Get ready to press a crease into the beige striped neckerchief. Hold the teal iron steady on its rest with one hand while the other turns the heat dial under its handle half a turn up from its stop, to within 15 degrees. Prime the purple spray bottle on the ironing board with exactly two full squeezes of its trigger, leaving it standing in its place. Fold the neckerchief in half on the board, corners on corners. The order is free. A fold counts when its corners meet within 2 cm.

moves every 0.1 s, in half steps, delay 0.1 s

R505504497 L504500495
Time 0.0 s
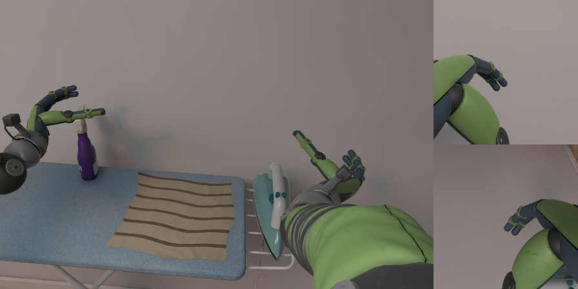C534 R558600399494488599590543511118t515472641i523610644m506610644e531546266 L425598435571492570570500429118t515527641i523390644m506390644e361546325

hold
Re504502491
hold
R506502499e517508484
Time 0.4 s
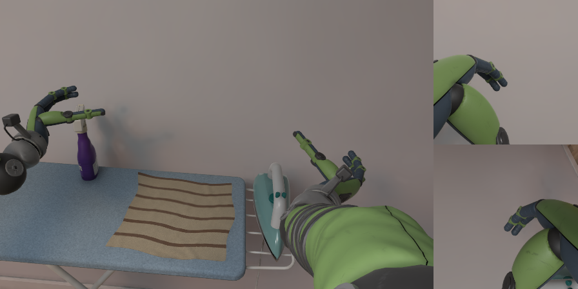C534 R558600399494488599590543510118t515472641i523610644m506610644e531546265 L425598435571491570570500429118t515527641i523390644m506390644e361546324

Re517510484
Re521510484
Re520510487
Re521510489
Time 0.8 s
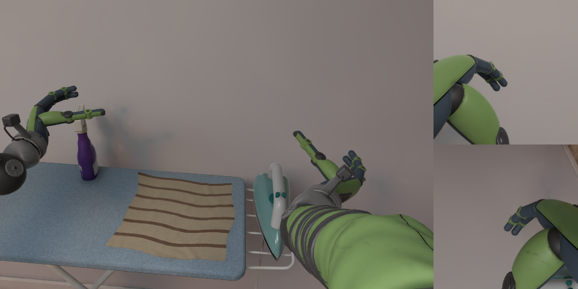C534 R559600399494488599590543510118t515472641i523610644m506610644e534547264 L425598435571491570570500429118t515527641i523390644m506390644e361546324

Re521510489
Re522512491
Re522512491
Re523512492
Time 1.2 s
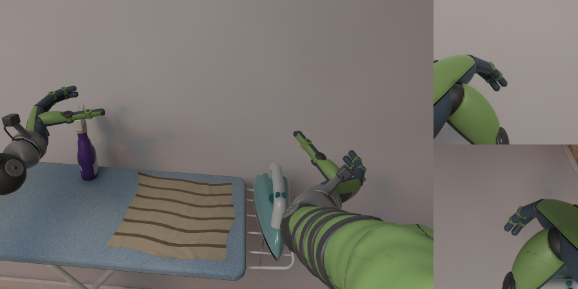C534 R559600399494488599590543511118t515472641i523610644m506610644e538549262 L425598435571491570570500429118t515527641i523390644m506390644e361546325

Re526514493
Re526514493
R504504503e529516494
Re529516496
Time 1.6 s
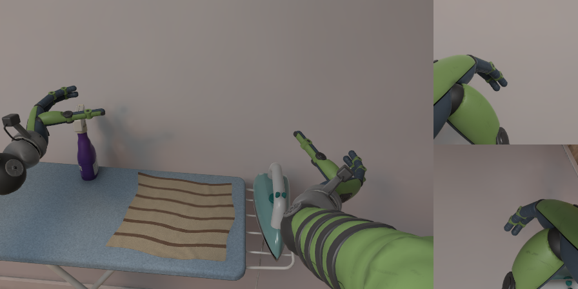C534 R559600399494488599590543510118t515472641i523610644m506610644e542551261 L425598435571491570570500429118t515527641i523390644m506390644e361546325

Re532518497
Re532518497
R504504500e535520498
Re538522498
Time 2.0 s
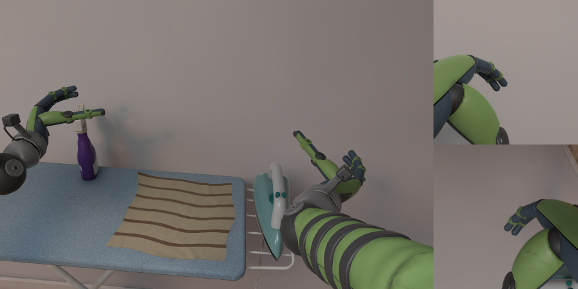C534 R558600399494488599590543511118t515472641i523610644m506610644e547554259 L425598435571491570570500429118t515527641i523390644m506390644e361546324

Re538524500
R504502500e539526502
Re540528504
Re542530507
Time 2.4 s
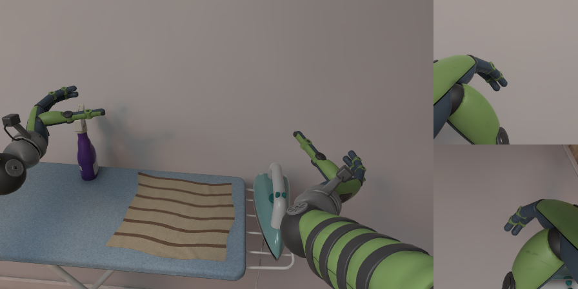C534 R559600399494488599590543511118t515472641i523610644m506610644e555560257 L425598435571491570570500429118t515527641i523390644m506390644e361546324

R504502498e546532510
Re545534513
Re547536516
R503502501e547538521
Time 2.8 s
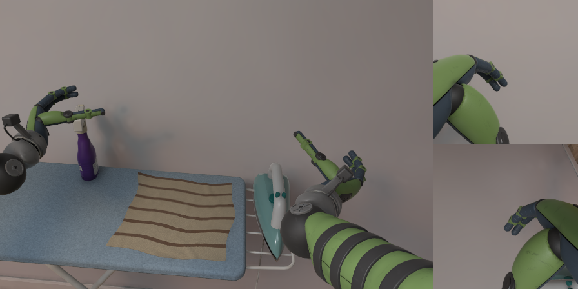C534 R559599399494488599590543511118t515472641i523610644m506610644e564567255 L425597435571491570570500429118t515527641i523390644m506390644e361546324

Re549542524
R503502501e549544529
R503504501501500502500t500504502i500496500m500496500e542536532 L506500499t500496501i500504500m500504500
R503506501501502506500t500509502i500490500m500490500e523514535 L510504497t500491502i500510500m500510500
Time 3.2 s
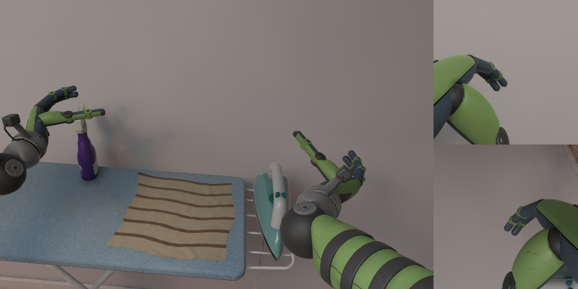C534 R559600399494488599590543511118t515472641i523610644m506610644e574578255 L425598435571491570570500429118t515527641i523390644m506390644e361546324

R499510503499504512500t500510501i500488500m500488500e504486538 L517508498501502502500t500488501i500512500m500512500
R497514504498506522500t500508503i500488500m500488500 L526514498501504502500t500491503i500512500m500512500
R495518507495510530500t500510502i500488500m500488500 L535518498500506504500t500488501i500512500m500512500
R493522508494512539500t500512500i500488500m500488500 L544524497500508504500t500487501i500512500m500512500
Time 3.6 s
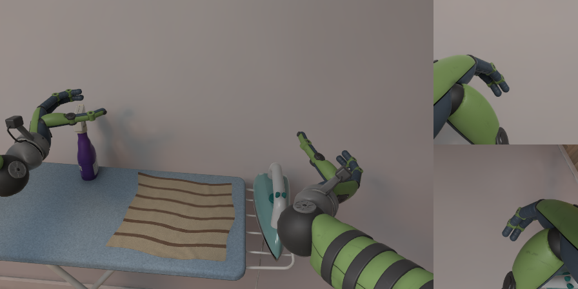C534 R558601400497488599587549509097t515483644i523595644m506595644e579583256 L427599435572492569570501428095t515515644i523405644m506405644e361546326

R490526512494514544500t500505498i500488500m500488500e474448563 L555528496500510504500i500512500m500512500
R490528512494516548500t500501498i500488500m500488500e475450565 L563534496500512504500t500497500i500512500m500512500
R490528512492518549500t500500497i500495500m500495500e476452567 L570538495501512506500i500505500m500505500
R490528512491518552500t500507499i500496500m500495500 L577544496501514506500t500495499i500504500m500505500
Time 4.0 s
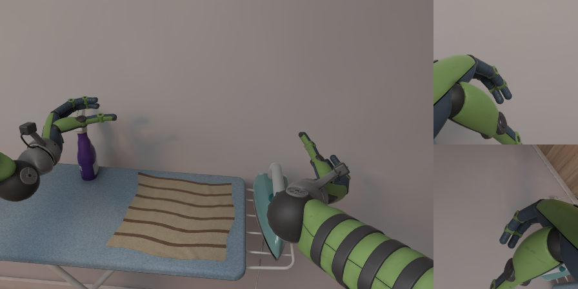C534 R557604401506491599574567501075t515490644i523579644m506580644e578581261 L434603434575494566566502425070t515505645i523421644m506420644e365547330

R489528513491516552500t500510502 L580546494502514508500t500494500
R490528515491516552500t500511502 L583546495501514506500t500499500i500501500m500501500
R490528515492516549500t500501501i500498500m500499500e477462559 L583546495501514506500t500490502i499508499m500504499
R490528512492516549500t500509502i499492499m500496499e480466560 L581546496501514506500t500497501i500501500m500501500
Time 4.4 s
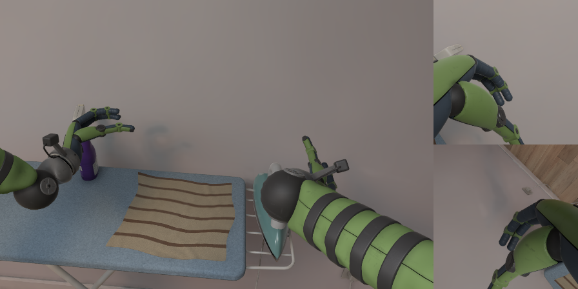C534 R556609404517499599553584492061t515500645i523577644m506576644e578579266 L446610434580496560560505420062t515501645i523423644m506423644e371549338

R490528512492516549500t500503500i500499500m501500500e481470559 L581548496502514508500t500496500
R490528512493518551500i500502500m500501500e482472557 L581548496500514509500m500498500
R491526514493516551500t500501499e482474557 L582548493500516509500m500499500
R491528514491516552500e487480557 L583546495499516507500
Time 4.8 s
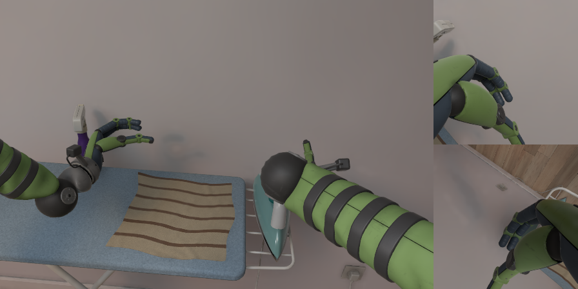C534 R554613405525508597529594485057t515503645i523575644m506576644e578579271 L458617433584499554554507416056t515495646i523424644m506424643e379552346

R493526513491516552500t500501500e490484555 L583548495501514506500
R491526514491516552500e493488556 L583548495501514506500
R491526514492516549500e495490555 L583548495501514506500
R491528514492516549500e497494554 L581546496499514507500
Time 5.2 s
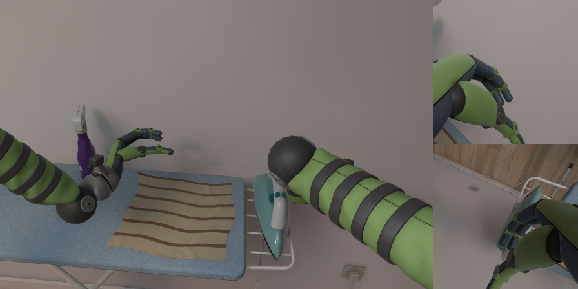C534 R553618408530519594502598480055t515506646i523576644m506576644e580581276 L471625432588502548547509412056t516494646i523424644m506424644e387556353

R493526513492516549500e498498553 L581546496500514509500
R493528513491516552500e500502552 L581548496500514509500
R494526514491516552500e502506551 L581548496502516508500
R494528514493516551500e504508550 L581548496501516506500
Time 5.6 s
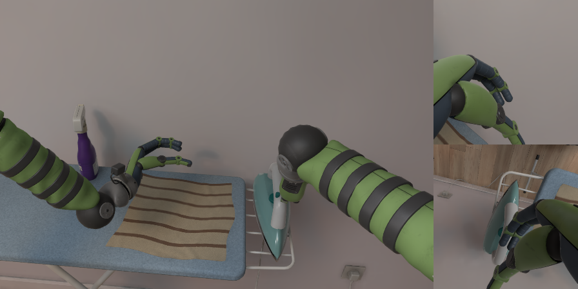C534 R551622410531531590475594477055t515506646i523576644m506576644e583585280 L483632431591506541540511409056t516494646i523424644m506424644e394561358

R494528514493518551500e505512549 L583548495501516506500
R494528514493518551500 L583548495499514507500
R496528513493518551500 L583548495500514509500
R496526513493516551500 L581548496500514509500
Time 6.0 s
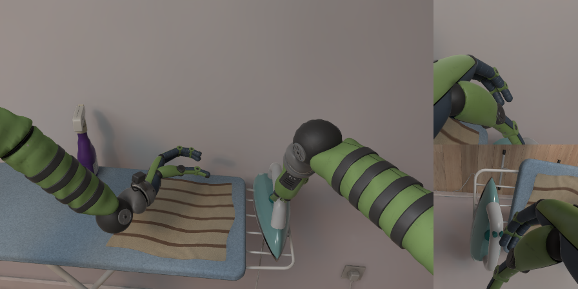C534 R550627412530542586449583477055t515506646i523576644m506576644e587591284 L495639430594509533532512406055t516494646i523424644m506424644e402567363

R496526513493516551500 L581548496502514508500
R496526513492516549500 L583548495501514506500
R496528513492516549500 L583546495501514506500
R496528513493516551500 L581546496499514507500
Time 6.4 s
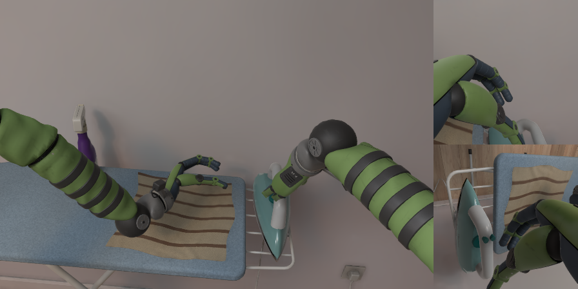C534 R549631414524553581427566479055t515506646i523576644m506576644e590598287 L507646429596513527525514404055t516494646i523424644m506424644e410573367

R496528513493516551500 L575544497499514507500
R496528513493516551500 L570540495501512506500e515524515
R498528513492516549500 L561536495501510506500
R498524513494514544500 L553530497500508504500
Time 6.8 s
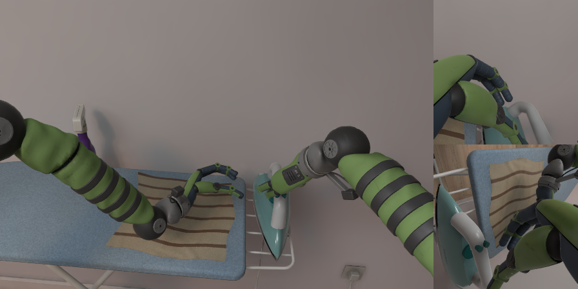C534 R547635416516561577411543484055t515506646i523576644m506576644e593606289 L518653429597516520518514403055t516494646i523424644m506424644e417579370

R498522510495512539500 L544526497500508504500
R500518509495510530500 L533520498
R500514504498506522500 L524516499
R501508502498504513500 L517508498501502502500
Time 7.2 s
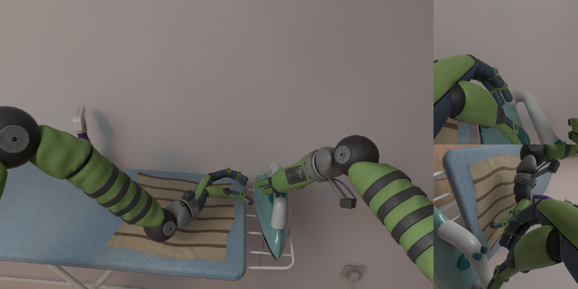C534 R546639417509566575404525489055t515506646i523576644m506576644e596614291 L524656428597518516513515402055t516494646i523424644m506424644e422583371

hold
hold
R504502498
L502502499
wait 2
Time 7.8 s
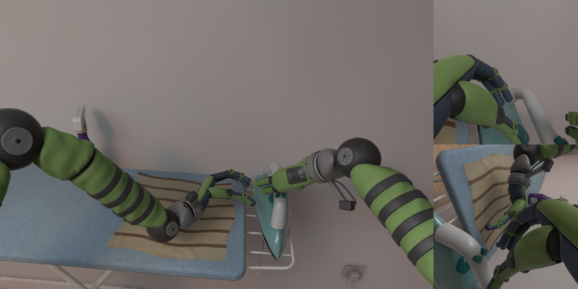C534 R546639418507567574403521490055t515506646i523576644m506576644e596616291 L526657428597518515513515402055t516494646i523424644m506424644e423584371

hold
R505502497 L504502498
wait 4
R505510509e491480530 L511504499500496500500t499500500i500501500m500501500
R508520519 L519506497500490500500
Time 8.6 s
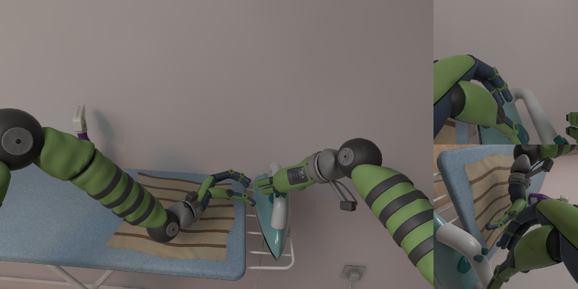C534 R546639417507567574403521490055t515506646i523576644m506576644e596616291 L526657428597518515513515402055t515494646i523424644m506424644e423584371

R511536537 L532510497500482500500
R513548552500502500500 L545512495500476500500
R512556562 L553514493500470500500
R513558563 L556518491500466500500
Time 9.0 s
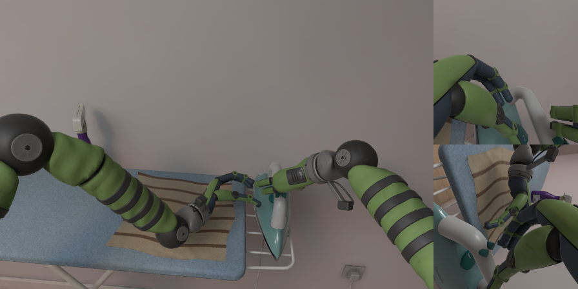C534 R548644423507567574403521491055t515506646i523576644m506576644e596619294 L530658428595518523521515403055t515494646i523425644m506425643e427585369

R510550553 L557516493500464500500
R507540544 L555518494501464502500
R506530533 L553516497501464502500
R504524525t500503500i500497500m500497500 L549514499501464502500
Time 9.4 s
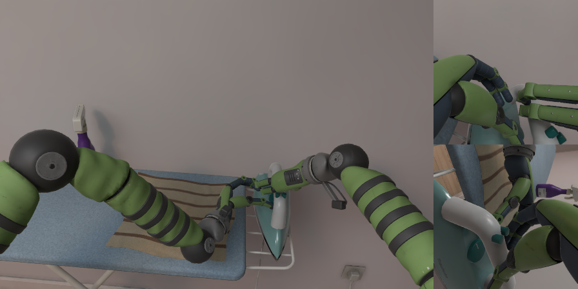C534 R549651431507567574403520491055t515506646i523576644m506576644e595623302 L538661428590518540538515409055t515494646i523425644m506425643e439590365

Rt500505500i500495500m500495500 L544512502500464500500
R504510507t499505500m500495500 L539512502500466500500
Rt499505500i500495500m500495500 L533510503500472500500
Rt500505500i500495500m500495500 L526510502500476500500
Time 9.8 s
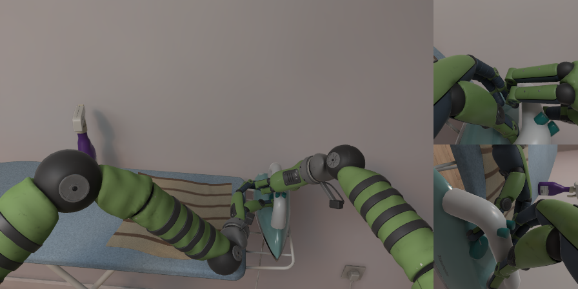C534 R549654434508567574403521491044t515512646i523571644m506571644e595625305 L543662429581519555554515417055t515494646i523425644m506425643e448597360

R502502499t500505500i500495500m500495500 L520506503500482500500
R502502499t500505500i500495500m500501500 L516504501
Rt499500500i500495500m500501500 L512506501500492500500
Rt500504500i500498499m500498499
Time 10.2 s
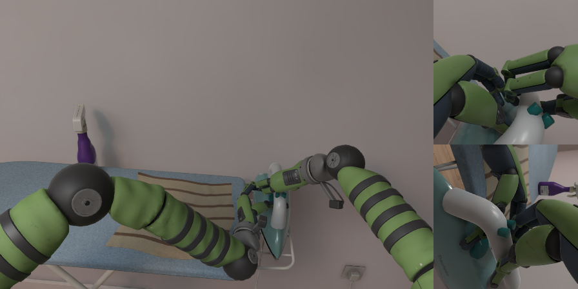C534 R549654434508567574403521491035t515517647i523566644m506569644e595625305 L546663430576519563561515422055t515494646i523425644m506425643e453602358

Rt500509501i499496498m500495499 L506506499
Rt501511501i499495498 L504506500
L504508498
Rt501509500i499493498m500495499
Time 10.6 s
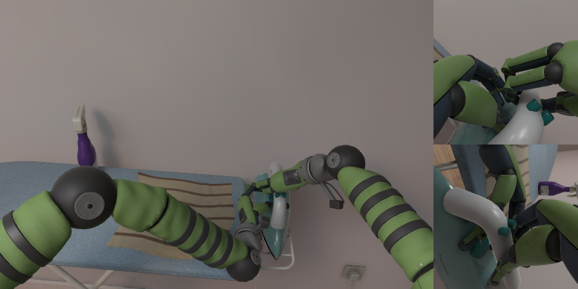C534 R549654434508567574403521491031t515520647i523565644m506568644e595625305 L546664430575519564562515423055t515494646i523425644m506425643e454603357

Rt501510500 L504506498
Ri499492498m500495498
hold
hold
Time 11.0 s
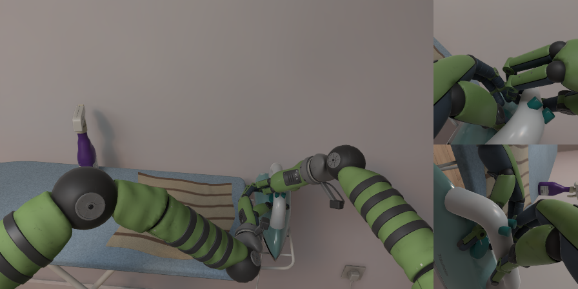C534 R549654434507567574403521491031t515521647i523565644m506567644e595625305 L546664430575518564562515423055t515494646i523425644m506424644e455603357

hold
hold
hold
hold
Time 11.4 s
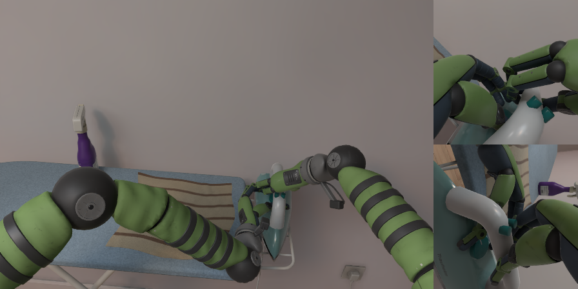C534 R549654434507567574403521491030t515521647i523565644m506567644e595625305 L546664430575518564562515423055t515494646i523425644m506424644e455603357

hold
hold
hold
hold
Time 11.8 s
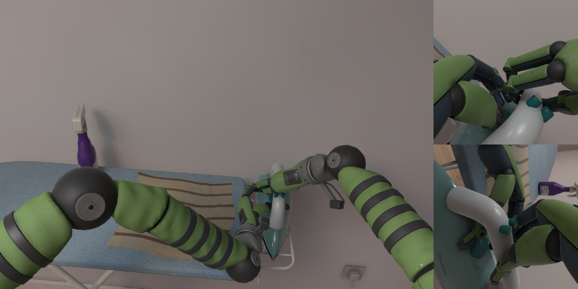C534 R549654434508567574403521491030t515521647i523565644m506567643e595625305 L546664430575518564562515423055t515494646i523425644m506424644e455604357

hold
Lm499501500
hold
hold
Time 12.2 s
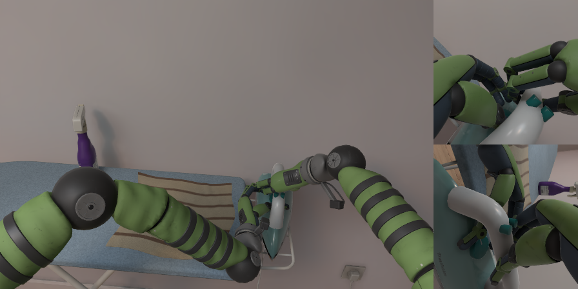C534 R549654434508567574403521491030t516521647i523565644m506567643e595625305 L546664430575518564562515423055t515494646i523425644m506424644e455604357

Lt500499500
hold
hold
hold
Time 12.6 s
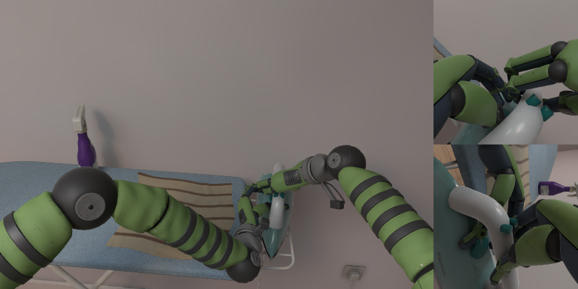C534 R550654434508567574403521491030t516521647i523564644m506566643e595625305 L546664430575518564562515423054t515494646i523425644m506424644e455603357

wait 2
Rt499510500i500494498m500497500
Lm500502500
hold
Lt500495500i500505500m501500500
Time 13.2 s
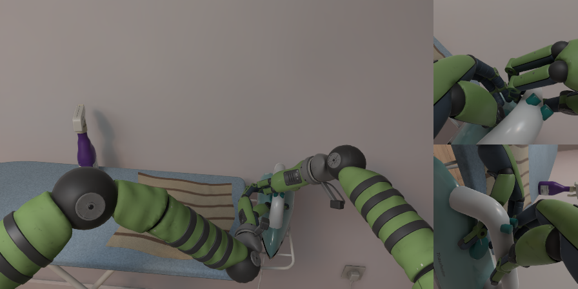C534 R550654434508567574403521491029t515521647i523564644m506566644e595625305 L546664430575518564562515423054t515493646i523425644m506425644e455603357

L504500500t500490501i500510500
L504498500t499488501i500512500
Lt499499500i500500499m500502499
Lt499494501i500502499m499507499
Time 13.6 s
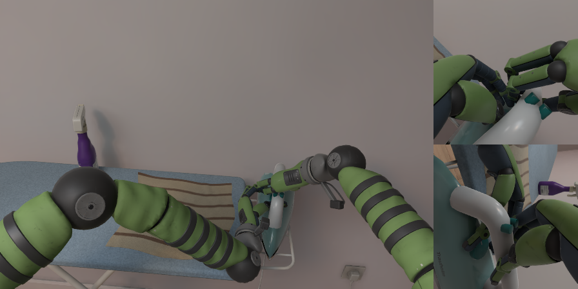C534 R550654434508567574403521491029t515521647i523564644m506566644e595625305 L546664430575519564562515423039t515484647i523436644m507425644e455603357

L503502501t500493501i500502499
L503502501501502502500t500492500i499505499
L501504502501508502500t500495500i500502500m500503500
L500504504500518500500t500494500i500502500m500504500
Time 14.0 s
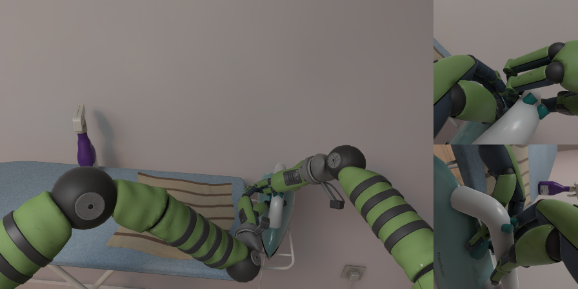C534 R550654434508567574403521491029t515521647i523564644m506566644e595625305 L546664430575518564562515423032t515481647i522438642m506430643e455603357

L497504508500532500500t500492500i500503499m500505499
L497504511500542500500t500491500i500504499m500505499
L494504514500550500500t500490500i500504499m500506499
L494504514500552500500t500489500i499504499m500506499
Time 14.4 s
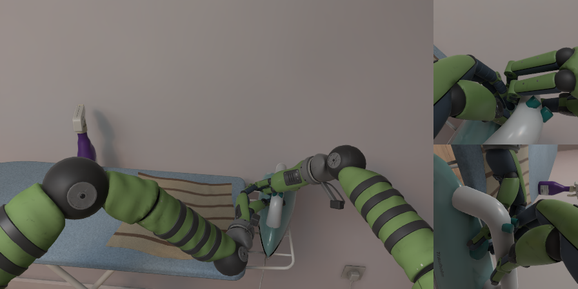C534 R550654434508567574403521491029t515521647i523564644m506566644e595625305 L546664430584518552550515414028t516479647i523441642m506432643e451600360

L496504513500554500500t499488501i499504500m500507499
L496504513498556501500t499487500i500504499m500508498
L498504514498556501500t499487500i500503500m499509498
L498504514498556501500e408490562
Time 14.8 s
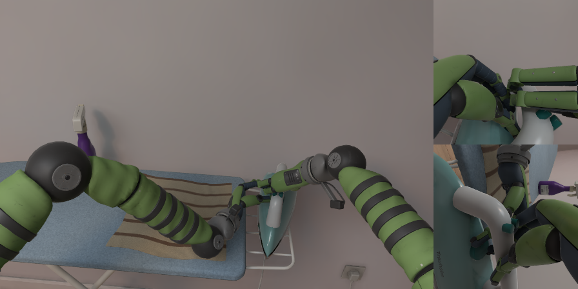C534 R550654434508567574403521492029t515521647i523564644m506566644e595625305 L546664431595518527525515404023t516477647i522446641m507432644e442597367

L501504515500556500500
L503504514501556502500t499489500i500499500m500508498
L503506514501556502500t499490500
L505504513501556502500t499491500m500507498
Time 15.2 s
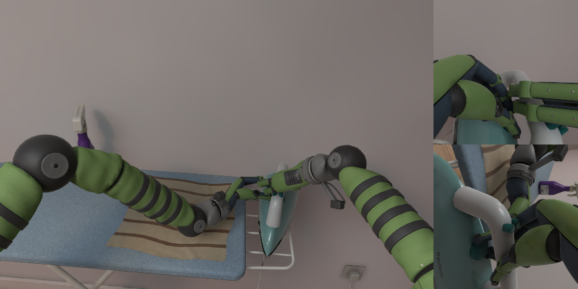C534 R550654434508567574403521492029t515520647i523564644m506565644e595625305 L546664432598518499497515401022t516477647i522447641m506432644e432599374

L505504513500556500500i500499500m500508498
L505506513500552500500
L506506511501542502500
L505506509501530502500t500494500m500505499
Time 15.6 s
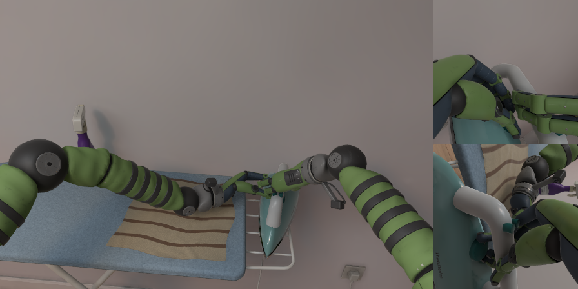C534 R550654434508567574403521492029t515520647i523564644m506565644e595625305 L546663432595517472470515406023t516477647i522446641m506432644e424607383

L505506504501518502500t500499500m500501500
Lt500501500m500499500
Lt499502500i500498500m500498500
Lt499502500i500497500m499498500
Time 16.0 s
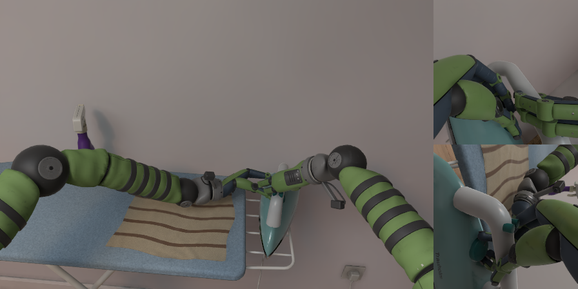C534 R550654434508567574403521492029t515520647i523564644m506565644e595625305 L545664433591518463460515410026t516479647i522445641m507431644e422612386

Lt499502500i500497500m499497500
Lt499510500i500490501m499492500
L504506498t499518499i501483502m500485500
Rt502510500i499495498m500499499 Lt498519498i501485502m500486500
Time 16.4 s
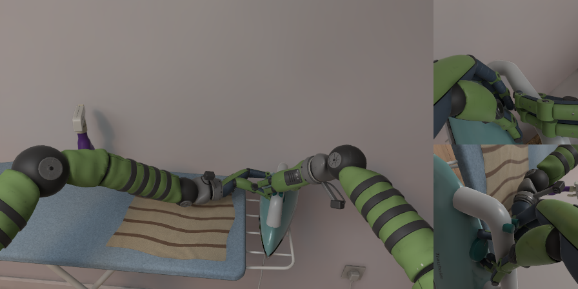C534 R550654434508567574403521491029t514520647i523564644m506565644e595625305 L545664433591518463460515410038t517484647i522437642m506425644e422612386

Lt497516497i501491501m500490499
Lt496510497m500501500
L504504498i500498500m500506500
Lt495504498m500508500
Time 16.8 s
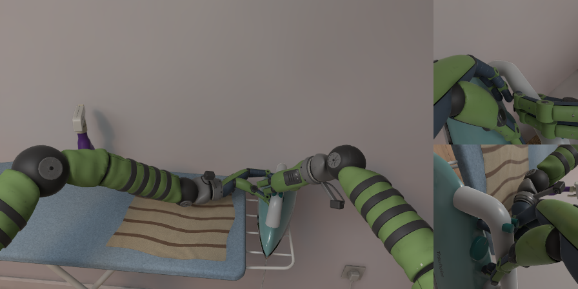C534 R550654434508567574403521491029t516521647i523564644m506566644e595625305 L545664433591518463460515410065t517500645i523425643m506415643e422612386

L504502498t495501499m500506500
L504502498500498500500t495500499m500504500
L503502496500492500500t495499499
L503502494502482499500t495498499
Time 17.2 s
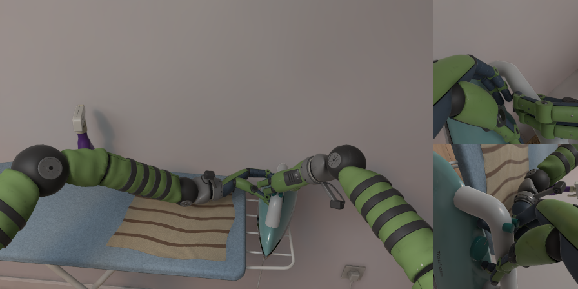C534 R550654434508567574403521491029t516521647i523564644m506566644e595625305 L545663433591518463460514409062t516500645i523424643m506423643e422612386

L502502490502470499500t496498499
L504502487503458501500t496497500
L503506485501450502500
L501506484501446502500t497500499
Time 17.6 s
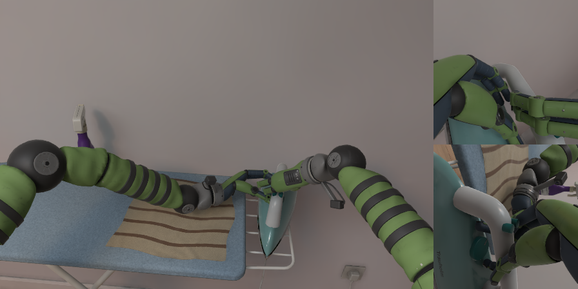C534 R550654434508567574403521491029t516521647i523564644m506566644e595625305 L546663432596517476473514405057t514496645i523424643m506423643e422608384

L501508484501444502500
L502508486501442502500t498500499
L502508486502442504500t499501499e543450448
L504506487502442504500e546458449
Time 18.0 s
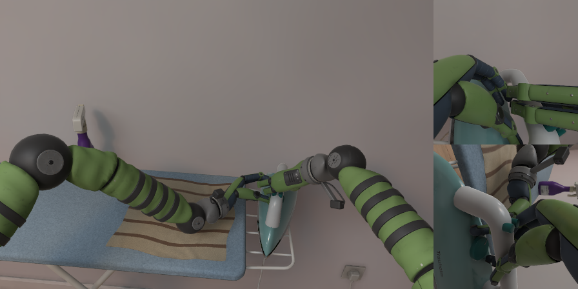C534 R550654434508567574403521491029t516521647i523564644m506566644e595625305 L546663431598517503500514401055t513493646i523424643m506423643e429600377

L504506487502442504500t499503499e546466449
L506506486501444502500t499503499
L506504486501444502500t500504499
L508504485501444502500
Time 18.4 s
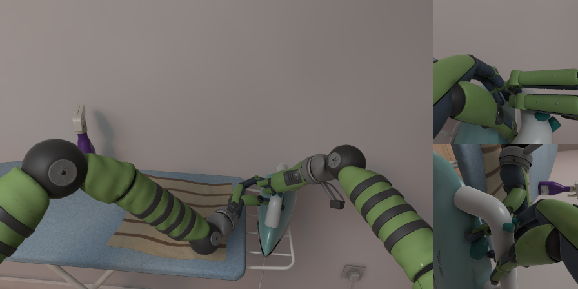C534 R550654434508567574403521491029t516521647i523564644m506566644e595625305 L546663431594518530528514405055t513494646i523424643m506423643e439597369

L510504485501444502500
L510504485501448502500t501501500
L510502488501456502500t501500500
Rt499509500m500499500 L507502492500468500500
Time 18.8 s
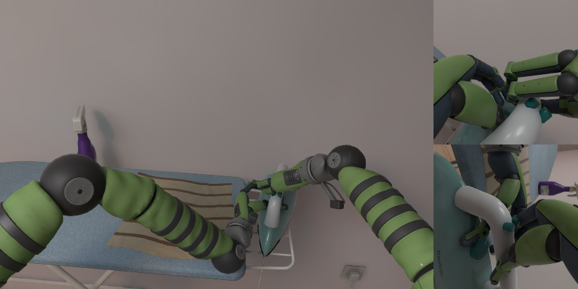C534 R550654434508567574403521491029t516521647i523564644m506566644e595625305 L546664431582518555553515416057t514495646i523424643m506423643e449600362

L509502491500480500500t501500500
hold
Lt501502500
L507502496
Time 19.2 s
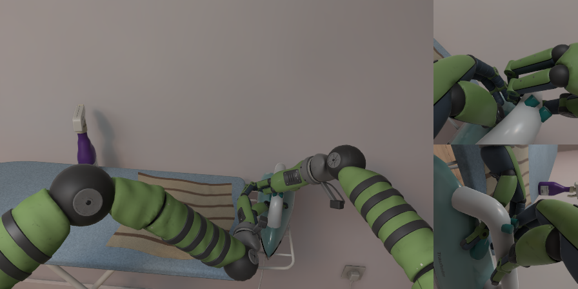C534 R550654434507567574403521491029t515521647i523564644m506566644e595625305 L545664431575518563562515423055t515493646i523424643m506423643e453603359

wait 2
Lt501502499
hold
L505500497t500502500
L505500497t499497500i500504500m500504500
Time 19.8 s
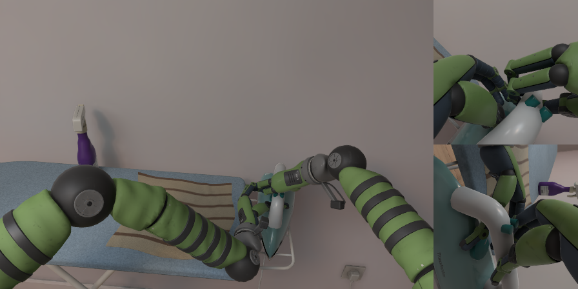C534 R550654434507567574403521491030t515521647i523564644m506566644e595625305 L546664430575518564562515423055t516494646i523424643m506423643e454604359

Lt499490501i500509501m500509501
Rt502509500 L505502497t500488501i500511501m500511501
Lt500488500i500512500m500512500
Lt500496500i500503499m500502499
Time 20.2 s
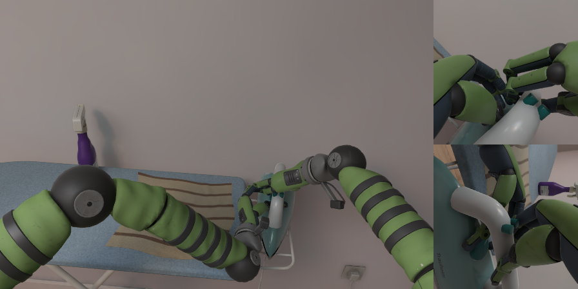C534 R550654434507567574403521491030t515521647i523564644m506566644e595625305 L546664430575518564562515423039t515486647i523432644m506431644e454604359

L504504500t500493501i499502498m500502498
Lt500488501i499504498m500505497
Lt500491501i499503499m500505498
Lt500491501i500503499
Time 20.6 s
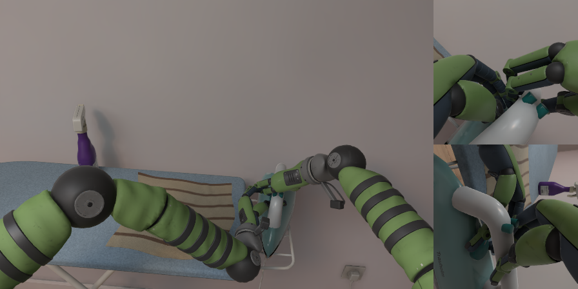C534 R550654434507567574403521491030t515520647i523564644m506566644e595625305 L546664430575518564562515423031t515481647i522439642m506432644e454604358

Lt500490500m499506497
L503504501t500488500i500504499m499509497
hold
L503504501500502500500t500488500m500509498
L502504504500508500500t500487500i500501500
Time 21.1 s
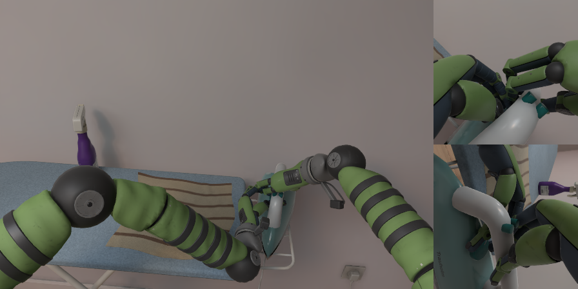C534 R550654434508567574403521491030t515520647i523564644m506566644e595625305 L546664430575518563562515423027t515480647i522444641m506432644e454604359

L498504505500518500500
L498504510500530500500
L495504512500540500500
L496504513500548500500
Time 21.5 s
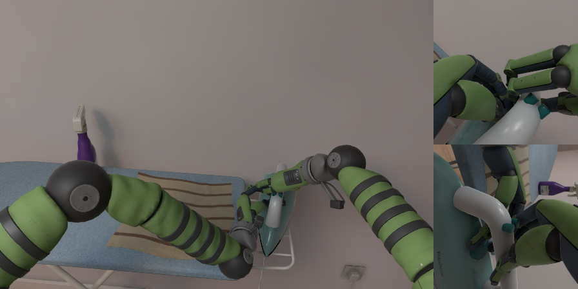C534 R550654434508567574403521491030t515520647i523564644m506566644e595625305 L546664430581518556554515417027t516480647i522445641m507431644e452602360

L494504514500552500500
L497504515500554500500
L497504515498556501500
L498504514499556503500
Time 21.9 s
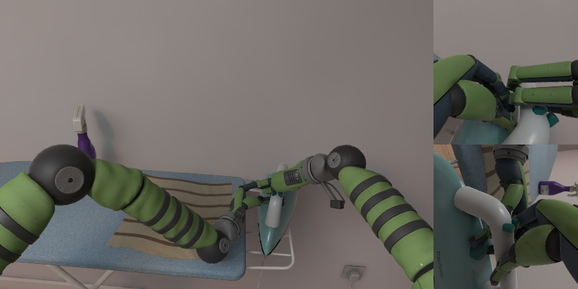C534 R550654434508567574403521491030t515520647i523564644m506566644e595625305 L546664431592518534531515406027t516480647i522445641m507432644e443598366

L498504514499556503500
L501504515501556502500
L501504515500556500500
L503504514500556500500
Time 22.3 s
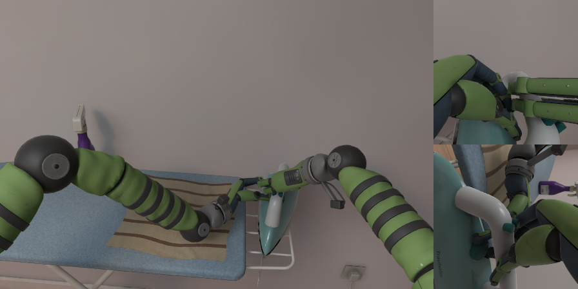C534 R550654434508567574403521492030t516520647i523564644m506565644e595625305 L546664432598518507504515401026t516479647i522445641m507431644e434598374

L503504514500556500500e410540565
L505504513500556500500e418548559
Rt500510500i499496499m500498499 L505504513501552502500e432550551
L506506511501542502500e444544540
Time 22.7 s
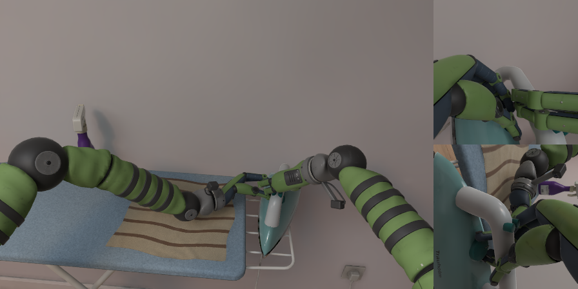C534 R550654434508567574403521492030t516520647i523564644m506565644e595625305 L546664432596517479476515404026t516479647i522445641m506431644e424605382

L505506509501532502500t499493500m500506498e457532529
Lt500499500m500501500
Lt500501500i500499500m500499500
Lt500501500i500498500m500498500
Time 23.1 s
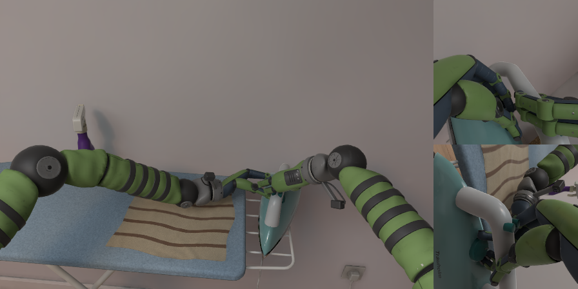C534 R550654434508567574403521491029t515520647i523564644m506565643e595625305 L545664433591518463461515409027t517480647i522445641m507431644e421613386

L504504498t499502500i500497500m500498500
Lt499503500i500497500m500497500
Lt498510499i500490501m499493500
Lt498516498i501484502m499487499
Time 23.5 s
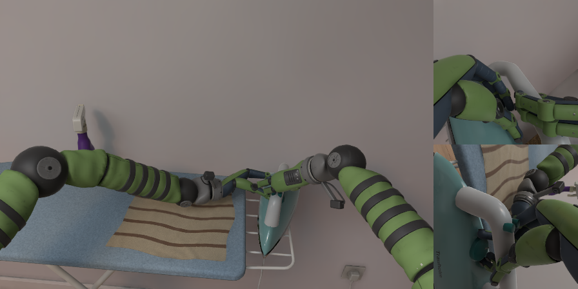C534 R550654434508567574403521491029t515520647i523564644m506565643e595625305 L545664433591518463460515410033t517483647i522441641m507428644e421613386

Lt497516498i501486502m499488499
Lt497513498m500496500
Lt496509499i500497501m500504501
Lt496506499m500506501
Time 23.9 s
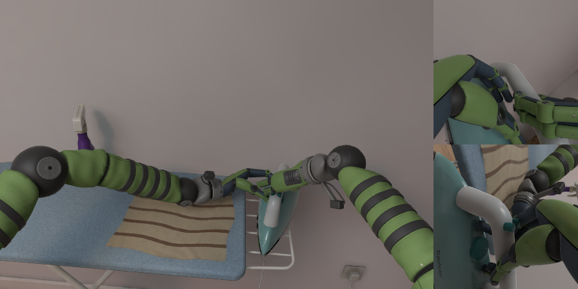C534 R550654434508567574403521491029t515520647i523564644m506565643e595625305 L545663433591518463460515410062t517498645i523425643m506417644e421613386

Lt496504499i500499500m500505500
Lt495502499
Lt495500499
Lt495499499m500501500
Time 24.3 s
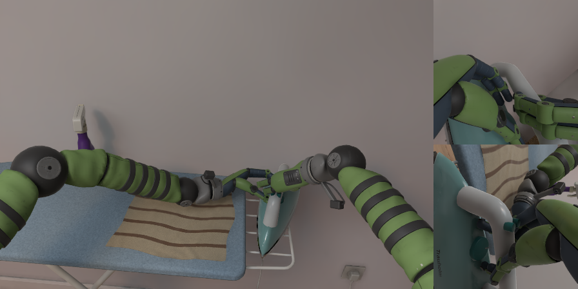C534 R550654434508567574403521491029t516521647i523564644m506565643e595625305 L545663433591518463460514410062t516500645i523424644m506423644e421613386

Lt495499499
Lt495498499
Lt494498500
Lt494498499
Lt494498499
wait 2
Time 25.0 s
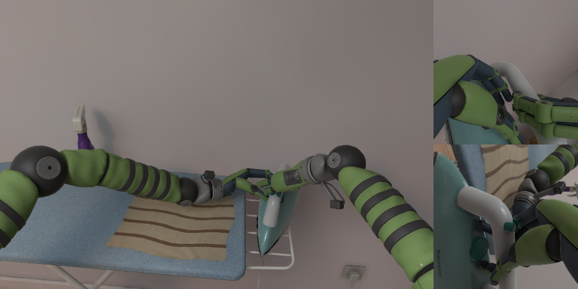C534 R550654434508567574403521491029t516521647i523565644m506565643e595625305 L545663433591518462460514410057t516495646i523424644m506423644e421613386

L504506500
L504504498503498501500
Rt499509500i499495498 L504504498503492501500t494501499
L503504494503482501500
L502504490502470499500
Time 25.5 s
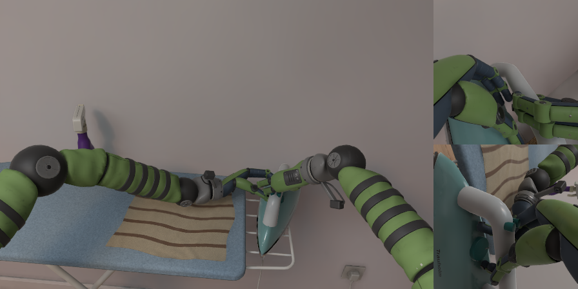C534 R550654434508567574403521491029t515521647i522565644m506565643e595625305 L545663433592518464461514409055t514494646i523424644m506424644e421612386

L502506486503458501500t495502499
L502506483503450501500t496502499
L502508483501446502500
L502508483501444502500t497502499
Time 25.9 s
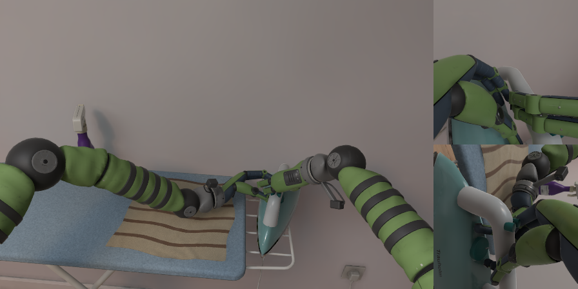C534 R550654434508567574403521491029t515521647i522565644m506565643e595625305 L546663432597517482480515403055t513494646i523424644m506424644e422607384

L502508486501444502500t498502499
L502508486502444504500
L503508485502442504500t499502499
L505506484501442502500
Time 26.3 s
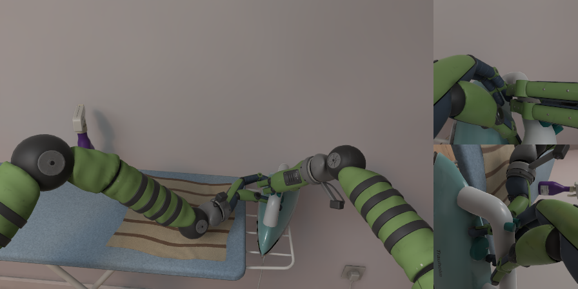C534 R550654434508567574403521491029t515521647i522565644m506565643e595625305 L546663431598518510507514401056t513494646i523424644m506424644e430600376

L508506485501442502500t500503499
L508504485501444502500
L509504486501444502500t500503499
L510504485501444502500
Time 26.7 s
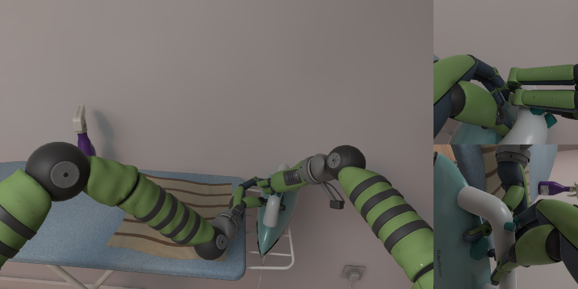C534 R550654434508567574403521491029t515521647i522565644m506565643e595625305 L546664431591518537535514407056t513495645i523424644m506424644e440599369

L510502485501448502500t501501500
L510502488501456502500t501500500
L510502488500468500500t502501500
hold
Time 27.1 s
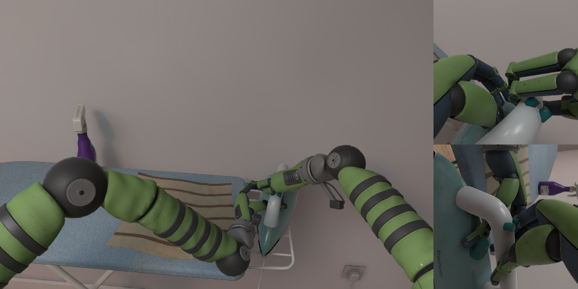C534 R550654434508567574403521491029t515521647i522565644m506565643e595625305 L545664431579519559557515419055t514494646i523424644m506424644e449603363

hold
hold
hold
Lt500503500
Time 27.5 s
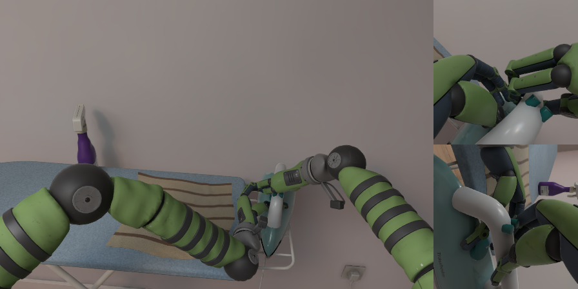C534 R550654434507567574403521491030t514520647i522565644m506566644e595625305 L545664431575518563562514423055t515494646i523424644m506424644e452605361

hold
hold
hold
L507500496t500502499
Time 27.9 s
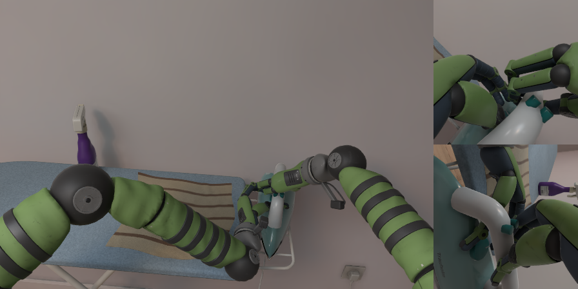C534 R550654434507567574403521491030t514520647i522565644m506566644e595625305 L546664431575519563562514423056t515495646i523424644m506424644e452605361

Lt500502499
Lt500498500i500504500m500504500
L508502498t500492501i500509500m500510500
Rt502510500m500498500 L511502499t500488501i500512500m500512500
Lt500488500i500511500m500500499
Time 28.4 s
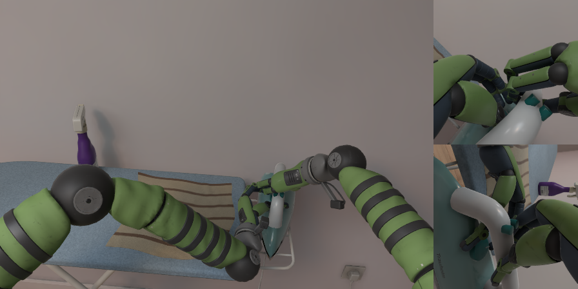C534 R550654434507567574403521491030t514520647i522564644m506566644e595625305 L546664431575518564562515423045t515490646i523431644m506429644e453605361

Lt500496500i500505500m500496499
Li500499500m500503499
L503504501501502502500t500496501i499501499m500507500
L501504502501506502500t500489501i499506498m499508499
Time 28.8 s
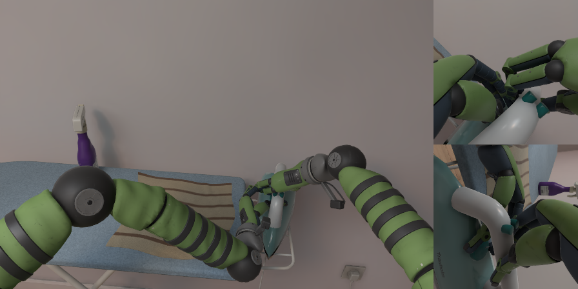C534 R550654434507567574403521491030t515520647i522564644m506566644e595625305 L547664430575518564562515423035t515483647i523437644m507430644e453605360

L502504504500514500500t500486501i499508498m499507498
L499504507500526500500
L497506511500536500500t500488500i500503499m500509498
L498506513500546500500t500488500
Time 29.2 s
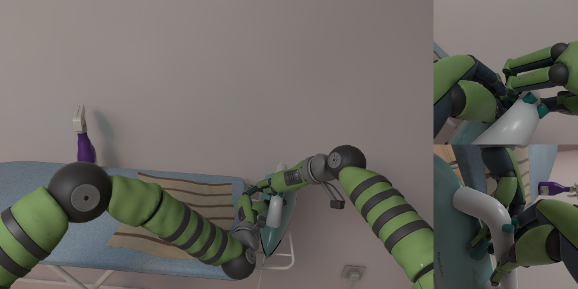C534 R550654434507567574403521491030t515520647i522564644m506565644e595625305 L547664431579518558556515419026t515479647i522445641m506431644e451604362

L496504513498550501500i500502500m500510498
L498504513498552501500
L498504513498552501500
L498506513500552500500
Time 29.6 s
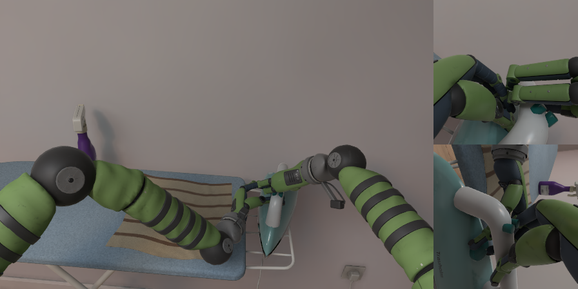C534 R550654434508567574403521491030t515520647i522564644m506565644e595625305 L546664431591518537535515407024t516478647i522447641m507432644e443600367

L500506513500552500500
L500506513500554500500
L502506512499554503500
L503506514499554503500
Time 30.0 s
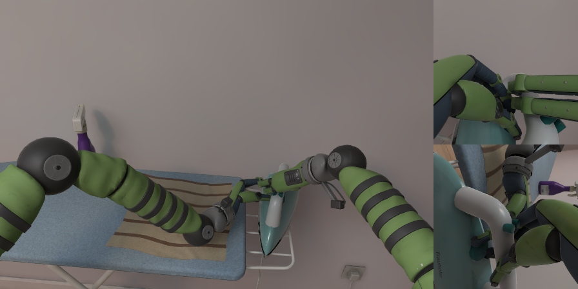C534 R550654434508567574403521491030t515519647i522564644m506565644e595625305 L546664432598517512509515402024t516479647i522447641m507432644e434600374

L503504514499554503500e411526558
L505506513501552502500e415538558
Ri500496499 L505506513500552500500e421548555
L506506512500550500500t498487500i500501500m499510498
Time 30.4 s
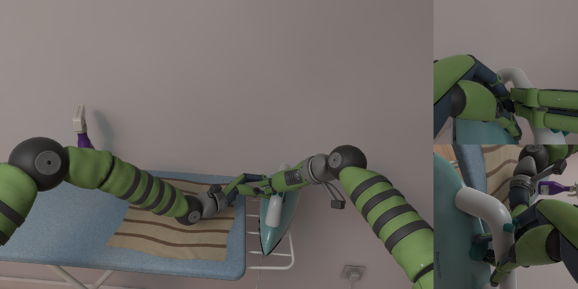C534 R550654434508567574403521491030t515519647i522564644m506565644e595625305 L546664432597518485483515403024t516479647i522447641m507433644e425605381

L505506513501548502500
L506508511501540502500
Rm500498498 L504508507501530502500t499491500m500507498
L504510503499518503500t500498500m500501499
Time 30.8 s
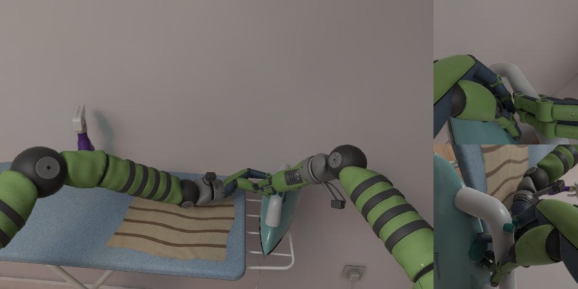C534 R550654434508567574403521491030t515519647i523564644m506564644e595625305 L546663433591518463460516409024t515479647i522448641m506433645e420614387

Rm500499499 Lt500501500i500499500m500499500
L504508500t500502500i500498500m500498500
Lt500503500i500497500m500498500
Lt500503500i500496500m500497500
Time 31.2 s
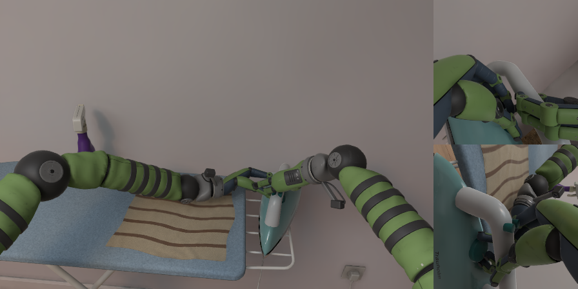C534 R550654434508567574403521491030t515519647i523564644m506564643e595625305 L546664433589518458455515412027t516481647i522446641m507431644e421616387

Lt499508499i500489501m499492500
Lt498516498i501481502m499486500
Lt498517498i501484502m499487500
Lt497515498i501490501m499491499
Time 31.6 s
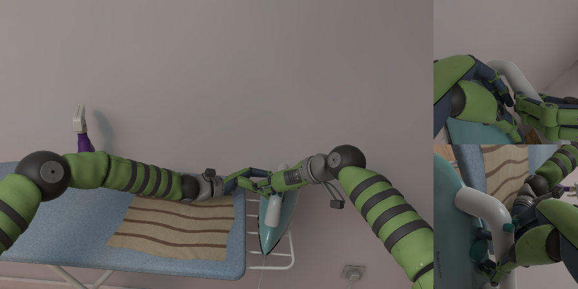C534 R550654434508567574403521491030t515519647i523564644m506565643e595625305 L546664433589518458455515412051t517491646i523430643m506420644e421617387

Lt496510498m500501500
Lm500506500
Lt495504498m501508500
Lt495502499
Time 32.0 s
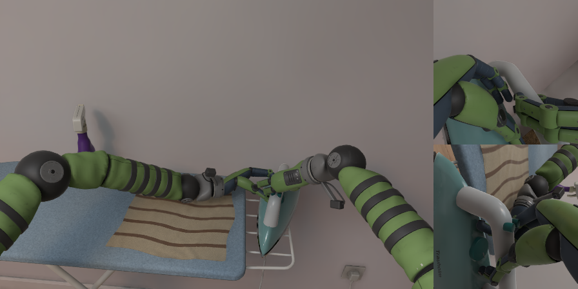C534 R550654434508567574403521491030t516520647i523564644m506565643e595625305 L546663433589518458455514412063t517500645i523424643m506420644e421616387

Lt495500499
Lt495499499
Lt494498499
L502508499t494498499
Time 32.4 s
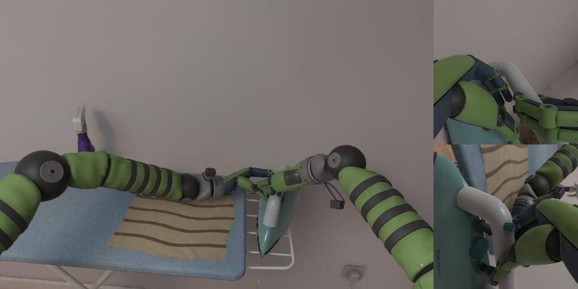C534 R550654434508567574403521491030t516520647i523564644m506565643e595625305 L546663433589518458455514412060t516499645i523424643m506423643e421616387

Lt494498499
Lt494499499
hold
Lt494500499
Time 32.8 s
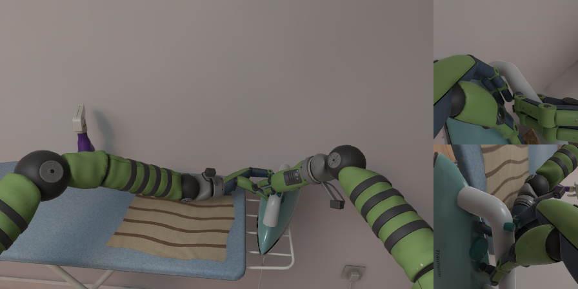C534 R550654434508567574403521491030t516520647i523564644m506565643e595625305 L546663433589518458455514412057t516496646i523424643m506423643e421616387

L503508501
Rt499510500m500499500
L503506501
hold
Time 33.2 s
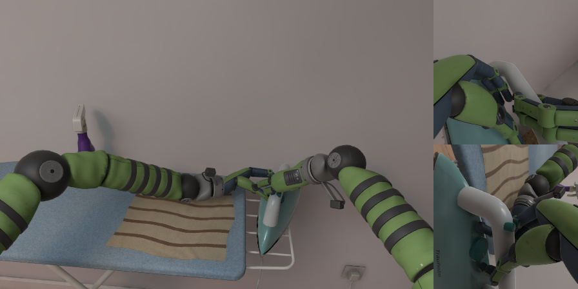C534 R550654434508567574403521491030t515520647i523564644m506565643e595625305 L546663433589518458455514412056t515495646i523424643m506423643e421616387

hold
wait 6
R499502498500496500500 L503508501503494501500
R499502498500494500500 L504508498503488501500
R499502498500488500500t500511500i499494498m500499500 L503508496502476499500
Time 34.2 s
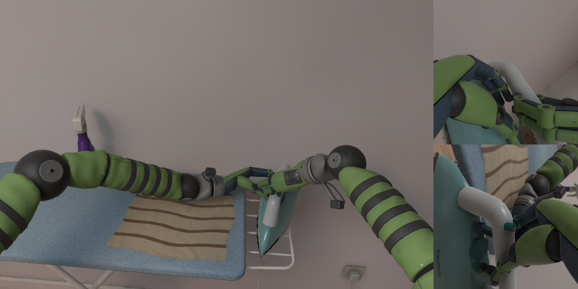C534 R550654434507567574403521491030t515520647i523565644m506565643e595625305 L546663433589518459456514411056t514495646i523424643m506423643e421616387

R499502498500484500500 L503508492502468499500
R499502498500480500500 L501508488503458501500
R499502498500478500500 L502508486501454502500
R502502499500476500500 L501510484502450504500t497502499
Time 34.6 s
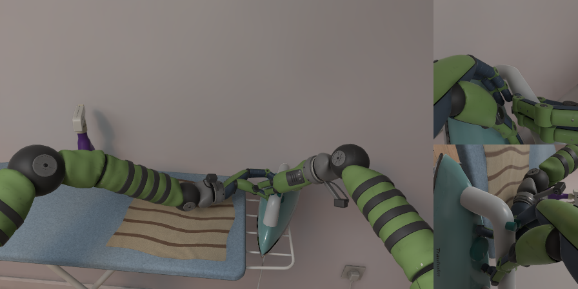C534 R550654434502567575403521484030t515520647i522565644m506565644e595627306 L547663433595517473471515406055t513494646i523424643m506423643e419613387

R502502499500476500500 L501510484502450504500
R502502499500478500500 L500510487502450504500
R502502499500482500500 L501510488502452504500t498503499
R502502499500486500500 L502510490501458502500
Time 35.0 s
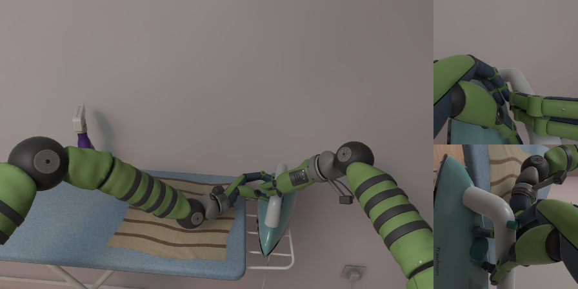C534 R549654434494566574406521474030t516521647i522566644m506565644e595630309 L547663432598517497494514401055t513494646i523424643m506424643e425604381

L502510490501468502500t499503499
L502508495501480502500
hold
hold
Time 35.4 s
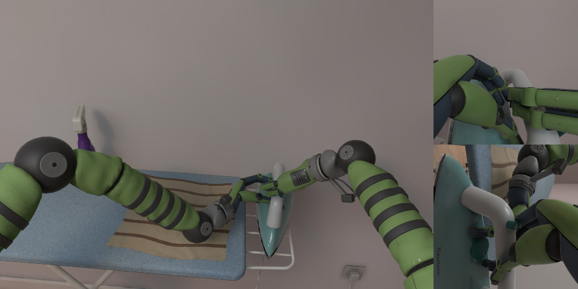C534 R549654434491567574407521470029t515521647i522566644m506566644e594631310 L546664432598518513510514402056t514495646i523424643m506424643e431601376

Rt498509500 Lt499498500i500502500m500502500
Lt500492501i500508500m500508500
Lt500488501i500511500m500512500
Lt500488501i500511500m500512500
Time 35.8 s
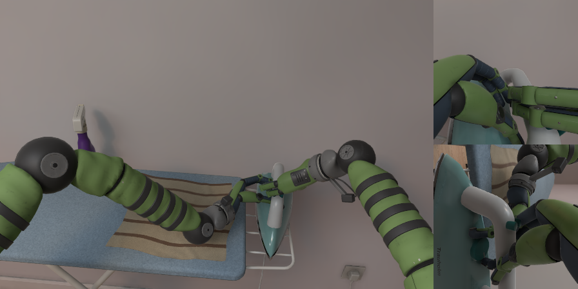C534 R549654434490567574407520470029t514521647i522566644m506566644e594632311 L547664432597518514511514402047t515491646i523430644m507429644e432601376

Lt499489500i500504500m499500500
Lt499501500i500504500
Lt499497500i500501499m499504498
Lt499493501i499504499m500508498
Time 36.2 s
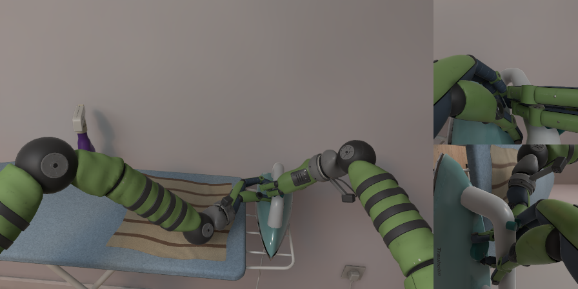C534 R549654434490567574407520469029t514521647i522566644m506566644e594632311 L547664432597518514511515402036t516485647i523438643m506430644e432601376

Lt499487501i499506498m500508498
hold
Lt499488501m500508498
L501508502i500502500m500509498
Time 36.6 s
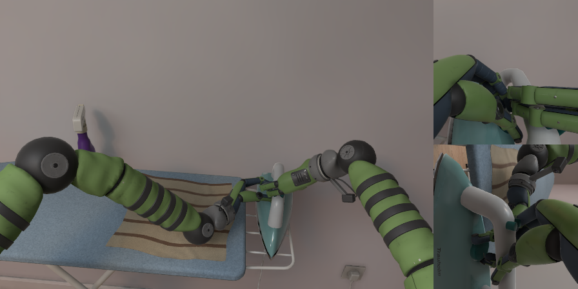C534 R549654434490566574407520469029t514521647i522566644m506566644e594632311 L547664432597518514511515402029t516482647i522444641m506432644e432601376

Lm500510497
L502508504500506500500t498490500
L501506506500514500500
L500506509500526500500
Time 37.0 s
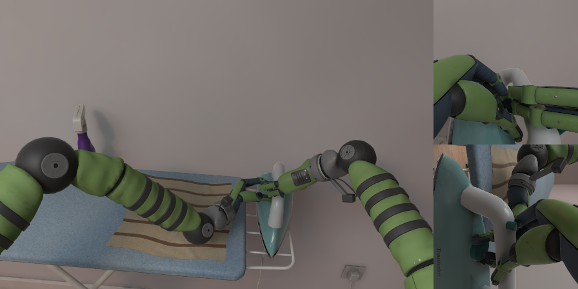C534 R549654434490566574407520469029t514521647i522566644m506566644e594632311 L547664432598518513510515402028t517481647i522445642m507432645e432601376

Rt500509500 L499506512501534502500
L499506512501536502500
L498508510501530502500t499492500m499507498
L499508507501520502500t499497500m500502499
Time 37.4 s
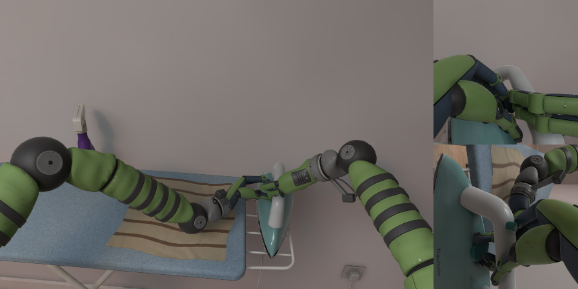C534 R549654434490566574407520470030t515521647i522565644m506566644e594632311 L547664432598518497495515401028t517482647i522445642m507432645e427604380

Lt499500500i500499500m500499500
L499506503t499501500i500498500m500498500
Lt499501500i500497500m500498500
Lt499502500i500497500m500497500
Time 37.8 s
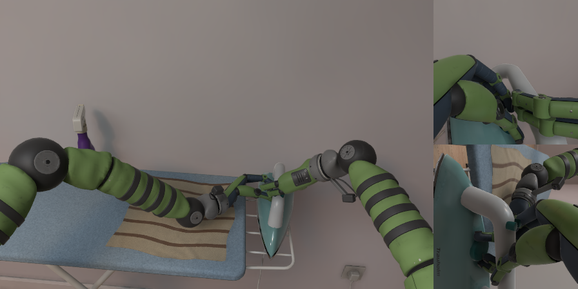C534 R549654434490566574407521470030t515521647i522565644m506565644e594632311 L547664432598518491488515402032t518484647i522444641m507431644e424606382

Lt498506500i500492501m500494500
Lt497512499i501484502m499489500
Lt497514498i501485502m499490499
Lt496513497i500490501m499496499
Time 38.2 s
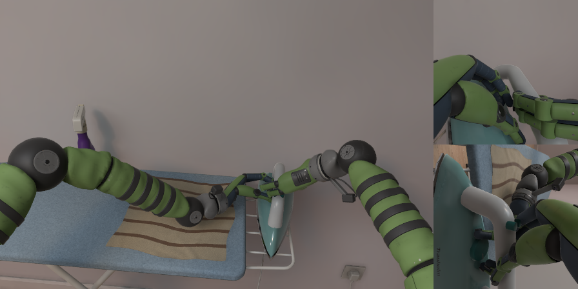C534 R549654434490567574407521470030t515521647i522565644m506565644e594632311 L546664433598518491488515402050t518491647i523431643m506422644e424606382

Lt495510497i500496500m500503499
Lm500504500
L502506499t494505498
hold
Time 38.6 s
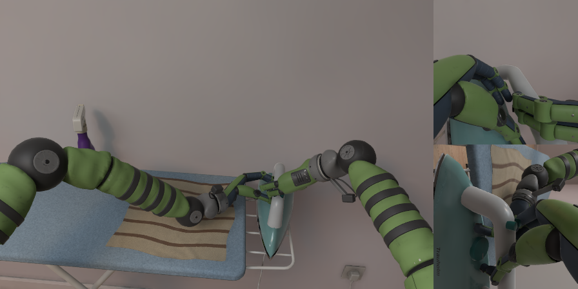C534 R549654434490567574407521470030t515521647i522565644m506565644e594632310 L547663433598518491489515402061t517499645i523424643m506423644e424606382

L502506499501502502500t494503498
Lt494502498
Lt494501499
Lt494501499
R502502499 Lt494501499
hold
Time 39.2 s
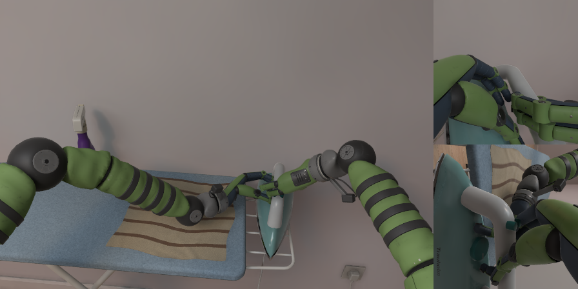C534 R549654434490566574407521470030t515521647i522566644m506566644e594632311 L547663433598518491488514402060t516499645i523424643m506423644e424606382

Lt494500499
hold
Lt494499499
hold
hold
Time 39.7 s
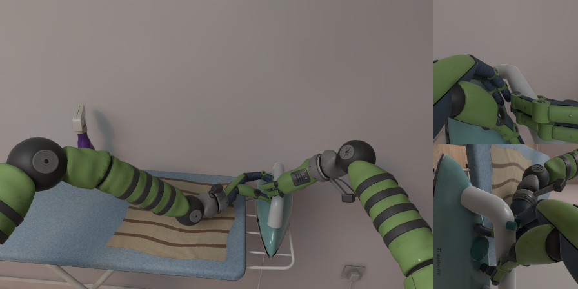C534 R549654434490566574407520469030t515521647i522566644m506566644e594632311 L547663433598518490488514402059t515497645i523424643m506423644e424606383

Lt494500499
hold
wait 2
Ri500493498 L496506500t494501499i500498500m500499500
R501502497t500504500i500497499m500499500 L491504500
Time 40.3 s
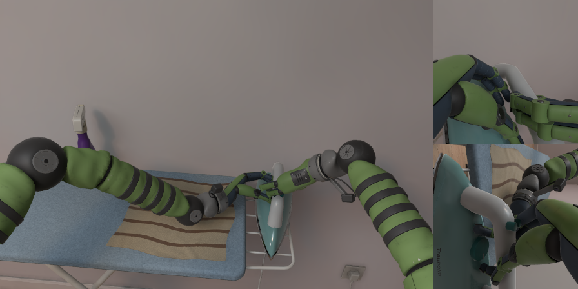C534 R549654434490566574407520469030t514521647i522566644m506566644e594632311 L547663433598518490488514402058t515497645i523424643m506423644e424606383

Rt500499500i500501500m500501500 L480500501
R499502498 L472498503
R497502499t500498500i500501500m500502500 L462494504t495502498
R496498497t500498500i500502500m500502500 L455488505
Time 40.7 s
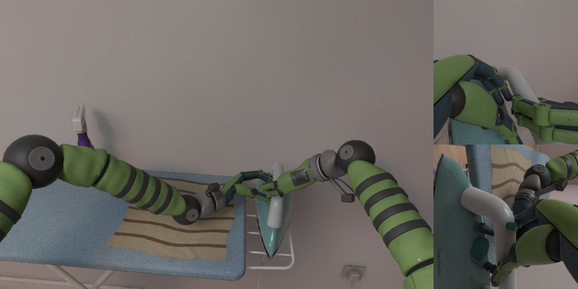C534 R549654434490567574407520469033t514519647i523567644m506567644e594632311 L544662433598518491488514402059t513496645i523422643m506422644e422604383

R498484492t500496500i500504500m500504500 L444484505t498503499
R500464482t500488499i500509499m500509499 L439478505501500502500t502500500i500502500m500502500
R505434466t501481498i500513500m500513500 L430478505501500506500t504496501m500501500
R506410452503498496500t501487499i500509500m500509500 L425480503499500512500t504498500m500502500
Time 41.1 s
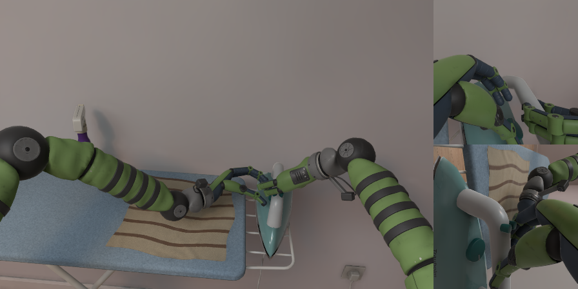C534 R548651433490566574407520469049t514510646i523574644m506575644e594631310 L535660434598519491488515402057t511495645i523423643m506423644e416600384

R502406443510498485500i500503500m500503500 L424486501501500520500t503496501i500502500
R491416439518496475500 L426490500500498525500t501501500i500501500
R482440444526496464500t500501500 L434494499501498529500
R476462449531494459500 L439498500500498530500
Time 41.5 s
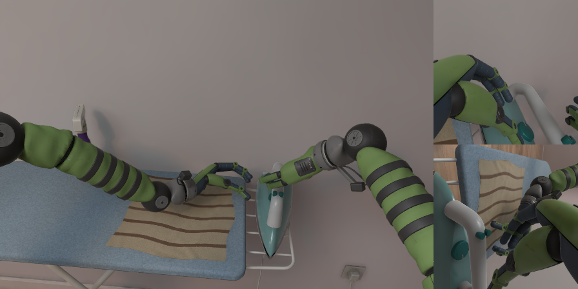C534 R548637425494563577409529470065t515500645i523580644m506580644e595623303 L524658434596528491487514402053t515493646i523425643m506425644e407591382

R474478455533494456500 L444500500500498530500
R471486458532492454500 L444502500500498530500
R471488458531492452500 L443502498501498531500
R471490458530490453500 L443500498501498531500
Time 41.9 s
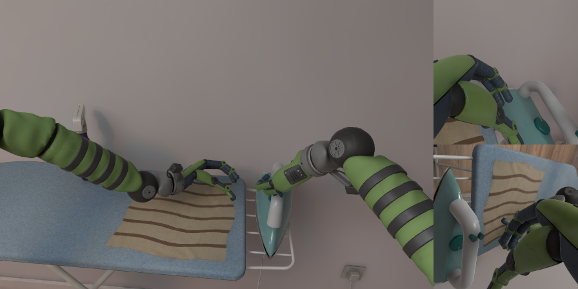C534 R544632419505549587420554474064t515501645i523580644m506580644e596615292 L514658435591542492486512402054t515494646i523425643m506425644e403582377

R473492458527488452500e475420470 L444500497501498531500
R475494457527488452500e473422474 L445500499501498531500
R475494457526486450500 L445502499501498531500
R475494457524486451500 L447502498501498531500
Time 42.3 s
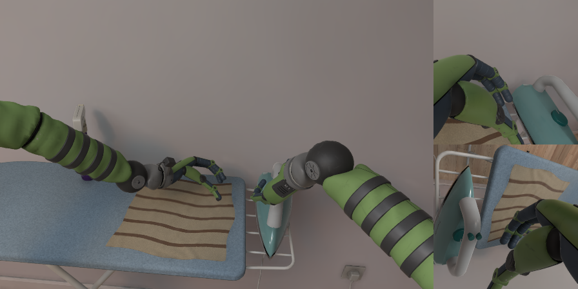C534 R540630413511534593438575480064t515501645i523580644m506580644e594608284 L505659435583556493486510402054t515494646i523425643m506425644e400574371

R475494457524486451500 L445502499500498530500
R477494460521486453500 L449502497500498530500
R484496470515488465500e455406487 L462502497
Re444390493 L480502497500500513500
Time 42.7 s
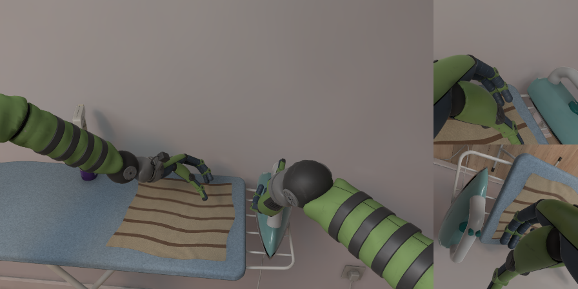C534 R536628408511519598460591486064t515501645i523580644m506580644e592601276 L496660435574568494485507401054t515494646i523425643m506425644e400568365

Re432378495
R502502495e423372500 L499504498499500503500
Re417372501
Re412376505
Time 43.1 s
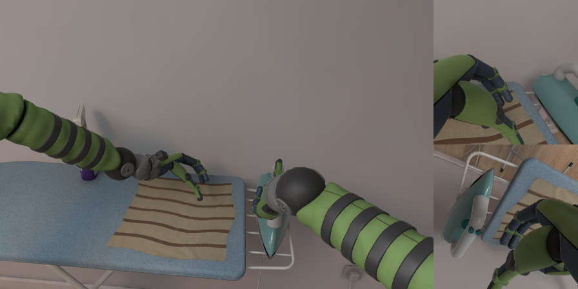C534 R535627406509516598466593488064t515501645i523580644m506580644e586590271 L494660435571570494485507401054t515494646i523425643m506425644e400566363

Re409380507
Re406388511
Re405394513
Re405400516
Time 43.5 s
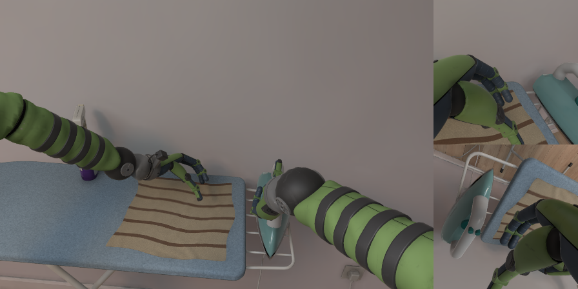C534 R535627406509516598466593488064t515501645i523580644m506580644e576577268 L494660435571570494485507401054t515494646i523425643m506425644e400566363

Re406406518
Re407414517
R504500500e410420518 L504502498
Re414428520
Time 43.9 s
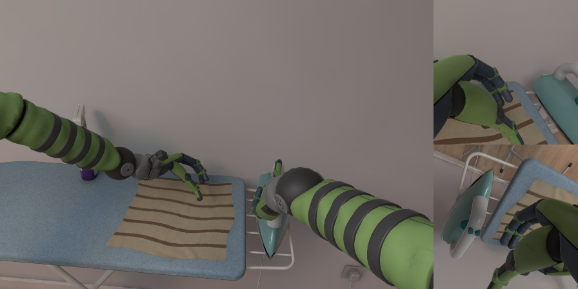C534 R535627406509517598466593487064t515501645i523580644m506580644e568567267 L494660435571570494485507401054t515494646i523425643m506425644e400566363

Re416432521
R507498501e421438521
Re423442520
R508498503
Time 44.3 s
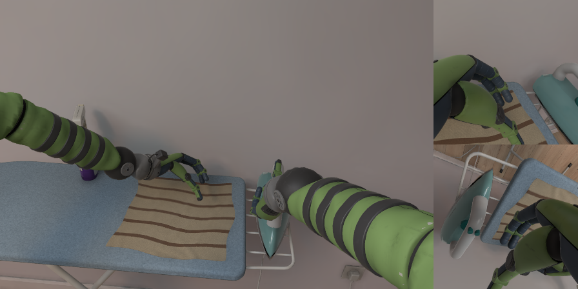C534 R535627406509517598466593487064t515501645i523580644m506580644e560561268 L494660435571570494485507401054t515494646i523425643m506425644e400566363

R509498504502502499500e430450521
Re432454522
Rt500501500i501498500m500498500e430454521
R503498494505496488500t500504500i501495500m500495500 L492504497499500507500
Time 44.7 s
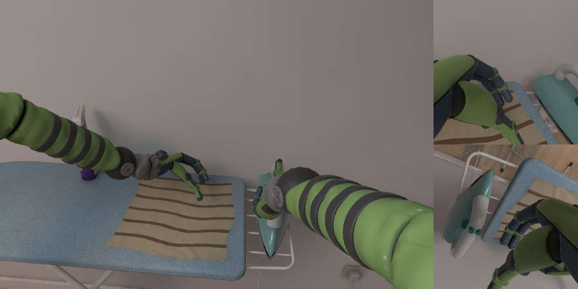C534 R535627406510516598466593488064t515501645i523580644m506580644e555557268 L494660435571570494485507401054t515494646i523425643m506425644e400566363

R498494483509492475500e438464498 L478504496501498515500
R491492473513486464500i500498500m500499500e442468485 L462502497500498522500
R484490470514482459500t500507501i499495499m500497499 L455502496500498525500
R482492469514480457500t499500500i500499500m500499500 L453504497499498528500
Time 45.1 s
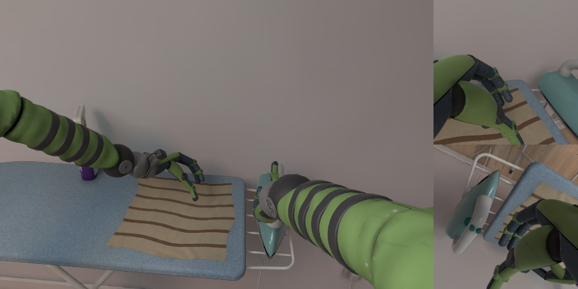C534 R533626403507511599478597491055t515506646i523576644m506576644e549554267 L490660435566575494485506401054t515494646i523425643m506425644e400564361

R482492469512478453500i500501500 L451506496500498530500
R484492470511476451500 L449504497500498530500
R488492472512476449500t500499500m500501500 L449504497501498531500
R486494478510474450500 L449504497501498531500
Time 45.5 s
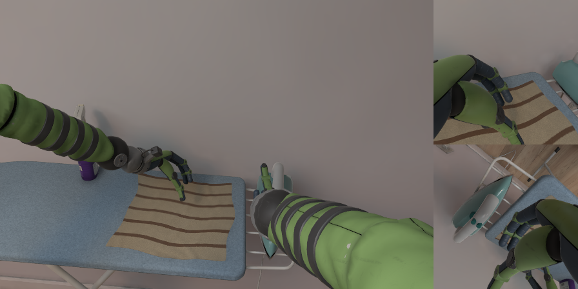C534 R529625399498504600502600496054t515506646i523575644m506575644e543551263 L481661435554584495485504401054t515494646i523425643m506425644e402560355

R485496485508472451500 L449506497501498531500
R484500490506472452500 L447504498501498531500
R484504495504470451500 L446504497500498530500
R483508498502470452500 L446504497500498530500
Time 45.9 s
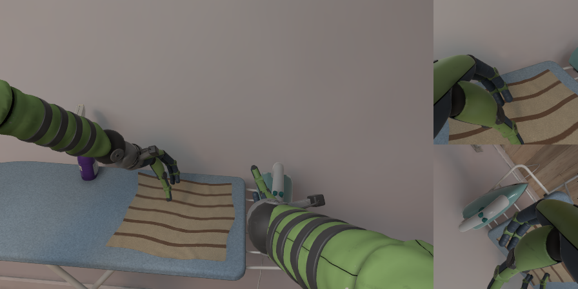C534 R526623396484503599528596502054t515506646i523576644m506576644e544553259 L472662435541591496486502401054t515494646i523425643m506425644e405557350

R484510504502468452500 L447504498500498530500
R486514507500468453500 L447506498501498531500
R486516512498466454500 L447506498499498532500
R488518515496466454500 L449506497501498531500e478488489
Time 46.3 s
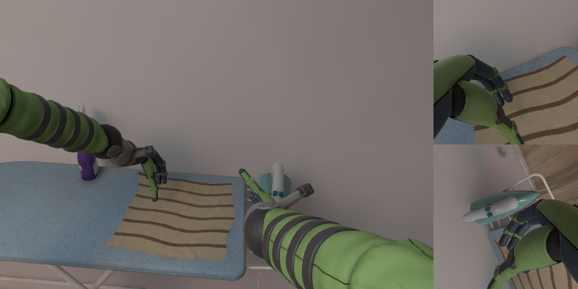C534 R522624396470509595550586508054t515506646i523576644m506576644e544552259 L463662435526596496486500401054t515494646i523425643m506425644e408555345

R487520518495464455500 L451506496500498530500e476488492
R489522522496464457500 L453506497500498527500
R489524526494464458500 L459506499500498525500
R490526528494462458500 L465504498500498522500
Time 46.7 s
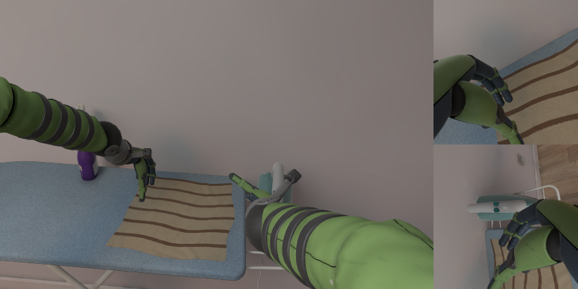C534 R519627398456520588567573517054t515506646i523576644m506576644e542550263 L454663435512599496488498401054t515494646i523425643m506425644e411554342

R492528531492462459500 L470504500500498518500
R494530532492462459500 L477502499499498516500
R495532534492462459500 L481504499499500512500
R495532534493460461500 L490502498500500509500
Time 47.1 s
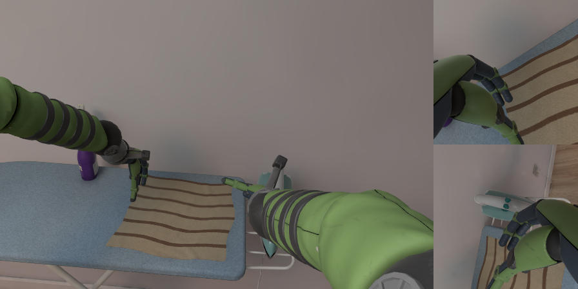C534 R516630402446535576576558528054t515506646i523576644m506576644e539548270 L449664435502600496489496401054t515494646i523425643m506425644e413554341

R496532536493460461500 L495502498
R497530533494460463500
R498526530496464466500
R497522524496468471500
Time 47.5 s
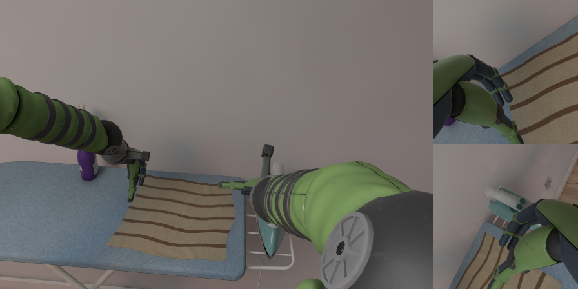C534 R515634406440549563580544542054t515506646i523576644m506576644e536547279 L448664435499600496489496401054t515494646i523425643m506425644e414554340

R499520523497472472500
R502518521496474475500
R506516524495474473500
R509518525492472472500
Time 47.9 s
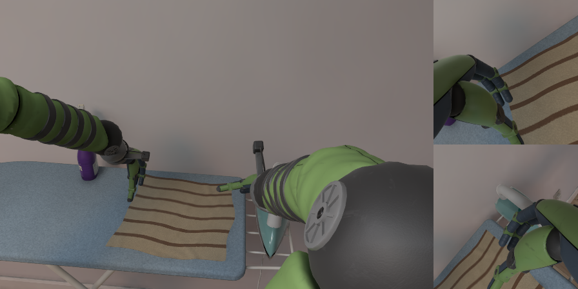C534 R514638410439559553578533553054t515506646i523576644m506576644e535546285 L448664435499600496489496401054t515494646i523425643m506425644e414554340

R507520526490468469500
R508524528487464466500
R509524529486460464500
R510526531486458464500
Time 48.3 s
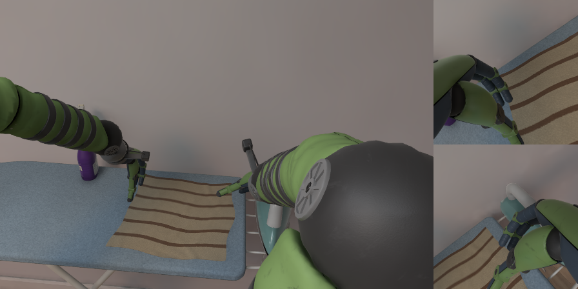C534 R514643413443571541574523563054t515506646i523576644m506576644e535547292 L448664435499600496489496401054t515494646i523425643m506425644e414554340

R510528531488456464500
R508530532488456464500
R507532530488456464500
R505532531488456464500
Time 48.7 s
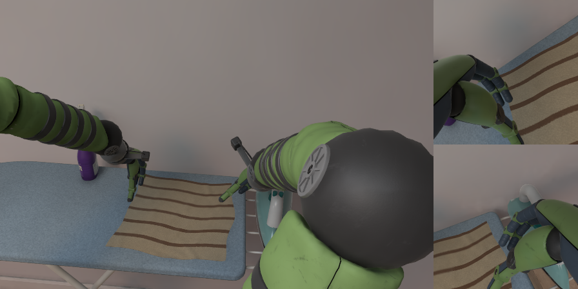C534 R515648417451584524562514577054t515506646i523576644m506576644e538549300 L448664435499600496489496401054t515494646i523425643m506425644e414554340

R504534529490456464500
R501536529490458464500
R502536526492458463500
R501536527491458462500
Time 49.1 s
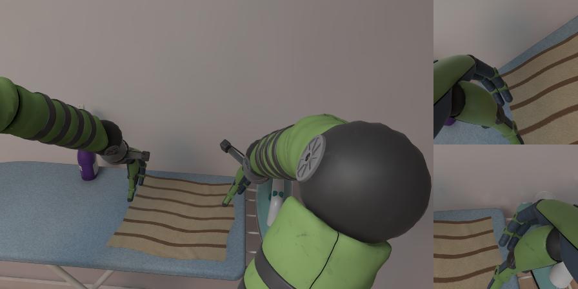C534 R515654421464593510546508588054t515506646i523576644m506576644e539553308 L448664435499600496489496401054t515494646i523425643m506425644e414554340

R500536525491458462500
R501536527494458463500
R500536525494460463500
R500534522496464466500
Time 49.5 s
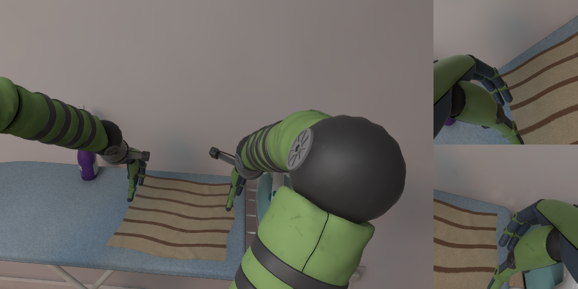C534 R516659424482598500527505596054t515506646i523576644m506576644e539555316 L448664435499600496489496401054t515494646i523425643m506425644e414554340

R500528518496470471500
R500520513498478479500
R502514508498486488500
R502508504
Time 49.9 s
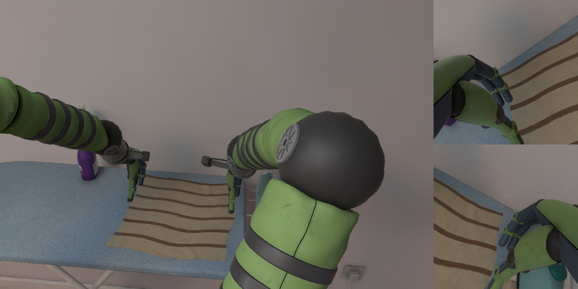C534 R516663427498600497513504599054t515506646i523576644m506576644e538558322 L448664435499600496489496401054t515494646i523425643m506425644e414554340

hold
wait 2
R499512498 L501514497
R497524499 L501526497
R495546498 L499548498
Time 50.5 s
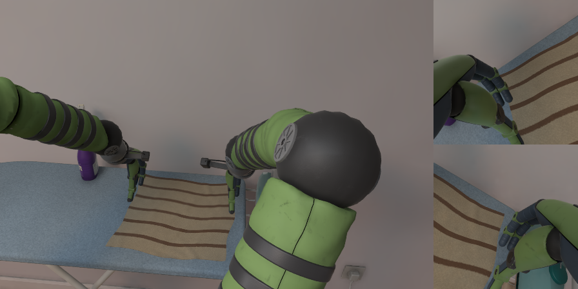C534 R516664427500600496511504599054t515506646i523576644m506576644e537558324 L448664435499600496489496401054t515494646i523425643m506425644e414554340

R493560499 L499562498
R493564499 L500566500
R496558500 L500558500
R499546498 L502546499
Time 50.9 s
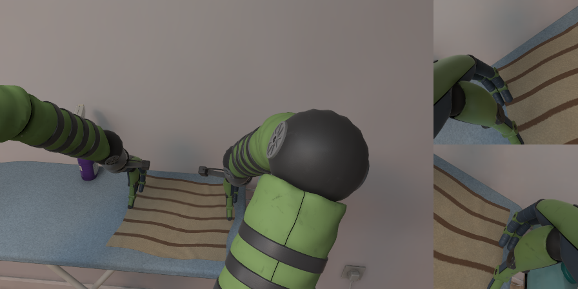C534 R515671427500600496511504599054t515506646i523576644m506576644e535560328 L447672435499600496489496401054t515494646i523425643m506425644e418557342

R502532499t500502500i500497500m500497500 L501532497t500497500i500502500m500503500
R502520499t500505500i500495500m500495500 L501522497t500495500i500504500m500505500
Ri500495500m500495500 Lt500495500i500504500m500505500
Rt500505500i500495500m500495500 L501508497498502501500t500495500i500504500m500505500
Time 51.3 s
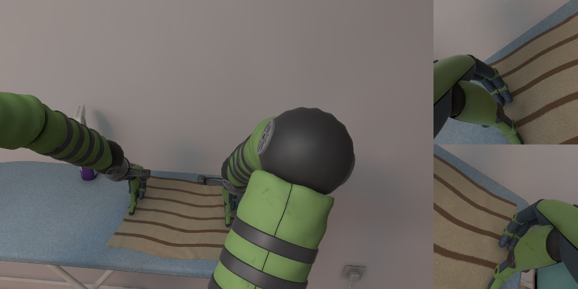C534 R515677428499600496511504599050t515508646i523573644m506573644e534561331 L447677436499600496489496401049t515491646i523427643m506427643e422559343

Rt500505500i500495500m500495500 Lt500495500i500504500m500505500
R504508498497500499500t500505500i500495500m500495500 L502508499t500495500i500504500m500505500
Rt500505500i500495500m500495500 L502508499498500501500t500499500i500504500m500505500
Rt501500500i500495500m500495500 Li500504500m500505500
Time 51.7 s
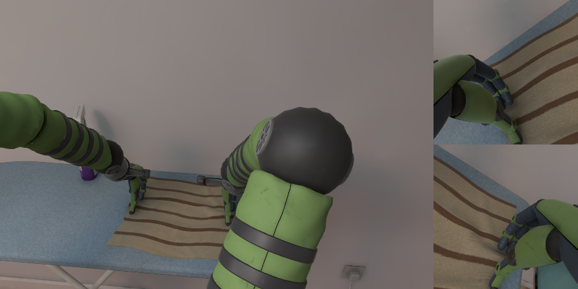C534 R514677428500600496511504599039t514513646i523568644m506566644e533561331 L447677435499600496488496401040t515487646i523431643m506434644e421559344

R504508500498500501500i500495500m500495500 L502508499498500501500i500504500m500505500
Rt500499500i500495500m500495500 L501508497498500501500i500504500m500505500
R504508498496500502500i500495500m500495500 L501508497496500502500i500504500m500505500
Ri500495500m500495500 Li500504500m500505500
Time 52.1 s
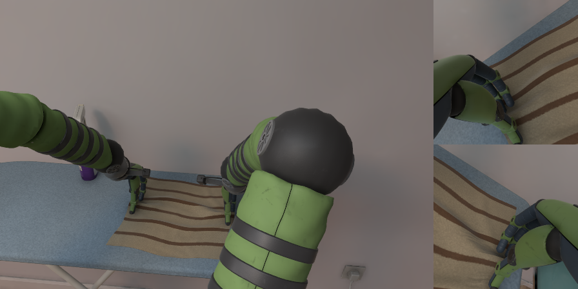C534 R514677428500600496511504599033t515513646i523563644m506560644e534561332 L447677436499600495489495401035t515488646i523434643m506440644e420559345

R503506496496500500500i500495500m500495500 L501508497496500502500i500504500m500505500
R503506496496500500500i500495500m500495500 L501508497496500500500i500504501m500505500
R503506496496500500500i500495500m500495500 Li500504501m500505500
R504506498494500501500i500495500m500495500 L503508496494500501500i500499500m500505500
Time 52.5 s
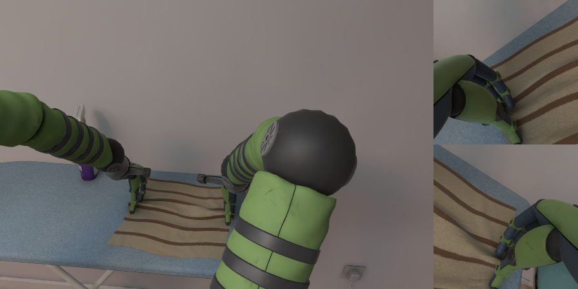C534 R514677428499600494511506599027t515513646i524557644m506554644e535562332 L447677436499600494489494401030t515487646i523438643m506446644e419560346

R504506498494500501500i500495500m500495500 Lm500505500
R504506498494500501500i500495500m500495500 L503508496492500502500t500501500m500505500
R504506498494500501500i500495500m500495500 Lm500505500
Ri500495500m500495500 Li500498501m500505500
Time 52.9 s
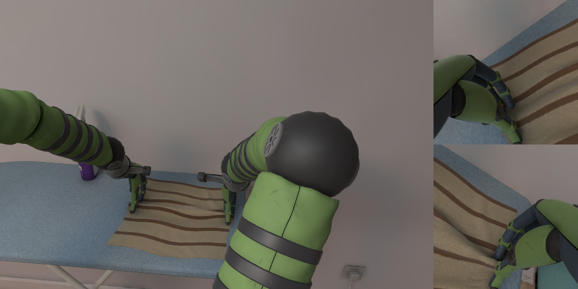C534 R515677428499600492511508599021t515513646i524550643m506547644e536563332 L447677436499600492489492401026t515487646i523438643m506453644e418560347

Ri500495500m500495500 Lm500502500
Ri500496501 Lt501490501i499504499m500502498
Ri500495501 Lt501480501i499509497m500504496
R503504496t500506501i499498499m500499499 L500506496t501474500i498514496m500506496
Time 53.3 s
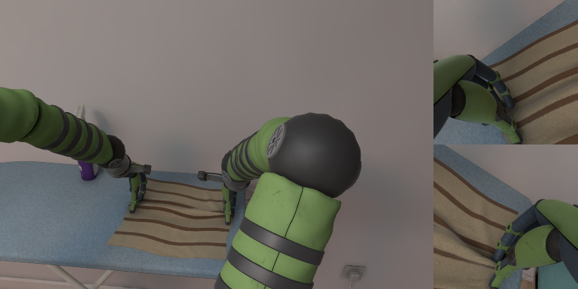C534 R515677428499600490511510599015t515513646i524544644m506541644e537563333 L447677436500600491489491401023t515485647i523438643m506457643e417560348

R503504496t501516501i497494496m500496497 L501504497t501475500i499511497m500506498
R503500496t501525501i496490494m500493496 L500502500t501478499i499509498m499506499
R504498498t502526500i497490495m500493497 L503500501t501480498i500506499
R504494498t502523499i497490495 L503494501t501480498i500505499
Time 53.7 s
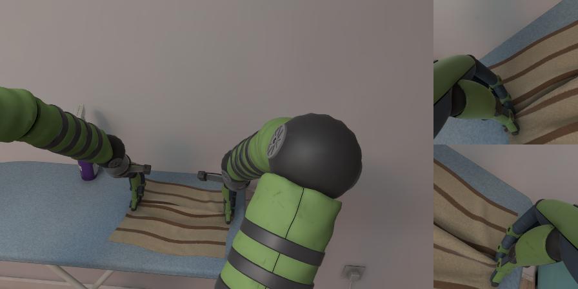C534 R514677428499599490511510599001t514521647i521538641m506537641e537563332 L447677435499599490489490401000t515471647i521453639m506460642e416560348

R504486498504500500500 L504488498504500500500t501480498i499506499m500507497
R503474496507500501500i498488494 L504474498507500501500t501480498i499507498
R504464495511500499500e463470481 L504464495511500499500
R504456495512500498500e463470477 L504456495512500501500i499508497
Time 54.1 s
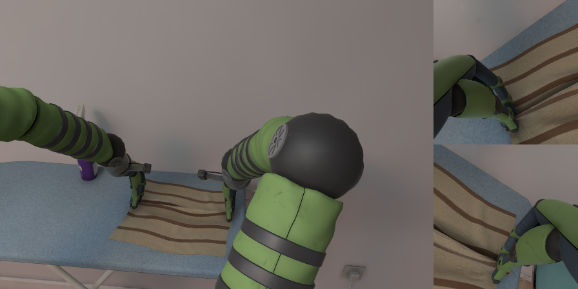C534 R515675428499600491511509599000t514523647i518539642m507537642e537562331 L447676436499600491489491401000t516468647i522453640m505460643e416559347

R504456495512500498500e463470477 L506456495513500500500t500480498
R503462496511500499500e468476478 L504462495511500499500
R503470496509500500500e472480485 L505470497509500500500
R504482498e477486494 L504482498
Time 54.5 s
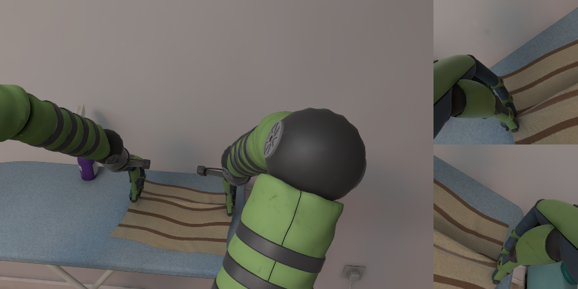C534 R515669427500600498512502599000t513523647i518538642m507537642e535559326 L448669435499600497489497401000t516468647i522454641m505460643e417556341

Re478490500
hold
L504500498
hold
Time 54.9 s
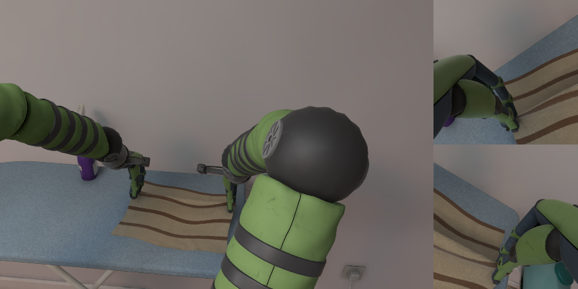C534 R515666428500600500512500599000t513523647i518538642m507537642e534557324 L448666436499600499489499401000t516468647i522454641m505460643e417555339

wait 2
R503492501 L502494499
R503482501 L503484501502500499500
R504466503503500501500 L502468504
R504452507 L503454505504500500500
R505438513504500500500 L505438513504500500500
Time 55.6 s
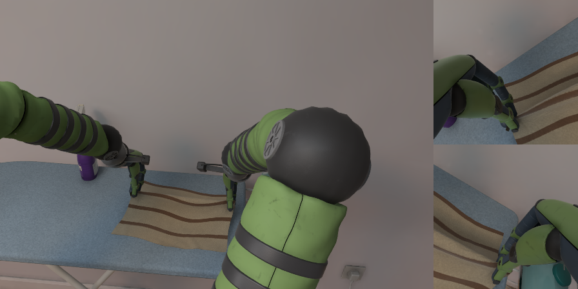C534 R515664428500600500512500599000t513523647i518538642m507537642e535557323 L448664436500600500489500401000t516468647i522454641m505460643e416555338

R505428522506500499500 L506426520506500499500
R507422530506498499500 L507422530506500499500
R507420539509500500500 L507422539509500500500
R511424546509500500500 L507426548509500500500
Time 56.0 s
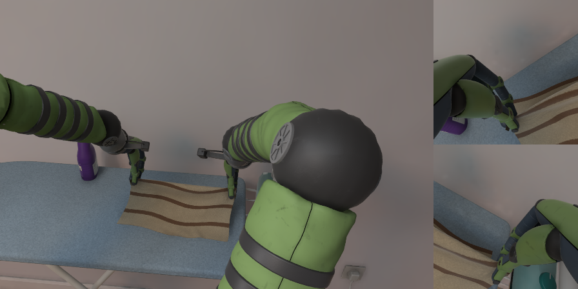C534 R515654431501600503512497599000t513523647i518538642m507537642e536556320 L448654439500600503489503401000t516468647i522454641m505460643e412552337

R509430552509500500500 L508430554509500500500
R510440553 L507440553509500500500
R508450550506500499500 L507450548
R507462539 L507462539506500499500
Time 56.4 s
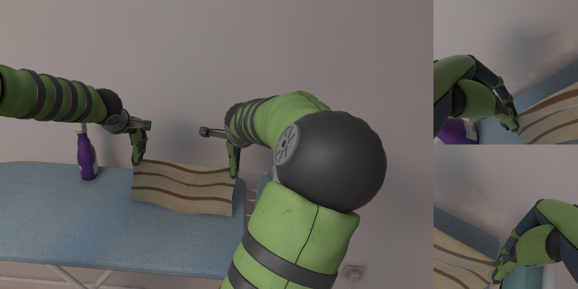C534 R516643438501600507512493599000t513523647i518538642m507537642e536556320 L449643447500600507489507401000t516468647i522454641m505460643e410552338

R506474529506500499500 L506472529
R504488512507498501500 L504488512506500499500
R503502496507498501500 L503502494506502499500
R502516478509498500500 L500518478509502500500
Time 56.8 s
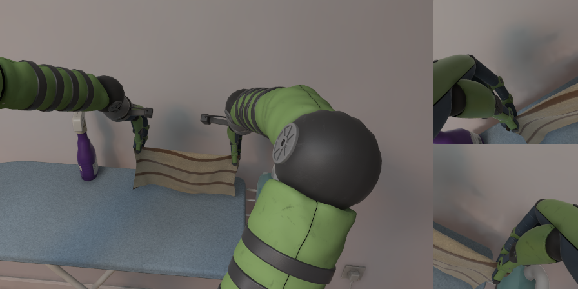C534 R517638444502599510512490599000t513523647i518538642m507537642e537557322 L450638452501600510489510401000t516468647i522454641m505460643e410553340

R499530464509500500500 L499528464511500499500
R498542454e459476483 L496540454
R496550445 L496550445
R497556443498500501500 L496556441498500501500
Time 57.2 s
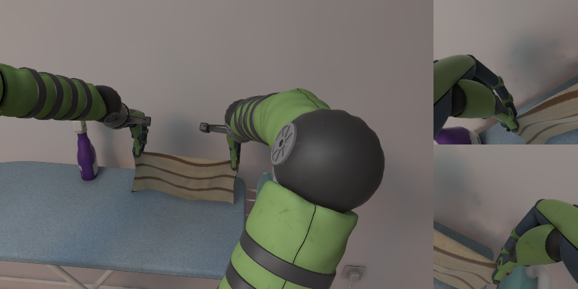C534 R516641441502599515511485598000t513523647i518538642m507537642e535555319 L449641449501599515489515402000t516468647i522454641m505460643e413552335

R496560441491500500500 L494560442490500503500
R497560443485500501500 L496562441486500503500
R496562441483500502500 L494564442483500502500
R496564441486500503500 L496564441485500501500
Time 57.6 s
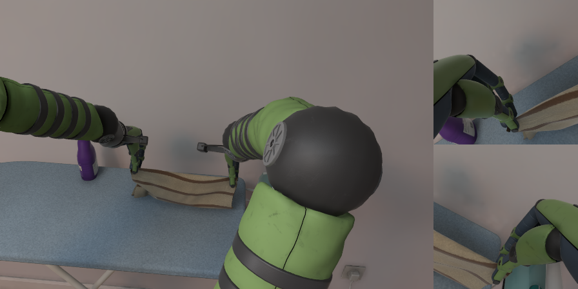C534 R515649432502599512511487599000t513523647i518538642m507537642e533553316 L448649440501599512489512401000t516468647i522454641m505460643e416551331

R496564441489500501500 L495562439489500501500
R495564439 L495562439
R495564439 L494564437
R496564437 L494564437
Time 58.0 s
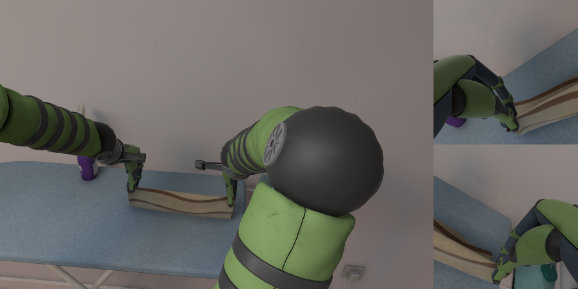C534 R514659423501600506511494599000t513523647i518538642m507537642e533553316 L447659431500600506489506401000t516468647i522454641m505460643e417551329

R496564437501500502500 L495560435500500500500
R497562434 L494556433
R497558434 L494550433503500501500
R497550438 L494544437
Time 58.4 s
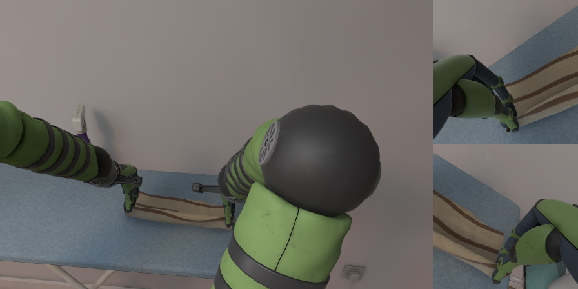C534 R513668414501600505512495599000t513523647i518538642m507537642e532552315 L446668422501600505488505401000t516468647i522454641m505460643e425553323

R496542445 L495536444
R497532456 L497526456
R498526467m499496497 L498520467m500507496
R500516478502500499500t502516500i502494496m499502499 L498512479500500500500t500488499i499502499m501500498
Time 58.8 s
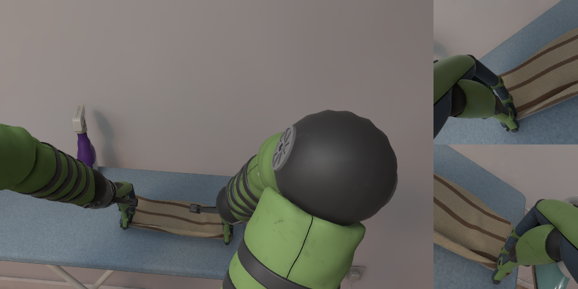C534 R512674405501600506512494599000t513523647i518538642m507537642e535552313 L445674413500600506488506401000t516468647i522454641m505460643e433555316

Rt502505500i504509500m500513501 L501506488t499501499i500492501m501488500
R502506495t501498499i503518501m501517501 L502500495t499511499i501486502m501482500
R504504498t500494499i503521501m500520501 Lt498514500i501487503m500483501
R504502498m500512501 L502496499t499510500i501492502m500489501
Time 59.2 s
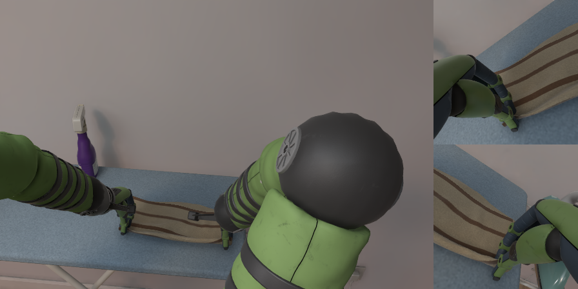C534 R512675403501600506512494599007t515526647i521548642m506549643e535552312 L445675410500600506489506401008t516470647i522446642m506449643e435556314

Ri501506501 L502496499i500498501m500496501
R502502499 L502496499t500501500m500499500
R502502499i500499500 L502496499
R502502495i500499500 L502496495
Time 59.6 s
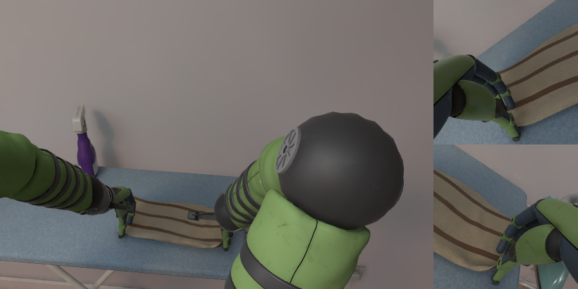C534 R512675403501600506512494599025t515521647i523562644m506561644e535552311 L445675410500600506488506401026t515480647i523438644m506438644e434555313

R503500489 L502494490
R501492479 L501486479
R500480473 L500474473
R498464465 L498460465
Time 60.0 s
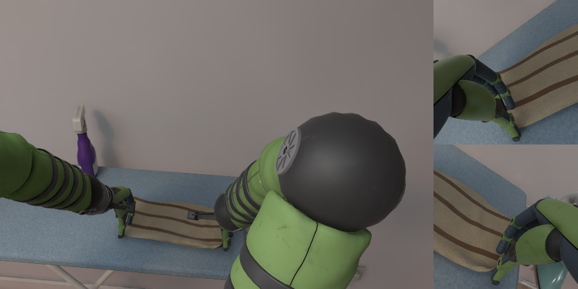C534 R512674402501600506512494599025t515521647i523561644m506561644e535551310 L445674409500600506488506401026t515480647i523438644m506439644e433554312

R498452462 L498448462
R498448465 L498444467
R499450471 L500446473
R501458479 L500456482
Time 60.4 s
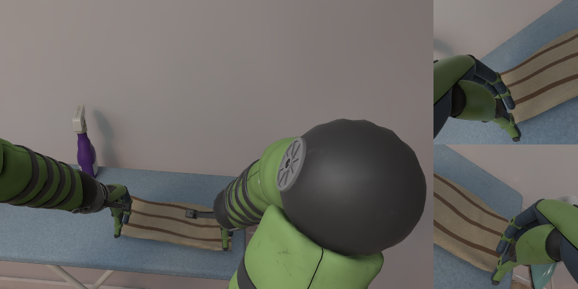C534 R511667396501600506512494599025t515521647i523561644m506561644e534548301 L444667404501600507488507401026t515480647i523439644m506439644e427550306

R501468488 L500466487
R503482492 L501478493
hold
hold
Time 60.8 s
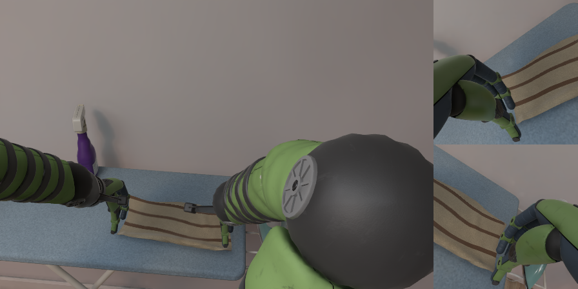C534 R511660394501600506512494599025t515521647i523561644m506561644e533547293 L444661402501600506488506401026t515480647i523439644m506439644e421547302

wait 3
R503504501
hold
R502506504 L504498500
hold
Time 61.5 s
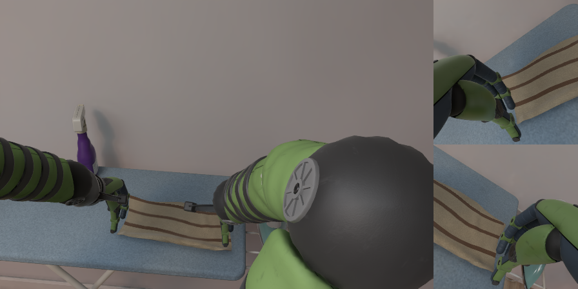C534 R511660394501600506512494599025t515521647i523561644m506561644e533547293 L444660402500600506488506401026t515480647i523439644m506439644e420547302

hold
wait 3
Lt500505500i500493501m500504497
Lt500520501i498477503m499518483
Lt500534498i495462501m499528459
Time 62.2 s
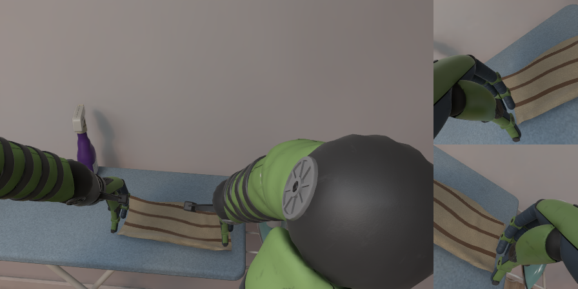C534 R511660394501600506512494599025t515521647i523561644m506561644e533547293 L444660402500600506488506401028t515481647i523437645m506440643e420547302

Lt501536495i494462498m500519454
Lt501523495i494476496m501507466
L502500499t500516495m501502484
Lm501502491
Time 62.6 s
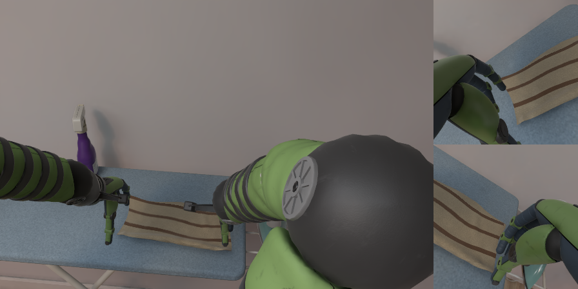C534 R511660394501600506512494599025t515521647i523561644m506561644e533547293 L444660402500600506488506401075t515519644i517393645m506466592e420547302

Li500499500m501500493
hold
Rm500501500 Lt500497501i500502500m500499498
R504502500t500493500i500506500m500507500 L494496505501500497500t500490502i500508500
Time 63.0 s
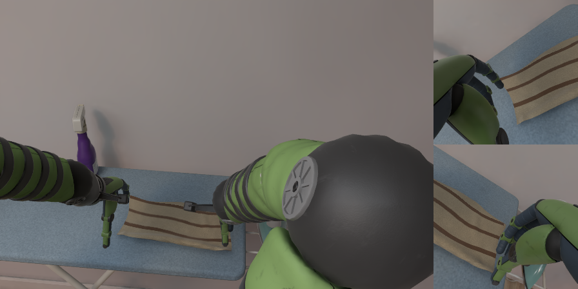C534 R511660394501600506512494599025t515521647i523561644m506561644e533547293 L444660402500600506488506401084t515527641i515390644m507467582e420547302

R504500500503500501500t500487499i500512500m500512500 L481490512501498493500i500513500
R504498500t500483499i500516500m500515500 L459482526500498487500t500493500i500506500
R504494500t500482498i500517500m500516500 L439472539501496479500t500496500i500505500
R504492500503500501500t500482497i500517500m500517500 L415462553501494472500t500495501i500505501m500500499
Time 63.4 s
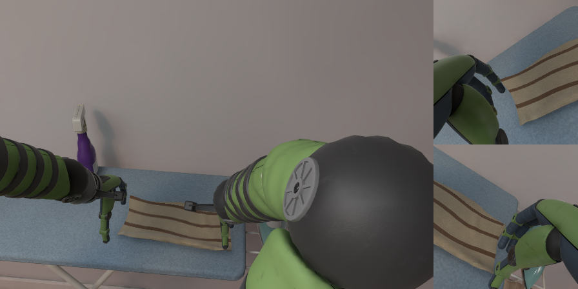C534 R511660394501600507512493599049t515509646i523573644m506573644e533547293 L442659403503600506489507401068t515517643i515401644m507467581e417546303

R503488501t500485497i500514500m500515500 L396452564503492467500t500499500i500502500m500500499
R504488500504500500500 L394452565503492467500m500500501
R504488500 L406458558502494470500i500499500m500500501
R504488500 L421466548501496472500
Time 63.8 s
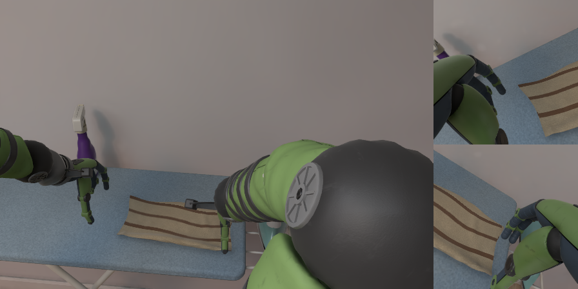C534 R511658394501600508512492599088t515490643i523592644m506593644e534546291 L429653412518598507494509401064t515514643i515404644m507467581e398542311

R504490500 L434472537499496476500
R504492500503500501500 L448476525499498480500
R504496500 L464482514500498487500
R504498500 L478486505501498488500
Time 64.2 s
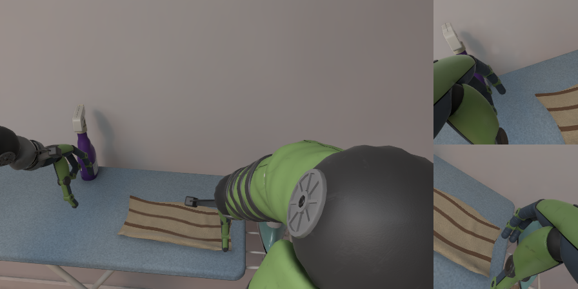C534 R511655394501600509512491599090t515488643i523593644m506593644e534546289 L418648419531595507497509400065t515515643i515403644m507466581e376542317

R504498500502500499500 L489490497
L493494495500498491500
R503498501 L495494491
L495494491500500491500
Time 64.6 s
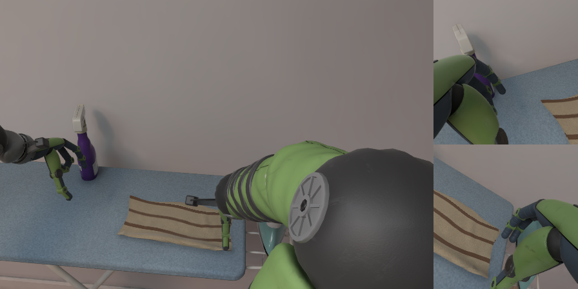C534 R512655394501600510512490599090t515488643i523593644m506593644e534546288 L415645422536593508498509400065t515515643i515403644m507466581e368543319

R504500500 L500494491500500491500
R504500500 L505492493500500491500
R504500500 L512488494500500491500
R504498498 L521484493503500492500
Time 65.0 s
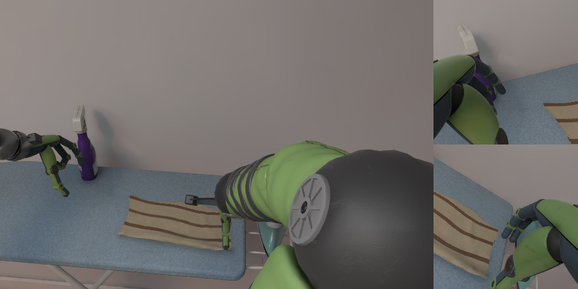C534 R512654395501600510511490599090t515488643i523593644m506593644e534546288 L412645424540591508498509400065t515515643i515403644m507466581e361545320

R502498499503500501500 L530482493503502492500
L535480498503502494500
R503500501 L537478501503502494500
R504498500 L533478507503502494500
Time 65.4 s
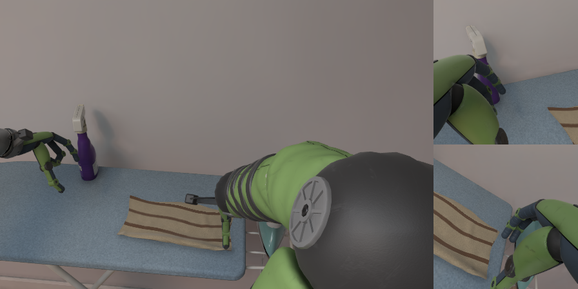C534 R512653394501599510512490599090t515488643i523593644m506593644e534546287 L409643426544589508499510400065t515515643i515403644m507466581e356546321

R504498500 L531478511503502494500
R504496500 L522480516503500492500
R504498500502500499500 L511484521503498492500
R504496500 L501488524501496493500
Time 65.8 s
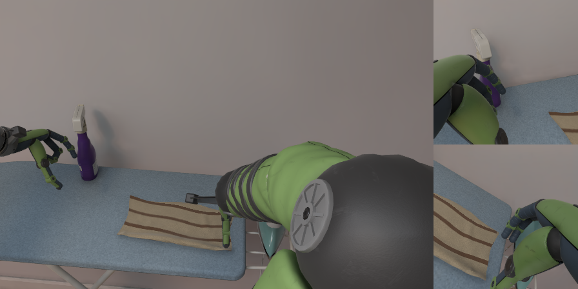C534 R512652395501599511512489599090t515488643i523593644m506593644e534546287 L407642428548587510500511401065t515515643i515403644m507466581e352548321

L502488526501496493500
R504496500 L510486524501498493500e461520516
L512486523501500493500e464520517
R503496501 L508488523501500493500
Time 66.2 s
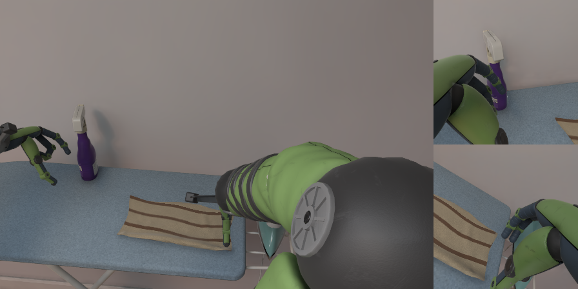C534 R512651395502599511511488599090t515488643i523593644m506593644e534546286 L402641431551585512504512401065t515515643i515403644m507466581e348549322

R503496501503500501500 L495490525499498494500
R503496501 L486492525498496492500
R504492500 L477488530498496488500
R507484501504500500500 L460484544499494476500e428540522
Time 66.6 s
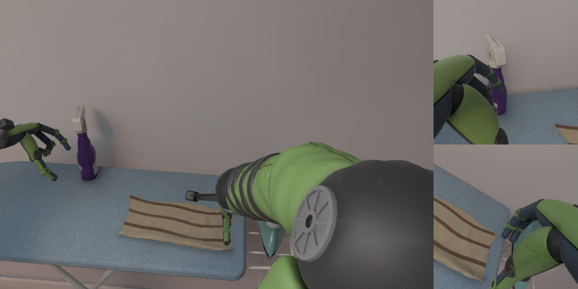C534 R512650395501599512512488599090t515488643i523593644m506593644e534546285 L402639433554583513505512401065t515515643i515403644m507466581e346551323

R507474501506500499500 L439478564499492464500e403560530
R507466501506500499500 L429474580501490454500e384580541
R505466502506500499500 L427476585503490449500e375596545
R507466501506500499500 L435482586503488446500
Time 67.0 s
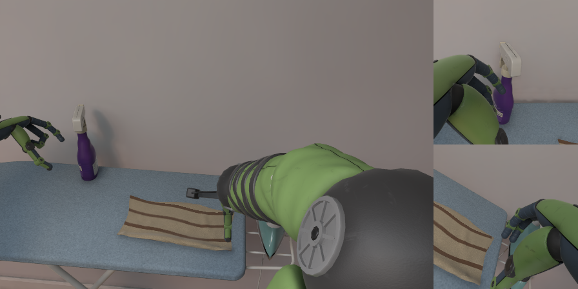C534 R513647395502599515512485598090t515488643i523593644m506593644e534546282 L395636441566574514509510401065t515515643i515403644m507466581e337556326

R507470501 L444488583503488446500
R507472501504500500500 L455494582503488444500
R507476501504500500500 L465498579503490444500
R507478501504500500500 L476504578503490444500
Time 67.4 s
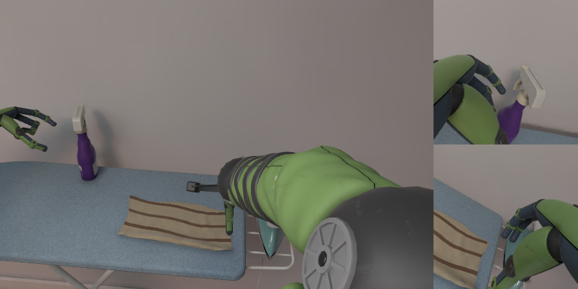C534 R513642395502598517511483598090t515488643i523593644m506593644e534546278 L387632454582554519518508402065t515515643i515403644m507466581e321570334

R507480501 L484508574503490449500
R505484502503500501500 L491510565503490453500
R505486502503500501500 L497510556504490460500
L502508542503492467500
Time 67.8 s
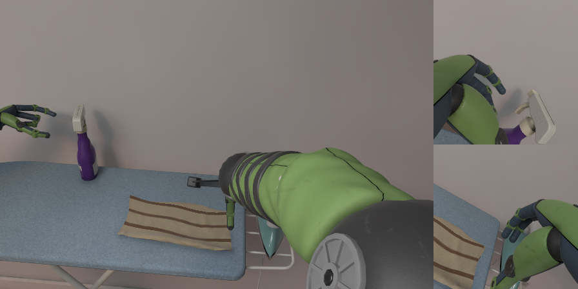C534 R513638396502598519512481597090t515488643i523593644m506593644e534546276 L383631466593529524524503403065t515515643i515403644m507466581e308591342

R504494500 L501506529501494477500
L504504516
L505504506501498493500
hold
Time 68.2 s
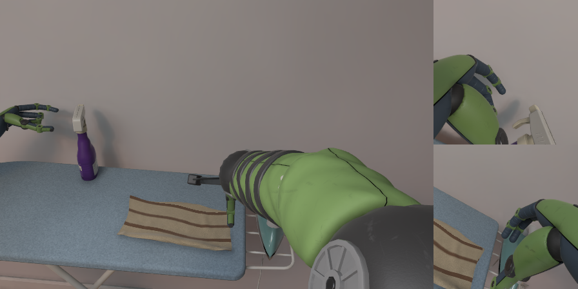C534 R514637396502598520512480597090t515488643i523593644m506593644e534546275 L383631472595516527527500404065t515515643i515403644m507466581e303606347

hold
L505502497
hold
hold
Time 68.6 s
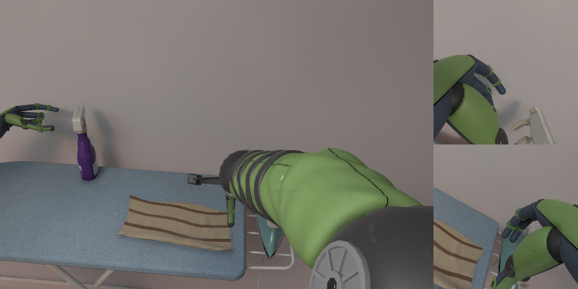C534 R514637396502598520512480597090t515488643i523593644m506593644e534546275 L383631472595514527527500404065t515515643i515403644m507466581e302608347

hold
R505500497 L507502496
hold
hold
R505502497 L506502495
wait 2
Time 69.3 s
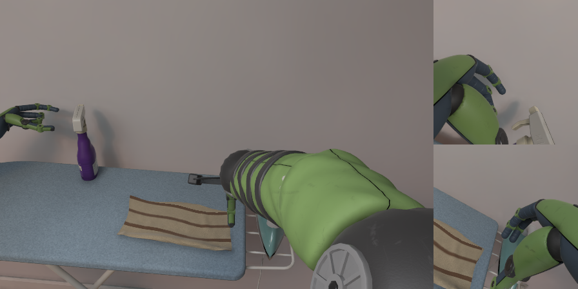C534 R514636396502598520512480597090t515488643i523593644m506593644e534546275 L383631472595514527527500404065t515515643i515403644m507466581e302608347

hold
L519510497t500500502i500501500
L532518497t500497503i500504500
L555530496500500500500t500495500i500504500
L572540496t500496501i500501500
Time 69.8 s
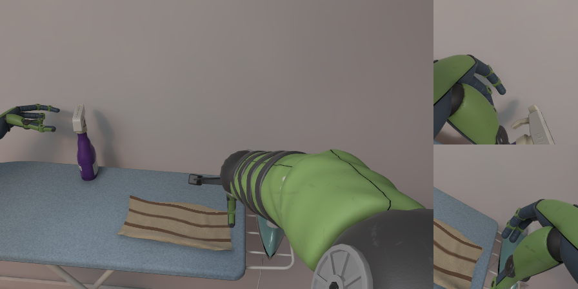C534 R514636396502598520512480597090t515488643i523593644m506593644e534546274 L384632472595514527527500404064t515515644i515405644m507466581e302610347

L586542496t500493502i500507500m500500498
L588538497t500503500i500502500m500500499
L577528500t500497500i500503500
L564518501t500498498i500498500m500500501
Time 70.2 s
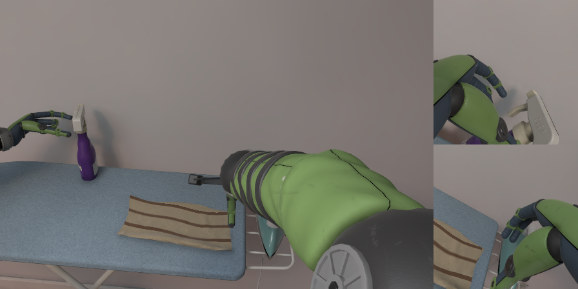C534 R514636396502598520512480597090t515488643i523593644m506593644e534546274 L394637472595514527527500404056t515510646i515411644m507466580e300630353

L549510499t500499498
L538508498
L528506497
Lt500500499
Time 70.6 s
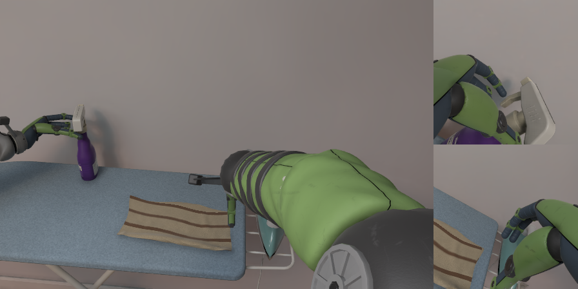C534 R514636396502598520512480597090t515488643i523593644m506593644e534546274 L401639473595514527527500404057t515510644i515409644m507466581e303640357

hold
hold
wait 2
Lt500494502i500505500
L509502495t500488503i500511500
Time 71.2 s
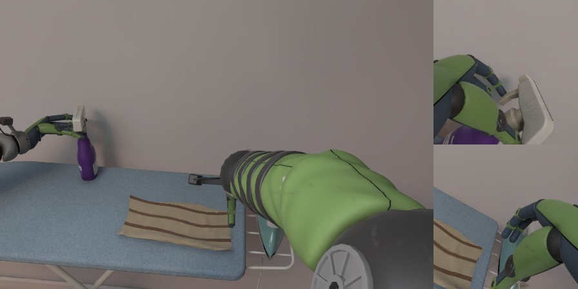C534 R514636396502598520512480597090t515488643i523593644m506593644e534546274 L403639473595514527527500404057t515510643i515409644m507466581e304642358

Lt500489502i500512500
Lt500490501i500512500
Lt500496501i500506499
Lt500483503i501519496m500500496
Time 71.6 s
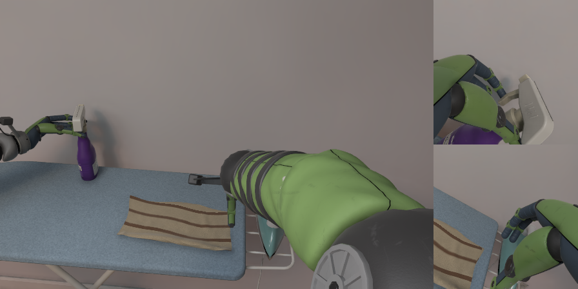C534 R514636396502598520512480597090t515488643i523593644m506593644e534546274 L403639473595514527528500404044t515501645i515417645m507466581e304642358

Lt501469504i502531492
Lt501466503i503533491m500500496
Lt500464500i503533489m500500496
Li503533489m500500496
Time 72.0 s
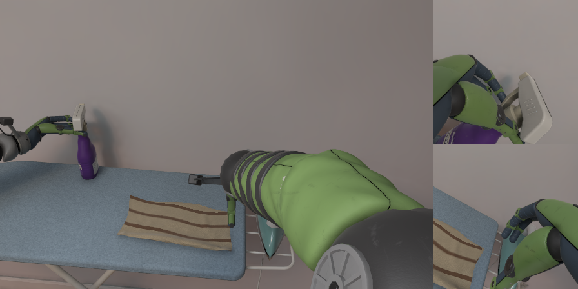C534 R514637396502598520512480597090t515488643i523593644m506593644e534546274 L403640473595514527528500404029t516489648i515426643m506465578e304642358

Lm500500496
Lt501471499i504535488m500500496
L508502494498502501500
L509504491497500499500t500472499m501500496
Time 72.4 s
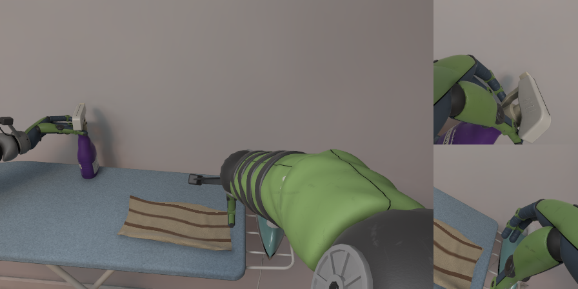C534 R514636396502598520512480597090t515488643i523593644m506593644e534546274 L403639473595514527527500404027t515486648i515424644m506465574e304642358

L509504491496500500500
L510506488495500498500t501472499m500500496
L510506488493500499500
L510506485493500499500m500499496
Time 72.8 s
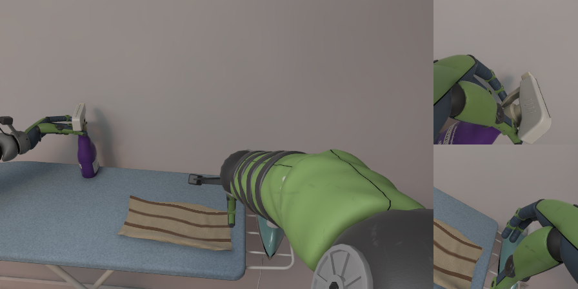C534 R514636396502598520512480597090t515488643i523593644m506593644e534546274 L403639472595514527528498404027t515487648i516424644m507464571e303641358

L510506488493500499500
hold
hold
hold
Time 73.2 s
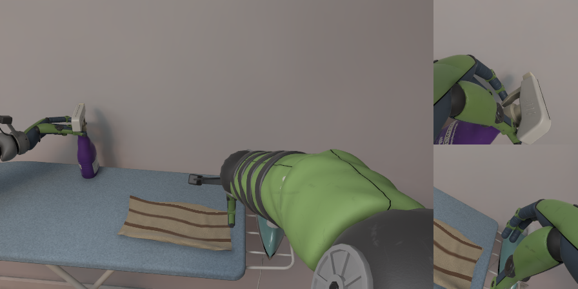C534 R514636396502598520512480597090t515488643i523593644m506593644e534546274 L403639472595514527528494404028t514486648i517424644m506463568e303639357

Lt503473500m501501498
hold
hold
L510506493t501487501i499519496m500500499
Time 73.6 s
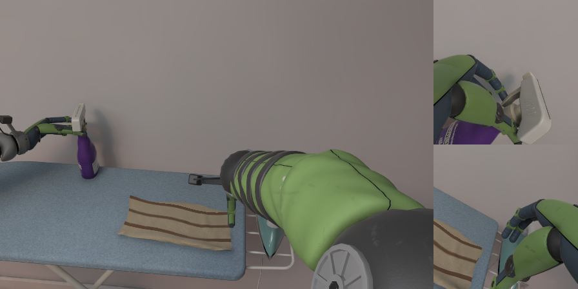C534 R514637396502598520512480597090t515488643i523593644m506593644e534546274 L403640472595514527528494404027t515486648i517424644m507463568e303639357

Lt499500500i500500501m499500500
L509504495501500502500t499501500i500499500
L508504498503502501500t499502499i501499499
L509504500505502502500t499501500i500503499m501500500
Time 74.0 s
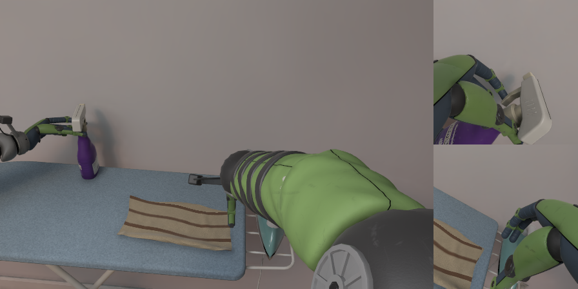C534 R514636396502598520512480597090t515488643i523593644m506593644e534546274 L403640471595514527528494404033t514489648i517418645m506464568e303639357

L508504503508502503500t500501500i500504499
L508502503t500509498i499500499m500500502
L508502503506500503500t501516496i498494499m500502508
L507502501t501517495m500503510
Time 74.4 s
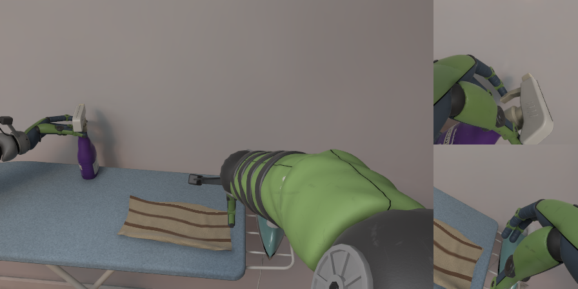C534 R514636396502598520512480597090t515488643i523593644m506593644e534546274 L403640472595514527527498404042t515496647i517413644m507464568e303640358

Lt501509497i498495499m500502509
L507502496503502501500t500501499i498498499
Li500502500m500500503
Lt500495502i501506501m500500501
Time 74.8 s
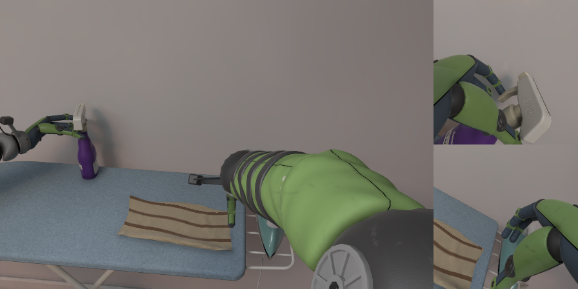C534 R514636396502598520512480597090t515488643i523593644m506593644e534546274 L403639473595515527527499404057t515509643i515407643m507467579e304641358

Lt500491502i501512500m500500497
L509502495500500500500t500501499i500501500m500500501
Lt500504499
Li500495500m500500502
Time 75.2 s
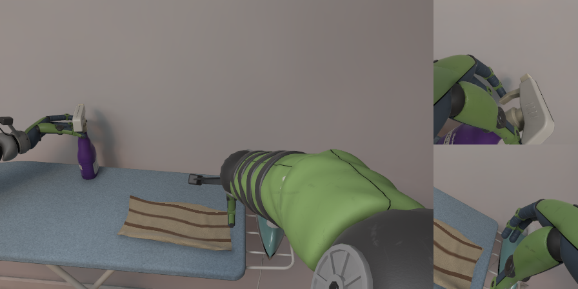C534 R514636396502598520512480597090t515488643i523593644m506593644e534546274 L403639473595514527527500404047t515503644i515415644m507466579e304640358

hold
hold
Lt500497500
Lt500492501
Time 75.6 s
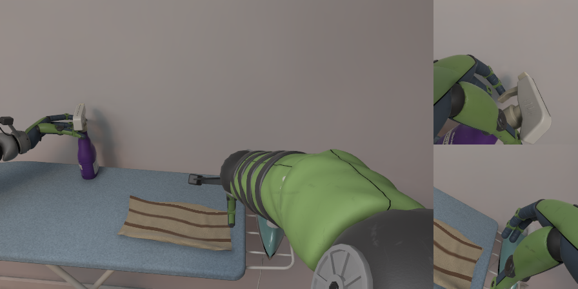C534 R514636396502598520512480597090t515488643i523593644m506593644e534546274 L403639473595514527527500404055t515508644i515409644m507467581e304641358

Lt500489502
L508504494t500488502
L507504492497500499500t499488501
L509504491496500500500t499496501i500507500
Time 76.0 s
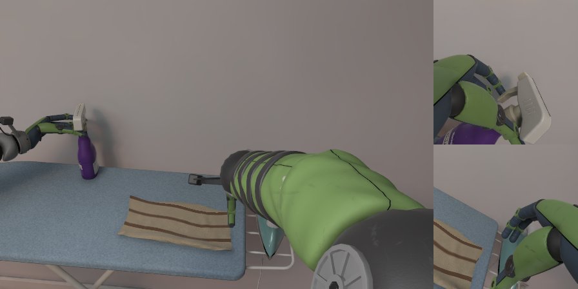C534 R514636396502598520512480597090t515488643i523593644m506593644e534546274 L403639473595514527527500404043t516496646i515409644m507466581e304641358

L510504488493500499500t500485502i501521498m500501497e483468477
L510506488493500499500t500472502i501534494m500500496e483468477
L510506485492500497500t501467501i502534493m500500496
Lt500463498i502533491m500500496
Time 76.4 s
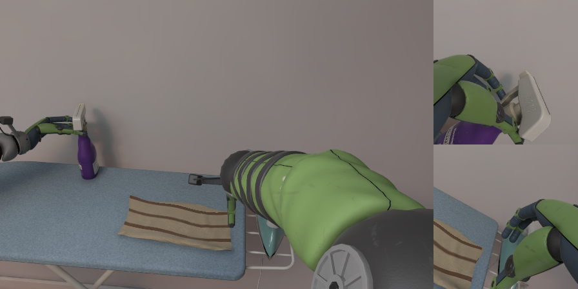C534 R514637396502598520512480597090t515488643i523593644m506593644e534546274 L403640472595514527528497404027t516485648i515421643m506465578e303641358

L511504490495500498500t500465498i502534491m500500496
Lt500468498m500500496
L510506493i504536489m501500496
Li504537489m501500496
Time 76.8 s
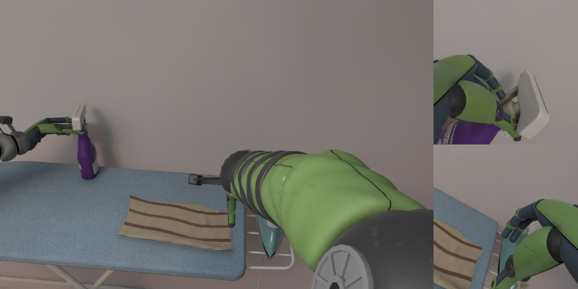C534 R514636396502598520512480597090t515488643i523593644m506593644e534546274 L403639471595514527528494404023t515480649i514420644m506464576e303641358

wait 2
Lt501478499i502528493
L509504495t500493500i500510499m500500499
L507504496503502501500t500501500i500499500m500500501
L508502498504502503500i500499500
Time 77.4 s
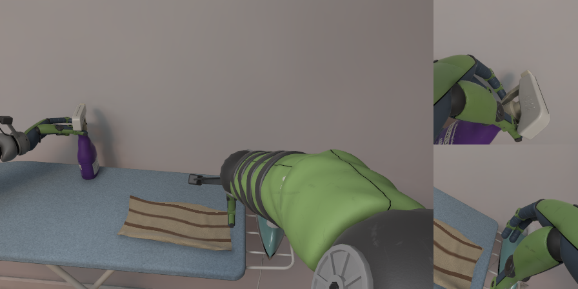C534 R514636396502598520512480597090t515488643i523593644m506593644e534546274 L403640471595514527528494404025t516481648i515419644m506464574e303641357

L507502501505502502500t499500500i500500499
L507502501506502503500t500499500i500503499
L508502503508502503500t500505500i500502500m500501500
L508502503t499518497i499497500m500502503
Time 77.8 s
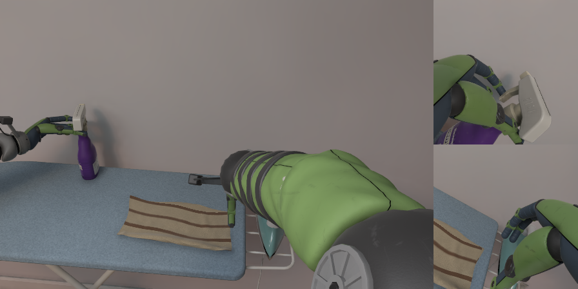C534 R514636396502598520512480597090t515488643i523593644m506593644e534546274 L403640472595514527527497404036t516488648i516410644m506464575e303641358

L507502501505500502500t499526494i499491500m500502504
Lt499525496i499483499m500501504
Li500488500m500501503
Lt500505499i500496500
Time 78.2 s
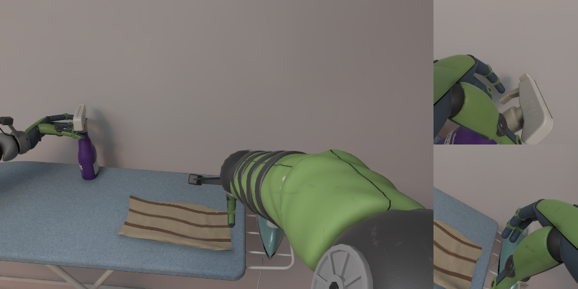C534 R514636396502598520512480597090t515488643i523593644m506593644e534546274 L403640473595514527527500404069t515515644i514397644m506466579e304642358

L509502495t500502499i500503500
Li500504500
Li500503500
hold
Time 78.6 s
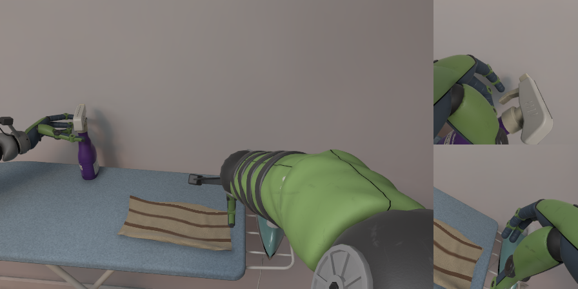C534 R514636396502598520512480597090t515488643i523593644m506593644e534546274 L403639473595514527527500404071t515519643i515399644m506467581e304642358

L507502496
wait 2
L509504495
hold
L509504495
L502504495
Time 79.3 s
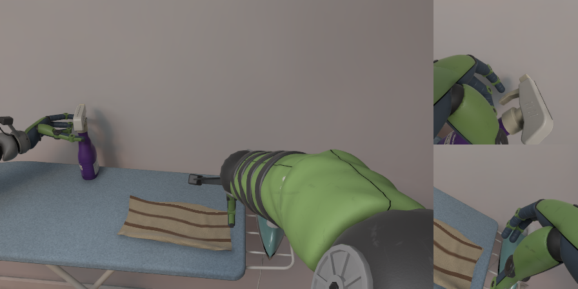C534 R514636396502598520512480597090t515488643i523593644m506593644e534546274 L403639473595514527528500404071t515519643i515399644m506467581e304642358

L495504494
L484504490500502500500
L473504487
L459502486
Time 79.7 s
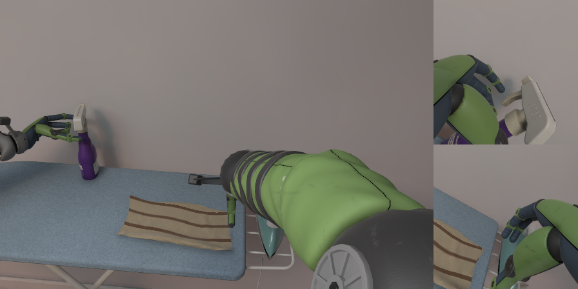C534 R514636396502598520512480597090t515488643i523593644m506593644e534546274 L401639473595514527527500404071t515519643i515399644m506467581e303640357

L446498483
L437492483
L434488482
L440486484
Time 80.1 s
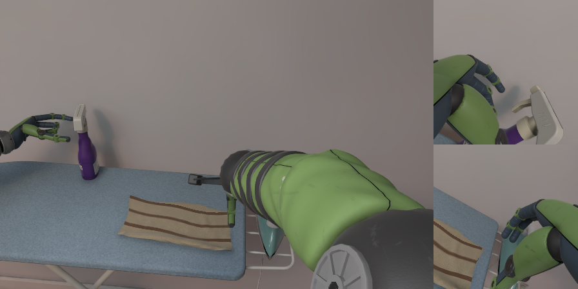C534 R514636396502598520512480597090t515488643i523593644m506593644e534546274 L391639471595514526527500404071t515519643i515399644m506467581e300630352

L448486487
L460488489500498500500
L471490492
L483494493
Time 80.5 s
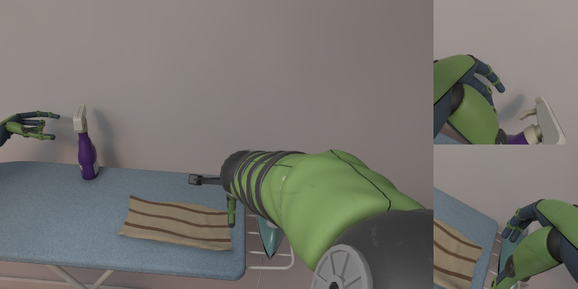C534 R514636396502598520512480597090t515488643i523593644m506593644e534546274 L383636470595514526527500404071t515519643i515399644m506467581e300614346

L495498496
hold
hold
hold
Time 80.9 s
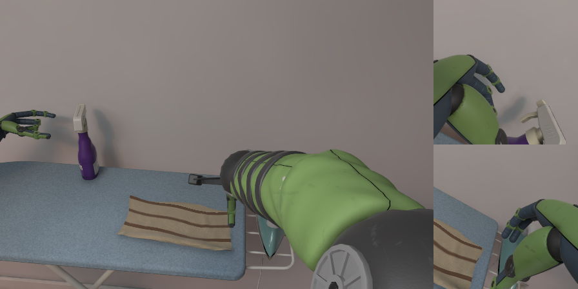C534 R514636396502598520512480597090t515488643i523593644m506593644e534546274 L381636469595514527527500404071t515519643i515399644m506467581e300611345

hold
hold
hold
hold
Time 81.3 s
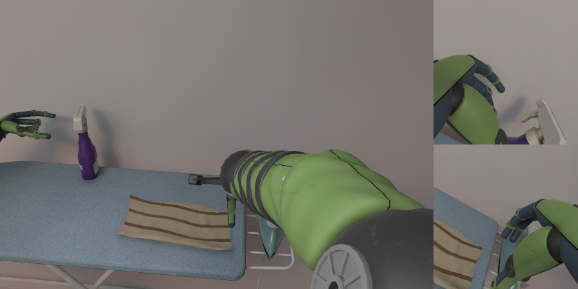C534 R514636396502598520512480597090t515488643i523593644m506593644e534546274 L381636469595514527527500404071t515519643i515399644m506467581e300611345

hold
hold
hold
hold
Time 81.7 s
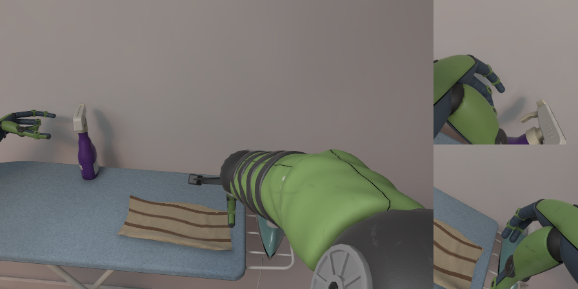C534 R514636396502598520512480597090t515488643i523593644m506593644e534546274 L381636469595514527527500404071t515519643i515399644m506467581e300611345

done
